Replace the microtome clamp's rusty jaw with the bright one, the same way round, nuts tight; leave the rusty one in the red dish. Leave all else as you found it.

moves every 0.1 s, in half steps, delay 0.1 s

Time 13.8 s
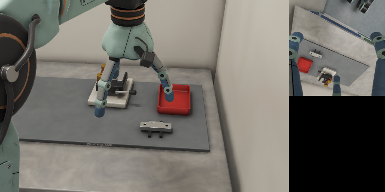C533 R495598406500600500401500513142t500418647i571541647m429541647e460541327

hold
R500496500
R500486500e500488500
R500474500e502472499
R500462500e500460497
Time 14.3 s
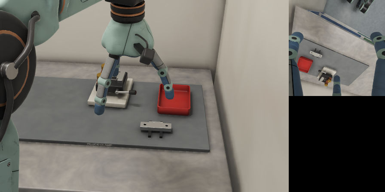C533 R495595406500600500401500513142t500418647i571541647m429541647e460539327

R500454500e502458499
R500448500e501460502
R500448500e501460502
R501456502e500460500
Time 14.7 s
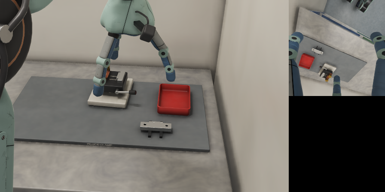C533 R495585406500600500401500513142t500418647i571541647m429541647e460532327

R501458502e500458500
R501458502e500458500
R498456501e499456498
R498456501e499454498
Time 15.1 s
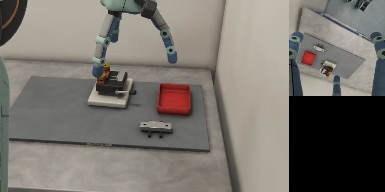C533 R495575406500600500401500513142t500418647i571541647m429541647e460520327

R500456500e500452497
R501456502e500450497
R501456502502500499500e500448497
R500456500e500448497
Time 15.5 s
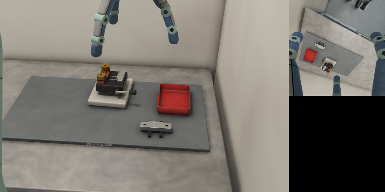C533 R495565406501600500401501513142t500418647i571541647m429541647e460510327

R500462500500500500500e500450497
R499474498e502450499
R500490500498500501500e500466500
R500500500
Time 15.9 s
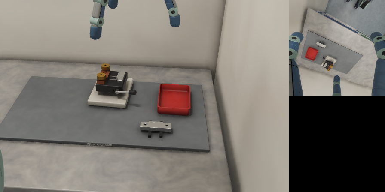C533 R495559406500600500401500513142t500418647i571541647m429541647e460500326

hold
hold
hold
hold
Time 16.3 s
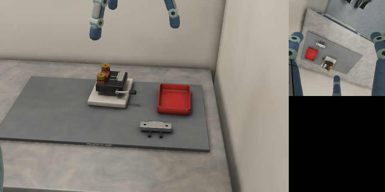C533 R495560405500600500401500513142t500418647i571541647m429541647e460500326

B504500500
B515499500
B530497500
B543495500
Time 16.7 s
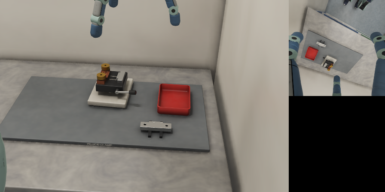C533 R496559408500600501401500513142t500418647i571541647m429541647e461500329

B551494500
B551495500
B545496500
B532497500
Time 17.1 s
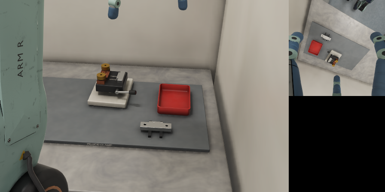C533 R501560431500600500401500513142t500418647i571541647m429541647e465500349

B514498500
hold
hold
hold
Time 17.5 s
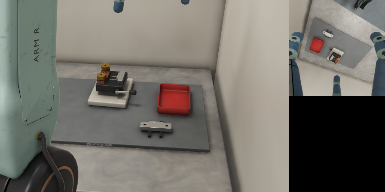C533 R503560436500600500401500513142t500418647i571541647m429541647e468500358

hold
hold
hold
hold
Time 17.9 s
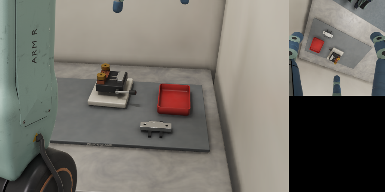C533 R503560436500600500401500513142t500418647i571541647m429541647e467500357

hold
hold
R498506507500512500500t500503500i497498500m503498500
R493514514500526500500t500512500i490494500m510494500
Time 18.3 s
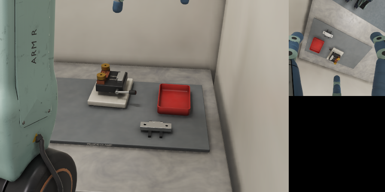C533 R502560437500600500401500516142t500419647i570540647m430540647e468500357

R486524527500550500500i490494500m510494500
R481534542500572500500t500510499i491495499m509495499
R475544552500592500500t500506500i491495500m509495500
R472552557500604500500t500505500i490495500m510495500
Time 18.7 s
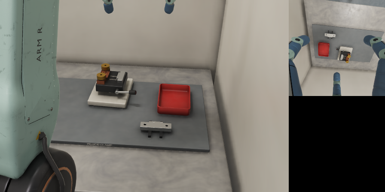C533 R499566443500600500416500555119t500432647i558533647m442533647e468501361

R471554558501610502500t500505500i490494500m510494500
R470554561501614502500t500507500i490494500m510494500
R472552560500612500500t500508500i490494500m510494500
R472552560500610500500t500508500i490494500m510494500
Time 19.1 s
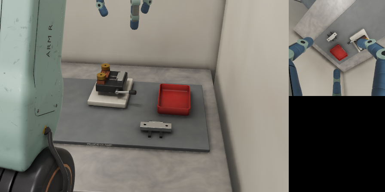C533 R493577456500600499484501599095t500440647i546527647m454527647e470505372

R472552560503610500500t500508500i490494500m510494500
R471552558503612500500t500509500i489494500m510494500
R471552558502612499500t500509500i489494500m511494500
R472552560500610500500t500511500i490494500m511494500
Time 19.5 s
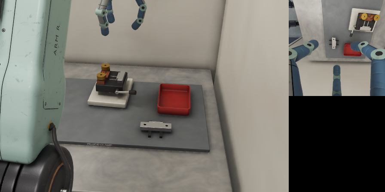C533 R487589469500600499563500578069t500451647i534519647m466520647e470511384

R472552560501610502500t500512500i495497500m505497500
R472554560503612500500t500512500i496498500m504498500
R472554560502612499500t500509500i499499500m501499500
R470554561500612500500t500503499i492496498m508496498
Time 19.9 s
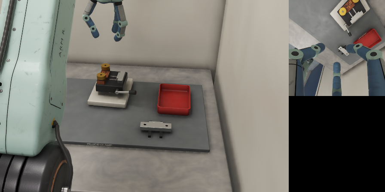C533 R480600482500600499600500506048t500465647i526515647m474515647e469520397

R471556558503612500500t500505500i499500500m501499500
R474562556502610499500t500506499i493496498m507496498
R475574552502608499500t500503500i503501500m497501500
R477586545501602502500
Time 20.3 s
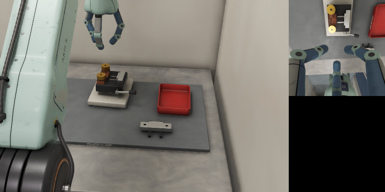C533 R474616496500600499565499424036t500472646i521512646m479512646e467536412

R484586531503582500500i504502501
R493576514502556499500
R498556504500534500500
R498536501501518502500
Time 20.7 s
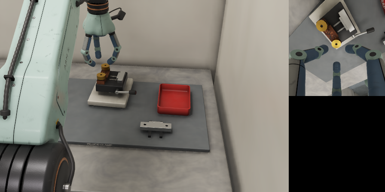C533 R472631500500600499526499403042t500471646i525514646m475514646e466543417

R500516500
hold
hold
hold
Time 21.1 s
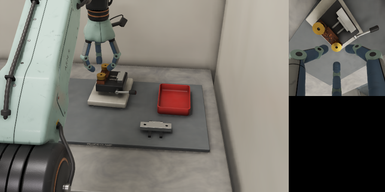C533 R472634500499600500521500402042t500471646i525514646m475514646e466545418

R501508502500502497500
R500518503
R500530503500502500500
R503536503500502500500
R503532503500502500500
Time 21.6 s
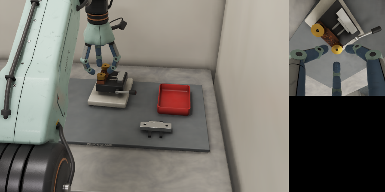C533 R472639501500600500520500402042t500471646i525514646m475514646e466548420

R501524502
R500512500
hold
hold
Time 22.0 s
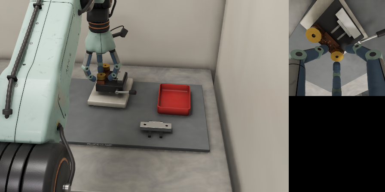C533 R472643501500600500519500402042t500471646i525514646m475514646e467549421

Rt500504500i496498500m504498500
hold
Rt500504500i496498500
Rt500504500i496498500m504498500
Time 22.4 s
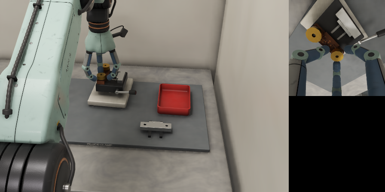C533 R472643501500600500519500402034t500475646i522512647m478512646e466549420

Rt500504500i496498500
Rt500504500i496498500m503498500
Rt500504500i496498500m504498500
Rt500504500i496497500m501500500
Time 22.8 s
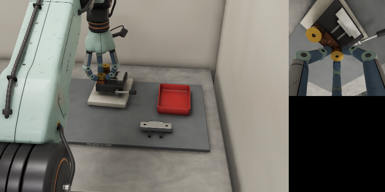C533 R472643501500600500519500402026t500480646i518510647m481511646e466549420

Rt500504500i499500500m499501500
Rt500502499i495497498m505498498
Rt500508496i488493494m513493494
Ri488493493m513492494
Rt500509496i487492493m514492494
R500500500t500510495i486492492m514492493
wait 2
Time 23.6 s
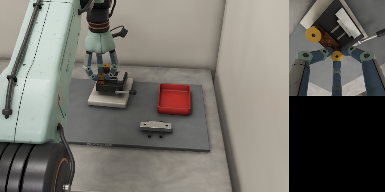C533 R472643501500600500519500402022t500482646i516509646m482510646e466549420

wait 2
R500500500500484500500
R500500500500454500500
R500500500500422500500
R499500498500400500500
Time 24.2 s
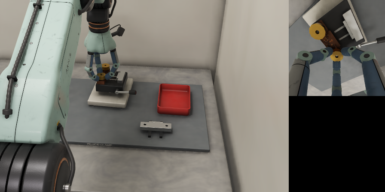C533 R472643501500600500550500413021t500482646i515510646m482510646e466549420

R499498498500390500500t500511495i487490492m515492492
R499498498500384500500t500512494i485489491m517491491
R499500498500382500500t500514493i482489489m518490490
R499498498500384500500t500515493i481488489m519490490
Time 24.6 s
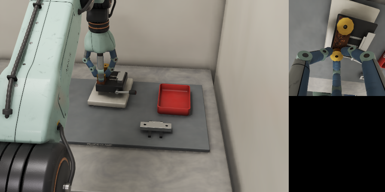C533 R472643501500600500595500469021t500482646i516509646m483509646e466549420

R502498499500384500500
R502498499500386500500
R502498499499384498500
R502498499499382498500
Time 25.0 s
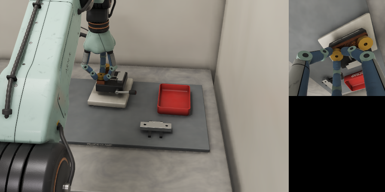C533 R472643501500600500585500552021t500482646i516509646m483510646e466549420

R502498499500382500500
R502498499500384500500
R502498499500386500500
R503498500500382500500
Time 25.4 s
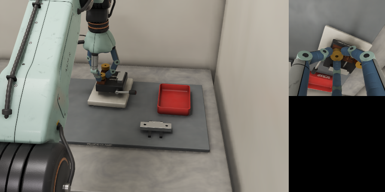C533 R472643501501600500515500599021t500482646i516509646m483510646e466548420

R503498500499384498500
R503498500499384498500
R503500500500384500500
R503498500500384500500i481488488m517488490
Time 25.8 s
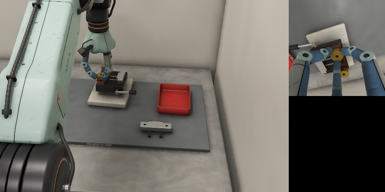C533 R472643501501600500434500575021t500482646i516509646m483510646e466549420

R503498500500382500500
R501500502500384500500
R503498503500384500500
R503498503499384498500
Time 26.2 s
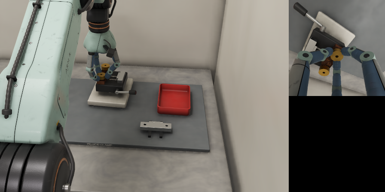C533 R472643501500600500401500487021t500482646i516510646m483510646e467549420

R501498502500384500500
R501498502500384500500
R500498503500394500500
R500498503500410500500
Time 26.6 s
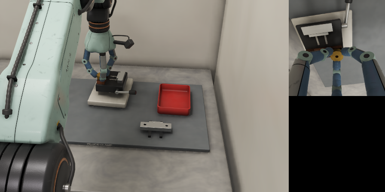C533 R472643501500600499437500423021t500482646i515510646m483510646e467549420

R500498503502438499500
R500498503502472499500i483486488m519489489
hold
R501500502500500500500
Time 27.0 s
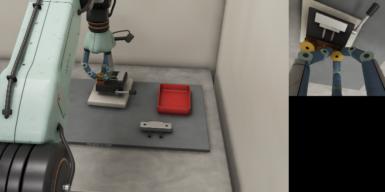C533 R472643501501600500469500405021t500482646i515510646m483510646e466549420

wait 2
Rt500507496i491493495m510494495
Rt500501500i500500501m501500500
Rt500498500i502501500m498501500
Rt500496500i503502500m497502500
R500500500t500496500i503501499m497502500
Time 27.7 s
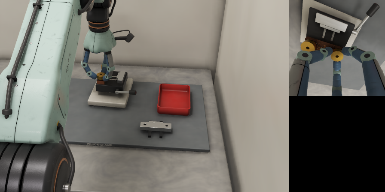C533 R472643501501600500469500405026t500480646i518511647m480512646e466549421

Rm498501500
Rt500498500i503501500
Rt500498500
R500500500500516500500t500498500
R500500500500546500500i501500500
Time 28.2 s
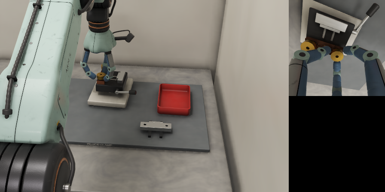C533 R472643501501600500469500405032t500476646i521512646m478513646e466549420

R500500500500576500500
R500500500501598502500i501500500
R500500500501610502500
R500500500500614500500
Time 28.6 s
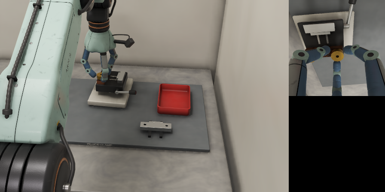C533 R472643501500600500426500432034t500475646i522512646m478513646e467549420

R500500500500614500500
R500500500500614500500
R500500500500614500500
R500500500500614500500
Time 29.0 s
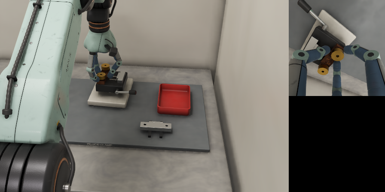C533 R472643501500600500401500512034t500475646i522513646m478513646e467549420

R499500498500614500500
R499500498500614500500
R500500500500614500500
R500500500500616500500
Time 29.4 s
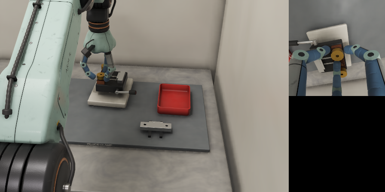C533 R472643501501600500452500588034t500475646i522513646m478513646e466549420

R500500500500614500500
R500500500500616500500
R500500500500614500500
R498500501503614500500
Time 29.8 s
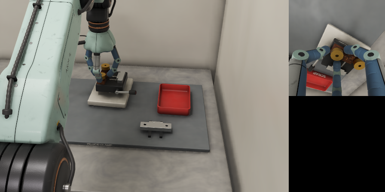C533 R472643501501600499535500594034t500475646i522513646m478513646e466549421

R498500501503614500500
R500500500500612500500
R500500500500614500500
R500500500500612500500
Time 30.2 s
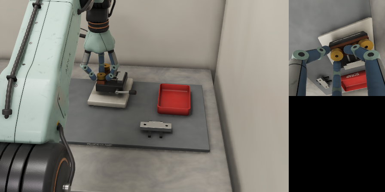C533 R472643501501600500590499544034t500475646i522513646m478513646e466549420

R500500500500616500500
R501500502500614500500
R501500502500604500500
R500500500502590499500
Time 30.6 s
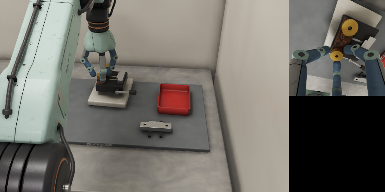C533 R472643501500600500592499462034t500475646i522513646m478513646e466549421

R500500500502562499500
R500500500500528500500
R500500500
R500500500500500500500
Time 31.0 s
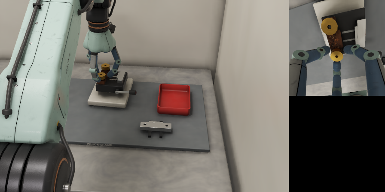C533 R472643501501600500565499424034t500475646i522513646m478513646e466549421

hold
Rt500504500i496498500m504498500
R500500500501500502500
Rt500504500i496498500m504498500
Rt500504500i496498500m504497500
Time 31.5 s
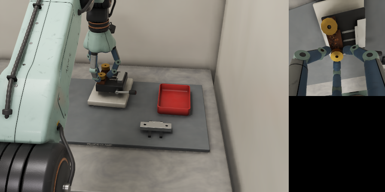C533 R472643501500600500565500424027t500479646i519511646m481511647e467549420

Rt500504500i496498500m502499500
Rt500499500i496498500m500500499
R500500500500484500500t500503499i495497498m506496497
R499500498500454500500t500509496i489493494m514492493
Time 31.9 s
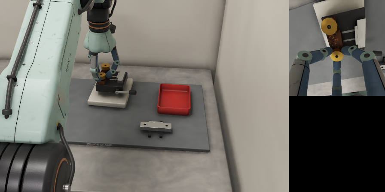C533 R472643501500600500565500424024t500480647i517510647m482511647e467549420

R497500500500424500500t500512495i487492492m516491492
R497500500500400500500
R499498498500388500500t500511495i486492492m515491492
R499498498500386500500t500512494i484491491m517490491
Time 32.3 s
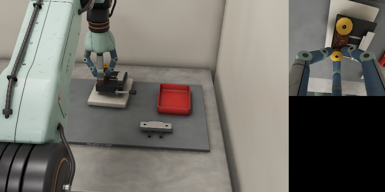C533 R472643501500600500597500476021t500482646i516509646m483510646e466549420

R499498498500386500500t500514493i482490489m519489489
R500498497502386499500m520489489
R500498497502386499500t500514493i482489489
R502498499500386500500m520488489
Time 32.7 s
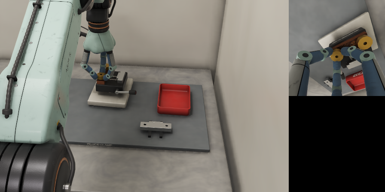C533 R471643501500600501582499558021t500482646i516509646m484510646e466548420

R502498499499386498500
R502498499500386500500
R502498499500386500500
R502498499500384500500
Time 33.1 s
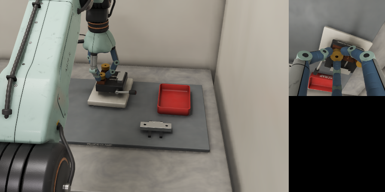C533 R471643501500600500521500598020t500482646i516508646m484510646e466548420

R503498500500384500500
R503498500500386500500
R501498502502386499500i481491489m519488489
R501498502502386499500
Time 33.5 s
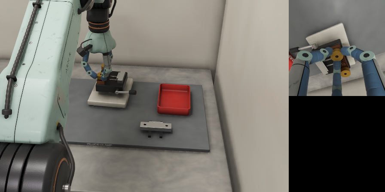C533 R472643501500600500439500579020t500482646i516508646m484510646e467548420

R501498502500384500500
R501498502499386498500
R500498503502386499500
R500498503500386500500
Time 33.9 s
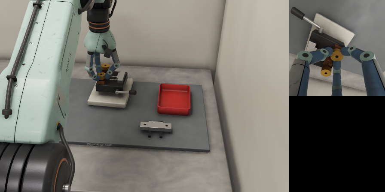C533 R472643501500600500400500507020t500482646i516509646m484510646e467548420

R500498503500386500500
R500498503502384499500
R498498501502392499500
R498498501500410500500
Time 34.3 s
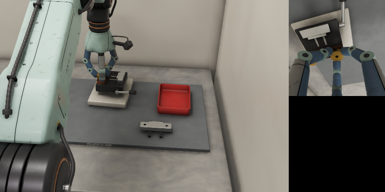C533 R472643501500600500430500429020t500482646i516509646m484510646e467548420

R498498501500438500500
R498498501500472500500
hold
hold
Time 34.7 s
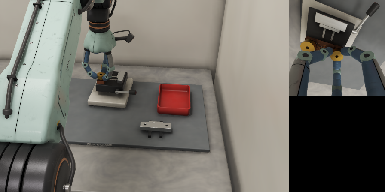C533 R472643501500600500469500405020t500482646i516509646m484509646e467549420

Rt500511495i485492492m515491492
Rt500504499i495497498m505497498
Rt500499500i501501500m499500500
Rt500497500i503501500m497501500
Rt500495500i504502500m496502500
hold
Rt500498500
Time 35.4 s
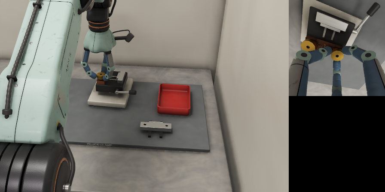C533 R472642501500600500469500405029t500478646i520511647m480511647e466549420

Rt500499500i501501500
R500500500500506500500t500499500i501501500m499501500
R500500500500530500500i501501500
R500500500500560500500t500499500
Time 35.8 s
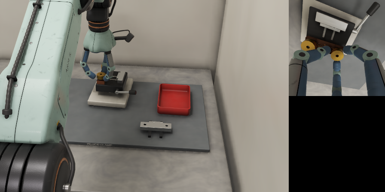C533 R472642501500600500468500405032t500476646i521512647m479512647e466549420

R500500500500588500500
R500500500500606500500
R502500499500612500500
R502500499500614500500
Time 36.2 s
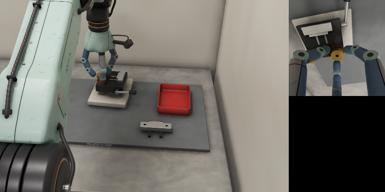C533 R472642501500600500414500449034t500475646i522512647m478513647e466548420

R500500500500614500500
R500500500500614500500
R500500500500614500500
R500500500501614502500
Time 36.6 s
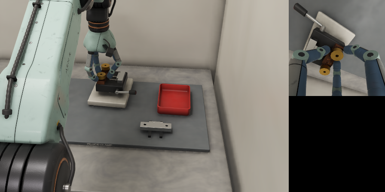C533 R472642501501600500405500532034t500475646i522512647m478513647e466548420

R500500500501614502500
R500500500498612501500
R499500498498614501500
R499500498500614500500
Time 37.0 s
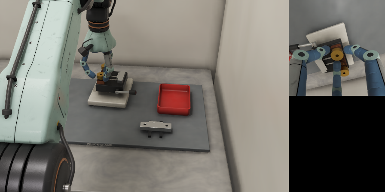C533 R472642501500600500462500592034t500475646i522512647m478513647e466548420

R500500500500612500500
R498500501501612502500
R498500501501612502500
R500500500500614500500
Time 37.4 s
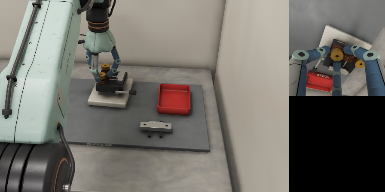C533 R471642501500600501544499590034t500475646i522512647m478513647e466548420

R500500500500612500500
R500500500500614500500
R500500500500614500500
R501500502500614500500
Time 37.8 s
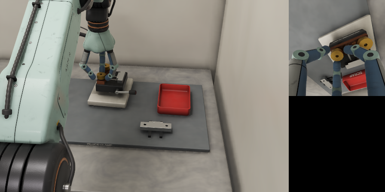C533 R471642501500600500596500526034t500475646i522512647m478513647e466548420

R500500503501614502500
R500500500501612502500
R500500500500596500500
R500500500500578500500
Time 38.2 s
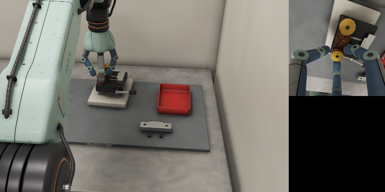C533 R472642501500600501584500446034t500475646i522512647m478513647e466549420

R500500500500544500500
hold
R500500500500502500500
hold
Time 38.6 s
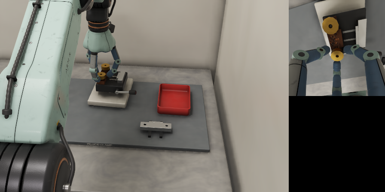C533 R472642501500600500567500425034t500475646i522512647m478513647e466548420

hold
Rt500504500i495497500m505497500
hold
Rt500504501m505497500
Rt500504501i495497500m505497500
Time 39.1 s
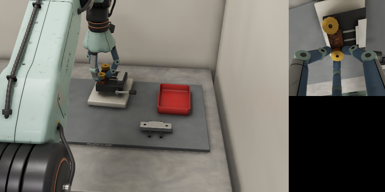C533 R472642501500600500567500425026t500479646i518510647m482511647e466548420

Rt500505500i499500500m501499500
R500500500498494501500t500502499i498499499m502499499
R500500500498470501500t500507497i491495495m510494495
R500500500500440500500t500512494i483490490m518490490
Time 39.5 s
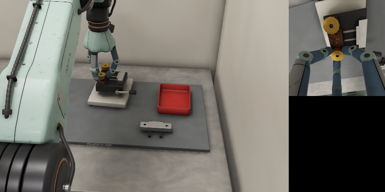C533 R471642501500600500570500429024t500481647i517510647m482510647e466549420

R500500500502412499500t500517491i479487487m523488486
R500500500500394500500t500516492m523489487
R500498500500388500500m523490487
R500498500500386500500t500515493i480487488
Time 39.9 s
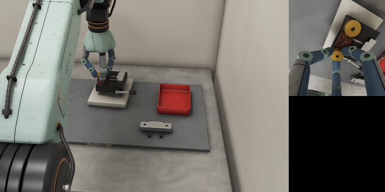C533 R471643501500600500600500500020t500483646i516510646m483508646e466549420

R500498500500388500500m523491488
R501498502500386500500
R501498502500386500500
R501498502500388500500
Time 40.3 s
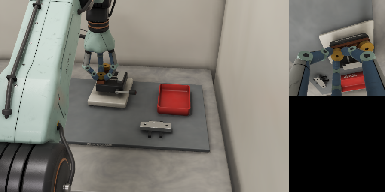C533 R472642501500600500574500567020t500482646i516510646m483508647e466549420

R501498502500386500500
R501498502500386500500
R500498500500386500500
R500498500500386500500i480487488m523492488
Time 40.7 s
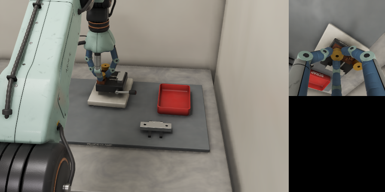C533 R472642501500600500498500600020t500482646i516509646m484508647e466549420

R500500500500386500500
R500498500500386500500
R500498500500386500500
R500500500500386500500
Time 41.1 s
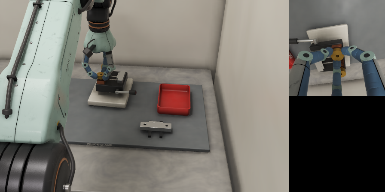C533 R472642501500600500423500564020t500482646i517509646m484509647e467548420

R500498500500388500500
R500498500500386500500
R500498500500386500500
R500498500500386500500
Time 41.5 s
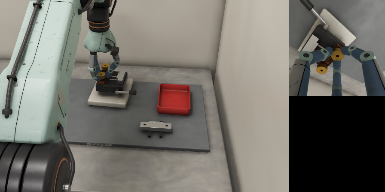C533 R472642501500600500403500475020t500483646i517509646m484509647e467549420

R500498500500384500500
R500498500500388500500
R500498500500404500500
R500500500500422500500
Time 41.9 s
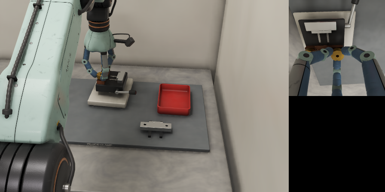C533 R472642501500600500445500417020t500483646i517509646m484509647e467549421

R500500500502456499500
R502498499502484499500
R502498499500498500500
Ri479488487m523492487
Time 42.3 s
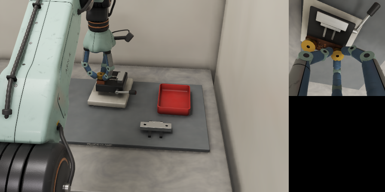C533 R472642501500600500470500405020t500483646i517509646m484509647e466549420

Rt500511494i484491491m517493491
Rt500504499i494497498m506498498
Rt500499500i501500500m499500500
Rt500497500i503501500m497501500
Rt500495500i504502500m496502500
Rt500494499i505503499m495503499
Rt500495500i503502500
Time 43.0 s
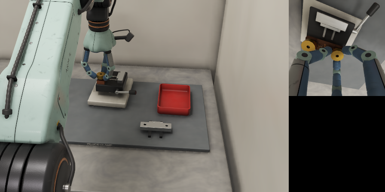C533 R472642501500600500469500405027t500479647i520511647m481511647e466549420

Rt500498500i501501500m498501500
R498500501500504500500
R500500500500530500500
R500502500500560500500
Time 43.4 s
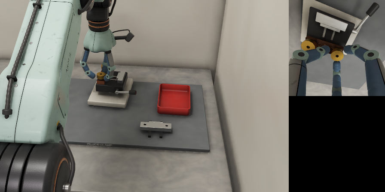C533 R472642501500600500466500406035t500475646i522512647m477513647e466549420

R500500500500588500500
R500500500500604500500
R500500500500610500500
R502500499500614500500
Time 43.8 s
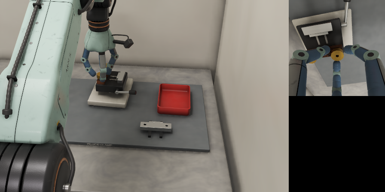C533 R472642501500600500420500440035t500475646i522512647m477513647e466549420

R502500499500612500500
R500500500500612500500
R500500500500612500500
R500500500500614500500
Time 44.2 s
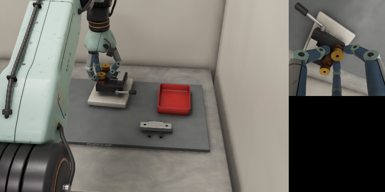C533 R472642501500600500405500530035t500475646i522512647m477513647e466549420

R500500500500612500500
R499500498500612500500
R499500498500612500500
R498500501500614500500
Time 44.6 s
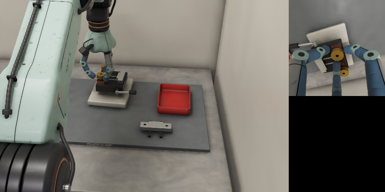C533 R472642501501600500459500591035t500475646i522512647m477513647e466548420

R498500501500614500500
R500500500501614502500
R500500500501612502500
R500500500500610500500
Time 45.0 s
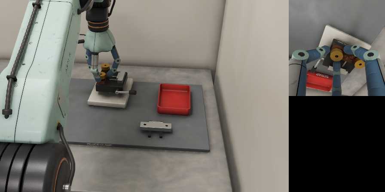C533 R472642501500600500532500595035t500475646i522512647m477513647e466548420

R500500500500614500500
R500500500500612500500
R500500500500614500500
R498500501500614500500
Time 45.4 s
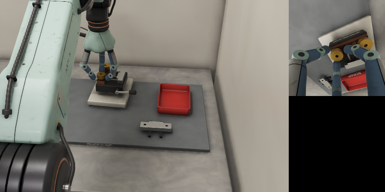C533 R472642501500600500596500529035t500475646i522512647m477513647e466549420

R500500503500612500500
R501500502500610500500
R500500500500596500500
R500500500500576500500
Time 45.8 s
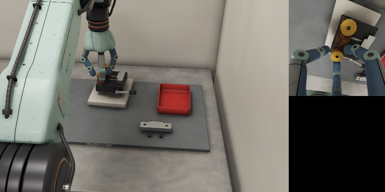C533 R472642501500600500586500450035t500475646i522512647m477513647e466549421

R500500500500544500500
hold
hold
hold
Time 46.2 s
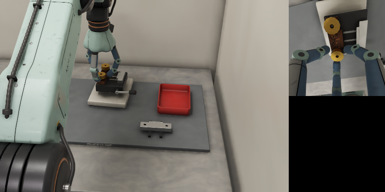C533 R472642501500600500570500428035t500475646i522512647m477513647e466549421

Rt500505500i496498500m505497500
R500500500502500499500
Rt500505500i496498500m505497500
Rt500505500i496498500m501500499
Rt500505500i495498500m501500499
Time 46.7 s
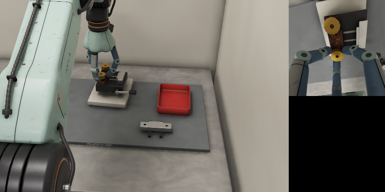C533 R472642501501600500570500428026t500480646i519511647m481511647e466549420

R500500500500496500500t500501500i499500500m502499499
R500500500500470500500t500505497i492495496m511494496
R500500500500438500500t500510495i486491492m517490492
R499500498500412500500t500511495i486491492
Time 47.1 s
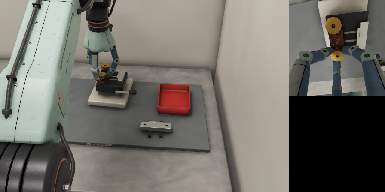C533 R472642501501600500576500435023t500482647i517511647m482510647e466548420

R499500498500396500500t500511495i486491492m516492492
R499498498500388500500t500513494i484490491m518491491
R500498497500388500500t500514493i482489489m520490489
R502498499500388500500t500515492i481488488m521489488
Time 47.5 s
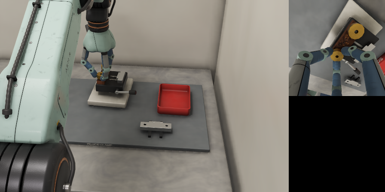C533 R471642501500600501600500503021t500483646i516510646m483509646e466548420

R502498499499386498500
R502498499499388498500
R502498499500390500500
R502498499500386500500
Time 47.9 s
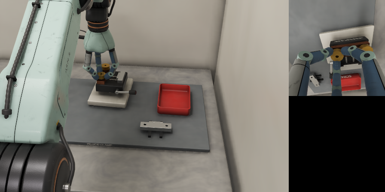C533 R471642501501600500556500583021t500483646i517509646m483509646e466548420

R503498500500388500500
R503498500500386500500
R503498500500388500500
R501498502500388500500
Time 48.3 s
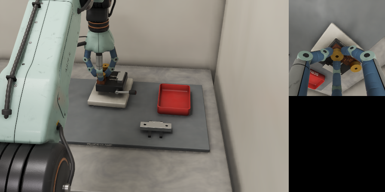C533 R472642501500600500475500597021t500483646i517509646m483509646e466548420

R501498502500386500500
R501498502500388500500i480490489m520489489
R501498502502388499500
R501498502502386499500
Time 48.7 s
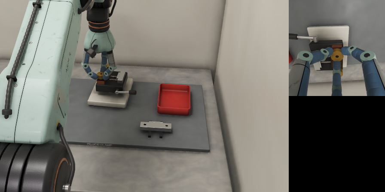C533 R472642501500600500411500546021t500483646i517509646m483509646e467548420

R500498503500386500500
R500498503499386498500
R500498503500388500500
R498498501500388500500
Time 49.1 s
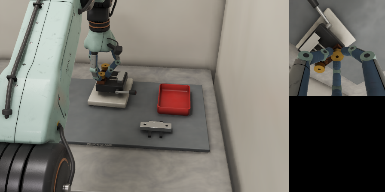C533 R472642501500600500404500474021t500483646i516509646m483509646e467549420

R498498501502390499500
R498498501502404499500
R498498501500422500500
R498498501500456500500
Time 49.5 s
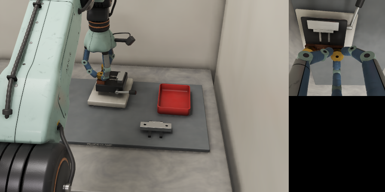C533 R472642501500600500451501413021t500483646i516510646m483509646e467548420

hold
R500498500500498500500
hold
hold
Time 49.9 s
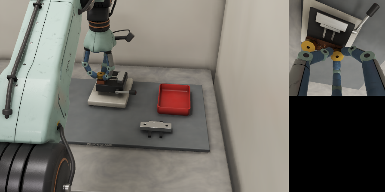C533 R472642501500600500470500405021t500483646i516510646m483509647e467549420

Rt500511495i485491492m516491492
Rt500504499i495497498m506497498
Rt500499500i501501500m499500500
Rt500497500i503501500m497502500
Rt500495499i504502499m496502499
Rt500494500i504502500m496503500
Rm498502500
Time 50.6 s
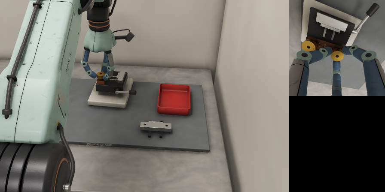C533 R472642501500600500469500405029t500478646i520511646m479511646e467549420

hold
R500500500500504500500
R500500500500530500500
R500500500500562500500
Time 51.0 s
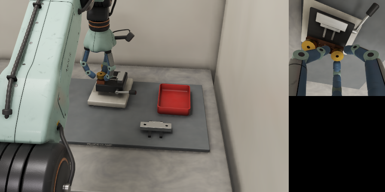C533 R472642501500600500468500405034t500475646i522513647m478513647e467549420

R500500500500588500500
R500500500500604500500
R500500500500612500500
R499500498500614500500
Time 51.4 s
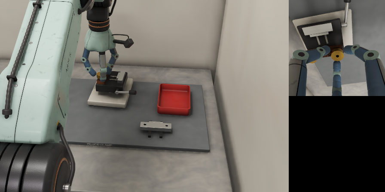C533 R472642501500600500414500449034t500475646i522513647m478513647e467548420

R499500498500612500500
R500500500500614500500
R502500499500614500500
R502500499500610500500
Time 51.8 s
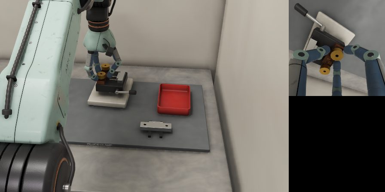C533 R472642501501600500402501521034t500475646i522513647m478513647e466548420

R500500500501614502500
R500500500501614502500
R500500500500612500500
R500500500498614501500
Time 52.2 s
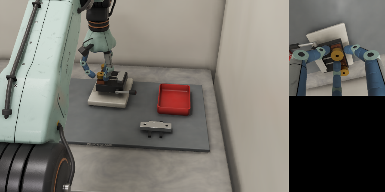C533 R472642501501600501460500592034t500475646i522513647m478513647e466548420

R498500501501612502500
R498500501500612500500
R499500498500612500500
R500500500500612500500
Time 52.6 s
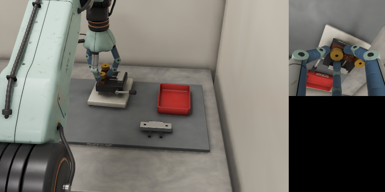C533 R472642501500600500542500591034t500475646i522513647m478513647e466548420

R500500500501612502500
R500500500501612502500
R500500500500614500500
R498500501500612500500
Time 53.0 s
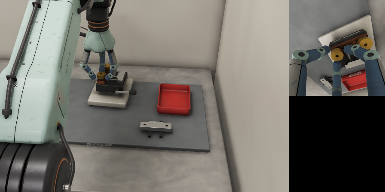C533 R472642501500600500596500529034t500475646i522513647m478513647e466548420

R498500501500614500500
R501500502500610500500
R501500502500598500500
R500500500500578500500
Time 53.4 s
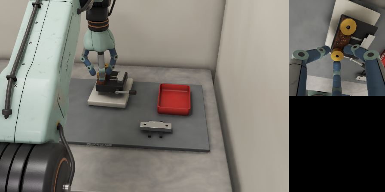C533 R472642501500600500590500457034t500475646i522513647m478513647e466549420

R500500500500544500500
R500500500
hold
hold
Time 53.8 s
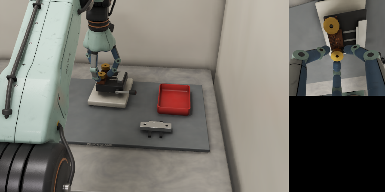C533 R472642501500600500569500427034t500475646i522513647m478513647e466549420

Rt500504500i496498500m504497500
hold
Rt500504500i496497500m505497500
Rt500504501i496497500m505497500
Rt500504501i496497500m501500500
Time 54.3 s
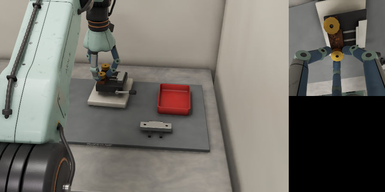C533 R472642501500600500569500427027t500479646i519511647m481510647e466549420

R500500500501496502500t500499500i498499500
R500500500501470502500t500506497i492496496m510495495
R500500500500440500500t500511494i486492492m516491491
R500500500500414500500t500512495i486491492m517491492
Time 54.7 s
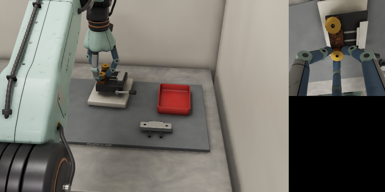C533 R472642501500600501575501434023t500480647i517510647m482510647e467548420

R499500498500400500500t500511495i486491492m517492492
R500500497502392499500t500512494i484489490m519491490
R500500500502388499500t500514493i482488489m521491489
R500500500500388500500t500515492i481488488m521491488
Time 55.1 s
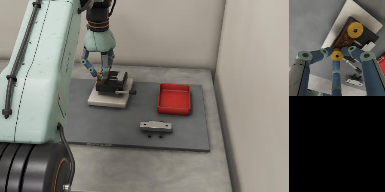C533 R472642501500600501599500511021t500482646i516509646m483508646e466548420

R500500500500390500500t500515493
R502500499500390500500
R502498499500390500500
R500500500499388498500
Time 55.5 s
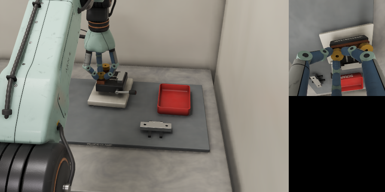C533 R472642501500600501560500580020t500482646i516509646m484508646e467548420

R500500500500388500500
R500498500500388500500
R500498500502388499500
R500500500502388499500
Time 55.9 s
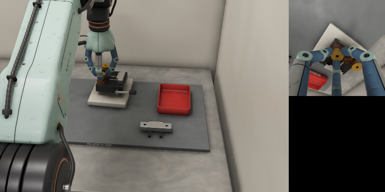C533 R472642501500600500491500600020t500482646i516509646m484508646e467548420

R501500502500390500500
R501498502499390498500i481487488m522492489
R500498500500388500500
R500498500500386500500
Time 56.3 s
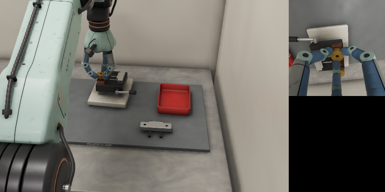C533 R472642501500600500421500561020t500482646i516509646m484509646e467548420

R500498500500388500500
R500498500502388499500
R500496500502388499500
R500496500500390500500
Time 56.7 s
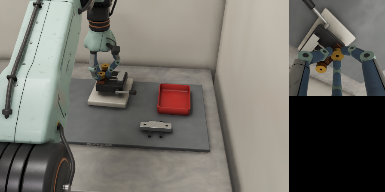C533 R472642501500600501404500472020t500482646i517509646m485509646e467548420

R500498500500392500500
R500500500500406500500
R500500500500424500500
R500500500500456500500i479489488m520490489
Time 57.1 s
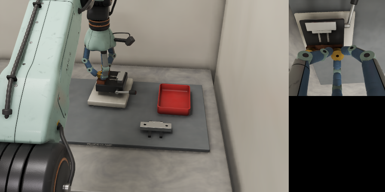C533 R472641501500600500443500418020t500482646i517508646m485510646e467548420

hold
R500498500502498499500t500512494i482491490m517492491
Rt500510496i485492492m514494493
hold
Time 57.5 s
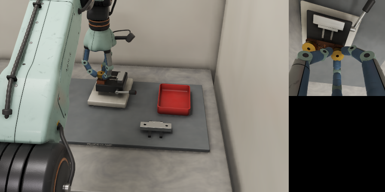C533 R472641501500600500460500408021t500482646i517509646m485509646e467548420

Ri484492492
R502488499
R500478497500506500500
R497472481500532500500
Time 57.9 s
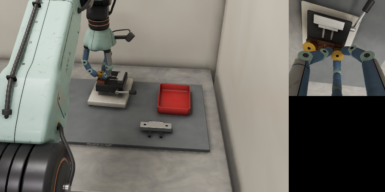C533 R472640501500600501460501408021t500482646i517509646m484509647e466547420

R495474465498562501500
R492482450498586501500t500511495i483491491m515493492
R493494441500602500500t500512494i481490490m517491491
R491500440500610500500t500514493i479489488m519490489
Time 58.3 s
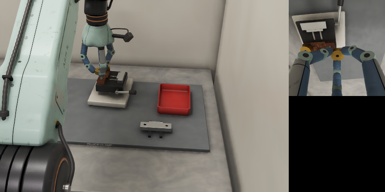C533 R471635495500600501427500432021t500482646i517509646m484509646e466539415

R491504442498610501500i478489487m520490488
R493510448498608501500t500514493m520490489
R494518455498610501500
R496528464498610501500
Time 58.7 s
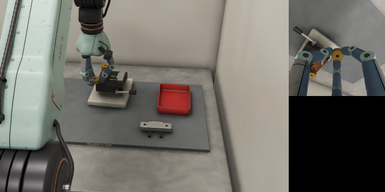C533 R469637481500600501401500517020t500482646i517509646m484509646e465528406

R495538473498612501500
R497550484498612501500
R499558493498608501500
R500564497500606500500
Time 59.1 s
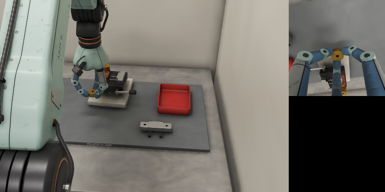C533 R468646476500600500446500584020t500482646i517509646m484509646e465531408

R500560500500598500500
R500546500500572500500
R500534500500546500500
R500526500500522500500
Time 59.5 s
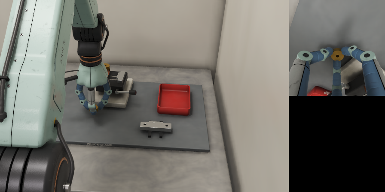C533 R468657476500600500501500600020t500482646i517509646m484509646e465535412

R500520500t500512494i481490489m517493491
R500510500t500509496i484491492m514494493
hold
hold
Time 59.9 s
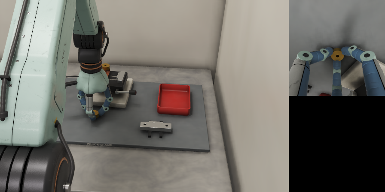C533 R468661476500600500511500599021t500482646i517509646m484509646e465538414

Rt500505498i492496496m508497497
R500500500t500501500i499500500m501500500
Rt500498500i502501500m498501500
Rt500496500i503502500m497502500
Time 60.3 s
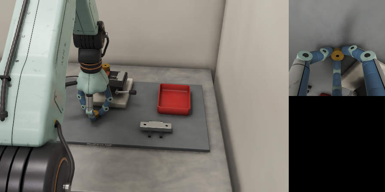C533 R468661476500600500511500599024t500481647i518510647m483510647e465538414

Rt500491499i507504499m492505499
Rt500491500i507504500m492504500
Rt500494500i505503500m494503500
Ri502501500m498501500
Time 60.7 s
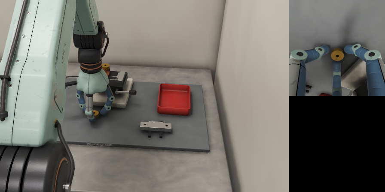C533 R468661476500600500511500599040t500472646i524514646m476514647e465538414

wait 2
R500494500
R500482500
R500462500500516500500
R500444500500542500500
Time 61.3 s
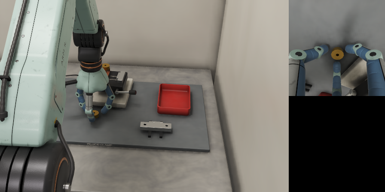C533 R468659476500600500512500599042t500471646i525514646m475515647e465535412

R500430500500572500500
R501424504500596500500
R503430516500610500500
R504446533500614500500
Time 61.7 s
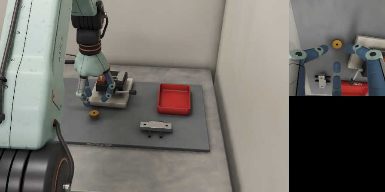C533 R468644476500600500565499576042t500471646i525514646m475515647e465529407

R507462549498616501500
R509476560498616501500
R509486570500614500500
R511492579502616499500
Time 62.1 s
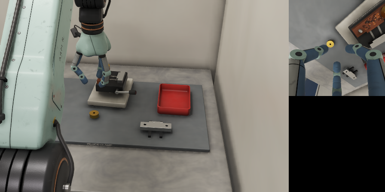C533 R470636487500600500600500499042t500471646i525514646m475515647e466535412

R511498582502614499500
R511500585501614502500
R510502580503608500500
R509502573503596500500
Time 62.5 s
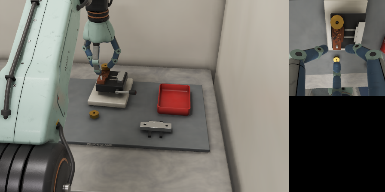C533 R472635505500600500565500424042t500471646i525514646m475515647e467554423

R508504556506574501500
R504510536507548499500
R501508517507524499500
hold
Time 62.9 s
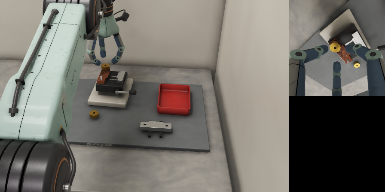C533 R474636515500600502524502403042t500471646i525514646m475515647e467567427

R500500503
R500502503500500500500
hold
R500500500
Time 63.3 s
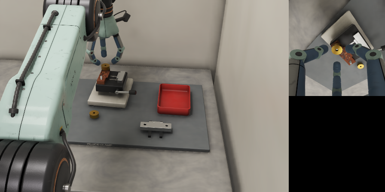C533 R474637516500600504521504402042t500471646i525514646m475515647e467568428

hold
R500506500
R500518500500504500500
R500526500
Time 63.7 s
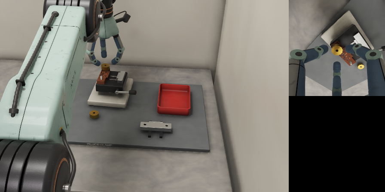C533 R474638516500600504520504402042t500471646i525514646m475515647e467568428

R500528500
R500520500
R500510500
hold
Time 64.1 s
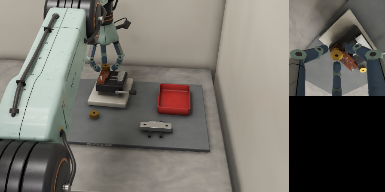C533 R474643516501600504519504402042t500471646i525514646m475515647e467569428

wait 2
Rt500504500i496498500m504497500
hold
Rt500504500i496498500m504498500
Rt500504500i496498500m504498500
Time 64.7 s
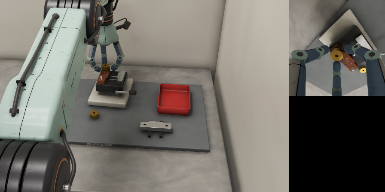C533 R474643516501600504519504402035t500474646i522513646m478512647e467569428

Rt500504500i496498500m504498500
Rt500504500i496498500m504498500
Rt500504500i496498500m504498500
Rt500504500i496498500m501500500
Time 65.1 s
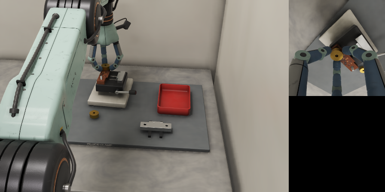C533 R474643516501600504519504402026t500479646i518510646m482511647e467569428

Rt500499500i499500500m501499499
Rt500505498i492496496m509495496
Rt500510495i487492492m515491492
Rt500511495i486492492m515491492
Ri487492493
hold
hold
Rm513491493
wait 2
R501498502500484500500
R498498501500454500500
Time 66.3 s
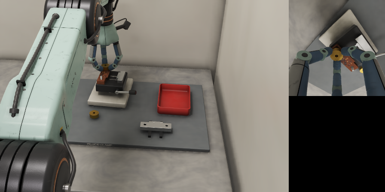C533 R474643516500600504520504402021t500481646i516509646m484510646e467570428

R498498501500424497500t500510495i487491493m515491492
R498498501499400496500t500512495i486489492m517490491
R498498501499388496500t500514493i484488490m519489489
R499498498500384497500i483487489
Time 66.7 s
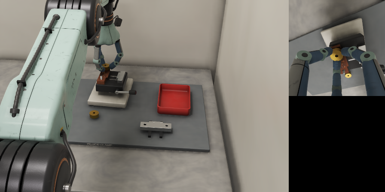C533 R474643516500600503573502432021t500482646i515510646m484509646e467571428

R499498498502384496500m520488488
R499498498502382496500
R499498498499382496500
R499498498499384496500
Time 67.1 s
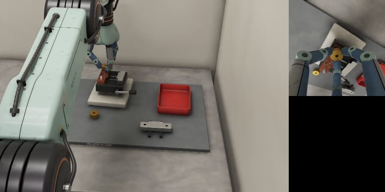C533 R474643516500600504600500501021t500482645i516510646m484510646e467569428

R499498498499386496500
R499498498500384497500
R500498497500386497500
R500498497501386494500
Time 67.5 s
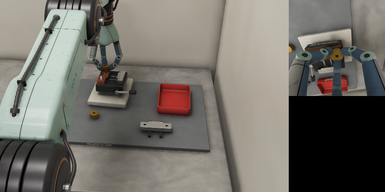C533 R474643516500600503564497577021t500482645i516510646m484510646e467570428

R500498497501386494500
R500498497499382496500
R502498499499384496500
R502498499500384497500
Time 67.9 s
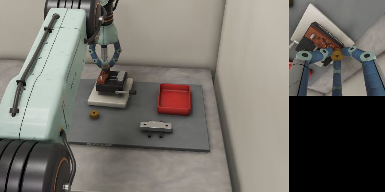C533 R474643516500600503482497598021t500482645i515510646m484510646e467570428

R502498499500386497500
R502498499501386494500
R502498499501382494500
R502498499502382496500
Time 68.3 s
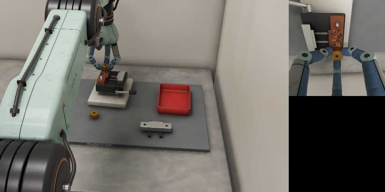C533 R474643516500600503414498551021t500482645i515510646m484510646e467570428

R503498500502382496500
R503498500501384494500i484486489
R501498502501384494500
R501498502501384494500
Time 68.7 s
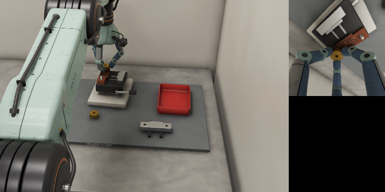C533 R474643516500600504410502456021t500482645i515510646m484510646e467570428

R501498502502396496500
R501498502500408497500
R501498502500438497500
R501498502502470499500
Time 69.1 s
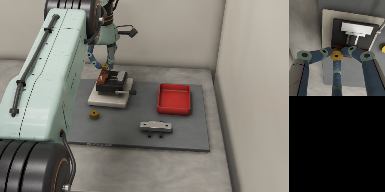C533 R474643516500600504457503410021t500482645i515509646m484510646e467570428

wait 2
Rt500511496i488489493m514490492
Rt500504499i496496498m505497498
Rt500499500i501501500m499501500
Rt500497500i503502500m498502500
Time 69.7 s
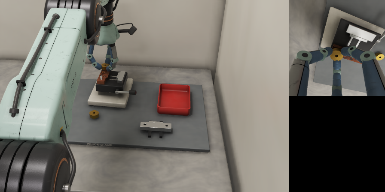C533 R474642516500600504469504405022t500481646i516510646m483510647e467569428

Rt500496499m497501499
hold
Rt500499500i501500500m499500500
Ri502501500m498501500
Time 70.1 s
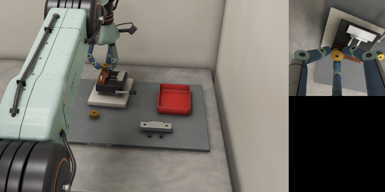C533 R474642517500600504469504405029t500477645i518512646m480511646e467569428

R500500500500506500500t500499500i502501500
R500500500498532501500t500498500i502501500m498501500
R500500500500560503500t500498501i502500501
R500502500500588503500i502500501
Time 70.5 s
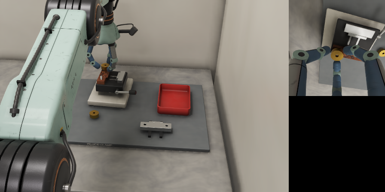C533 R474642517500600504454503411033t500476646i520512646m479512646e467570428

R502500499500606503500
R499500498499612506500
R499498498499614506500
R502500499498614504500
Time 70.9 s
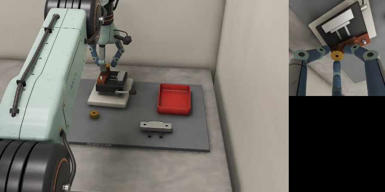C533 R474642516500600504405501470034t500475647i522512647m478513646e468570428

R500500500500614503500
R500500500501614504500
R499500498499614506500
R500500500498614504500
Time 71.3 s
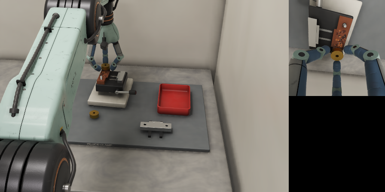C533 R474642516500600504420498560034t500475647i522512647m478513646e468569428

R500500500500614503500
R499500498501614504500
R499500498501614504500
R500500500499614506500
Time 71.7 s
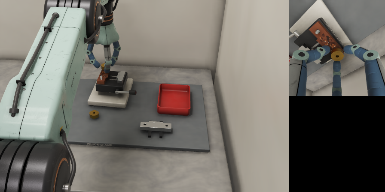C533 R474642516500600504483496599034t500475647i522512647m478513646e467569428

R498500501499612506500
R500500503500614503500
R500500500500612503500
R500500500501614504500
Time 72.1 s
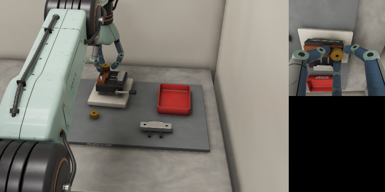C533 R474643516500600503571497571034t500475647i522512647m478513646e467570428

R500498500501614504500
R500500500499614506500
R498500501501614504500
R501502502500614503500
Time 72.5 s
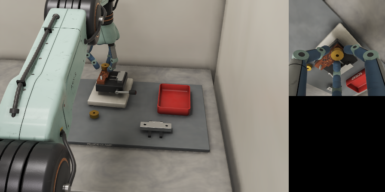C533 R474642516500600504600500492034t500475647i522512647m478513646e467569428

R500500500501610504500
R500500500501598504500
R500498500500578503500
R501500502498546501500
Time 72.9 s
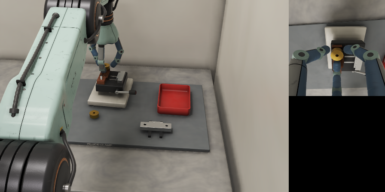C533 R474642516500600504570503429034t500475647i522512647m478513646e467569428

R500500500500516500500
R500500500
hold
hold
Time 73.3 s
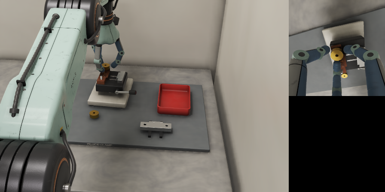C533 R474642516500600504565503424034t500475647i522512647m478513646e467570428

Rt500505500i495498500m503498501
hold
Rt500505500i495497500m504498500
Rt500505500i495497500m505497500
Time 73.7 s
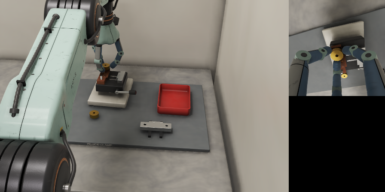C533 R474642516500600504565503424027t500479647i518511647m480511647e467570428

Rt500503500i499499500m505497500
R500502500500494500500t500500499m502499500
R500502500499470498500t500507497i490494495m508496496
R500502500499440498500t500512494i484490491m514492492
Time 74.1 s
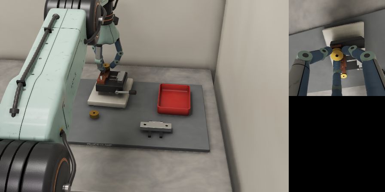C533 R474642516500600504568503427024t500480647i518510647m483510647e467570428

R498502501500412497500t500513494i484490491m515492491
R499502498500396497500t500513494i484490491m515492491
R499500498499388496500t500514494i482489490m518491490
R500500500499386496500t500515493i480488488m519489489
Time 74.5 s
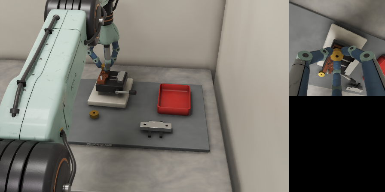C533 R474643517500600504599500487021t500482646i516509646m484509646e467570428

R500500500500388497500t500516493i479488488
R500500500500386497500m520488488
R502500499499384496500
R502500499499386496500
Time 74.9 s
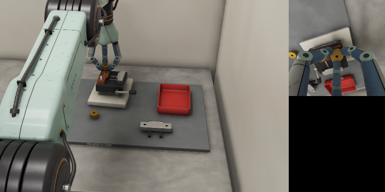C533 R473643516500600503576498565020t500482646i516509646m483509646e467571428

R502500499502384496500
R503500500502386496500
R503500500499386496500
R501500502499384496500
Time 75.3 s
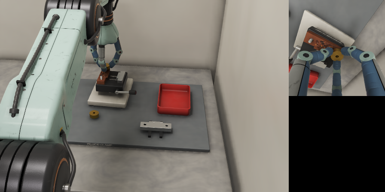C533 R474643516500600503500497600020t500482646i516509647m484509646e467570428

R501502502502384496500
R501500502502388496500
R501500502502386496500
R503500503499384496500
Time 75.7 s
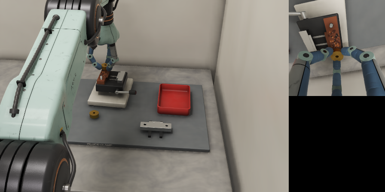C533 R474643516500600503425498566020t500483646i516509646m483509646e467570428

R501500504501384494500
R500500503502386496500
R500500503502388496500
R500500503502386496500
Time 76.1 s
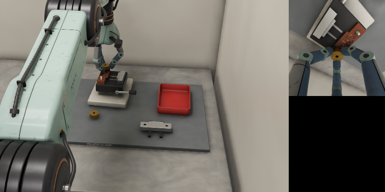C533 R474642516500600503403501476020t500483646i516509646m483509647e467570428

R500500503502384496500
R500500503500388497500
R497500503500402497500
R498500501500422497500
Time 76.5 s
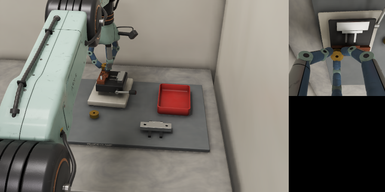C533 R474642517500600503450503413020t500482646i516509646m483509646e468571428

R498500501502454499500
R498502501502484499500
Rt500514494i482489490m520490489
Rt500515492i480488488m521489487
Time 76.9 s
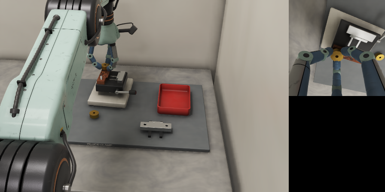C533 R474642517500600504470504405020t500482646i515509646m483509646e467570428

Rt500512495i485491492m517491491
Rt500504499i495497498m506497498
Rt500499500i501500500m499500500
Rt500497500i502501500m497501500
R498502501t500495500i504502500m496502500
Rt500494500i505503500m495503500
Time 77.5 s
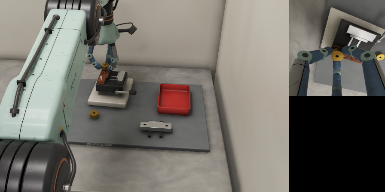C533 R474643517500600504469504405027t500479647i519511647m481511647e467570428

Ri505503500m497502500
Ri502501500
R500500500500506500500
R500500500500532503500
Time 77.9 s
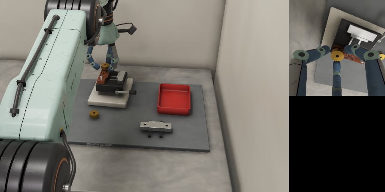C533 R474643517500600504469504405035t500474647i523513647m478513647e467570428

R500500500500560503500
R503500500500586503500
R502500499500606503500
R502500499498612504500
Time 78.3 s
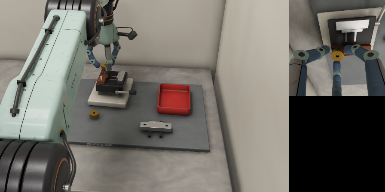C533 R474643517500600504419503441035t500474647i522513647m478513647e467570428

R500500500499612506500
R500500500501612504500
R499498498500614503500
R499500498498614504500
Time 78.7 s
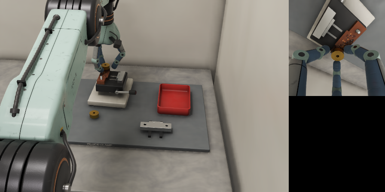C533 R474642517500600504401500512035t500474647i522513647m478513647e468570428

R500502500499612506500
R500500500501614504500
R499498498500614503500
R499500498498612504500
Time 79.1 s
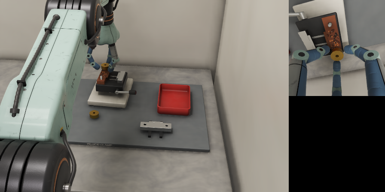C533 R474642516500600504443497582035t500474647i522513647m478513647e467570428

R500502500499614506500
R500500500501614504500
R500498500500612503500
R498500501500612503500
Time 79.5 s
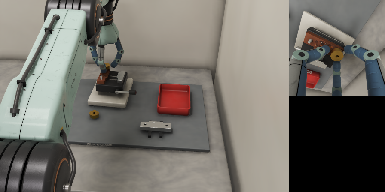C533 R474642516500600503524497597035t500474647i522513647m478513647e467570428

R498502501501614504500
R500500500501612504500
R500498500501612504500
R500500500501614504500
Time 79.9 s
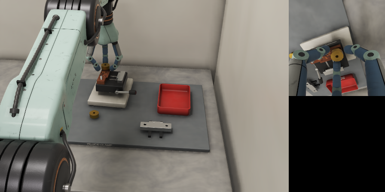C533 R474643516500600503589498545035t500474647i522513647m478513647e467570428

R500500500501612504500
R501500502501612504500
R500500503499610506500
R500500500498596504500
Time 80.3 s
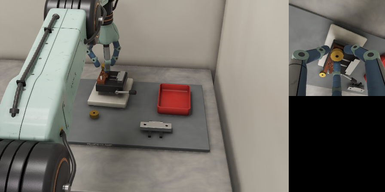C533 R474642517500600504593501463035t500474647i522513647m478513647e467570428

R500500500500578503500
R500500500501544502500
hold
R500500500500502500500
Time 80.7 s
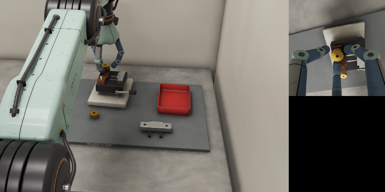C533 R474642517500600504566503425035t500474647i522513647m478513647e467570428

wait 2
Rt500506500i495497500m505497500
R500500500499500498500
Rt500506500i495497500m505497500
Rt500506500i495497500m505497500
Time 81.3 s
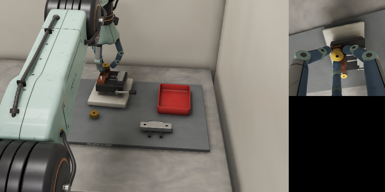C533 R474642517500600503566502425026t500480647i519511647m481511647e467571428

Rt500501500i495497500m501500500
R500500500500494500500t500505497i493496496m507496496
R500502500500468497500t500510494i487492492m514492492
R500502500500438497500t500512494i485492491m516491491
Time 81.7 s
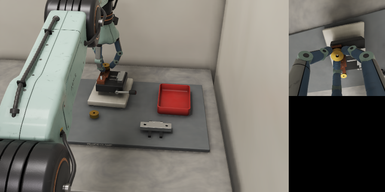C533 R474642517500600503567502426023t500481647i517510648m482510647e467571428

R500498500500412497500m516493492
R500498500499396496500t500511495i485490492m516493492
R500498500499388496500t500513494i484489490m519492490
R500498500497386497500t500514493i482488489m521491489
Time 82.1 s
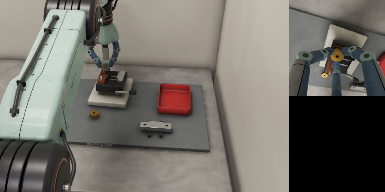C533 R473643517501600503599499487021t500482646i516510646m483508646e467571428

R500498500499386496500t500515493i481487488m522490488
R500498500500386497500
R501498502500384497500m522491488
R501498502499386496500
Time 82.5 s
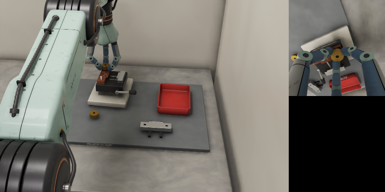C533 R474643516501600503574497567020t500482646i516510646m483508646e467571428

R501498502499388496500
R501498502500386497500
R501498502500384497500
R501498502499384496500
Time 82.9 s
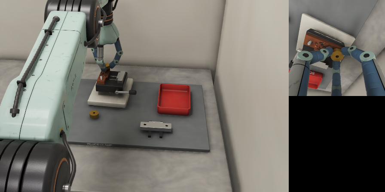C533 R474643516501600503510497599020t500482646i516509646m483508646e467571428

R501498502499388496500
R501498502500386497500
R500498500500384497500
R498498501502384496500
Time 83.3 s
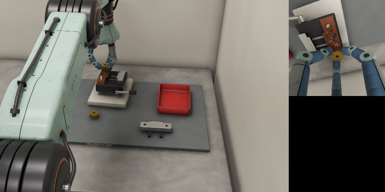C533 R474643516500600503423499564020t500482646i516509646m484509646e467572429

R498498501502388496500
R498498501502386496500
R500498503499386496500
R500498500499386496500
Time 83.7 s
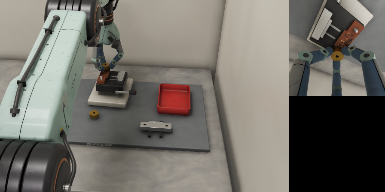C533 R474642517500600503401501486020t500482646i516509646m484509646e467572429

R500498500502386496500
R500498500502388496500
R500498500500404497500m521492488
R500498500500422497500
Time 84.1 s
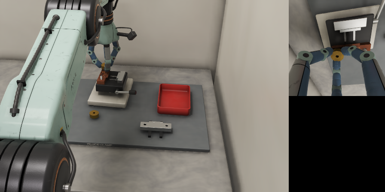C533 R474642517501600504437503423020t500482646i516509646m484509646e467570428

R500498500500456497500
R500498500500484500500t500512494i483489490m518493490
Rt500510495i486491492m515495492
R500498500500500500500m515495493
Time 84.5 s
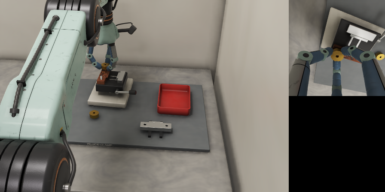C533 R474642517500600503469503405021t500482646i516509646m484509646e467571428

hold
Rt500508497i489493495m512496495
Rt500503499i496498498m504499498
Rt500499500i501500500m499500500
Rt500497500i502501500m497501500
Rt500495500i504502500m496502500
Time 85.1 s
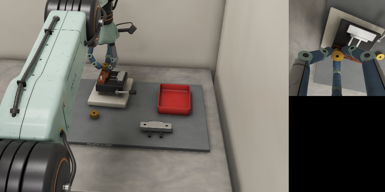C533 R474642517501600503469503405024t500480647i518510647m482510647e467571428

Rt500495500i504503500m496503500
Ri503502500
hold
R500500500500506500500
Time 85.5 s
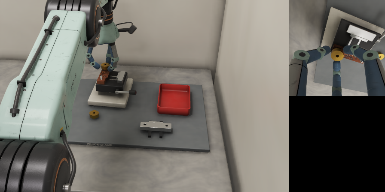C533 R474642517501600503469504405033t500475647i522512647m478512647e467571428

R500500500500530500500
R500500500500560503500
R500500500501588504500
R503500500501604504500
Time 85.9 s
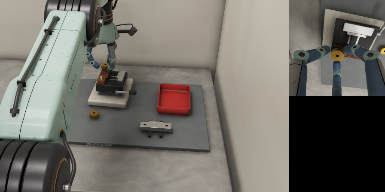C533 R474642517501600503441503419035t500475647i522513647m478513647e467571428

R502500499500612503500
R500502500500612503500
R498500501501612504500
R500500500501612504500
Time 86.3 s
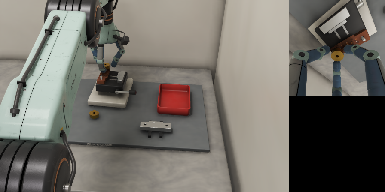C533 R474642517501600503402502479035t500475647i522513647m478513647e467571428

R500500497498612504500
R500500497498612504500
R500500500501612504500
R500498500501612504500
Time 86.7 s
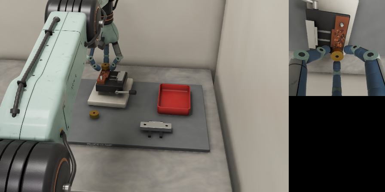C533 R474642516501600503419499559035t500475647i522513647m478513647e467572428

R500500500500612503500
R498502501500612503500
R498500501501612504500
R499498498501612504500
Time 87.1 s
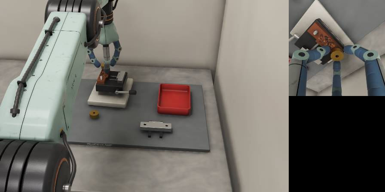C533 R474642517501600503490497600035t500475647i522513647m478513647e467572429

R500498500500616503500
R498500501500614503500
R498502501501612504500
R500500500503610503500
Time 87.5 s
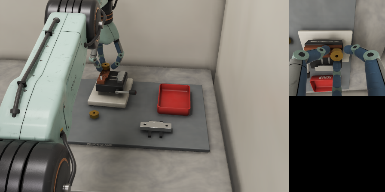C533 R474642517501600503569498573035t500475647i522513647m478513647e467572429

R500500500501612502500
R500500500501612504500
R501500502501612504500
R501498502501612504500
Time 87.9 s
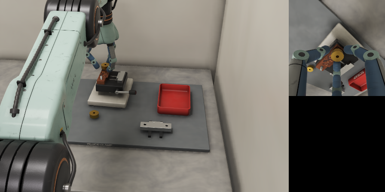C533 R474642517501600503599500488035t500475647i522513647m478513647e467571428

R500500500500598503500
R500500500501576502500
R498500501501542502500
hold
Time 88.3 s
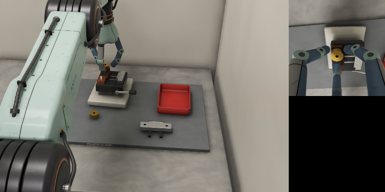C533 R474642517501600503574502433035t500475647i522513647m478513647e467571428

R500502500500502500500
hold
hold
Rt500505500i495497500m505497500
hold
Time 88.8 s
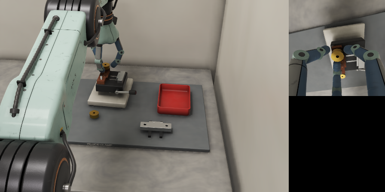C533 R473642517501600504569502428034t500475647i522513647m478513647e467571428

Rt500505500i495497500m505497500
Rt500505500i495497500m501499500
Rt500505500i499500499
R500500500500494500500t500503500
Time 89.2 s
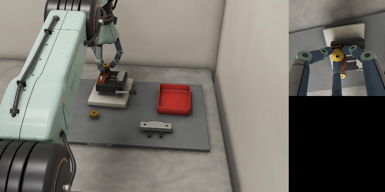C533 R474642517501600504569502428025t500482647i518510648m481511647e467571428

R500500500500470500500t500505497i490495495m510494495
R502500499499440498500t500511494i482489491m518490491
R500500497499412496500
R500498497499396496500t500512494m518493491
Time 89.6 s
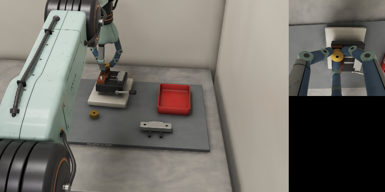C533 R474642517500600503588501453021t500483646i516509646m482508647e467571428

R500498497499390496500t500513493i483491491m520492490
R502498499500386497500t500515493i480489489m521491489
R502498499500388497500t500515492i479489488m522490488
R503498497499386496500
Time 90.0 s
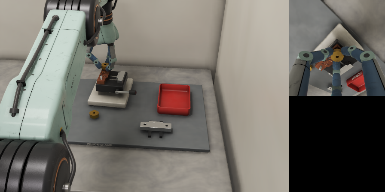C533 R473642517500600504594499534021t500483646i516509646m482509647e467570428

R503498497499388496500
R504498499499386496500
R504498499499388496500
R503498500499386496500
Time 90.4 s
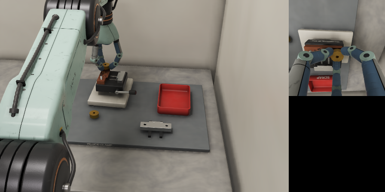C533 R473642516500600503547497588020t500483646i516509646m482509647e467570428

R504498502500390497500
R504498502500386497500
R504498502500388497500
R503498503502388496500
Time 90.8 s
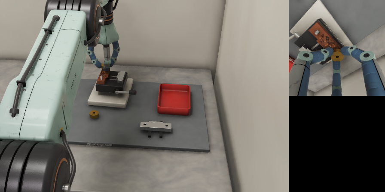C533 R474642516500600503455498589020t500483646i516509646m482509647e468571428

R503498503502388496500
R503498503501386494500
R501498504501390494500
R500498503502388496500
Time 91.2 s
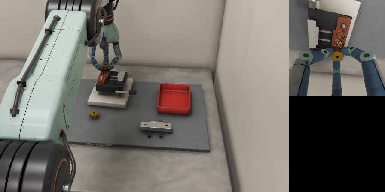C533 R474642516500600503403500526020t500484646i516509646m482509647e467571428

R500498503502388496500
R500498503502388496500
R500498503500386497500
R498498501500390497500
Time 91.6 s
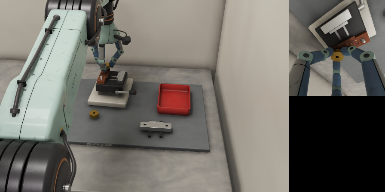C533 R474642516500600503416502445020t500483646i516509646m482509647e468571428

R498498501502404496500
R498498501502424496500i481489489m523490487
R497498500500456497500
hold
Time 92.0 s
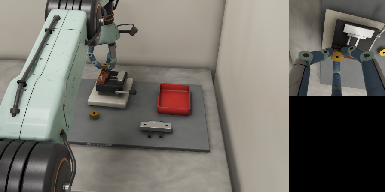C533 R474642517501600503466504406020t500483646i516509646m482509647e467571428

hold
hold
Rt500508497i490495496m512495495
R498498501500506500500t500501500i499500500m501500500
R500498500500532503500t500498500i502501500m498501500
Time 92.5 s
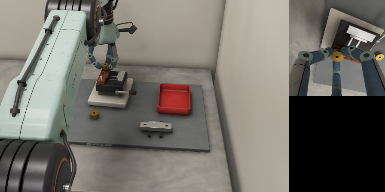C533 R474642517501600503469503405022t500482646i516509646m482509647e467571428

R500498500500562503500t500496499i503502499m497502499
R500500500500588503500t500494499i504503499m496502499
R500500500500604503500t500495500i504504500m496502500
R500500500501612504500i502502501m498501501
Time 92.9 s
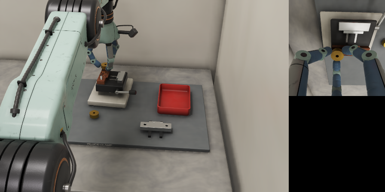C533 R474642517500600503434503425029t500478646i520510646m479511646e467572428

R502500499501614504500m500501500
R502500499500612503500t500499501
R499500498500614503500
R499500498500614503500
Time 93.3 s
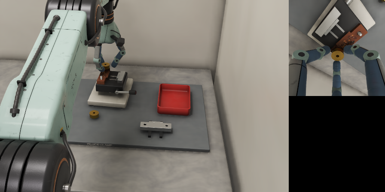C533 R474642516500600503400500500034t500475646i522513647m478513647e468571428

R500500500500614503500
R500502500499612506500
R500500500501612504500
R500498500500614503500
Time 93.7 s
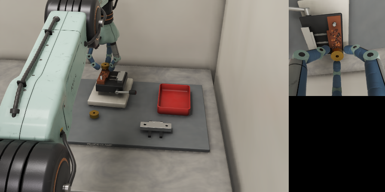C533 R474642516500600503434498575035t500475647i522513647m478513646e467571428

R497500500500612503500
R500502500501612504500
R500498500501612504500
R500498500500614503500
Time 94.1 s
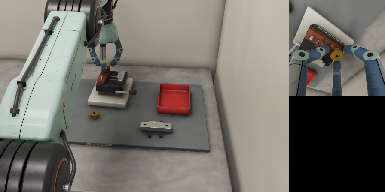C533 R474642516500600503522497597035t500475647i522513647m478513646e467571428

R498502501500614503500
R498502501501612504500
R500500500501612504500
R500498500500612503500
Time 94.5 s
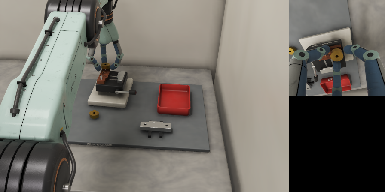C533 R473642516500600503583498556035t500475647i522513647m478513646e467571428

R500500500500614503500
R500500500501612504500
R501500502503612503500
R501498502501598502500
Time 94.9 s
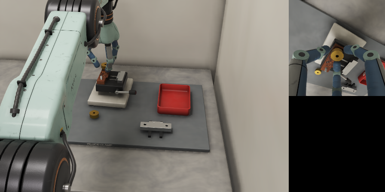C533 R474642516500600503594501465035t500475647i522513647m478513646e467571428

R498500501500576503500
R498500501500544503500
R500500500500514500500
hold
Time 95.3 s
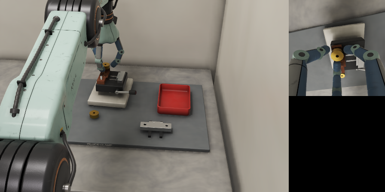C533 R474642517500600503569502427035t500475647i522513647m478513646e467571428

R500500500
R500500500500500500500t500506500i495497500m504498500
hold
Rt500506500i495497500m504498500
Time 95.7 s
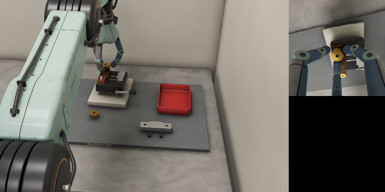C533 R474642517500600503568502427030t500478647i520511647m480512647e467571428

Rt500506500i495497500m504497500
Rt500501499i499499499m504497500
Rt500503499i497498499m501499500
R500502500500494500500t500509496i490494495m508495496
R500502500502470499500t500515493i483490490m515492491
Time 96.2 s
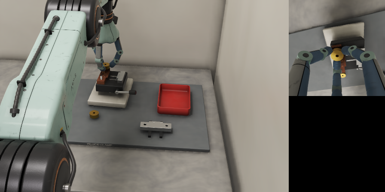C533 R474642517500600503568502427024t500480647i517510647m482510647e467571428

R500502500500442497500t500513494i484491491m514492492
R500500500500414497500
R502500499499396496500i486490492m514494493
R502500499499390496500t500513494i484488491m517493492
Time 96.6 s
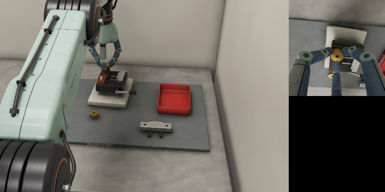C533 R473642517500600504591501459021t500482646i515510646m482508646e467570428

R502500499499388496500t500515493i483487489m519493490
R502500499500390497500t500517492i481486488m521492489
R502500499499388496500
R503500500499388496500
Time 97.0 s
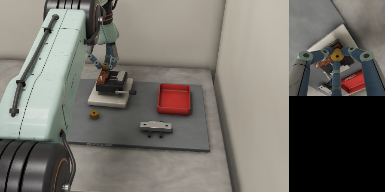C533 R473642516500600504592498539021t500482646i516510646m483509646e467570428

R503500500499390496500
R503500500500388497500
R501500502500390497500
R501500502501390494500
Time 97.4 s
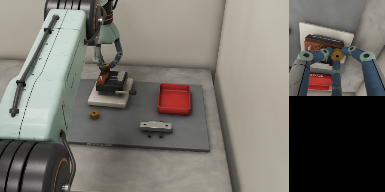C533 R474642516500600503532497595020t500483646i516509646m483509646e467570428

R501500502501390494500
R501500502500388497500
R501500502500388497500
R501500502502388496500
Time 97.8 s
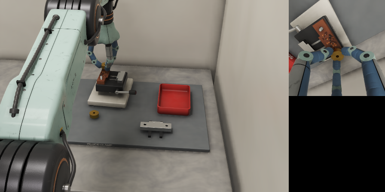C533 R474642516500600503452497588020t500483646i516510646m483509646e468570428

R500500503501388494500t500516492i481486488m521492489
R500500503501388494500
R500500503502388496500
R500498503502388496500
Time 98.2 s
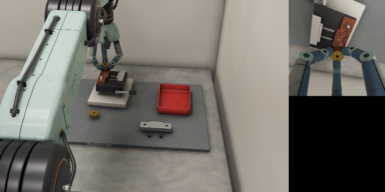C533 R474642516501600503403500523020t500483646i516509646m484509646e467571428

R498498501499390496500
R498498501499388496500
R500498500502392496500i478489487m518489488
R500496500502406496500i477492488m517486489
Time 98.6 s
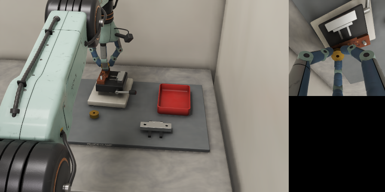C533 R474642517500600503418502443020t500483646i518506646m486513646e467571428

R500498500500424497500
R498500501499458498500i476495488m515484489
R500500500500484500500
hold
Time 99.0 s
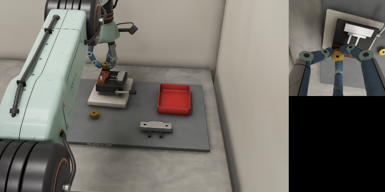C533 R474641517500600504459504409020t500484646i517505646m486513646e467570428

Ri477494488m517484488
hold
R498488501
R496478498500504500500
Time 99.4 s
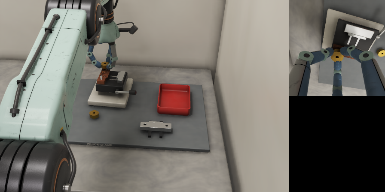C533 R474641517500600504461504408020t500484646i515508646m483512646e468570428

R481472495498522501500
R465474490496544501500t500514493i480493489
R445482484494572502500
R428494476494594502500
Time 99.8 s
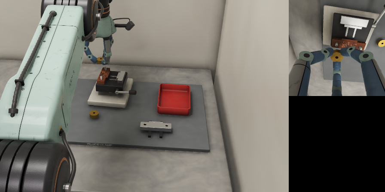C533 R469636515500600502440502420020t500484646i514508646m481511646e464565427

R424502475496602501500
R428510476497606500500
R439522480500608500500
R450534484500608500500
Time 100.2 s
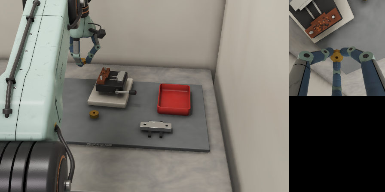C533 R453637510500600500401500484020t500484646i514509646m481510646e456558425

R467552488500608500500i481493490m522486487
R482568494500608500500
R493572498501598502500
R497566500501586502500
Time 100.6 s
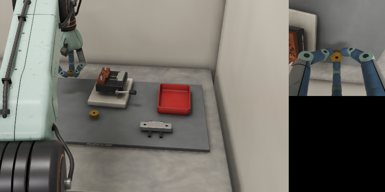C533 R447649508501600500420501560020t500484646i514509646m481510646e454562426

R502552499500562500500
R500536500500538500500
R500526500500518500500
R500518500
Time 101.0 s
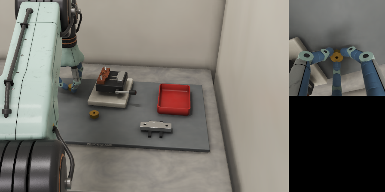C533 R447659508501600500449500586020t500484646i514509646m481510646e454566427

R500510500501500502500
R500504500
R500500500500500500500
hold
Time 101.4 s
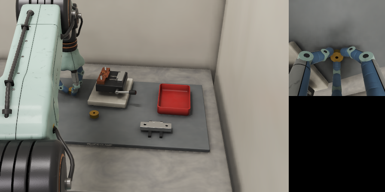C533 R446661508500600500451500587020t500484646i514509646m481510646e454567427

Ri481494490m522487486
Rt500511495i486495493m517490490
R500502500t500504498i495498498m506496497
Rt500499500i501500500m499500500
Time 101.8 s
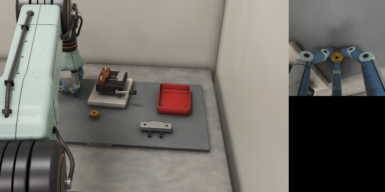C533 R446661508500600500451500587020t500484646i514509646m481511646e454567427

Rt500497500i503501500m498501500
Rt500495500i504502500m496502500
Rt500484500i514508500m488507500
Rm489506500
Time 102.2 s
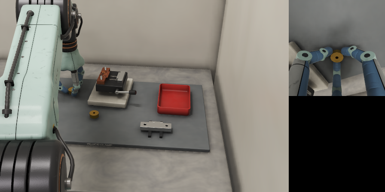C533 R446662508500600500451500587026t500480646i517510646m479512647e454567427

Rt500491500i509505500m495503500
hold
hold
hold
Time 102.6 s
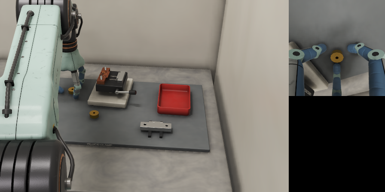C533 R446662508500600500451500587051t500467646i529517646m470517647e454567427

hold
R500498500
R500488500
R500474500500504500500
R500456500500524500500
R500440500500550500500
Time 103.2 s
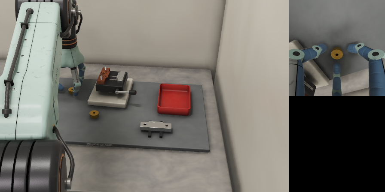C533 R446658508500600500454500589051t500467646i529517646m470517647e454566427

R502428499500576500500
R504424499498598501500
R517434502498608501500
R533448502500610500500
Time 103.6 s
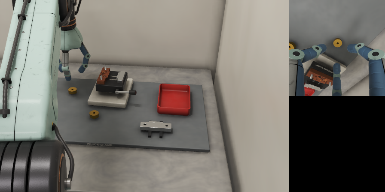C533 R447642508500600500513500599051t500467646i529517646m470517647e454558425

R548464502500610500500
R561478501500608500500
R571488504500610500500
R575496503500606500500
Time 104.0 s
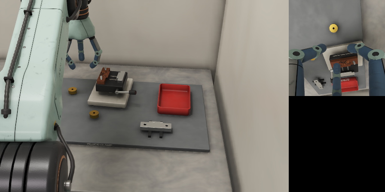C533 R459635508500600500582500557051t500467646i529517646m470517647e459555423

R571502501500596500500
R561504501500582500500
R541510502500554500500
R520516502500526500500
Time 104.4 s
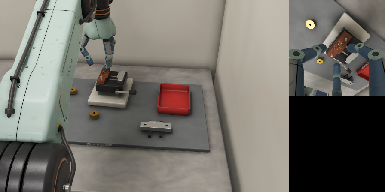C533 R473636509500600500600500494051t500467646i529517646m470517647e466556424

R506512501
hold
hold
R499508498
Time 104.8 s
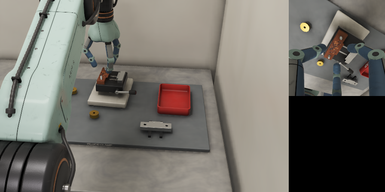C533 R474638509500600500599500487051t500467646i529517646m470517647e468557424

R499518498
R500528500
R500534500
R497530500
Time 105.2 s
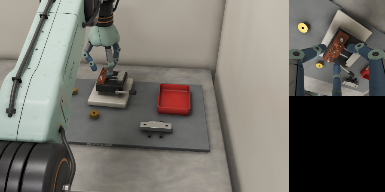C533 R474643509500600500599500487051t500467646i529517646m470517647e468559425

R493520501
R488512502
R488506502
R493502501
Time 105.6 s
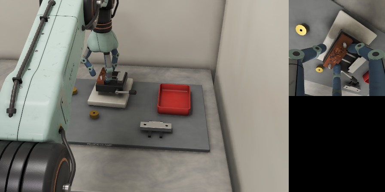C533 R473646509500600500599500487052t500467646i529518646m471518647e467560425

hold
Ri501497501m501497500
hold
Rt500509501
Rt500507503i500497500
Rt500508502
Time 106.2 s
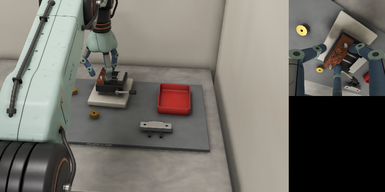C533 R472646509500600500599500487049t500471647i529519647m471519647e467560425

Rt500511499
Rt500511498i499496500
hold
Rt500504499
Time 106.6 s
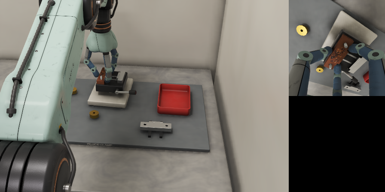C533 R472646509500600500599500487043t500481647i529519647m471519647e467560425

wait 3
R497498500t500504498
R497494500t500506497
R498490501t500508497
R498484501t500509496
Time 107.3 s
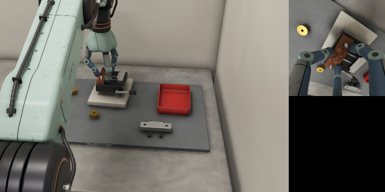C533 R472645509500600500599500487042t500483647i529519648m471519647e467560425

R497480500t500510496
R497478500
R500478500
R500476500
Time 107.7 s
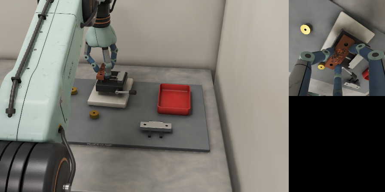C533 R472641509500600500599500487041t500485646i529521648m471521647e467558424

R500476500
R500480500
R500488500499500498500
hold
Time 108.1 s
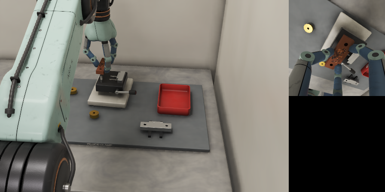C533 R472637509500600500599500487041t500485647i529521648m471521647e466556424

hold
hold
R512496498
R525492495501500502500
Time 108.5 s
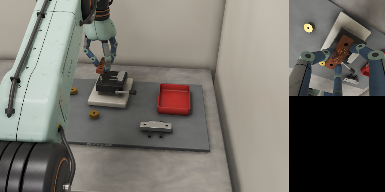C533 R472637509501600500599499487041t500485647i529520648m471521647e466557424

R549492490
R574494485
R596498480500498500500
R607498479
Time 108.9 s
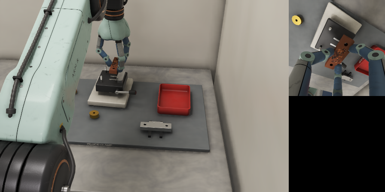C533 R485635506500600500599500488041t500485647i529520648m471521647e471554422

R611500477
R614500478500498500500
R611502477
R611506477499498498500
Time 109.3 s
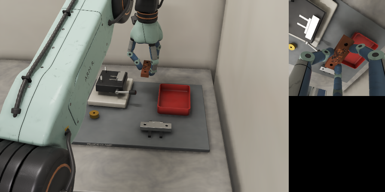C533 R509635501499600501599501489041t500485647i529521648m471521647e483554420

R600518479
R584536482
R552554491
R523566496500498500500
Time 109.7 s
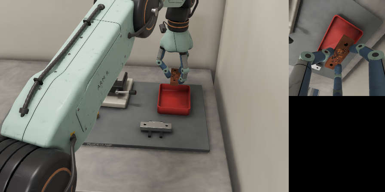C533 R530643497500600500599500490041t500485646i529521648m471521647e496562419

R507556499
R500536500
R500516500
hold
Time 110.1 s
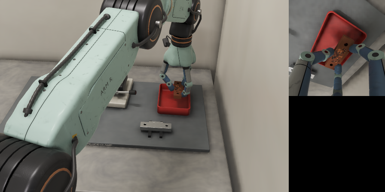C533 R531651497500600500600500491041t500485647i529521648m471521647e497567420

hold
hold
R497508500502500499500
R494520499
R494532499
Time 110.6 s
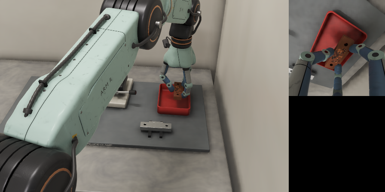C533 R531652497500600500600500491041t500485647i529521648m471521647e496566420

R497538500
R500534500
R500520500
R500510500
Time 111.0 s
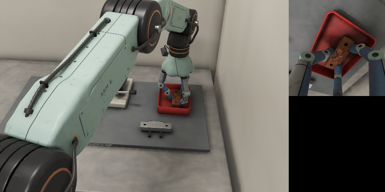C533 R530660497500600500600500491041t500485646i529521648m471521647e496570421

hold
hold
Rt500499500i500497500m500498500
Rt500501500i499500500m500500501
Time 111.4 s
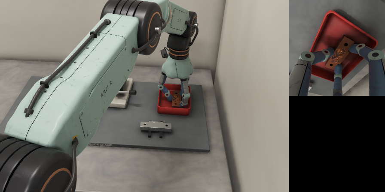C533 R530660497500600501600500491041t500485647i529520648m471521647e496570421

R503502500t500498500i502501500m498501500
R504502499t500497500i504502500m496502500
R507500499t500486499i508503499m491504499
R507496499t500482499i509502499m490503499
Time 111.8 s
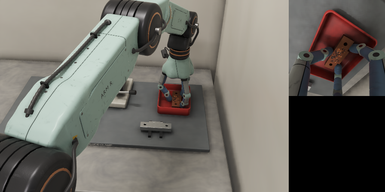C533 R531660497500600500600500491051t500478647i533522647m467522647e497570421

R506486501t500488499i504500499m495500499
R503472500t500496500i497497500m502497500
R500452500500488500500i493495500m507495500
R496438495500468500500i493495500m508495500
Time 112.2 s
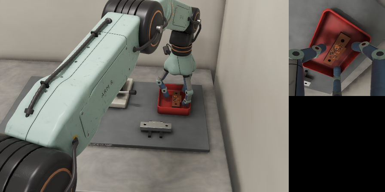C533 R531655497500600501600500494060t500466646i534520647m465521646e497567420

R484444472500436500500m506496500
R470462442499408498500
R459480422499394498500
R453492412500392500500
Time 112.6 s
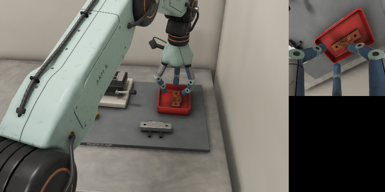C533 R527646488501600501590499544052t500467647i530517647m471517646e494553416

R452502408498392501500
R454508411497398500500
R462516423497414500500
R470524439497432500500
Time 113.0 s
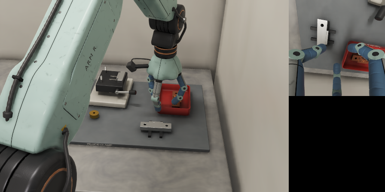C533 R516648467501600501527499596051t500467647i529517647m471517646e488532404

R482528466497458500500
R493524485498482501500
R498516494
hold
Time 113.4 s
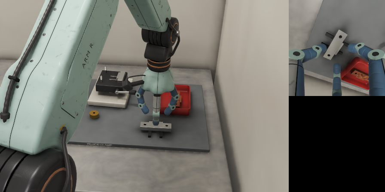C533 R513652462500600501507499600051t500467647i529517647m471517646e487531404

hold
hold
R500510500
R500520500
R500528500
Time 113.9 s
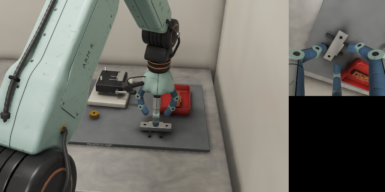C533 R513654462500600500507500600051t500467647i529517647m471517646e488532405

R500530500
R499526496
R501514494
R501506494
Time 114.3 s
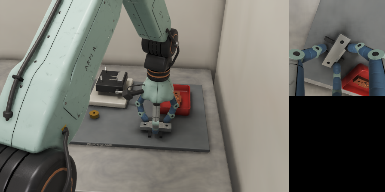C533 R513659462500600500507500600051t500467647i529517647m471517646e489535406

hold
hold
hold
Rt500505502
hold
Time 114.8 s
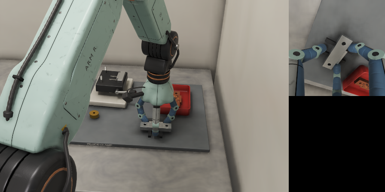C533 R513660461500600500507500600051t500467647i529517647m471517646e489535406

Rt500505502
Rt500507500
Rt500509499
Rt500509499
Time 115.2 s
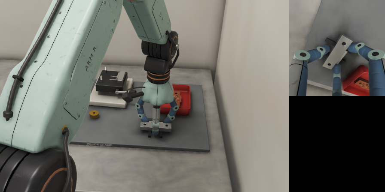C533 R513660461500600500507500600045t500477648i529517647m471517646e489535406

Rt500509498
Rt500509498
Rt500510498
Rt500510497
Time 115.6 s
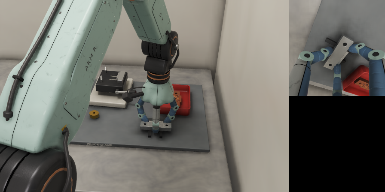C533 R513660461500600500507500600042t500482648i529519647m471519647e489535406

Rt500512496
Rt500514494
Rt500514493
R500492500
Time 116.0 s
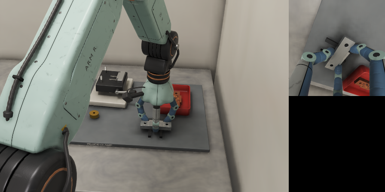C533 R513660461500600500507500600042t500487647i529522647m471522647e489535406

R500484500
R500472500
R500464500
R500466500
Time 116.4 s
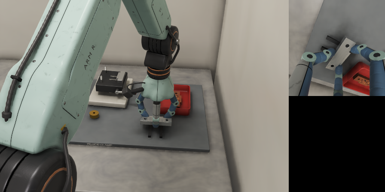C533 R513656461500600501507499600042t500488646i530523647m471523647e488533405

R500476500
R500490500
hold
hold
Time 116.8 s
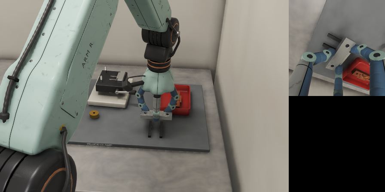C533 R513651461500600500507500600042t500488646i530523647m471523647e487530403

R500490500500504500500
R498476501500512500500
R495456504500528500500
R491444510500542500500
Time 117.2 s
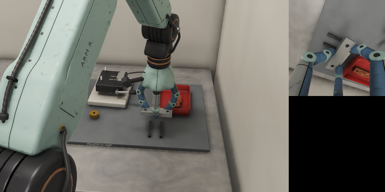C533 R513648461500600500514500599042t500488646i530523647m471523647e487529402

R473442530500556500500
R456452550500566500500
R439468567499572498500
R431484576499570496500
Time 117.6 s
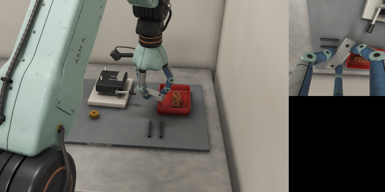C533 R506637469501600500555499584042t500488646i530523647m471523647e482526400

R426494583501568494500
R424498584502568496500
R424500584503566495500
R426502583503566495500
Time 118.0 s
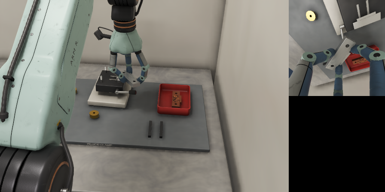C533 R490635487504600499589497546042t500488646i530523647m471523647e475533409

R428502579503564495500
R431502576505560493500
R443506563505550496500
R459512545504536499500
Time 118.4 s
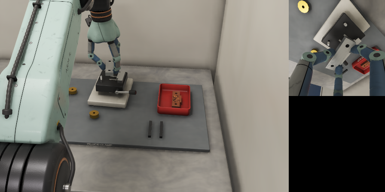C533 R475636504509600498600491502042t500488646i530523647m471523647e466549420

R478518526504520499500
R489520512503508500500
R497512503
hold
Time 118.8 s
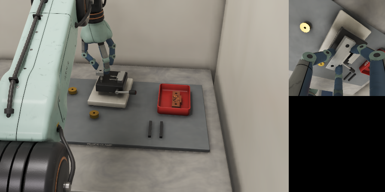C533 R471639509509600498599491488042t500488646i530523647m471523647e463559425

hold
R503502500
R504506502
R504512502
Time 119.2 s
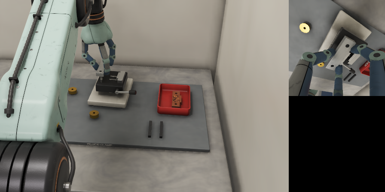C533 R471640509508600499599491488042t500488646i530523647m471523647e463558425

R501516502
R500516500
R500514500
R500510500
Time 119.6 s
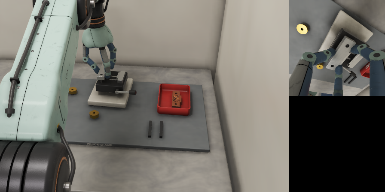C533 R471643509508600499599491488042t500488646i530523647m471523647e464560426

R502508499
R499506498
hold
R498502501
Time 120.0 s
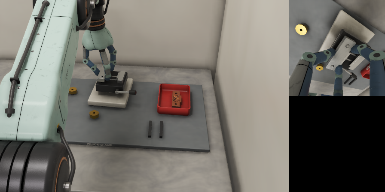C533 R471645509508600499599491488042t500488646i530523647m471523647e464561426

R498502504
R503502503
R506502501
R504502499
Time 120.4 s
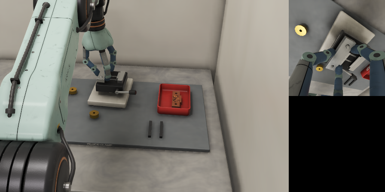C533 R471645509508600499599491488042t500488646i529523647m471523647e464562426

R502504496
R500506497
R500506500
R498504501
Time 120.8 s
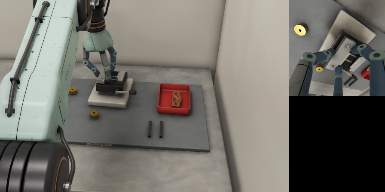C533 R471646509508600499599491488042t500488646i530523647m471523647e464561426

R500504500
hold
Rt500498501
R500502500500502500500t500497501
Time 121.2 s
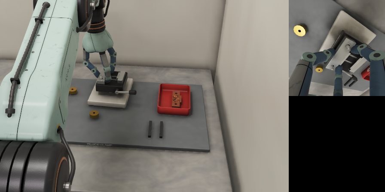C533 R471646509509600499599491488042t500487647i530523647m471523647e464562426

Rt500496501
Rt500499500
Rt500501499i500497500m500497500
Rt500501500i500499500m500499500
Rt500499500i501501500m499501500
R500502500t500497500i503502500m497502500
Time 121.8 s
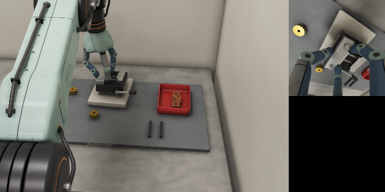C533 R472646509509600499599491487044t500483648i530522647m471522647e464562426

R503502500t500495500i505503500m495502500
R507500499t500483500i510502500m490502500
R507496499i510501500m490501500
R506486501501500502500t500490499i509500500
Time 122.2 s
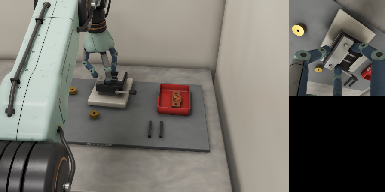C533 R473646509509600499599491487064t500469648i538524647m462523647e464561426

R503476500501498504500i500498500m501498500
R499460498501498507500i494496500m506496500
R493450501501490507500i490495500m509495500
R472458500499460506500i491495500m508495500
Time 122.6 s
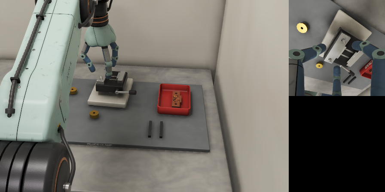C533 R473640509505600500599495489063t500466647i537521647m464521647e465559425

R450476500498430504500
R435490500498408504500
R432500499499400506500i498499500
R435508500498400504500
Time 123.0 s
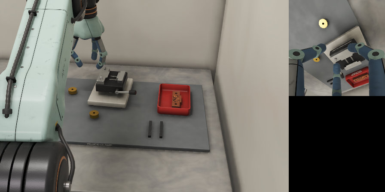C533 R459635509501600501586499552052t500466647i530517647m470517647e460555423

R443514501498398501500m501500500
R450526500500396500500
R463534499500400500500
R476546499500398500500
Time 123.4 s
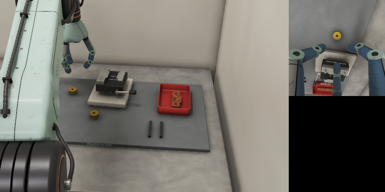C533 R449641509500600500526500597051t500466647i529517647m471517647e455558424

R487556500500400500500
R496558501500410500500
R498552501500424500500
R500538500500446500500
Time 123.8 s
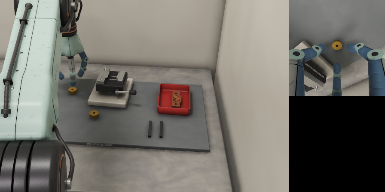C533 R447652509500600500460500592051t500466647i529517647m471517647e454564426

R500522500500468500500
R500510500500484500500
hold
hold
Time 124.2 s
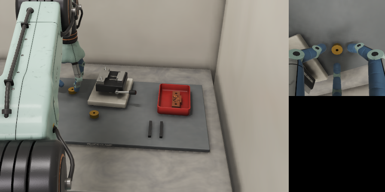C533 R447655509500600500446500584051t500466647i529517647m471517647e454565427

R500502500501492502500t500505500i496498500m504497500
R500508497501480502500
R500518497500470500500t500502499i497498499m503498499
R502524499500466500500t500507498i490494497m509495497
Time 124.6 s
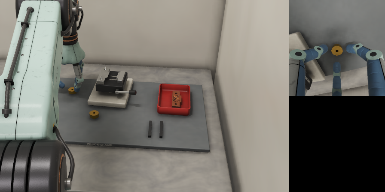C533 R447657508500600500438499578044t500470647i526515647m474515647e454565427

R500524500500476500500t500501500i499499500m501500500
R500518500i501501501
R500512500
R500504500
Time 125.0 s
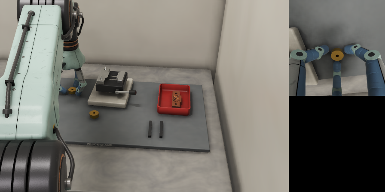C533 R447661508500600500428500569040t500472646i524514647m476514646e454568428

Rm499500500
hold
Rt500504500i495497500m504497500
hold
Rt500505500i495497500m504498500
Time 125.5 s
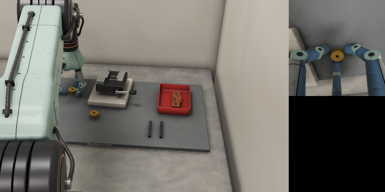C533 R447661508500600500428500569034t500474646i521512647m478512647e454568428

Rt500504500i495497500m505498500
Rt500504500i495497500m504498500
Rt500504500i495497500m504497500
Rt500504500i499500499m500500499
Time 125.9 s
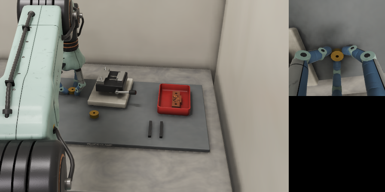C533 R447661509500600500428500569026t500479646i517510647m481511647e454568428

Rt500505500i500500499m500500499
Rt500505498i491495496m509495497
Rt500510495i482489491m517490492
R500498500t500514492i477486486m523487487
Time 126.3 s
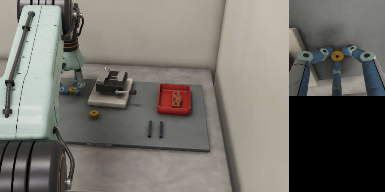C533 R447661508500600500428500569023t500482647i516510647m482510647e454568428

R500490500i478488487m521489488
R500478500500496500500
R500460500500476500500m520491489
R500446500500452500500
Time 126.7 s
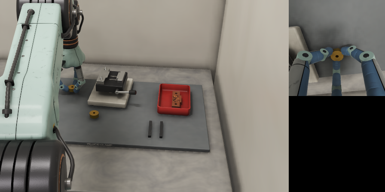C533 R447658508500600500425500567021t500482646i516509647m483509646e454566427

R500430500502428499500
R506424501502412499500
R517430504500402500500
R530444508499398498500
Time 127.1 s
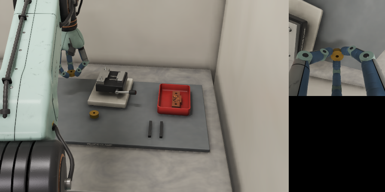C533 R448643509500600501401500516021t500482646i516509647m483509646e454559425

R547462516499398498500
R561474520500396500500
R573488522502398499500
R577496524504402499500
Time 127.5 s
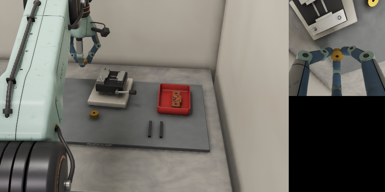C533 R461635513500600501424500436021t500482646i516509647m483509646e461562426

R569504520506414498500
R557510518507430496500
R535514510506458498500
R517516504502480499500
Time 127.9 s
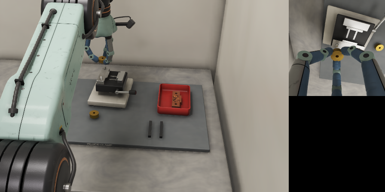C533 R473637516500600505465504406021t500482646i516509647m483509646e467566427

R504510502i478489487m521491489
R500504500502498499500
hold
hold
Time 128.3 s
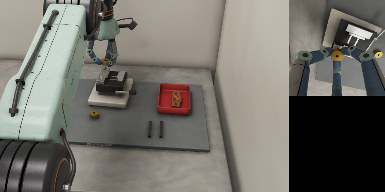C533 R474638516500600505468505405021t500482646i516509647m484509646e467566427

R498504501498500501500
R498510501497500500500
R498514501497500500500
R498512501
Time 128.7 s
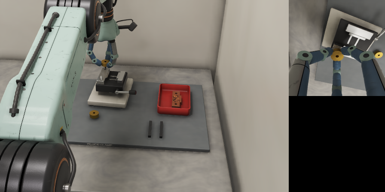C533 R474640517500600504468504405021t500482646i516509647m484509646e467568428

R500512500
R500512500500506500500
R500506500500532503500
R500502500500562503500
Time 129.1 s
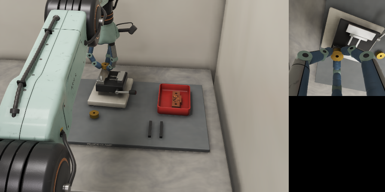C533 R474642517500600503464503407021t500482646i516509647m484510646e467571428

R501502502500590503500
R501502502500608503500
R500502500501614504500
R500502500501616504500
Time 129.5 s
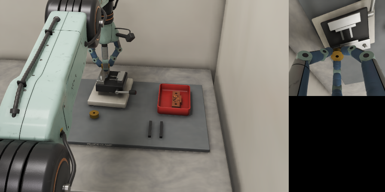C533 R474642517500600504408501462021t500482646i516508647m484510646e467571428

R500502500498614504500i477491487m520492489
R500502500498614504500
R500502500500616503500
R500502500500616503500
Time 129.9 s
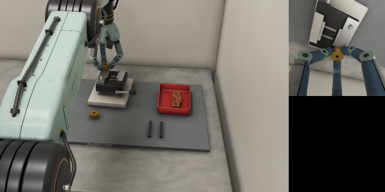C533 R474642516500600503411499545021t500482645i516509647m484510646e467571428

R500502500501616504500
R500502500501616504500
R500502500500614503500
R498502501498616504500
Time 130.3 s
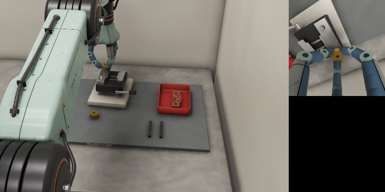C533 R474642516500600503477497597021t500482645i517509647m484510646e467571428

R498502501498614504500
R498502501500616503500
R498502501500618503500
R498502501501616504500
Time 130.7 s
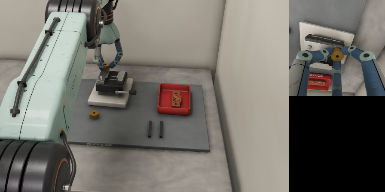C533 R474642516500600502559498581021t500482645i516509647m484510646e467572429

R498502501501618504500
R498502501500618503500
R498502501500616503500
R500502503501616504500t501513493i476491487m519490489
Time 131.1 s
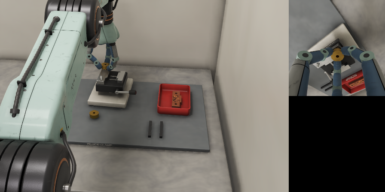C533 R473642516500600503599499517021t500483645i517509647m485510646e467571428

R501502502501616504500
R501502502501616504500
R501502502500616503500
R500502500500612503500
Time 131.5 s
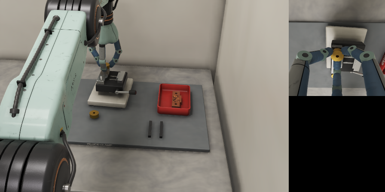C533 R473642516500600503576502435021t500482645i516509647m484510646e467571428

R500502500501598504500
R500502500501580504500
R500502500500546503500
R500502500500516500500
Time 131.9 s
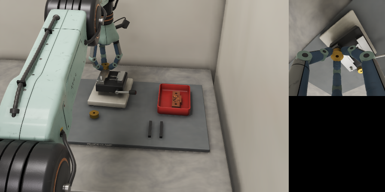C533 R474642517500600504521504402021t500482645i516509647m484509646e467570428

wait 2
Rt501511495i482493491m515493493
Rt500504499i493498498m505498498
Rt500499500i501500500m499501500
Rt500497500i502502500m498502500
Rt500496500i503502500m497502500
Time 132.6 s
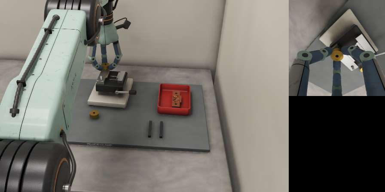C533 R474642516500600504518504402024t500480646i518509647m483510646e467570428

Rt500497500
Rt500499500i503502500m498501500
Rt500499500m498501500
R501500502500494500500t500498500
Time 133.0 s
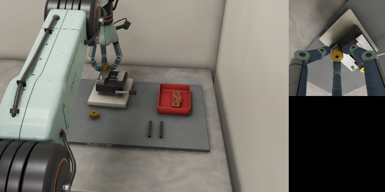C533 R474643516500600504518504402030t500477646i521511647m480512646e467570428

R500498500500468500500i501501500m498501501
R500498500500438497500
R500498500500412497500
R498500501499394496500
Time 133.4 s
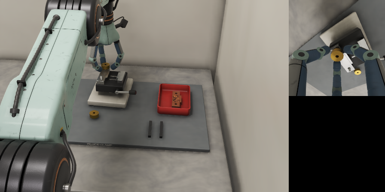C533 R474642517500600504541503409034t500475646i522512647m478513647e467570428

R500500500499386496500
R500500500500384497500
R500498500500384497500
R500500500502384496500
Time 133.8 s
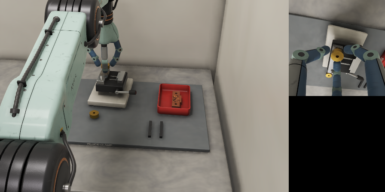C533 R473642517500600503595501468034t500475646i522513647m478513647e467571428

R499500498500382497500
R500500497499384496500
R502502499499384496500
R500500500500382497500
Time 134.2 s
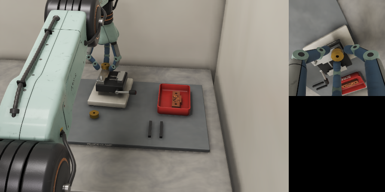C533 R474642516500600503586498551034t500475646i522513647m478513647e467571428

R500500500500384497500
R502500499500384497500
R502500499499384496500
R500500500499382496500
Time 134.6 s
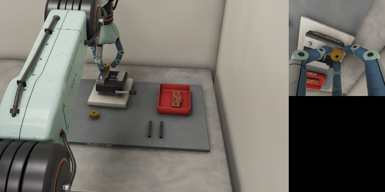C533 R474642516500600503516497599034t500475646i522513647m478513647e467570428

R498500501500384497500
R501500502500386497500
R503500500502382496500
R500500500502384496500
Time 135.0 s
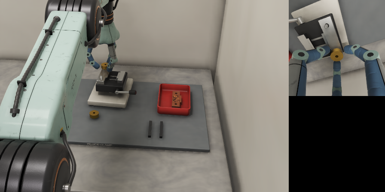C533 R474642516500600503435498576034t500475646i522513647m478513647e468571428

R498498501502384496500
R500502500499384496500
R500502500499384496500
R500500500502386496500
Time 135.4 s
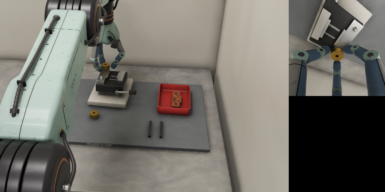C533 R474642516500600503401500488034t500475646i522513647m478513647e468571428

R498498501502384496500
R500500500499388496500
R498502501499400496500
R498500501500420497500
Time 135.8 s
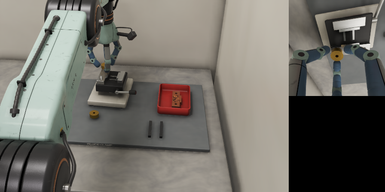C533 R474642516500600503435502424034t500475646i522513647m478513647e467571428

R500498500502454499500
hold
hold
hold
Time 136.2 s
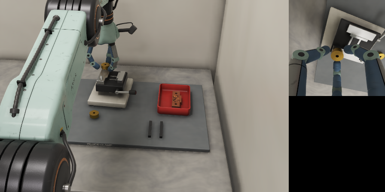C533 R474642517500600504469504405034t500475646i522513647m478513647e467571428

Rt500504501i495497500m505497500
hold
Rt500504500i495497499m505497499
Rt500506500i495497500m505497500
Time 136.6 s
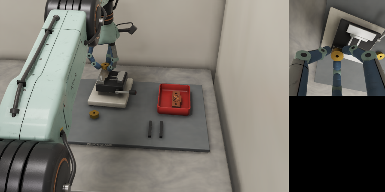C533 R474642517500600504468504405027t500478647i519511647m482511647e467570428

Ri499500500m501499500
R500500500500504500500t500501500i498499499m502499499
R500502500500532500500t500506497i490495495m510494495
R500502500500562503500t500512493i482490490m517490490
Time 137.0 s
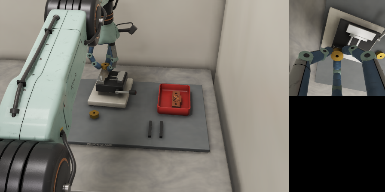C533 R474642517500600504459504409023t500481647i518510647m483511647e467570428

R500500500500588503500t500514493i481490489m518488489
R502500499500606503500t500511494i483491491m515489491
R502500499501614504500t500513494i482491491m517488491
R502500499499616506500t500514493i480490489m518487489
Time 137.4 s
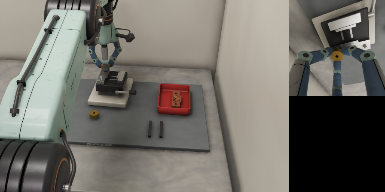C533 R474642516501600504413502451021t500482646i517509646m484510646e467570428

R500498500499616506500t500515492i479489488m520487488
R500500500498616504500i480489489
R500500500500618503500t500515493
R500498500500616503500
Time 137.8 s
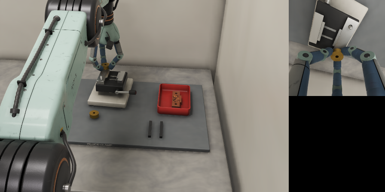C533 R474643516500600503411499545021t500482646i517509646m485510647e467571428

R499498498501616504500
R499500498501616504500
R499500498499616506500
R500500500498616504500
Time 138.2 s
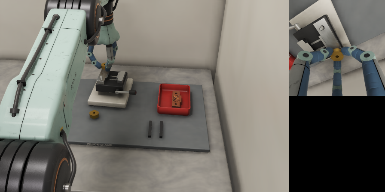C533 R474643516500600503477497597021t500482646i516509646m485510647e467570428

R500500500500616503500i480489488m519486487
R498500501501614504500
R498500501501616504500
R498500501501616504500
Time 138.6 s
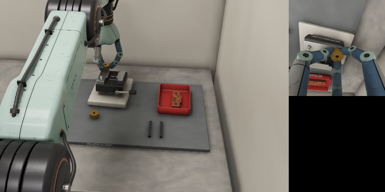C533 R474643516500600503559498581021t500482646i517509646m485510646e467571428

R498500501500616503500
R498500501500616503500
R498500501501616504500
R498500501503616503500
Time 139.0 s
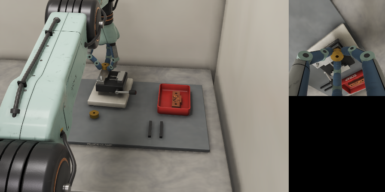C533 R474643516500600503600500506021t500482646i517510646m485510646e467571428

R498500501501616504500m518485488
R498500501501618504500
R501500502500614503500
R501500502500614503500
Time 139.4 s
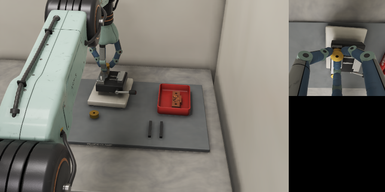C533 R474643516500600503576502436021t500482646i516510646m484510646e467571428

R500500503500598503500
R498500501501578502500
R498500501501546502500
hold
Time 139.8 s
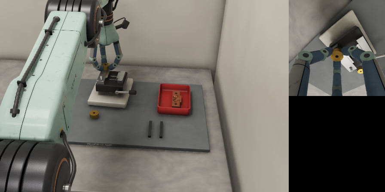C533 R474643516500600503519503402021t500482646i516510646m484510646e467571428

R501500502500502500500
hold
Rt500512495i485491492m514489492
Rt500504499i495497498m505496498
Rt500499500i501500500m499500500
Rt500497500i503502500m498501500
Rt500495500i504502500m496502500
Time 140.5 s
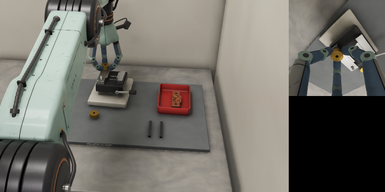C533 R474643517500600503518503402024t500481647i518510647m483511647e467571428

R500500500t500494500i504502500m496502500
Rt500496500m496502500
Rm498501500
R500500500500496500500m499500500
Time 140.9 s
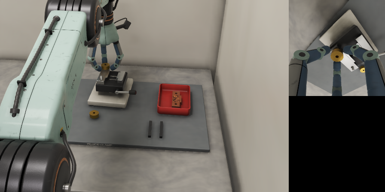C533 R474643517500600503518503402034t500475647i522513647m478513647e467571428

R500500500500470500500
R500500500500438497500
R500500500500410497500
R497500500500394497500
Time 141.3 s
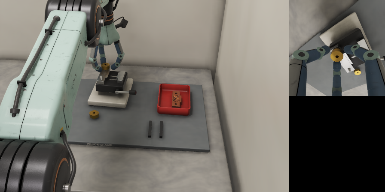C533 R474643517500600504541503409035t500475647i522513647m478513647e467571428

R499502498499386496500
R500500500499386496500
R500500500500384497500
R500500500500382497500
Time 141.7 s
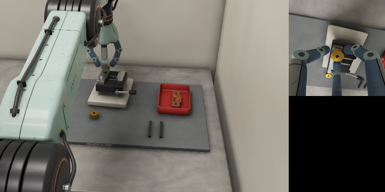C533 R473643517500600503598500478035t500475647i522513647m478513647e467571428

R502498499500384497500
R502500499499384496500
R500500500501384494500
R500502500500382497500
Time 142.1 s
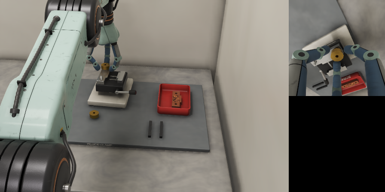C533 R474643516500600503580498561035t500475647i522513647m478513647e467571428

R500500500500384497500
R502500499499386496500
R500498500499386496500
R500500500500384497500
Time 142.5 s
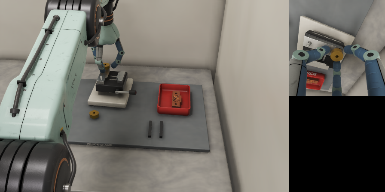C533 R474643516500600503516497599035t500475647i522513647m478513647e467571428

R500500500500384497500
R502500499499384496500
R500502500499382496500
R498500501500384497500
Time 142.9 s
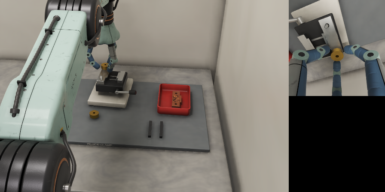C533 R474643516500600503435498576035t500475647i522513647m478513647e467571428

R501498502502384496500
R501500502502384496500
R500500500499384496500
R500500500499384496500
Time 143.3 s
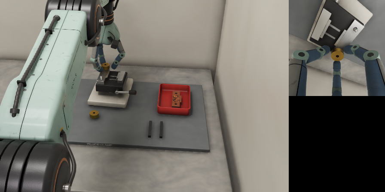C533 R474643517500600503401500488035t500475647i522513647m478513647e468572428

R498500501502384496500
R498500501502388496500
R500500500500402497500
R500500500500420497500
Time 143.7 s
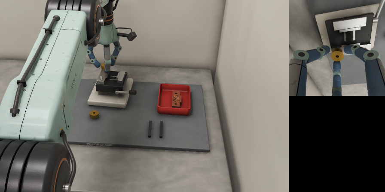C533 R474643517500600504435503424035t500475647i522513647m478513647e467571428

R500500500500454497500
hold
R500500500500498500500
R500500500
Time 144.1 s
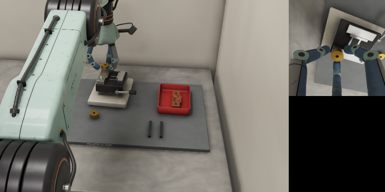C533 R474643517501600504468504405035t500475647i522513647m478513647e467571428

hold
Rt500505500i495497500m504497500
hold
Rt500505500i495497500m505497500
Rt500505500i495497500m505498500
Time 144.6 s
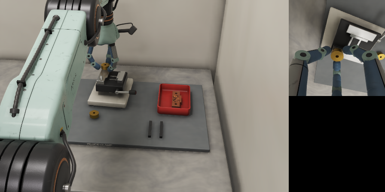C533 R474643517500600504468504405027t500479647i518511647m481511647e467570428

Rt500505500i499500500m505498500
Rt500503499i495497498m505498498
Rt500509495i487492493m512493493
Rt500511494i483490491m515491491
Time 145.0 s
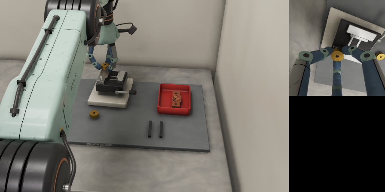C533 R474643517500600504468504405023t500481647i518510647m483510647e467570428

Ri484491491
Ri485492492
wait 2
R500500500500506500500
R500500500500532503500
R500498500500562503500
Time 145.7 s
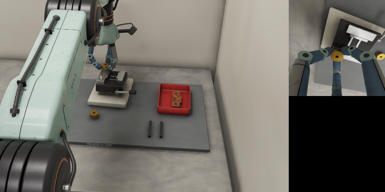C533 R474643517500600504464504407021t500482646i517509647m484509646e467571428

R500498500500590503500
R500498500500606503500t500511495i483493492m514491492
R502498499500614503500t500513494i481492490m516489490
R500498500499616506500t500514493i479491489m518488489
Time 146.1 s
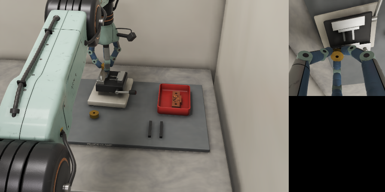C533 R474643517500600503413502451021t500482646i517509647m484510646e467571428

R500498500499616506500t500515493i479490488m519488488
R500498500500616503500
R499498498500618503500
R499498498501618504500
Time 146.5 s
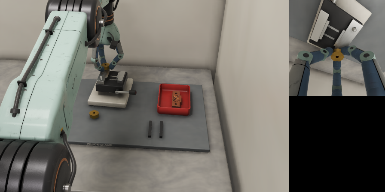C533 R474643516501600503406500535021t500482646i517509647m484509646e467571428

R500498500501616504500
R500498500498616504500
R500498500498618504500
R500498500501618504500
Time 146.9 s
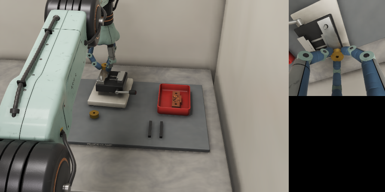C533 R474643516500600502466498594020t500482646i517509647m484509646e467572429

R500498500503616503500t500514493i478491488m519487488
R500498500500616503500
R500498500500616503500
R500498500501618504500
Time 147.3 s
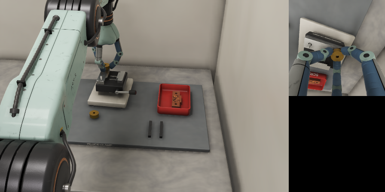C533 R474643516500600502551498586020t500483646i516509647m484509646e467571428

R500498500501614504500
R501498502501614504500
R501498502500616503500
R500498500500616503500
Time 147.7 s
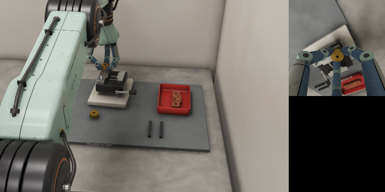C533 R473643516500600503599500517021t500482646i516509647m484509646e467572429

R500498500500614503500
R500498500501618504500
R500498500503616503500
R500498500500614503500
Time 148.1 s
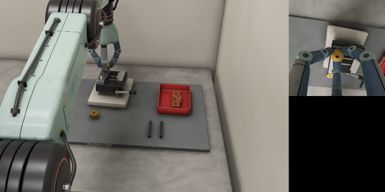C533 R474643517500600503577502436021t500482646i516509647m484509646e467571428

R500498500500600503500
R500498500500580503500
R500498500501546502500
Rt500512494i481493490m517490490
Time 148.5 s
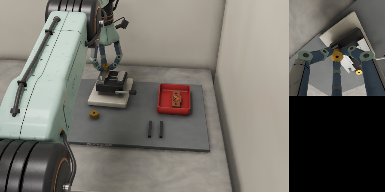C533 R474643517500600503525503403021t500482646i516509647m484509646e467572429

Rt500509496i484495492m514491492
hold
hold
hold
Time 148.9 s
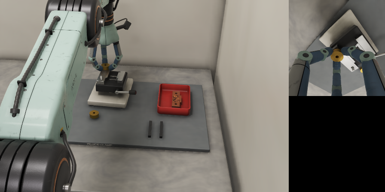C533 R474643517500600504518503402021t500482646i516510647m483509646e467571428

R499498498
hold
hold
Rt500508496i487495494m512493494
R499498498500496500500t500503499i496498498m504498498
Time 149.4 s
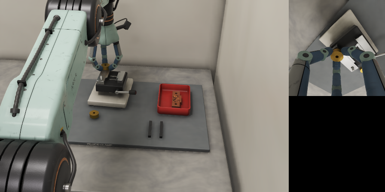C533 R474643517500600504518504402021t500482646i516510647m483509646e467571428

R497498500499470498500t500499500i501501500m499501500
R497498500500438497500t500497500i503502500m497502500
R499498498500410497500t500495500i504502500m496503500
R502498499500394497500t500495500i505502499m496503500
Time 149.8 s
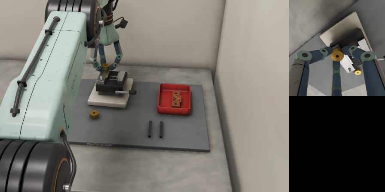C533 R473643517500600504548503412027t500479646i519512647m481510646e467570428

R500502500499384496500
R500500500499382496500i502501500
R500500500500384497500
R502500499500386497500
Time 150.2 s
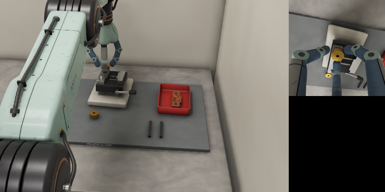C533 R473643516500600503595501469035t500475647i522513646m478512647e467571428

R502500499500384497500
R500500500500384497500
R500500500499384496500
R500500500499386496500
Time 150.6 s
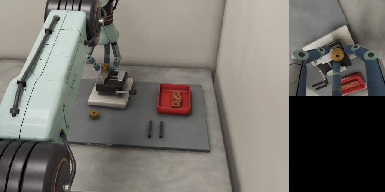C533 R474643516500600503579498561035t500475647i523513647m478512647e467571428

R500500500500384497500
R502500499500384497500
R502500499500384497500
R500500500500384497500
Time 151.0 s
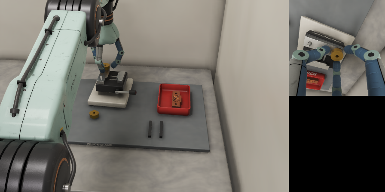C533 R474643516500600503505497600035t500475647i523513647m478512647e467571428

R500500500500384497500
R500500500499382496500
R500500500499384496500
R500500500500382497500
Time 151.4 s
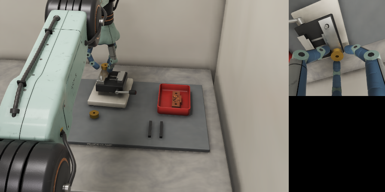C533 R474643516500600503427498568035t500475647i523513647m478512647e467572428

R501500502502382496500
R501500502502384496500
R498500501500384497500
R498500501500386497500
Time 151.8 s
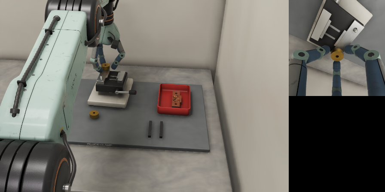C533 R474643516500600503401500488035t500475647i523513647m478512647e468571428

R500500500502384496500
R500498500502386496500
R500498500499400496500
R498502501500422497500
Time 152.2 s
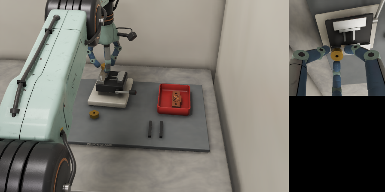C533 R474642517500600504436503423035t500475647i523513647m478512647e468570428

R498502501502454499500
hold
hold
hold
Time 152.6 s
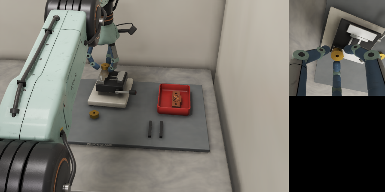C533 R474643517500600504469503405035t500475647i523513647m478512647e467571428

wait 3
R502502499
hold
R501500502
hold
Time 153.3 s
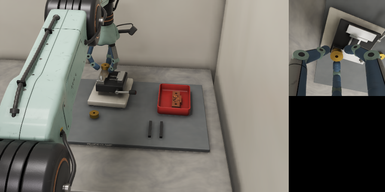C533 R474643516500600504468503405035t500475647i523513647m478512647e468571428

R500500500
Rt500505500i495497500m504498500
hold
R500500500499500498500t500505500i495497500m504498500
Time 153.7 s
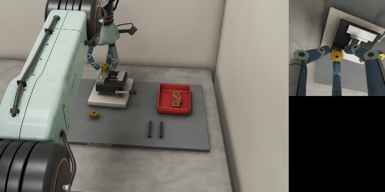C533 R474643517500600504468503405031t500477647i521512647m479512647e468571428

Rt500505500i495497500m504498500
Rt500505500i495497500m505498500
Rt500501499i498499499m502499499
R500500500501516502500t500507496i491495495m509495495
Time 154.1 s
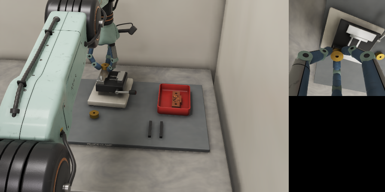C533 R474643517501600503468503405024t500481647i517510648m482510647e467571428

R500502500501546502500t500513493i484490490m516491490
R500500500500578503500t500516492i479488487m520488488
R500498500500600503500
R502498499500610503500m518489490
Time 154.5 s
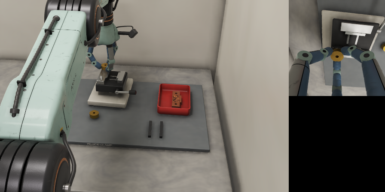C533 R474643517500600503432503426021t500482646i516509646m484509646e467571428

R502498499501616504500i480489488
R502498499501616504500
R500498500498614504500
R499498498498616504500
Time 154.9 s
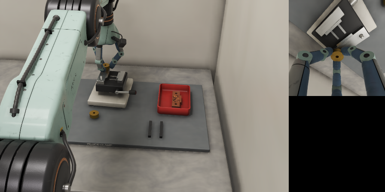C533 R474643516501600503400501503021t500482646i516509646m483509646e467572429

R499498498501616504500
R499498498501618504500
R500498500500618503500
R500498500500614503500
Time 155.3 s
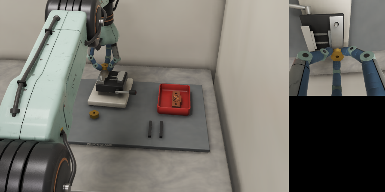C533 R474643516500600503438498578021t500482646i516509646m483509646e467572429

R500498500500616503500
R500498500501616504500
R500498500501616504500
R500498500500614503500
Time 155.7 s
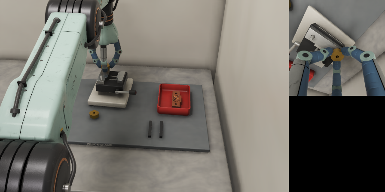C533 R474643516500600502520498598021t500482646i516509646m484509646e467572428

R498498501500618503500
R498498501501616502500
R500498500503616503500
R500498500503616503500
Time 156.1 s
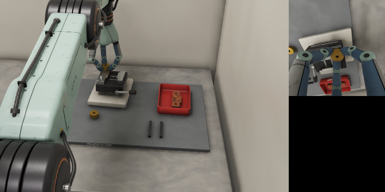C533 R474643516501600502588498548021t500482646i516509646m484509646e467571428

R501498502501614504500
R501498502501616504500
R500498500500616503500
R500498500500616503500
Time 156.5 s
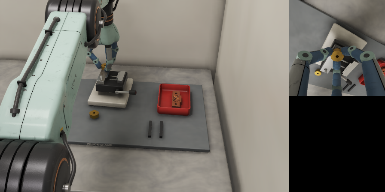C533 R474643516500600503593501465021t500482646i516509646m484509646e467572429

R501498502501616502500
R501498502501608502500
R500498500501590502500
R500498500501562502500
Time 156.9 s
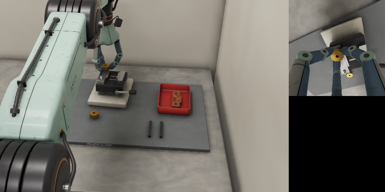C533 R474643517501600503546502411021t500482646i516509646m484509646e467572429

R500498500501528502500
hold
hold
hold
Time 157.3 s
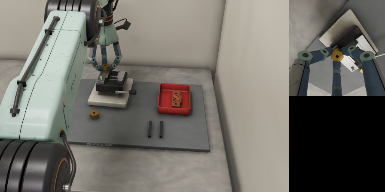C533 R474643517500600503519503402021t500482646i516509646m484509646e467571428

hold
hold
R500496500
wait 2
Rt500507497i489494494m510495495
R500496500500496500500t500499500i499500500m501500500
R500496500499470498500t500498500i502501500m498501500
R500498500499440498500t500496500i503502500m497502500
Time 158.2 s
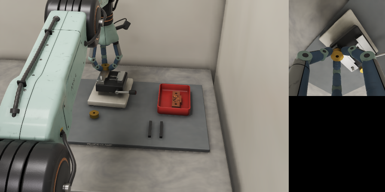C533 R474643517500600503522503403024t500481646i517510647m482510647e467572429

R500500500500412497500t500496500i504501500m497502500
R502502499500396497500t500497500m498502500
R499500498500390497500i502501500
R500500500500388497500t500499500m499501500
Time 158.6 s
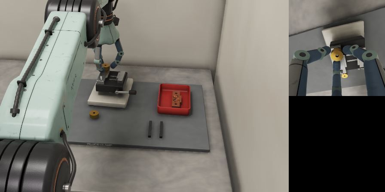C533 R474643517500600503579502438031t500477646i521511647m479512647e467571428

R500500500499388496500
R500500500499388496500t500498501
R499500498500386497500
R502500499499388498500t500499500
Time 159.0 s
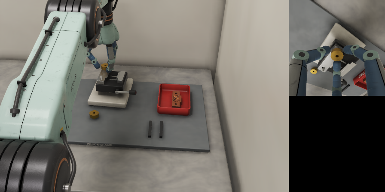C533 R473643517501600503598499518034t500475647i522512647m478512647e467571428

R502500499497388497500
R500502500499388496500
R500500500500388497500
R500498500499388498500
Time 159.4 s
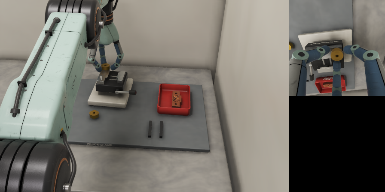C533 R474643516501600503552497585034t500475646i522512647m478512647e467572429

R502500499500390497500
R502502499500390497500
R500498500500386497500
R500500500500388497500
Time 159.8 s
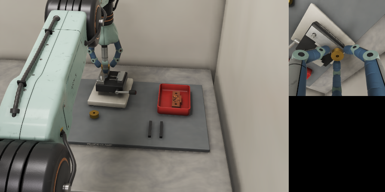C533 R474643516500600503472497596034t500475646i522512647m478512647e467571428

R500500500500386497500
R500500500499388496500
R500500500499390496500
R500500503500388497500
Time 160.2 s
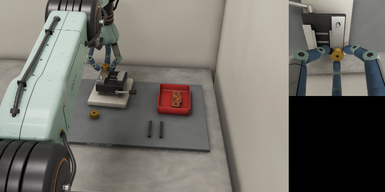C533 R474643516500600503414499551034t500475646i522512647m478512647e467571428

R500500503500388497500
R500500500500390497500
R500500500500404497500
R500500500500424497500
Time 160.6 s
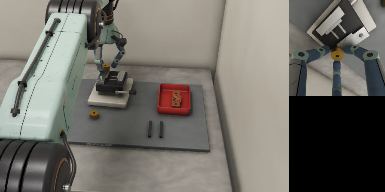C533 R474643517500600503404501471034t500475646i522512647m478512647e467572429

R500500500500456497500
hold
hold
hold
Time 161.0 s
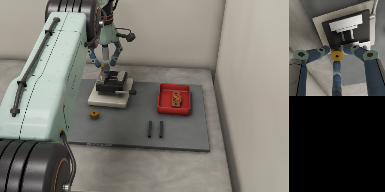C533 R474643517501600503421502439034t500475646i522512647m478512647e467572429

hold
hold
R500502500
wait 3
R500500500501500502500t500504500i495497500m504498500
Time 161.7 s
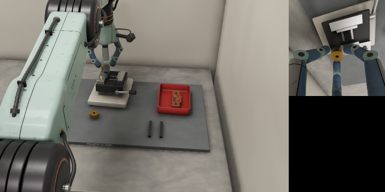C533 R474643517501600503421502439034t500475646i522512647m478512647e467572429

hold
Rt500504500i495497500m505497500
Rt500504500i499499499m505497500
Rt500504500m501500500
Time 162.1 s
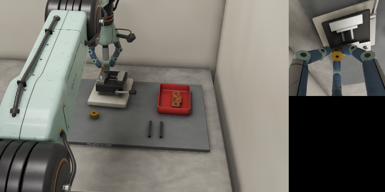C533 R474643517500600504421502439026t500479646i518510647m482510647e467571428

R500500500500504500500t500504500i499500499
R500500500500530503500t500503499i493497498m506496497
R500500500500558503500t500509495i484492492m516490491
R500500500500584503500t500513493i480490490m520488489
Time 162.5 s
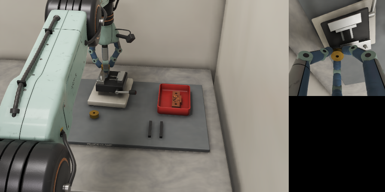C533 R474643517500600504415502447024t500481647i518510647m483511647e468571428

R500498500500600503500t500512494m518488490
R500498500498608504500t500512494i480491490m519488489
R500498500498610504500t500514493i478490488m521487487
R500498500500608503500t500516491i476489486m523486485
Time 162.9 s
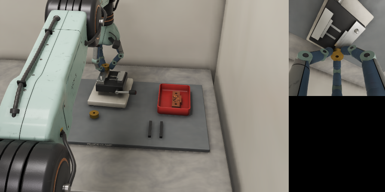C533 R474643516500600503403499524021t500482646i517508646m484510646e468572428

R500498500500610503500t500517491i475489485m524485484
R500498500501608504500
R500498500501608504500
R498498501500608503500
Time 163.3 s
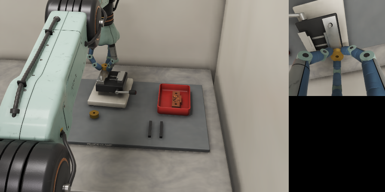C533 R474643516500600503451497587020t500483645i517508646m484510646e468570428

R498498501498610504500
R500498500499608506500
R500498500501608504500i475491485
R498498501500610503500
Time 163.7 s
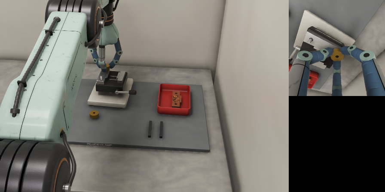C533 R474643516500600503520497598020t500483646i517508646m484509646e468571428

R498498501500608503500
R498498501500610503500t500511494i481495490m517488490
R500498500501608504500t500511495i481495491
R500498500501602504500t500512494i479495489m517486489
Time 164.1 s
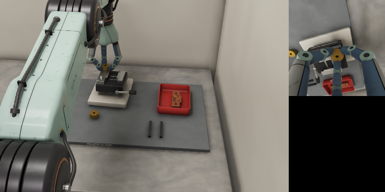C533 R474643516500600503585498552021t500483645i517508646m485510646e467572429

R500498503500592503500t500514493i475494487m518483487
R500498503500582503500t500517492i474492486m518480486
R500498503501570502500t500518491i473492485m518478485
R498498501501558502500i473493485m518476485
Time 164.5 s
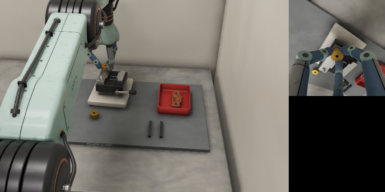C533 R474643516500600503599501486021t500482646i517507646m487514646e467572429

R498498501501546502500i473494485m516475485
R498498501500528500500
Ri475498487m515471485
R496498498500502500500i476499487m514470484
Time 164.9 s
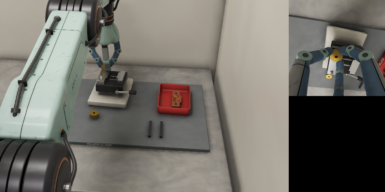C533 R474643517500600503589501455019t500482646i515504645m488516646e467571429

Ri476500488m514469484
Rt500514493i482496491m513477488
Rt500505498i493500498m505493497
Rt500499500i501501500m499501500
Rt500497500i502502500m497501500
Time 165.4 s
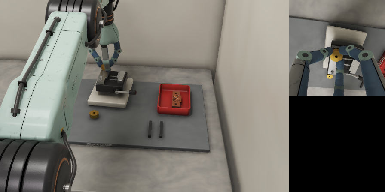C533 R474643517500600503589501454022t500481646i517505646m488517646e467572428

R499498498t500495500i503503499m495501500
R499490498t500491500i507507500m490501500
R500478497500498500500t500493500i508509500m489498500
R498468486496484501500i505506500m493497500
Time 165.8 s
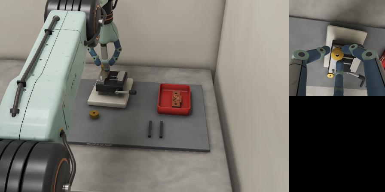C533 R473640517500600504589502454038t500473646i523511646m479518646e467570428

R497464471493468501500i502503500
R494474455494446499500m499498500
R491488440497428500500i499500501
R490496425500416500500
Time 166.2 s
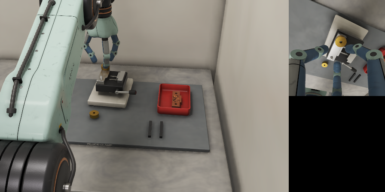C533 R472635509500600500599500483041t500472646i525514646m475515646e467560425

R489498415500404500500
R490502412500396500500
R489508415500394500500
R490514422497396500500
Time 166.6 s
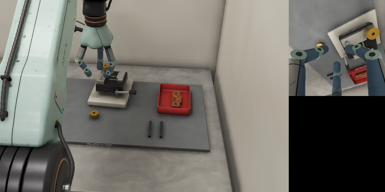C533 R470636489500600501580500561041t500472646i524514647m475514646e466534411

R492522431497394500500
R494536445500394500500
R495552463500396500500
R496560477499406498500
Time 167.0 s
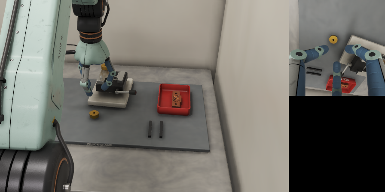C533 R468644477500600501512499599041t500472646i524514647m475514646e465529407

R498560491499420498500
R499550498500438500500
R501534502500460500500
R502518499500478500500
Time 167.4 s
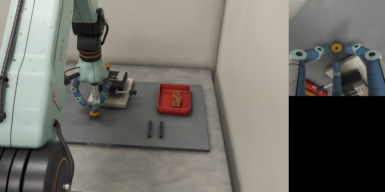C533 R468654476500600500465500594041t500472646i524514647m475514646e465534411

R500506500
hold
R500500500500500500500
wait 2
R500504500500492500500
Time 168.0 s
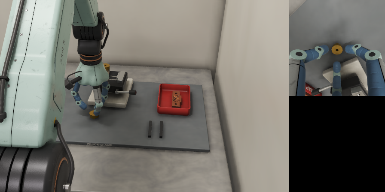C533 R468655476500600500462500592041t500472646i524514647m475514646e465534411

R500508500500482500500
R500518500500474500500
R500526500500472500500
R500526500500484500500
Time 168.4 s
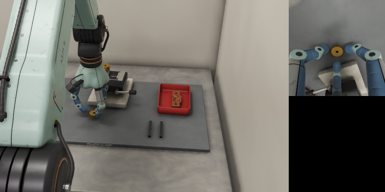C533 R468658476500600500449500586041t500472646i524514647m475514646e465536412

R500518500500494500500
R500510500
hold
hold
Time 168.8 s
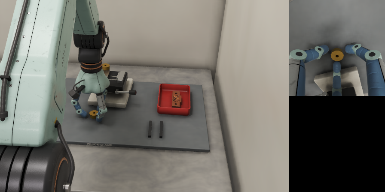C533 R468661476500600500444500583041t500472646i524514647m475514646e465538414

hold
Rt500504501i495497500m504498500
hold
Rt500504500i495497500m504498500
Rt500506500i495497500m504498500
Ri495497500m504498500
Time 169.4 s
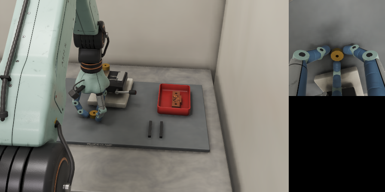C533 R468661476500600500444500583032t500475647i520511647m479512646e465538414

Rt500505500i495497500m504498500
Rt500506500i499500500m504497500
Rt500501499i500500499m502499500
Rt500507496i490494495m507496496
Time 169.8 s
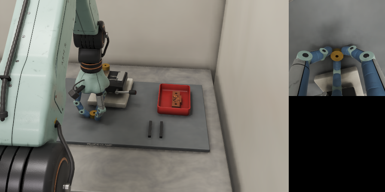C533 R468661476500600500444500583024t500480647i517510648m482511647e465538414

Rt500511494i483490491m513492492
R500494500t500512495i483490491m514492492
R500482500
R500466500500484500500i485491492
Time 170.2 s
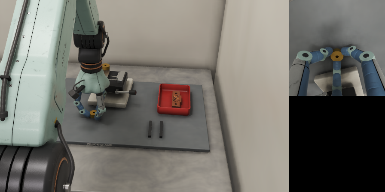C533 R468660476500600500444500583021t500482646i516509647m483510646e465537413

R500452500500456500500
R500436500500428500500
R500428500500406500500i484491491m515492492
R502428509500394500500t500514494i482490490m516490491
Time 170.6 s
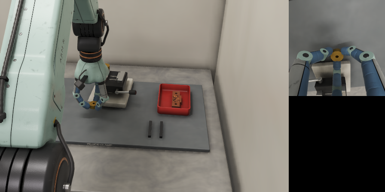C533 R468651476500600500422500563021t500482646i516509647m483510646e465532410

R504440520500392500500t500515493i480489489m518489490
R505454535500392500500t500516492i479489487m519489489
R507468549500392500500
R507482562500392500500i479489488
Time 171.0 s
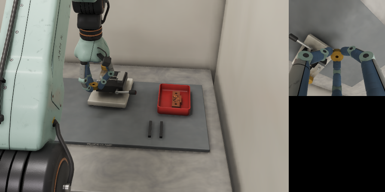C533 R469638480500600500401500488021t500482646i515509646m483510646e465529407

R509492570500392500500
R510500572500398500500
R510506565503410500500
R506512547503434500500
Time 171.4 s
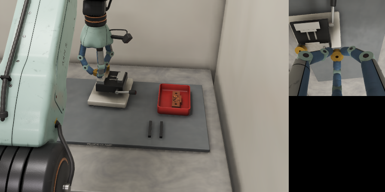C533 R471635494500600499440499420020t500482646i515508646m483510646e466540415

R505518527503462500500
R502516512500484500500
Rt500513494i482491490m517490491
Rt500510495i485493492m514492493
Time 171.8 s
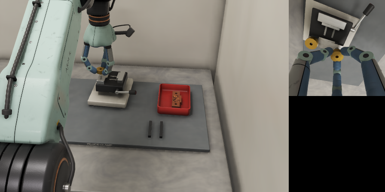C533 R472638501500600499469499405020t500482646i515508646m483510646e467548420

R499500498503500500500
hold
hold
hold
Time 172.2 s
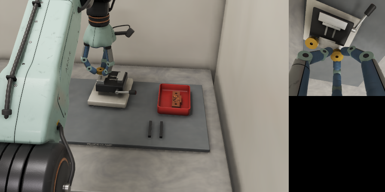C533 R472638501500600500470500405021t500482646i515509646m483510646e467547420

R502504499
R502510499499500498500
R502512499
R500512500
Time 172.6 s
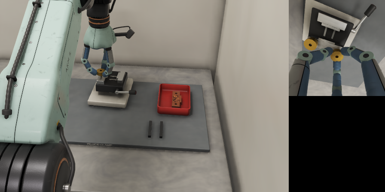C533 R472640501500600500470500405021t500482646i515509646m483510646e467548420

R500512500
R500512500500506500500
R500506500500532500500
R500500500500562500500t500511495i483493492m515491492
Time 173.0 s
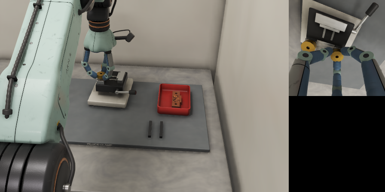C533 R472642501500600500465500406021t500482646i516509646m483511646e467549420

R500502500500590500500i484494493m514491493
R500502500500606500500i483493492m515490492
R500500500500614500500t500513494i481492490m516489490
R500502500500616500500t500514493i479491488m518488489
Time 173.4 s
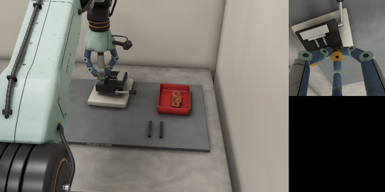C533 R472642501500600500408500460021t500482646i516509647m484511646e467549420

R500502500500616500500t500515493i478491488m519487489
R500500500500616500500
R500500500499618498500
R498502501499616498500
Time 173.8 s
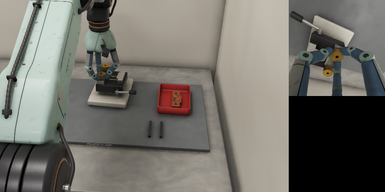C533 R472642501500600500411500545020t500483646i515509646m484511646e467549420

R498502501500614500500
R500500500500616500500
R500502500500618500500
R501502502500616500500
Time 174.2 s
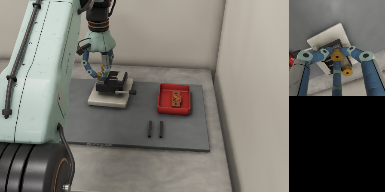C533 R472642501500600499466501594020t500482646i515509646m483510646e466549420

R501500502500614500500
R501502502500618500500
R501502502500618500500
R501502502499616498500
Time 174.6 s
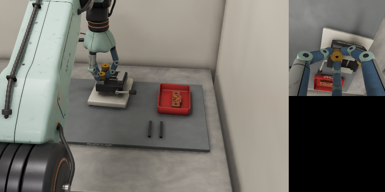C533 R471642501500600500559500581020t500482646i515508646m483510646e466549420

R501502502499616498500
R501502502500614500500i478492488m519487488
R503502500500616500500
R503502500500618500500
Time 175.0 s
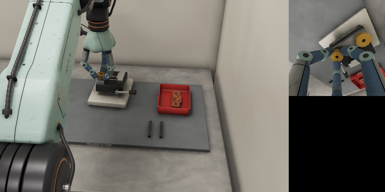C533 R471642501500600499598500518020t500482646i515508646m483510646e466549421

R502502499500616500500
R502502499499616498500
R502502499499616498500
R502502499500614500500
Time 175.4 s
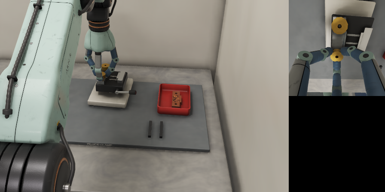C533 R472642501500600499577500437020t500482646i515509646m483510646e467549421

R502502499500600500500
R500502500499580498500
R500502500499546498500
hold
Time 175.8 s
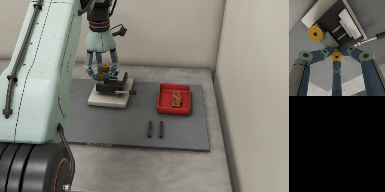C533 R472642501500600499521499402020t500482646i515509646m483510646e467549421

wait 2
Rt500508497i489496495m511494495
Rt500499500i499500500m501500500
Rt500498500i502501500m498501500
Rt500496500i503502500m497502500
Rt500495500i506504500m496502500
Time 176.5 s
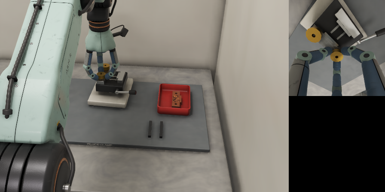C533 R472642501500600499518499402025t500480646i517509647m481511646e467549421

Rt500495500m496502500
Rt500497500m498501500
hold
R500498500500484500500
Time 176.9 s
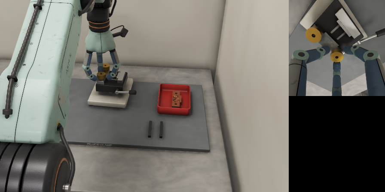C533 R472643501500600499519499402035t500475646i522513647m478513646e467550421

R500498500500454500500
R499498498501422502500
R497500500501400502500
R499500498500390500500
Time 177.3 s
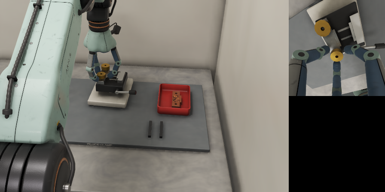C533 R472642501500600500565500424035t500475646i522513647m478513646e467549420

R499500498500384500500
R500498500500384500500
R500500500500384500500
R500500500500384500500
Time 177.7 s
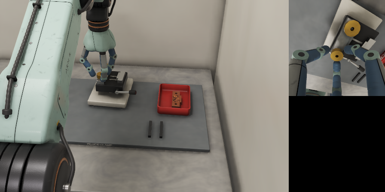C533 R472642501500600500600500500035t500475646i522513647m478513646e466549420

R502500499498384501500
R502500499498384501500
R500502500500384500500
R500500500501382502500
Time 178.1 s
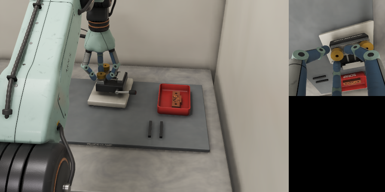C533 R472642501500600499572500569035t500475646i522513647m478513646e466549420

R500500500500382500500
R502500499500384500500
R500500500500386500500
R500500500500384500500
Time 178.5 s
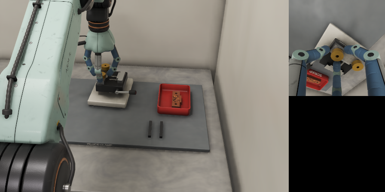C533 R472642501500600500494500600035t500475646i522513647m478513646e466548420

R500500500498382501500
R500500500498384501500
R501500502500384500500
R501500502500384500500
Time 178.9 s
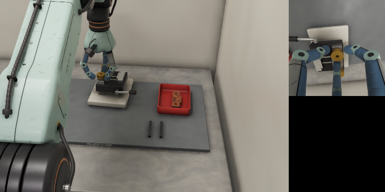C533 R472642501500600499420500560035t500475646i522513647m478513646e467549420

R500500500500382500500
R500500500500384500500
R498500501500386500500
R498500501500386500500
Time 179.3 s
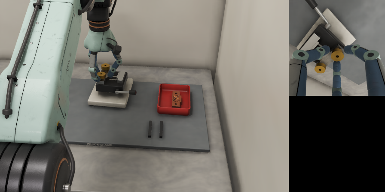C533 R472642501500600499403500477035t500475646i522513647m478513646e467549420

R500500500501382502500
R500500500501392502500
R500500500500408500500
R500500500500440500500
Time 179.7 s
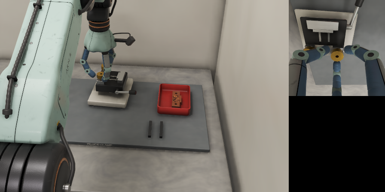C533 R472642501500600500457500410035t500475646i522513647m478513646e466549421

R500500500500470500500
hold
hold
Rt500505500i496497500m504498500
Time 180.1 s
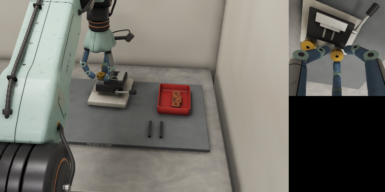C533 R472642501500600499469500405035t500475646i522513647m478513646e466549421

hold
Rt500505500i495497500
Rt500505500i495497500m504498500
Rt500505500i495497500m504498500
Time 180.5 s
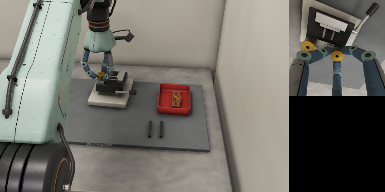C533 R472642501500600499469500405026t500480647i518510647m481511646e466549420

R500500500501506502500t500501500i498499499m501499500
R500500500500532500500t500506497i491495495m508495496
R500500500500562500500t500512493i483491490m516491491
R500500500500590500500t500516491i479489487m520488488
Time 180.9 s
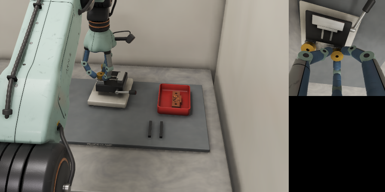C533 R472642501500600500448500415022t500482646i516509647m483510646e467549420

R500500500500608500500t500515492m518489489
R499498498500612500500t500514493
R499498498500614500500
R500498500500618500500i480489488
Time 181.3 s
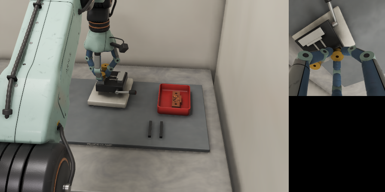C533 R472642501500600500405500470021t500482646i516509646m483510646e467549420

R500498500500618500500
R500498500500616500500
R500498500500616500500
R499498498500616500500
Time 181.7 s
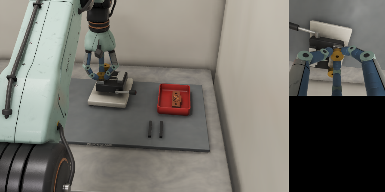C533 R472642501500600500422500563021t500482646i516509646m483510645e467548420

R499498498500616500500
R500498500500618500500
R500498500500616500500
R500498500500616500500
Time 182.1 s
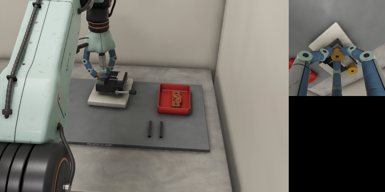C533 R472642501500600500498500600021t500482646i516509646m483510645e466548420

R498498501500618500500
R498498501501616502500
R500498500501614502500
R500498500500614500500
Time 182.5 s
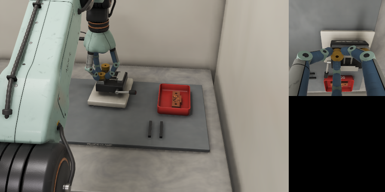C533 R472643501500600500575500566021t500482646i516509646m483510645e466548420

R500498500500618500500
R500498500500618500500
R500498500500616500500
R500498500500614500500
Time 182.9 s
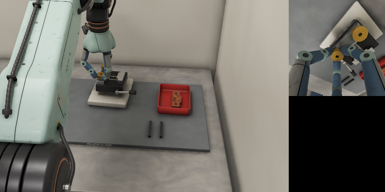C533 R471643501500600500599500486021t500482646i516509646m483510645e466548420

R501498502500618500500
R501498502500616500500
R500498500500612500500
R500498500500600500500
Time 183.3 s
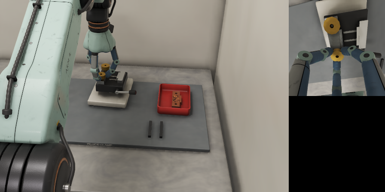C533 R472643501500600500562500421021t500482646i516509646m483510646e466549420

R500498500500578500500
R500498500500544500500
R500498500500516500500
hold
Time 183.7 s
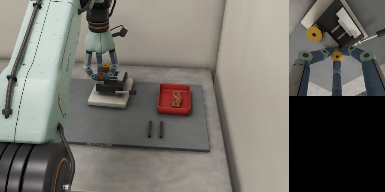C533 R472643501500600500518500402021t500482646i516509646m483510645e466549420

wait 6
Rt500507497i489495495m509495496
Rt500501500i499500500m501500500
Rt500498500i502501500m498501500
R500498500t500496500i503502500m497502500
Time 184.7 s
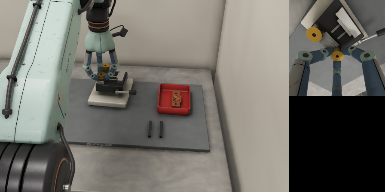C533 R472642501500600500518500402024t500481646i518510647m482511646e466549420

Rt500496499i503502499m497501499
hold
Rt500498500i502501500m499500500
Rt500498501m499501501
R500500500500482500500t500498501i501501501
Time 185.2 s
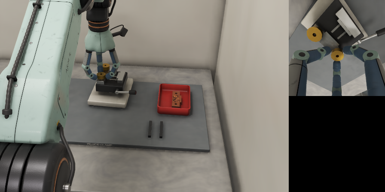C533 R472642501500600500518500402031t500477646i521512646m479512645e466549420

R499500498500452500500
R499500498500424500500i501501500
R500500500500400500500
R500500500500388500500
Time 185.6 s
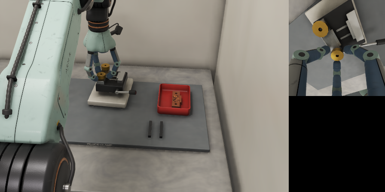C533 R471642501500600500557500418034t500475646i522513647m478513646e466549420

R500500500500386500500m499500500
R500500500500386500500
R500500500500386500500
R502500499500384500500
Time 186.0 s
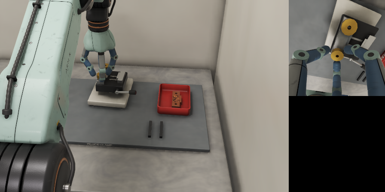C533 R471642501500600500598500479034t500475646i522513647m478513646e466549420

R502500499500384500500
R500500500500384500500
R500500500500384500500
R500500500500384500500
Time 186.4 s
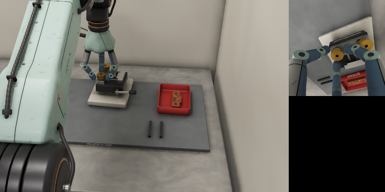C533 R472642501500600500572500570035t500475646i522513647m478513646e466548420

R502500499500386500500
R502500499500382500500
R500500500500384500500
R500500500500386500500
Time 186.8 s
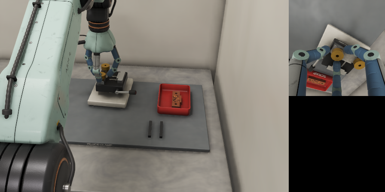C533 R472642501500600500504500600035t500475646i522513647m478513646e467548420

R500500500500386500500
R501500502500384500500
R501500502500384500500
R500500500500384500500
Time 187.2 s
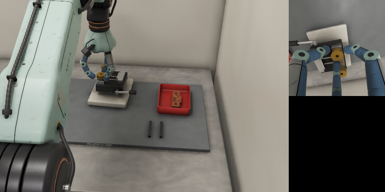C533 R472642501500600500419500559035t500475646i522513647m478513646e467549420

R498500501502386499500
R498500501502384499500
R500500500500382500500
R500500500500384500500
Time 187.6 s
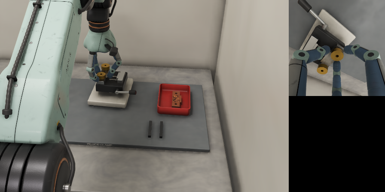C533 R472642501500600500401500488035t500475646i522513647m478513646e467548420

R500500500500384500500
R498500501502392499500
R498500501502408499500
R500498500500438500500
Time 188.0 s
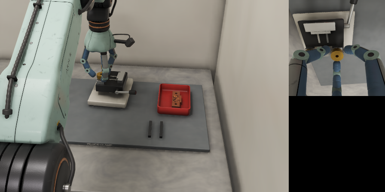C533 R472642501500600500443500418035t500475646i522513647m478513646e467549420

R500500500500472500500
hold
R500500500500500500500
hold
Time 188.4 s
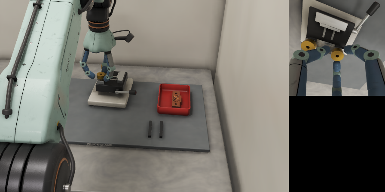C533 R472642501500600500469500405035t500475646i522513647m478513646e466549420

Rt500505500i496498500m504498500
hold
Rt500505500i496498500m504498500
Rt500505500i496497500m504498500
Rt500505500i496497500m504498500
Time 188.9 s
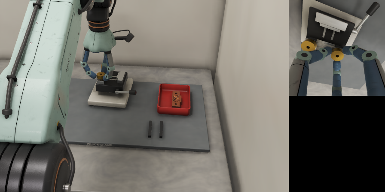C533 R472642501500600500468500405026t500480647i519511647m481511647e467549420

Rt500501500i499499500m501500500
R500500500500516500500t500506497i491495496m508495496
R500502500500546500500t500512493i484491490m516491491
R502500499500576500500t500516491i479488487m520488488
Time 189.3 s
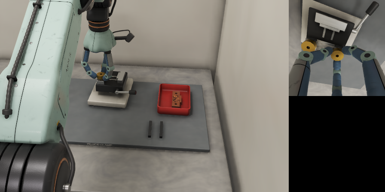C533 R472642501500600500464500407023t500482647i518510647m483511647e467549420

R502500499500600500500t500515492i480489488
R502498499500612500500t500514494i483491491m516489491
R502498499498616501500t500515493i481489489m518488489
R502498499498616501500
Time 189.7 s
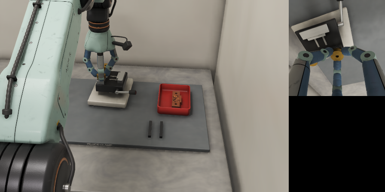C533 R472642501500600500408500460021t500483646i517510646m484510646e467549420

R502498499500618500500m518487489
R499498498499616498500
R499498498500616500500
R500498500500616500500
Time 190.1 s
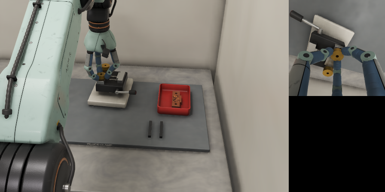C533 R472642501500600500411500545021t500483646i517510646m484510646e466548420

R502498499500616500500
R500500500500616500500
R500500500500616500500
R500498500500616500500
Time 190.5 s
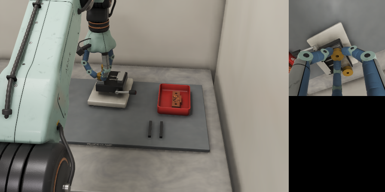C533 R472643501500600500476500597021t500483646i517510646m484510646e466549420

R500498500500614500500
R500500500500616500500
R500500500500616500500
R500498500500614500500m517487489
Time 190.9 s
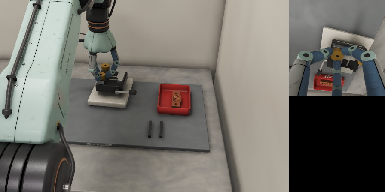C533 R472643501500600499559500581021t500483646i517510646m484510646e466549420

R500498500500616500500
R500500500500616500500
R500500500502616499500
R500498500502616499500
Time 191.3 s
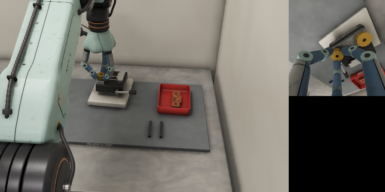C533 R472643501500600499598500518021t500483646i517510646m484510646e466549420

R500498500500616500500
R501500502500616500500t500515492m516486489
R501500502500616500500
R500498500500606500500
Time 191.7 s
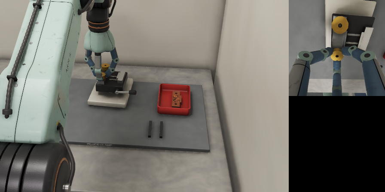C533 R472643501500600500577500437021t500483646i516510646m484510646e466549420

R500498500500590500500
R500500500500564500500
R500498500500530500500
Rt500513494i485491492m514489492
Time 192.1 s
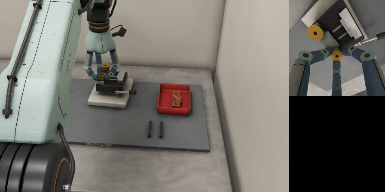C533 R472643501500600500520500402021t500482646i516510646m483509646e467549420

Rt500511495i488492494m511491494
hold
Rt500506498i494496497m506495497
R500500500t500501500i499500500m501500500
Rt500498500i501501500m498501500
Rt500496500i503502500m497502500
Rt500496499i503502499m497502499
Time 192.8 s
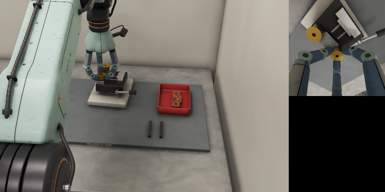C533 R472642501500600500519500402025t500480647i518511647m481511647e467549420

hold
Rt500497500i502501500m498501500
hold
R500500500500482500500
R500500500500452500500
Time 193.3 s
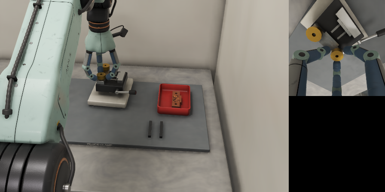C533 R472643501500600500519500402033t500476646i521513646m479512646e467549420

R500500500500424500500t500499500i501500500
R500500500500400500500
R500500500500388500500
R499500498500386500500
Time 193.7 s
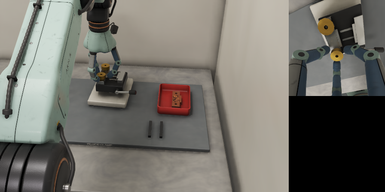C533 R472643501500600500574500433034t500475646i522513646m478512646e466549420

R499500498500386500500
R500500500500384500500
R502500499500386500500
R502500499500384500500
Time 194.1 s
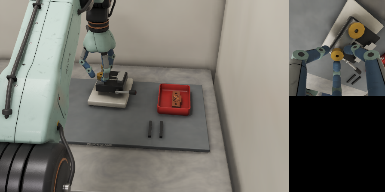C533 R472643501500600500599500513034t500475646i522513646m478512646e466549420

R500498500500386500500
R500500500500384500500
R500500500498384501500
R503500500498384501500
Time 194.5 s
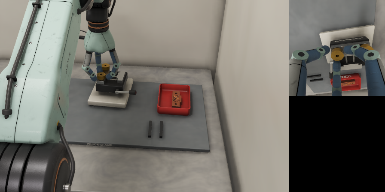C533 R472642501501600500564500577034t500475646i522513646m478512646e466548420

R503500500500386500500
R500500500501386502500
R500500500500384500500
R500500500500384500500
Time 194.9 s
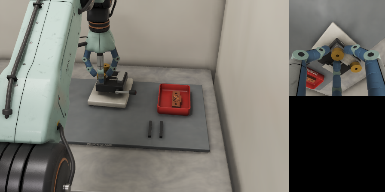C533 R472642501500600500471500596034t500475646i522513646m478512646e467548420

R498500501500384500500
R500500500500384500500
R500500500500384500500
R501500502500384500500
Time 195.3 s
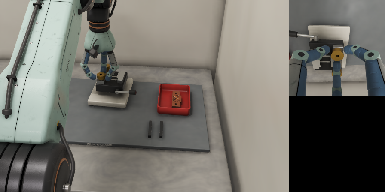C533 R472643501500600500413500550034t500475646i522513646m478512646e467549420

R501500502500384500500
R500500500500384500500
R498500501500384500500
R498500501500384500500
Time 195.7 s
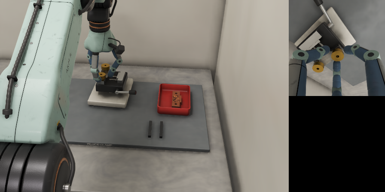C533 R472643501500600500406500466034t500475646i522513646m478512646e467549420

R500500500500394500500
R500500500500410500500
R500500500501438502500
R500500500501472502500
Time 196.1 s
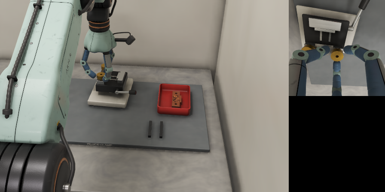C533 R472642501500600499458499409034t500475646i522513646m478512646e467549421

R500500500500492500500
hold
hold
hold
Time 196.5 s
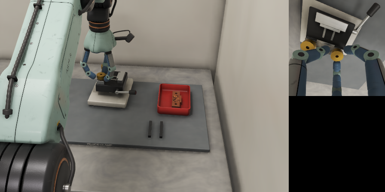C533 R472643501500600500470500405034t500475646i522513646m478512646e467549421

hold
hold
R500502500
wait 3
Rt500504500i496498500m503498500
R500500500502500499500
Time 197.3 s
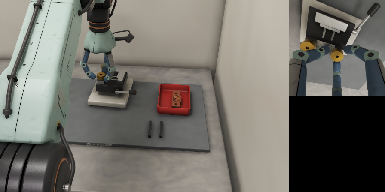C533 R472643501500600500469500405034t500475646i522513646m478512646e467549421

Rt500504500m504498500
Rt500504500i496498500m504498500
Rt500504500i496498500m504498500
R500500500500506500500t500504500i496498500m500501500
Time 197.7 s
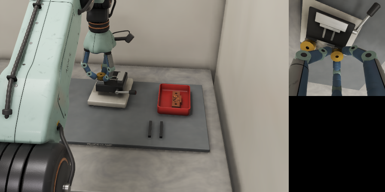C533 R472643501500600500469500405025t500479646i518510646m482510646e466549420

R500500500500532500500t500503499i496497498m505497498
R500500500500562500500t500509495i488493493m513492493
R500500500500588500500t500510495i485493492m515490492
R500498500500606500500t500510495i485494492m515490492
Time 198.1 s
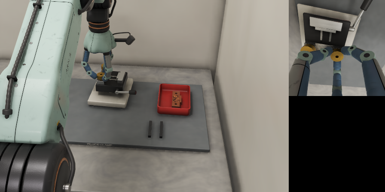C533 R472643501500600500448500415022t500482646i517508646m483510646e466549420

R500498500500614500500t500511495i483493491m516489491
R500498500500614500500t500513493i481493489m518488489
R500498500500616500500t500514493i480492489m519487489
R500498500501618502500
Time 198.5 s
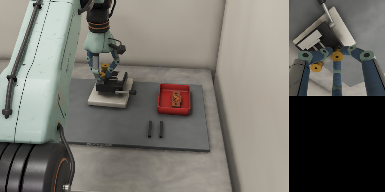C533 R472643501500600500402500480021t500482646i516508646m484510646e466549420

R500496500501616502500i480493489
R500498500500616500500
R500498500500616500500
R500498500500614500500
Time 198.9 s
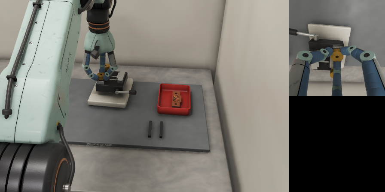C533 R472643501500600500422500563020t500482646i516508646m484510646e466548420

R500498500500616500500
R500498500500616500500
R500498500500616500500i479494489m518486488
R502498499500616500500
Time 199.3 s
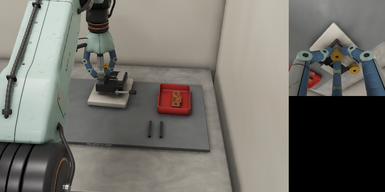C533 R471643501501600500509500600020t500482646i516508646m484510646e466549420

R502498499501614502500
R502498499501618502500
R502498499500616500500
R502498499500614500500
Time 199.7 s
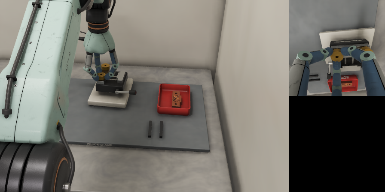C533 R471643501500600500575499566020t500482646i516509646m483509646e466548420

R502498499500616500500
R502498499500616500500
R502498499500618500500
R502498499501616502500
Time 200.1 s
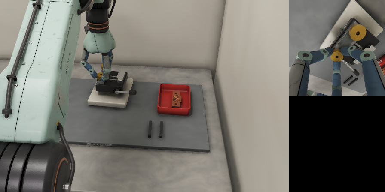C533 R472643501501600500597499475020t500482646i516509646m483509646e466549421

R500498497501616502500i479495489
R500498497500614500500
R499498498500600500500
R499498498500578500500
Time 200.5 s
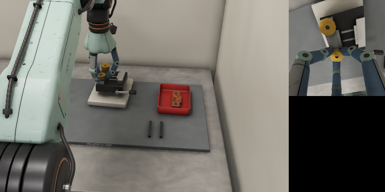C533 R472643501500600500545500411020t500482646i515509646m483509646e467549420

R499498498500546500500
hold
Rt500513494i481494490m520489488
hold
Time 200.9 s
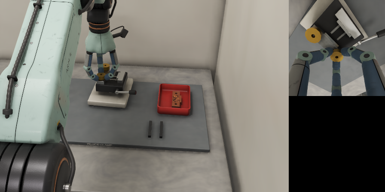C533 R472643501500600500518500402020t500482646i515510646m482509646e467549420

Rt500510496i485495493m516491492
Rt500503499i495498498m505497498
Rt500499500i501501500m499500500
Rt500497500i502502500m497501500
Rt500496500i503503500m496502500
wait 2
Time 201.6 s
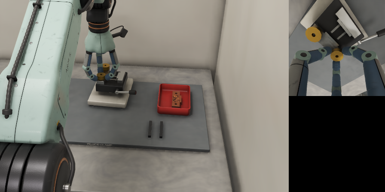C533 R472643501500600500519500402030t500477646i519512646m479511647e466549420

Rt500499500i502501500
R500500500500496500500t500498500i502500500m500501500
R500500500500470500500i502500500
R500500500500440500500i502500500m500501500
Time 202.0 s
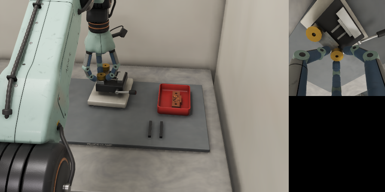C533 R472643501500600500528500404033t500476646i521512646m478512647e466549420

R500500500500412500500m500501500
R500500500500394500500
R500500500500388500500
R500500500500386500500
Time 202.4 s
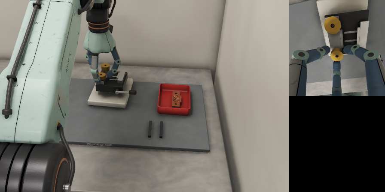C533 R472643501500600500579500438034t500475646i522513646m478513647e466549420

R500500500500386500500
R500500500500386500500
R500500500500388500500
R500500497500388500500
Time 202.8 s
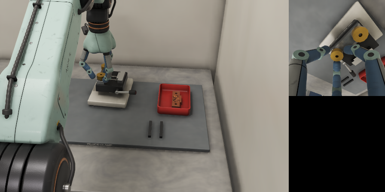C533 R472643501500600500598500518034t500475646i522513646m478513647e466549420

R502500499500386500500
R500498500500388500500
R500500500500388500500
R500500500500388500500
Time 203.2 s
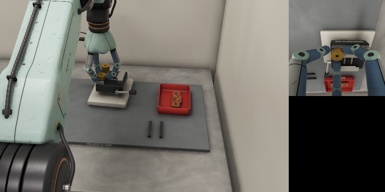C533 R472643501500600500543500590034t500475646i522513646m478513647e466548420

R502500499500388500500
R500500500500386500500
R500500500500386500500
R500500500499388498500
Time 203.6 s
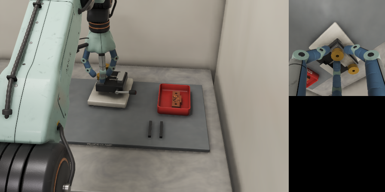C533 R472643501500600500470500595034t500475646i522513646m478513647e467548420

R501500502502388499500
R501500502500388500500
R500500500500390500500
R500500500500386500500
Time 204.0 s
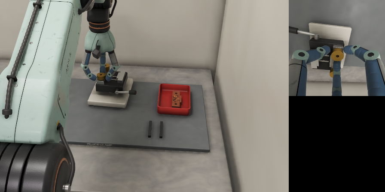C533 R472643501500600500409500542034t500475646i522513646m478513647e467549420

R500500500500388500500
R500500500502392499500
R498500501502402499500
R498500501500424500500
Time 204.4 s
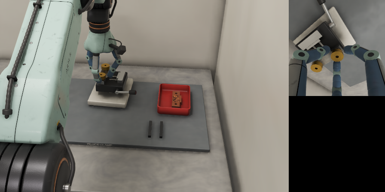C533 R472643501500600500407500462034t500475646i522513646m478513647e467549420

R500500500500456500500
hold
hold
hold
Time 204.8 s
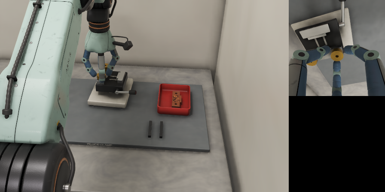C533 R472643501500600500421500438034t500475646i522513646m478513647e467548420

Rt500504500i496498500m505497500
R500500500497500500500
Rt500504500i496498500m505497500
Rt500504500i496498500m501500499
Rt500504500i496498500m500500499
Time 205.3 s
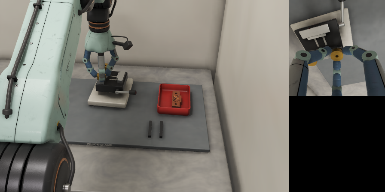C533 R472643501500600499421500438026t500479646i518511646m482511647e467549421

R500502500500504500500t500502500i501500500
R500502500500530500500t500506497i492495496m511494496
R500502500500558500500t500511494i485491491m519489491
R500500500500584500500i485492492m516490492
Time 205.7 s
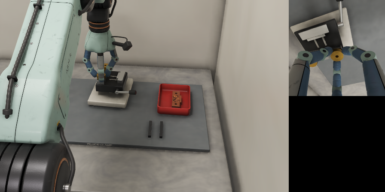C533 R472643501500600499416500446024t500481646i517510646m482511646e467549421

R500500500500600500500t500512494i483492491m516489491
R502500499500608500500t500514493i481491489m518488489
R502500499500610500500t500516493i479489488m520486488
R500500500499610498500t500517491i477488486m522485485
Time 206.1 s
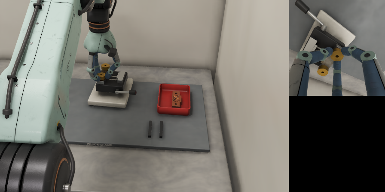C533 R472643501500600500401500513021t500482646i516509646m484510646e467549421

R500500500499608498500
R500500500500608500500m522485486
R499500498500610500500
R499500498500610500500
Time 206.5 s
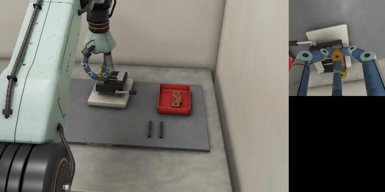C533 R472643501500600500451500587021t500482646i516509646m484510646e467549421

R500500500500608500500
R500498500500608500500
R500498500500610500500
R500500500500608500500
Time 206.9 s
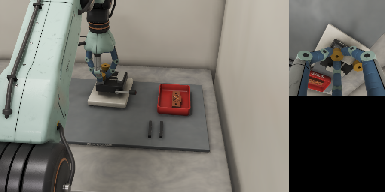C533 R472643501500600500530500595021t500482646i516509645m484510646e466549421

R498500501500610500500
R498498501500612500500m521484486
R498498501500608500500
R498498501500600500500
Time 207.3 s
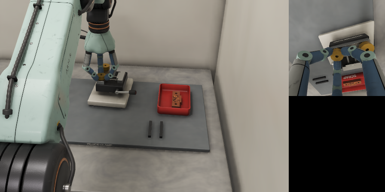C533 R472643501500600499590500543021t500482646i517508645m484510646e466549421

R498498501500590500500i476491486m520483486
R500498503502578499500
R501500504502570499500i473494486m518484487
R501500504500558500500
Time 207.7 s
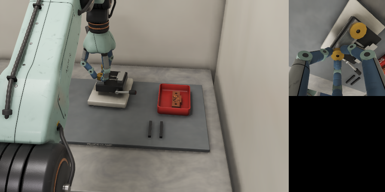C533 R471643501500600500598500481020t500482645i519505645m486511646e466549421

R501498502500546500500i473498486m518480486
R500498500500528500500i474500487m517478486
Ri474502487m516476486
Ri473503487m515474486
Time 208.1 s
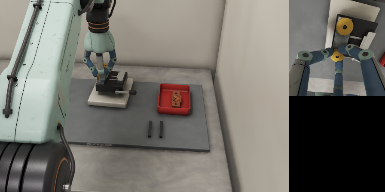C533 R471643501500600499589500454019t500483645i517502645m487514646e466550421

Ri472504487
Ri472505488m515473486
Rt501516492i472506487m514472485
R500498497
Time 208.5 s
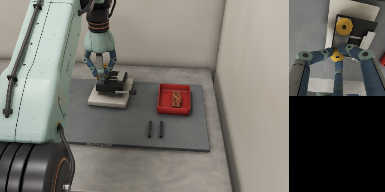C533 R471643501500600499589500455019t500483645i517502645m486514646e466550421

Rt501516492i472507487m514471485
hold
hold
Rt500509496i487499494m509486493
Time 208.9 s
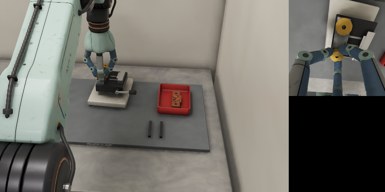C533 R472643501500600500589500455019t500483645i516504645m484512646e466549421

Rt500501500i500499500m501501500
Rt500498500i502501500m499502500
Rt500496500i503503500m497502500
Rt500489500i508508500m490504500
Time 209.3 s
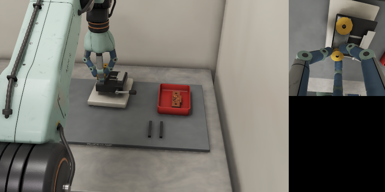C533 R471643501500600500589500454024t500481646i520503646m484514647e466549421

Rt500477500i520517500m480509500
Rt500480501i518516501m482507500
Ri511510501
Ri503504500
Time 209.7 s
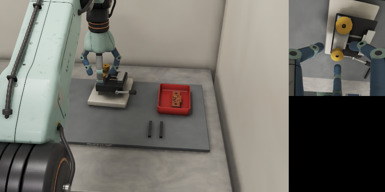C533 R471643501500600500589500454068t500458647i538520646m465521647e466549421

hold
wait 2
R500494500
R500484500
R499466498
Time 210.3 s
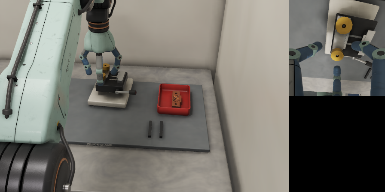C533 R471643501500600500589500454070t500457647i538521646m463522647e466549420

R499448496500498500500
R499438480500492500500
R499438459500482500500
R496438436500472500500
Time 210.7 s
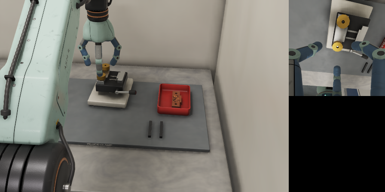C533 R471633499500600500590500456070t500457647i538521646m463522647e466543417

R495444419500466500500
R495450413499464498500
R496458423497468500500
R497470443497476500500
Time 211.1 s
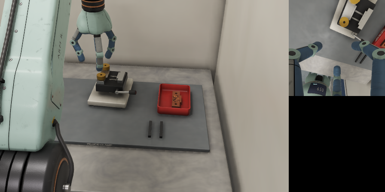C533 R470620483501600501598500479070t500457647i538521646m463522647e465525403

R498482463497484500500
R499490480498490501500
R501496492
hold
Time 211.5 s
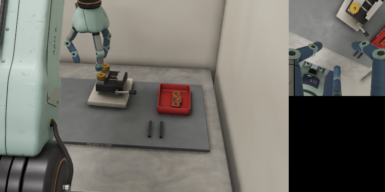C533 R470616474500600500600500492070t500457647i538521646m463522647e465518395

hold
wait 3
R498500501
hold
hold
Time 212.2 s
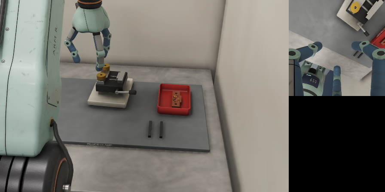C533 R470616474500600500600500492070t500457647i538521646m463522647e465518395

hold
hold
hold
hold
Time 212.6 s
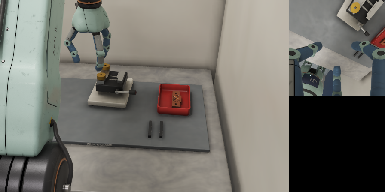C533 R470616474500600500600500492070t500457647i538521646m463522647e465518395

hold
hold
hold
hold
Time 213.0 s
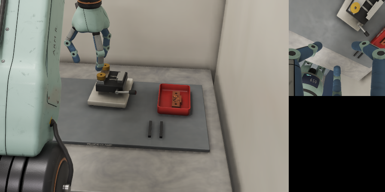C533 R470616474500600500600500492070t500457647i538521646m463522647e465518395

done
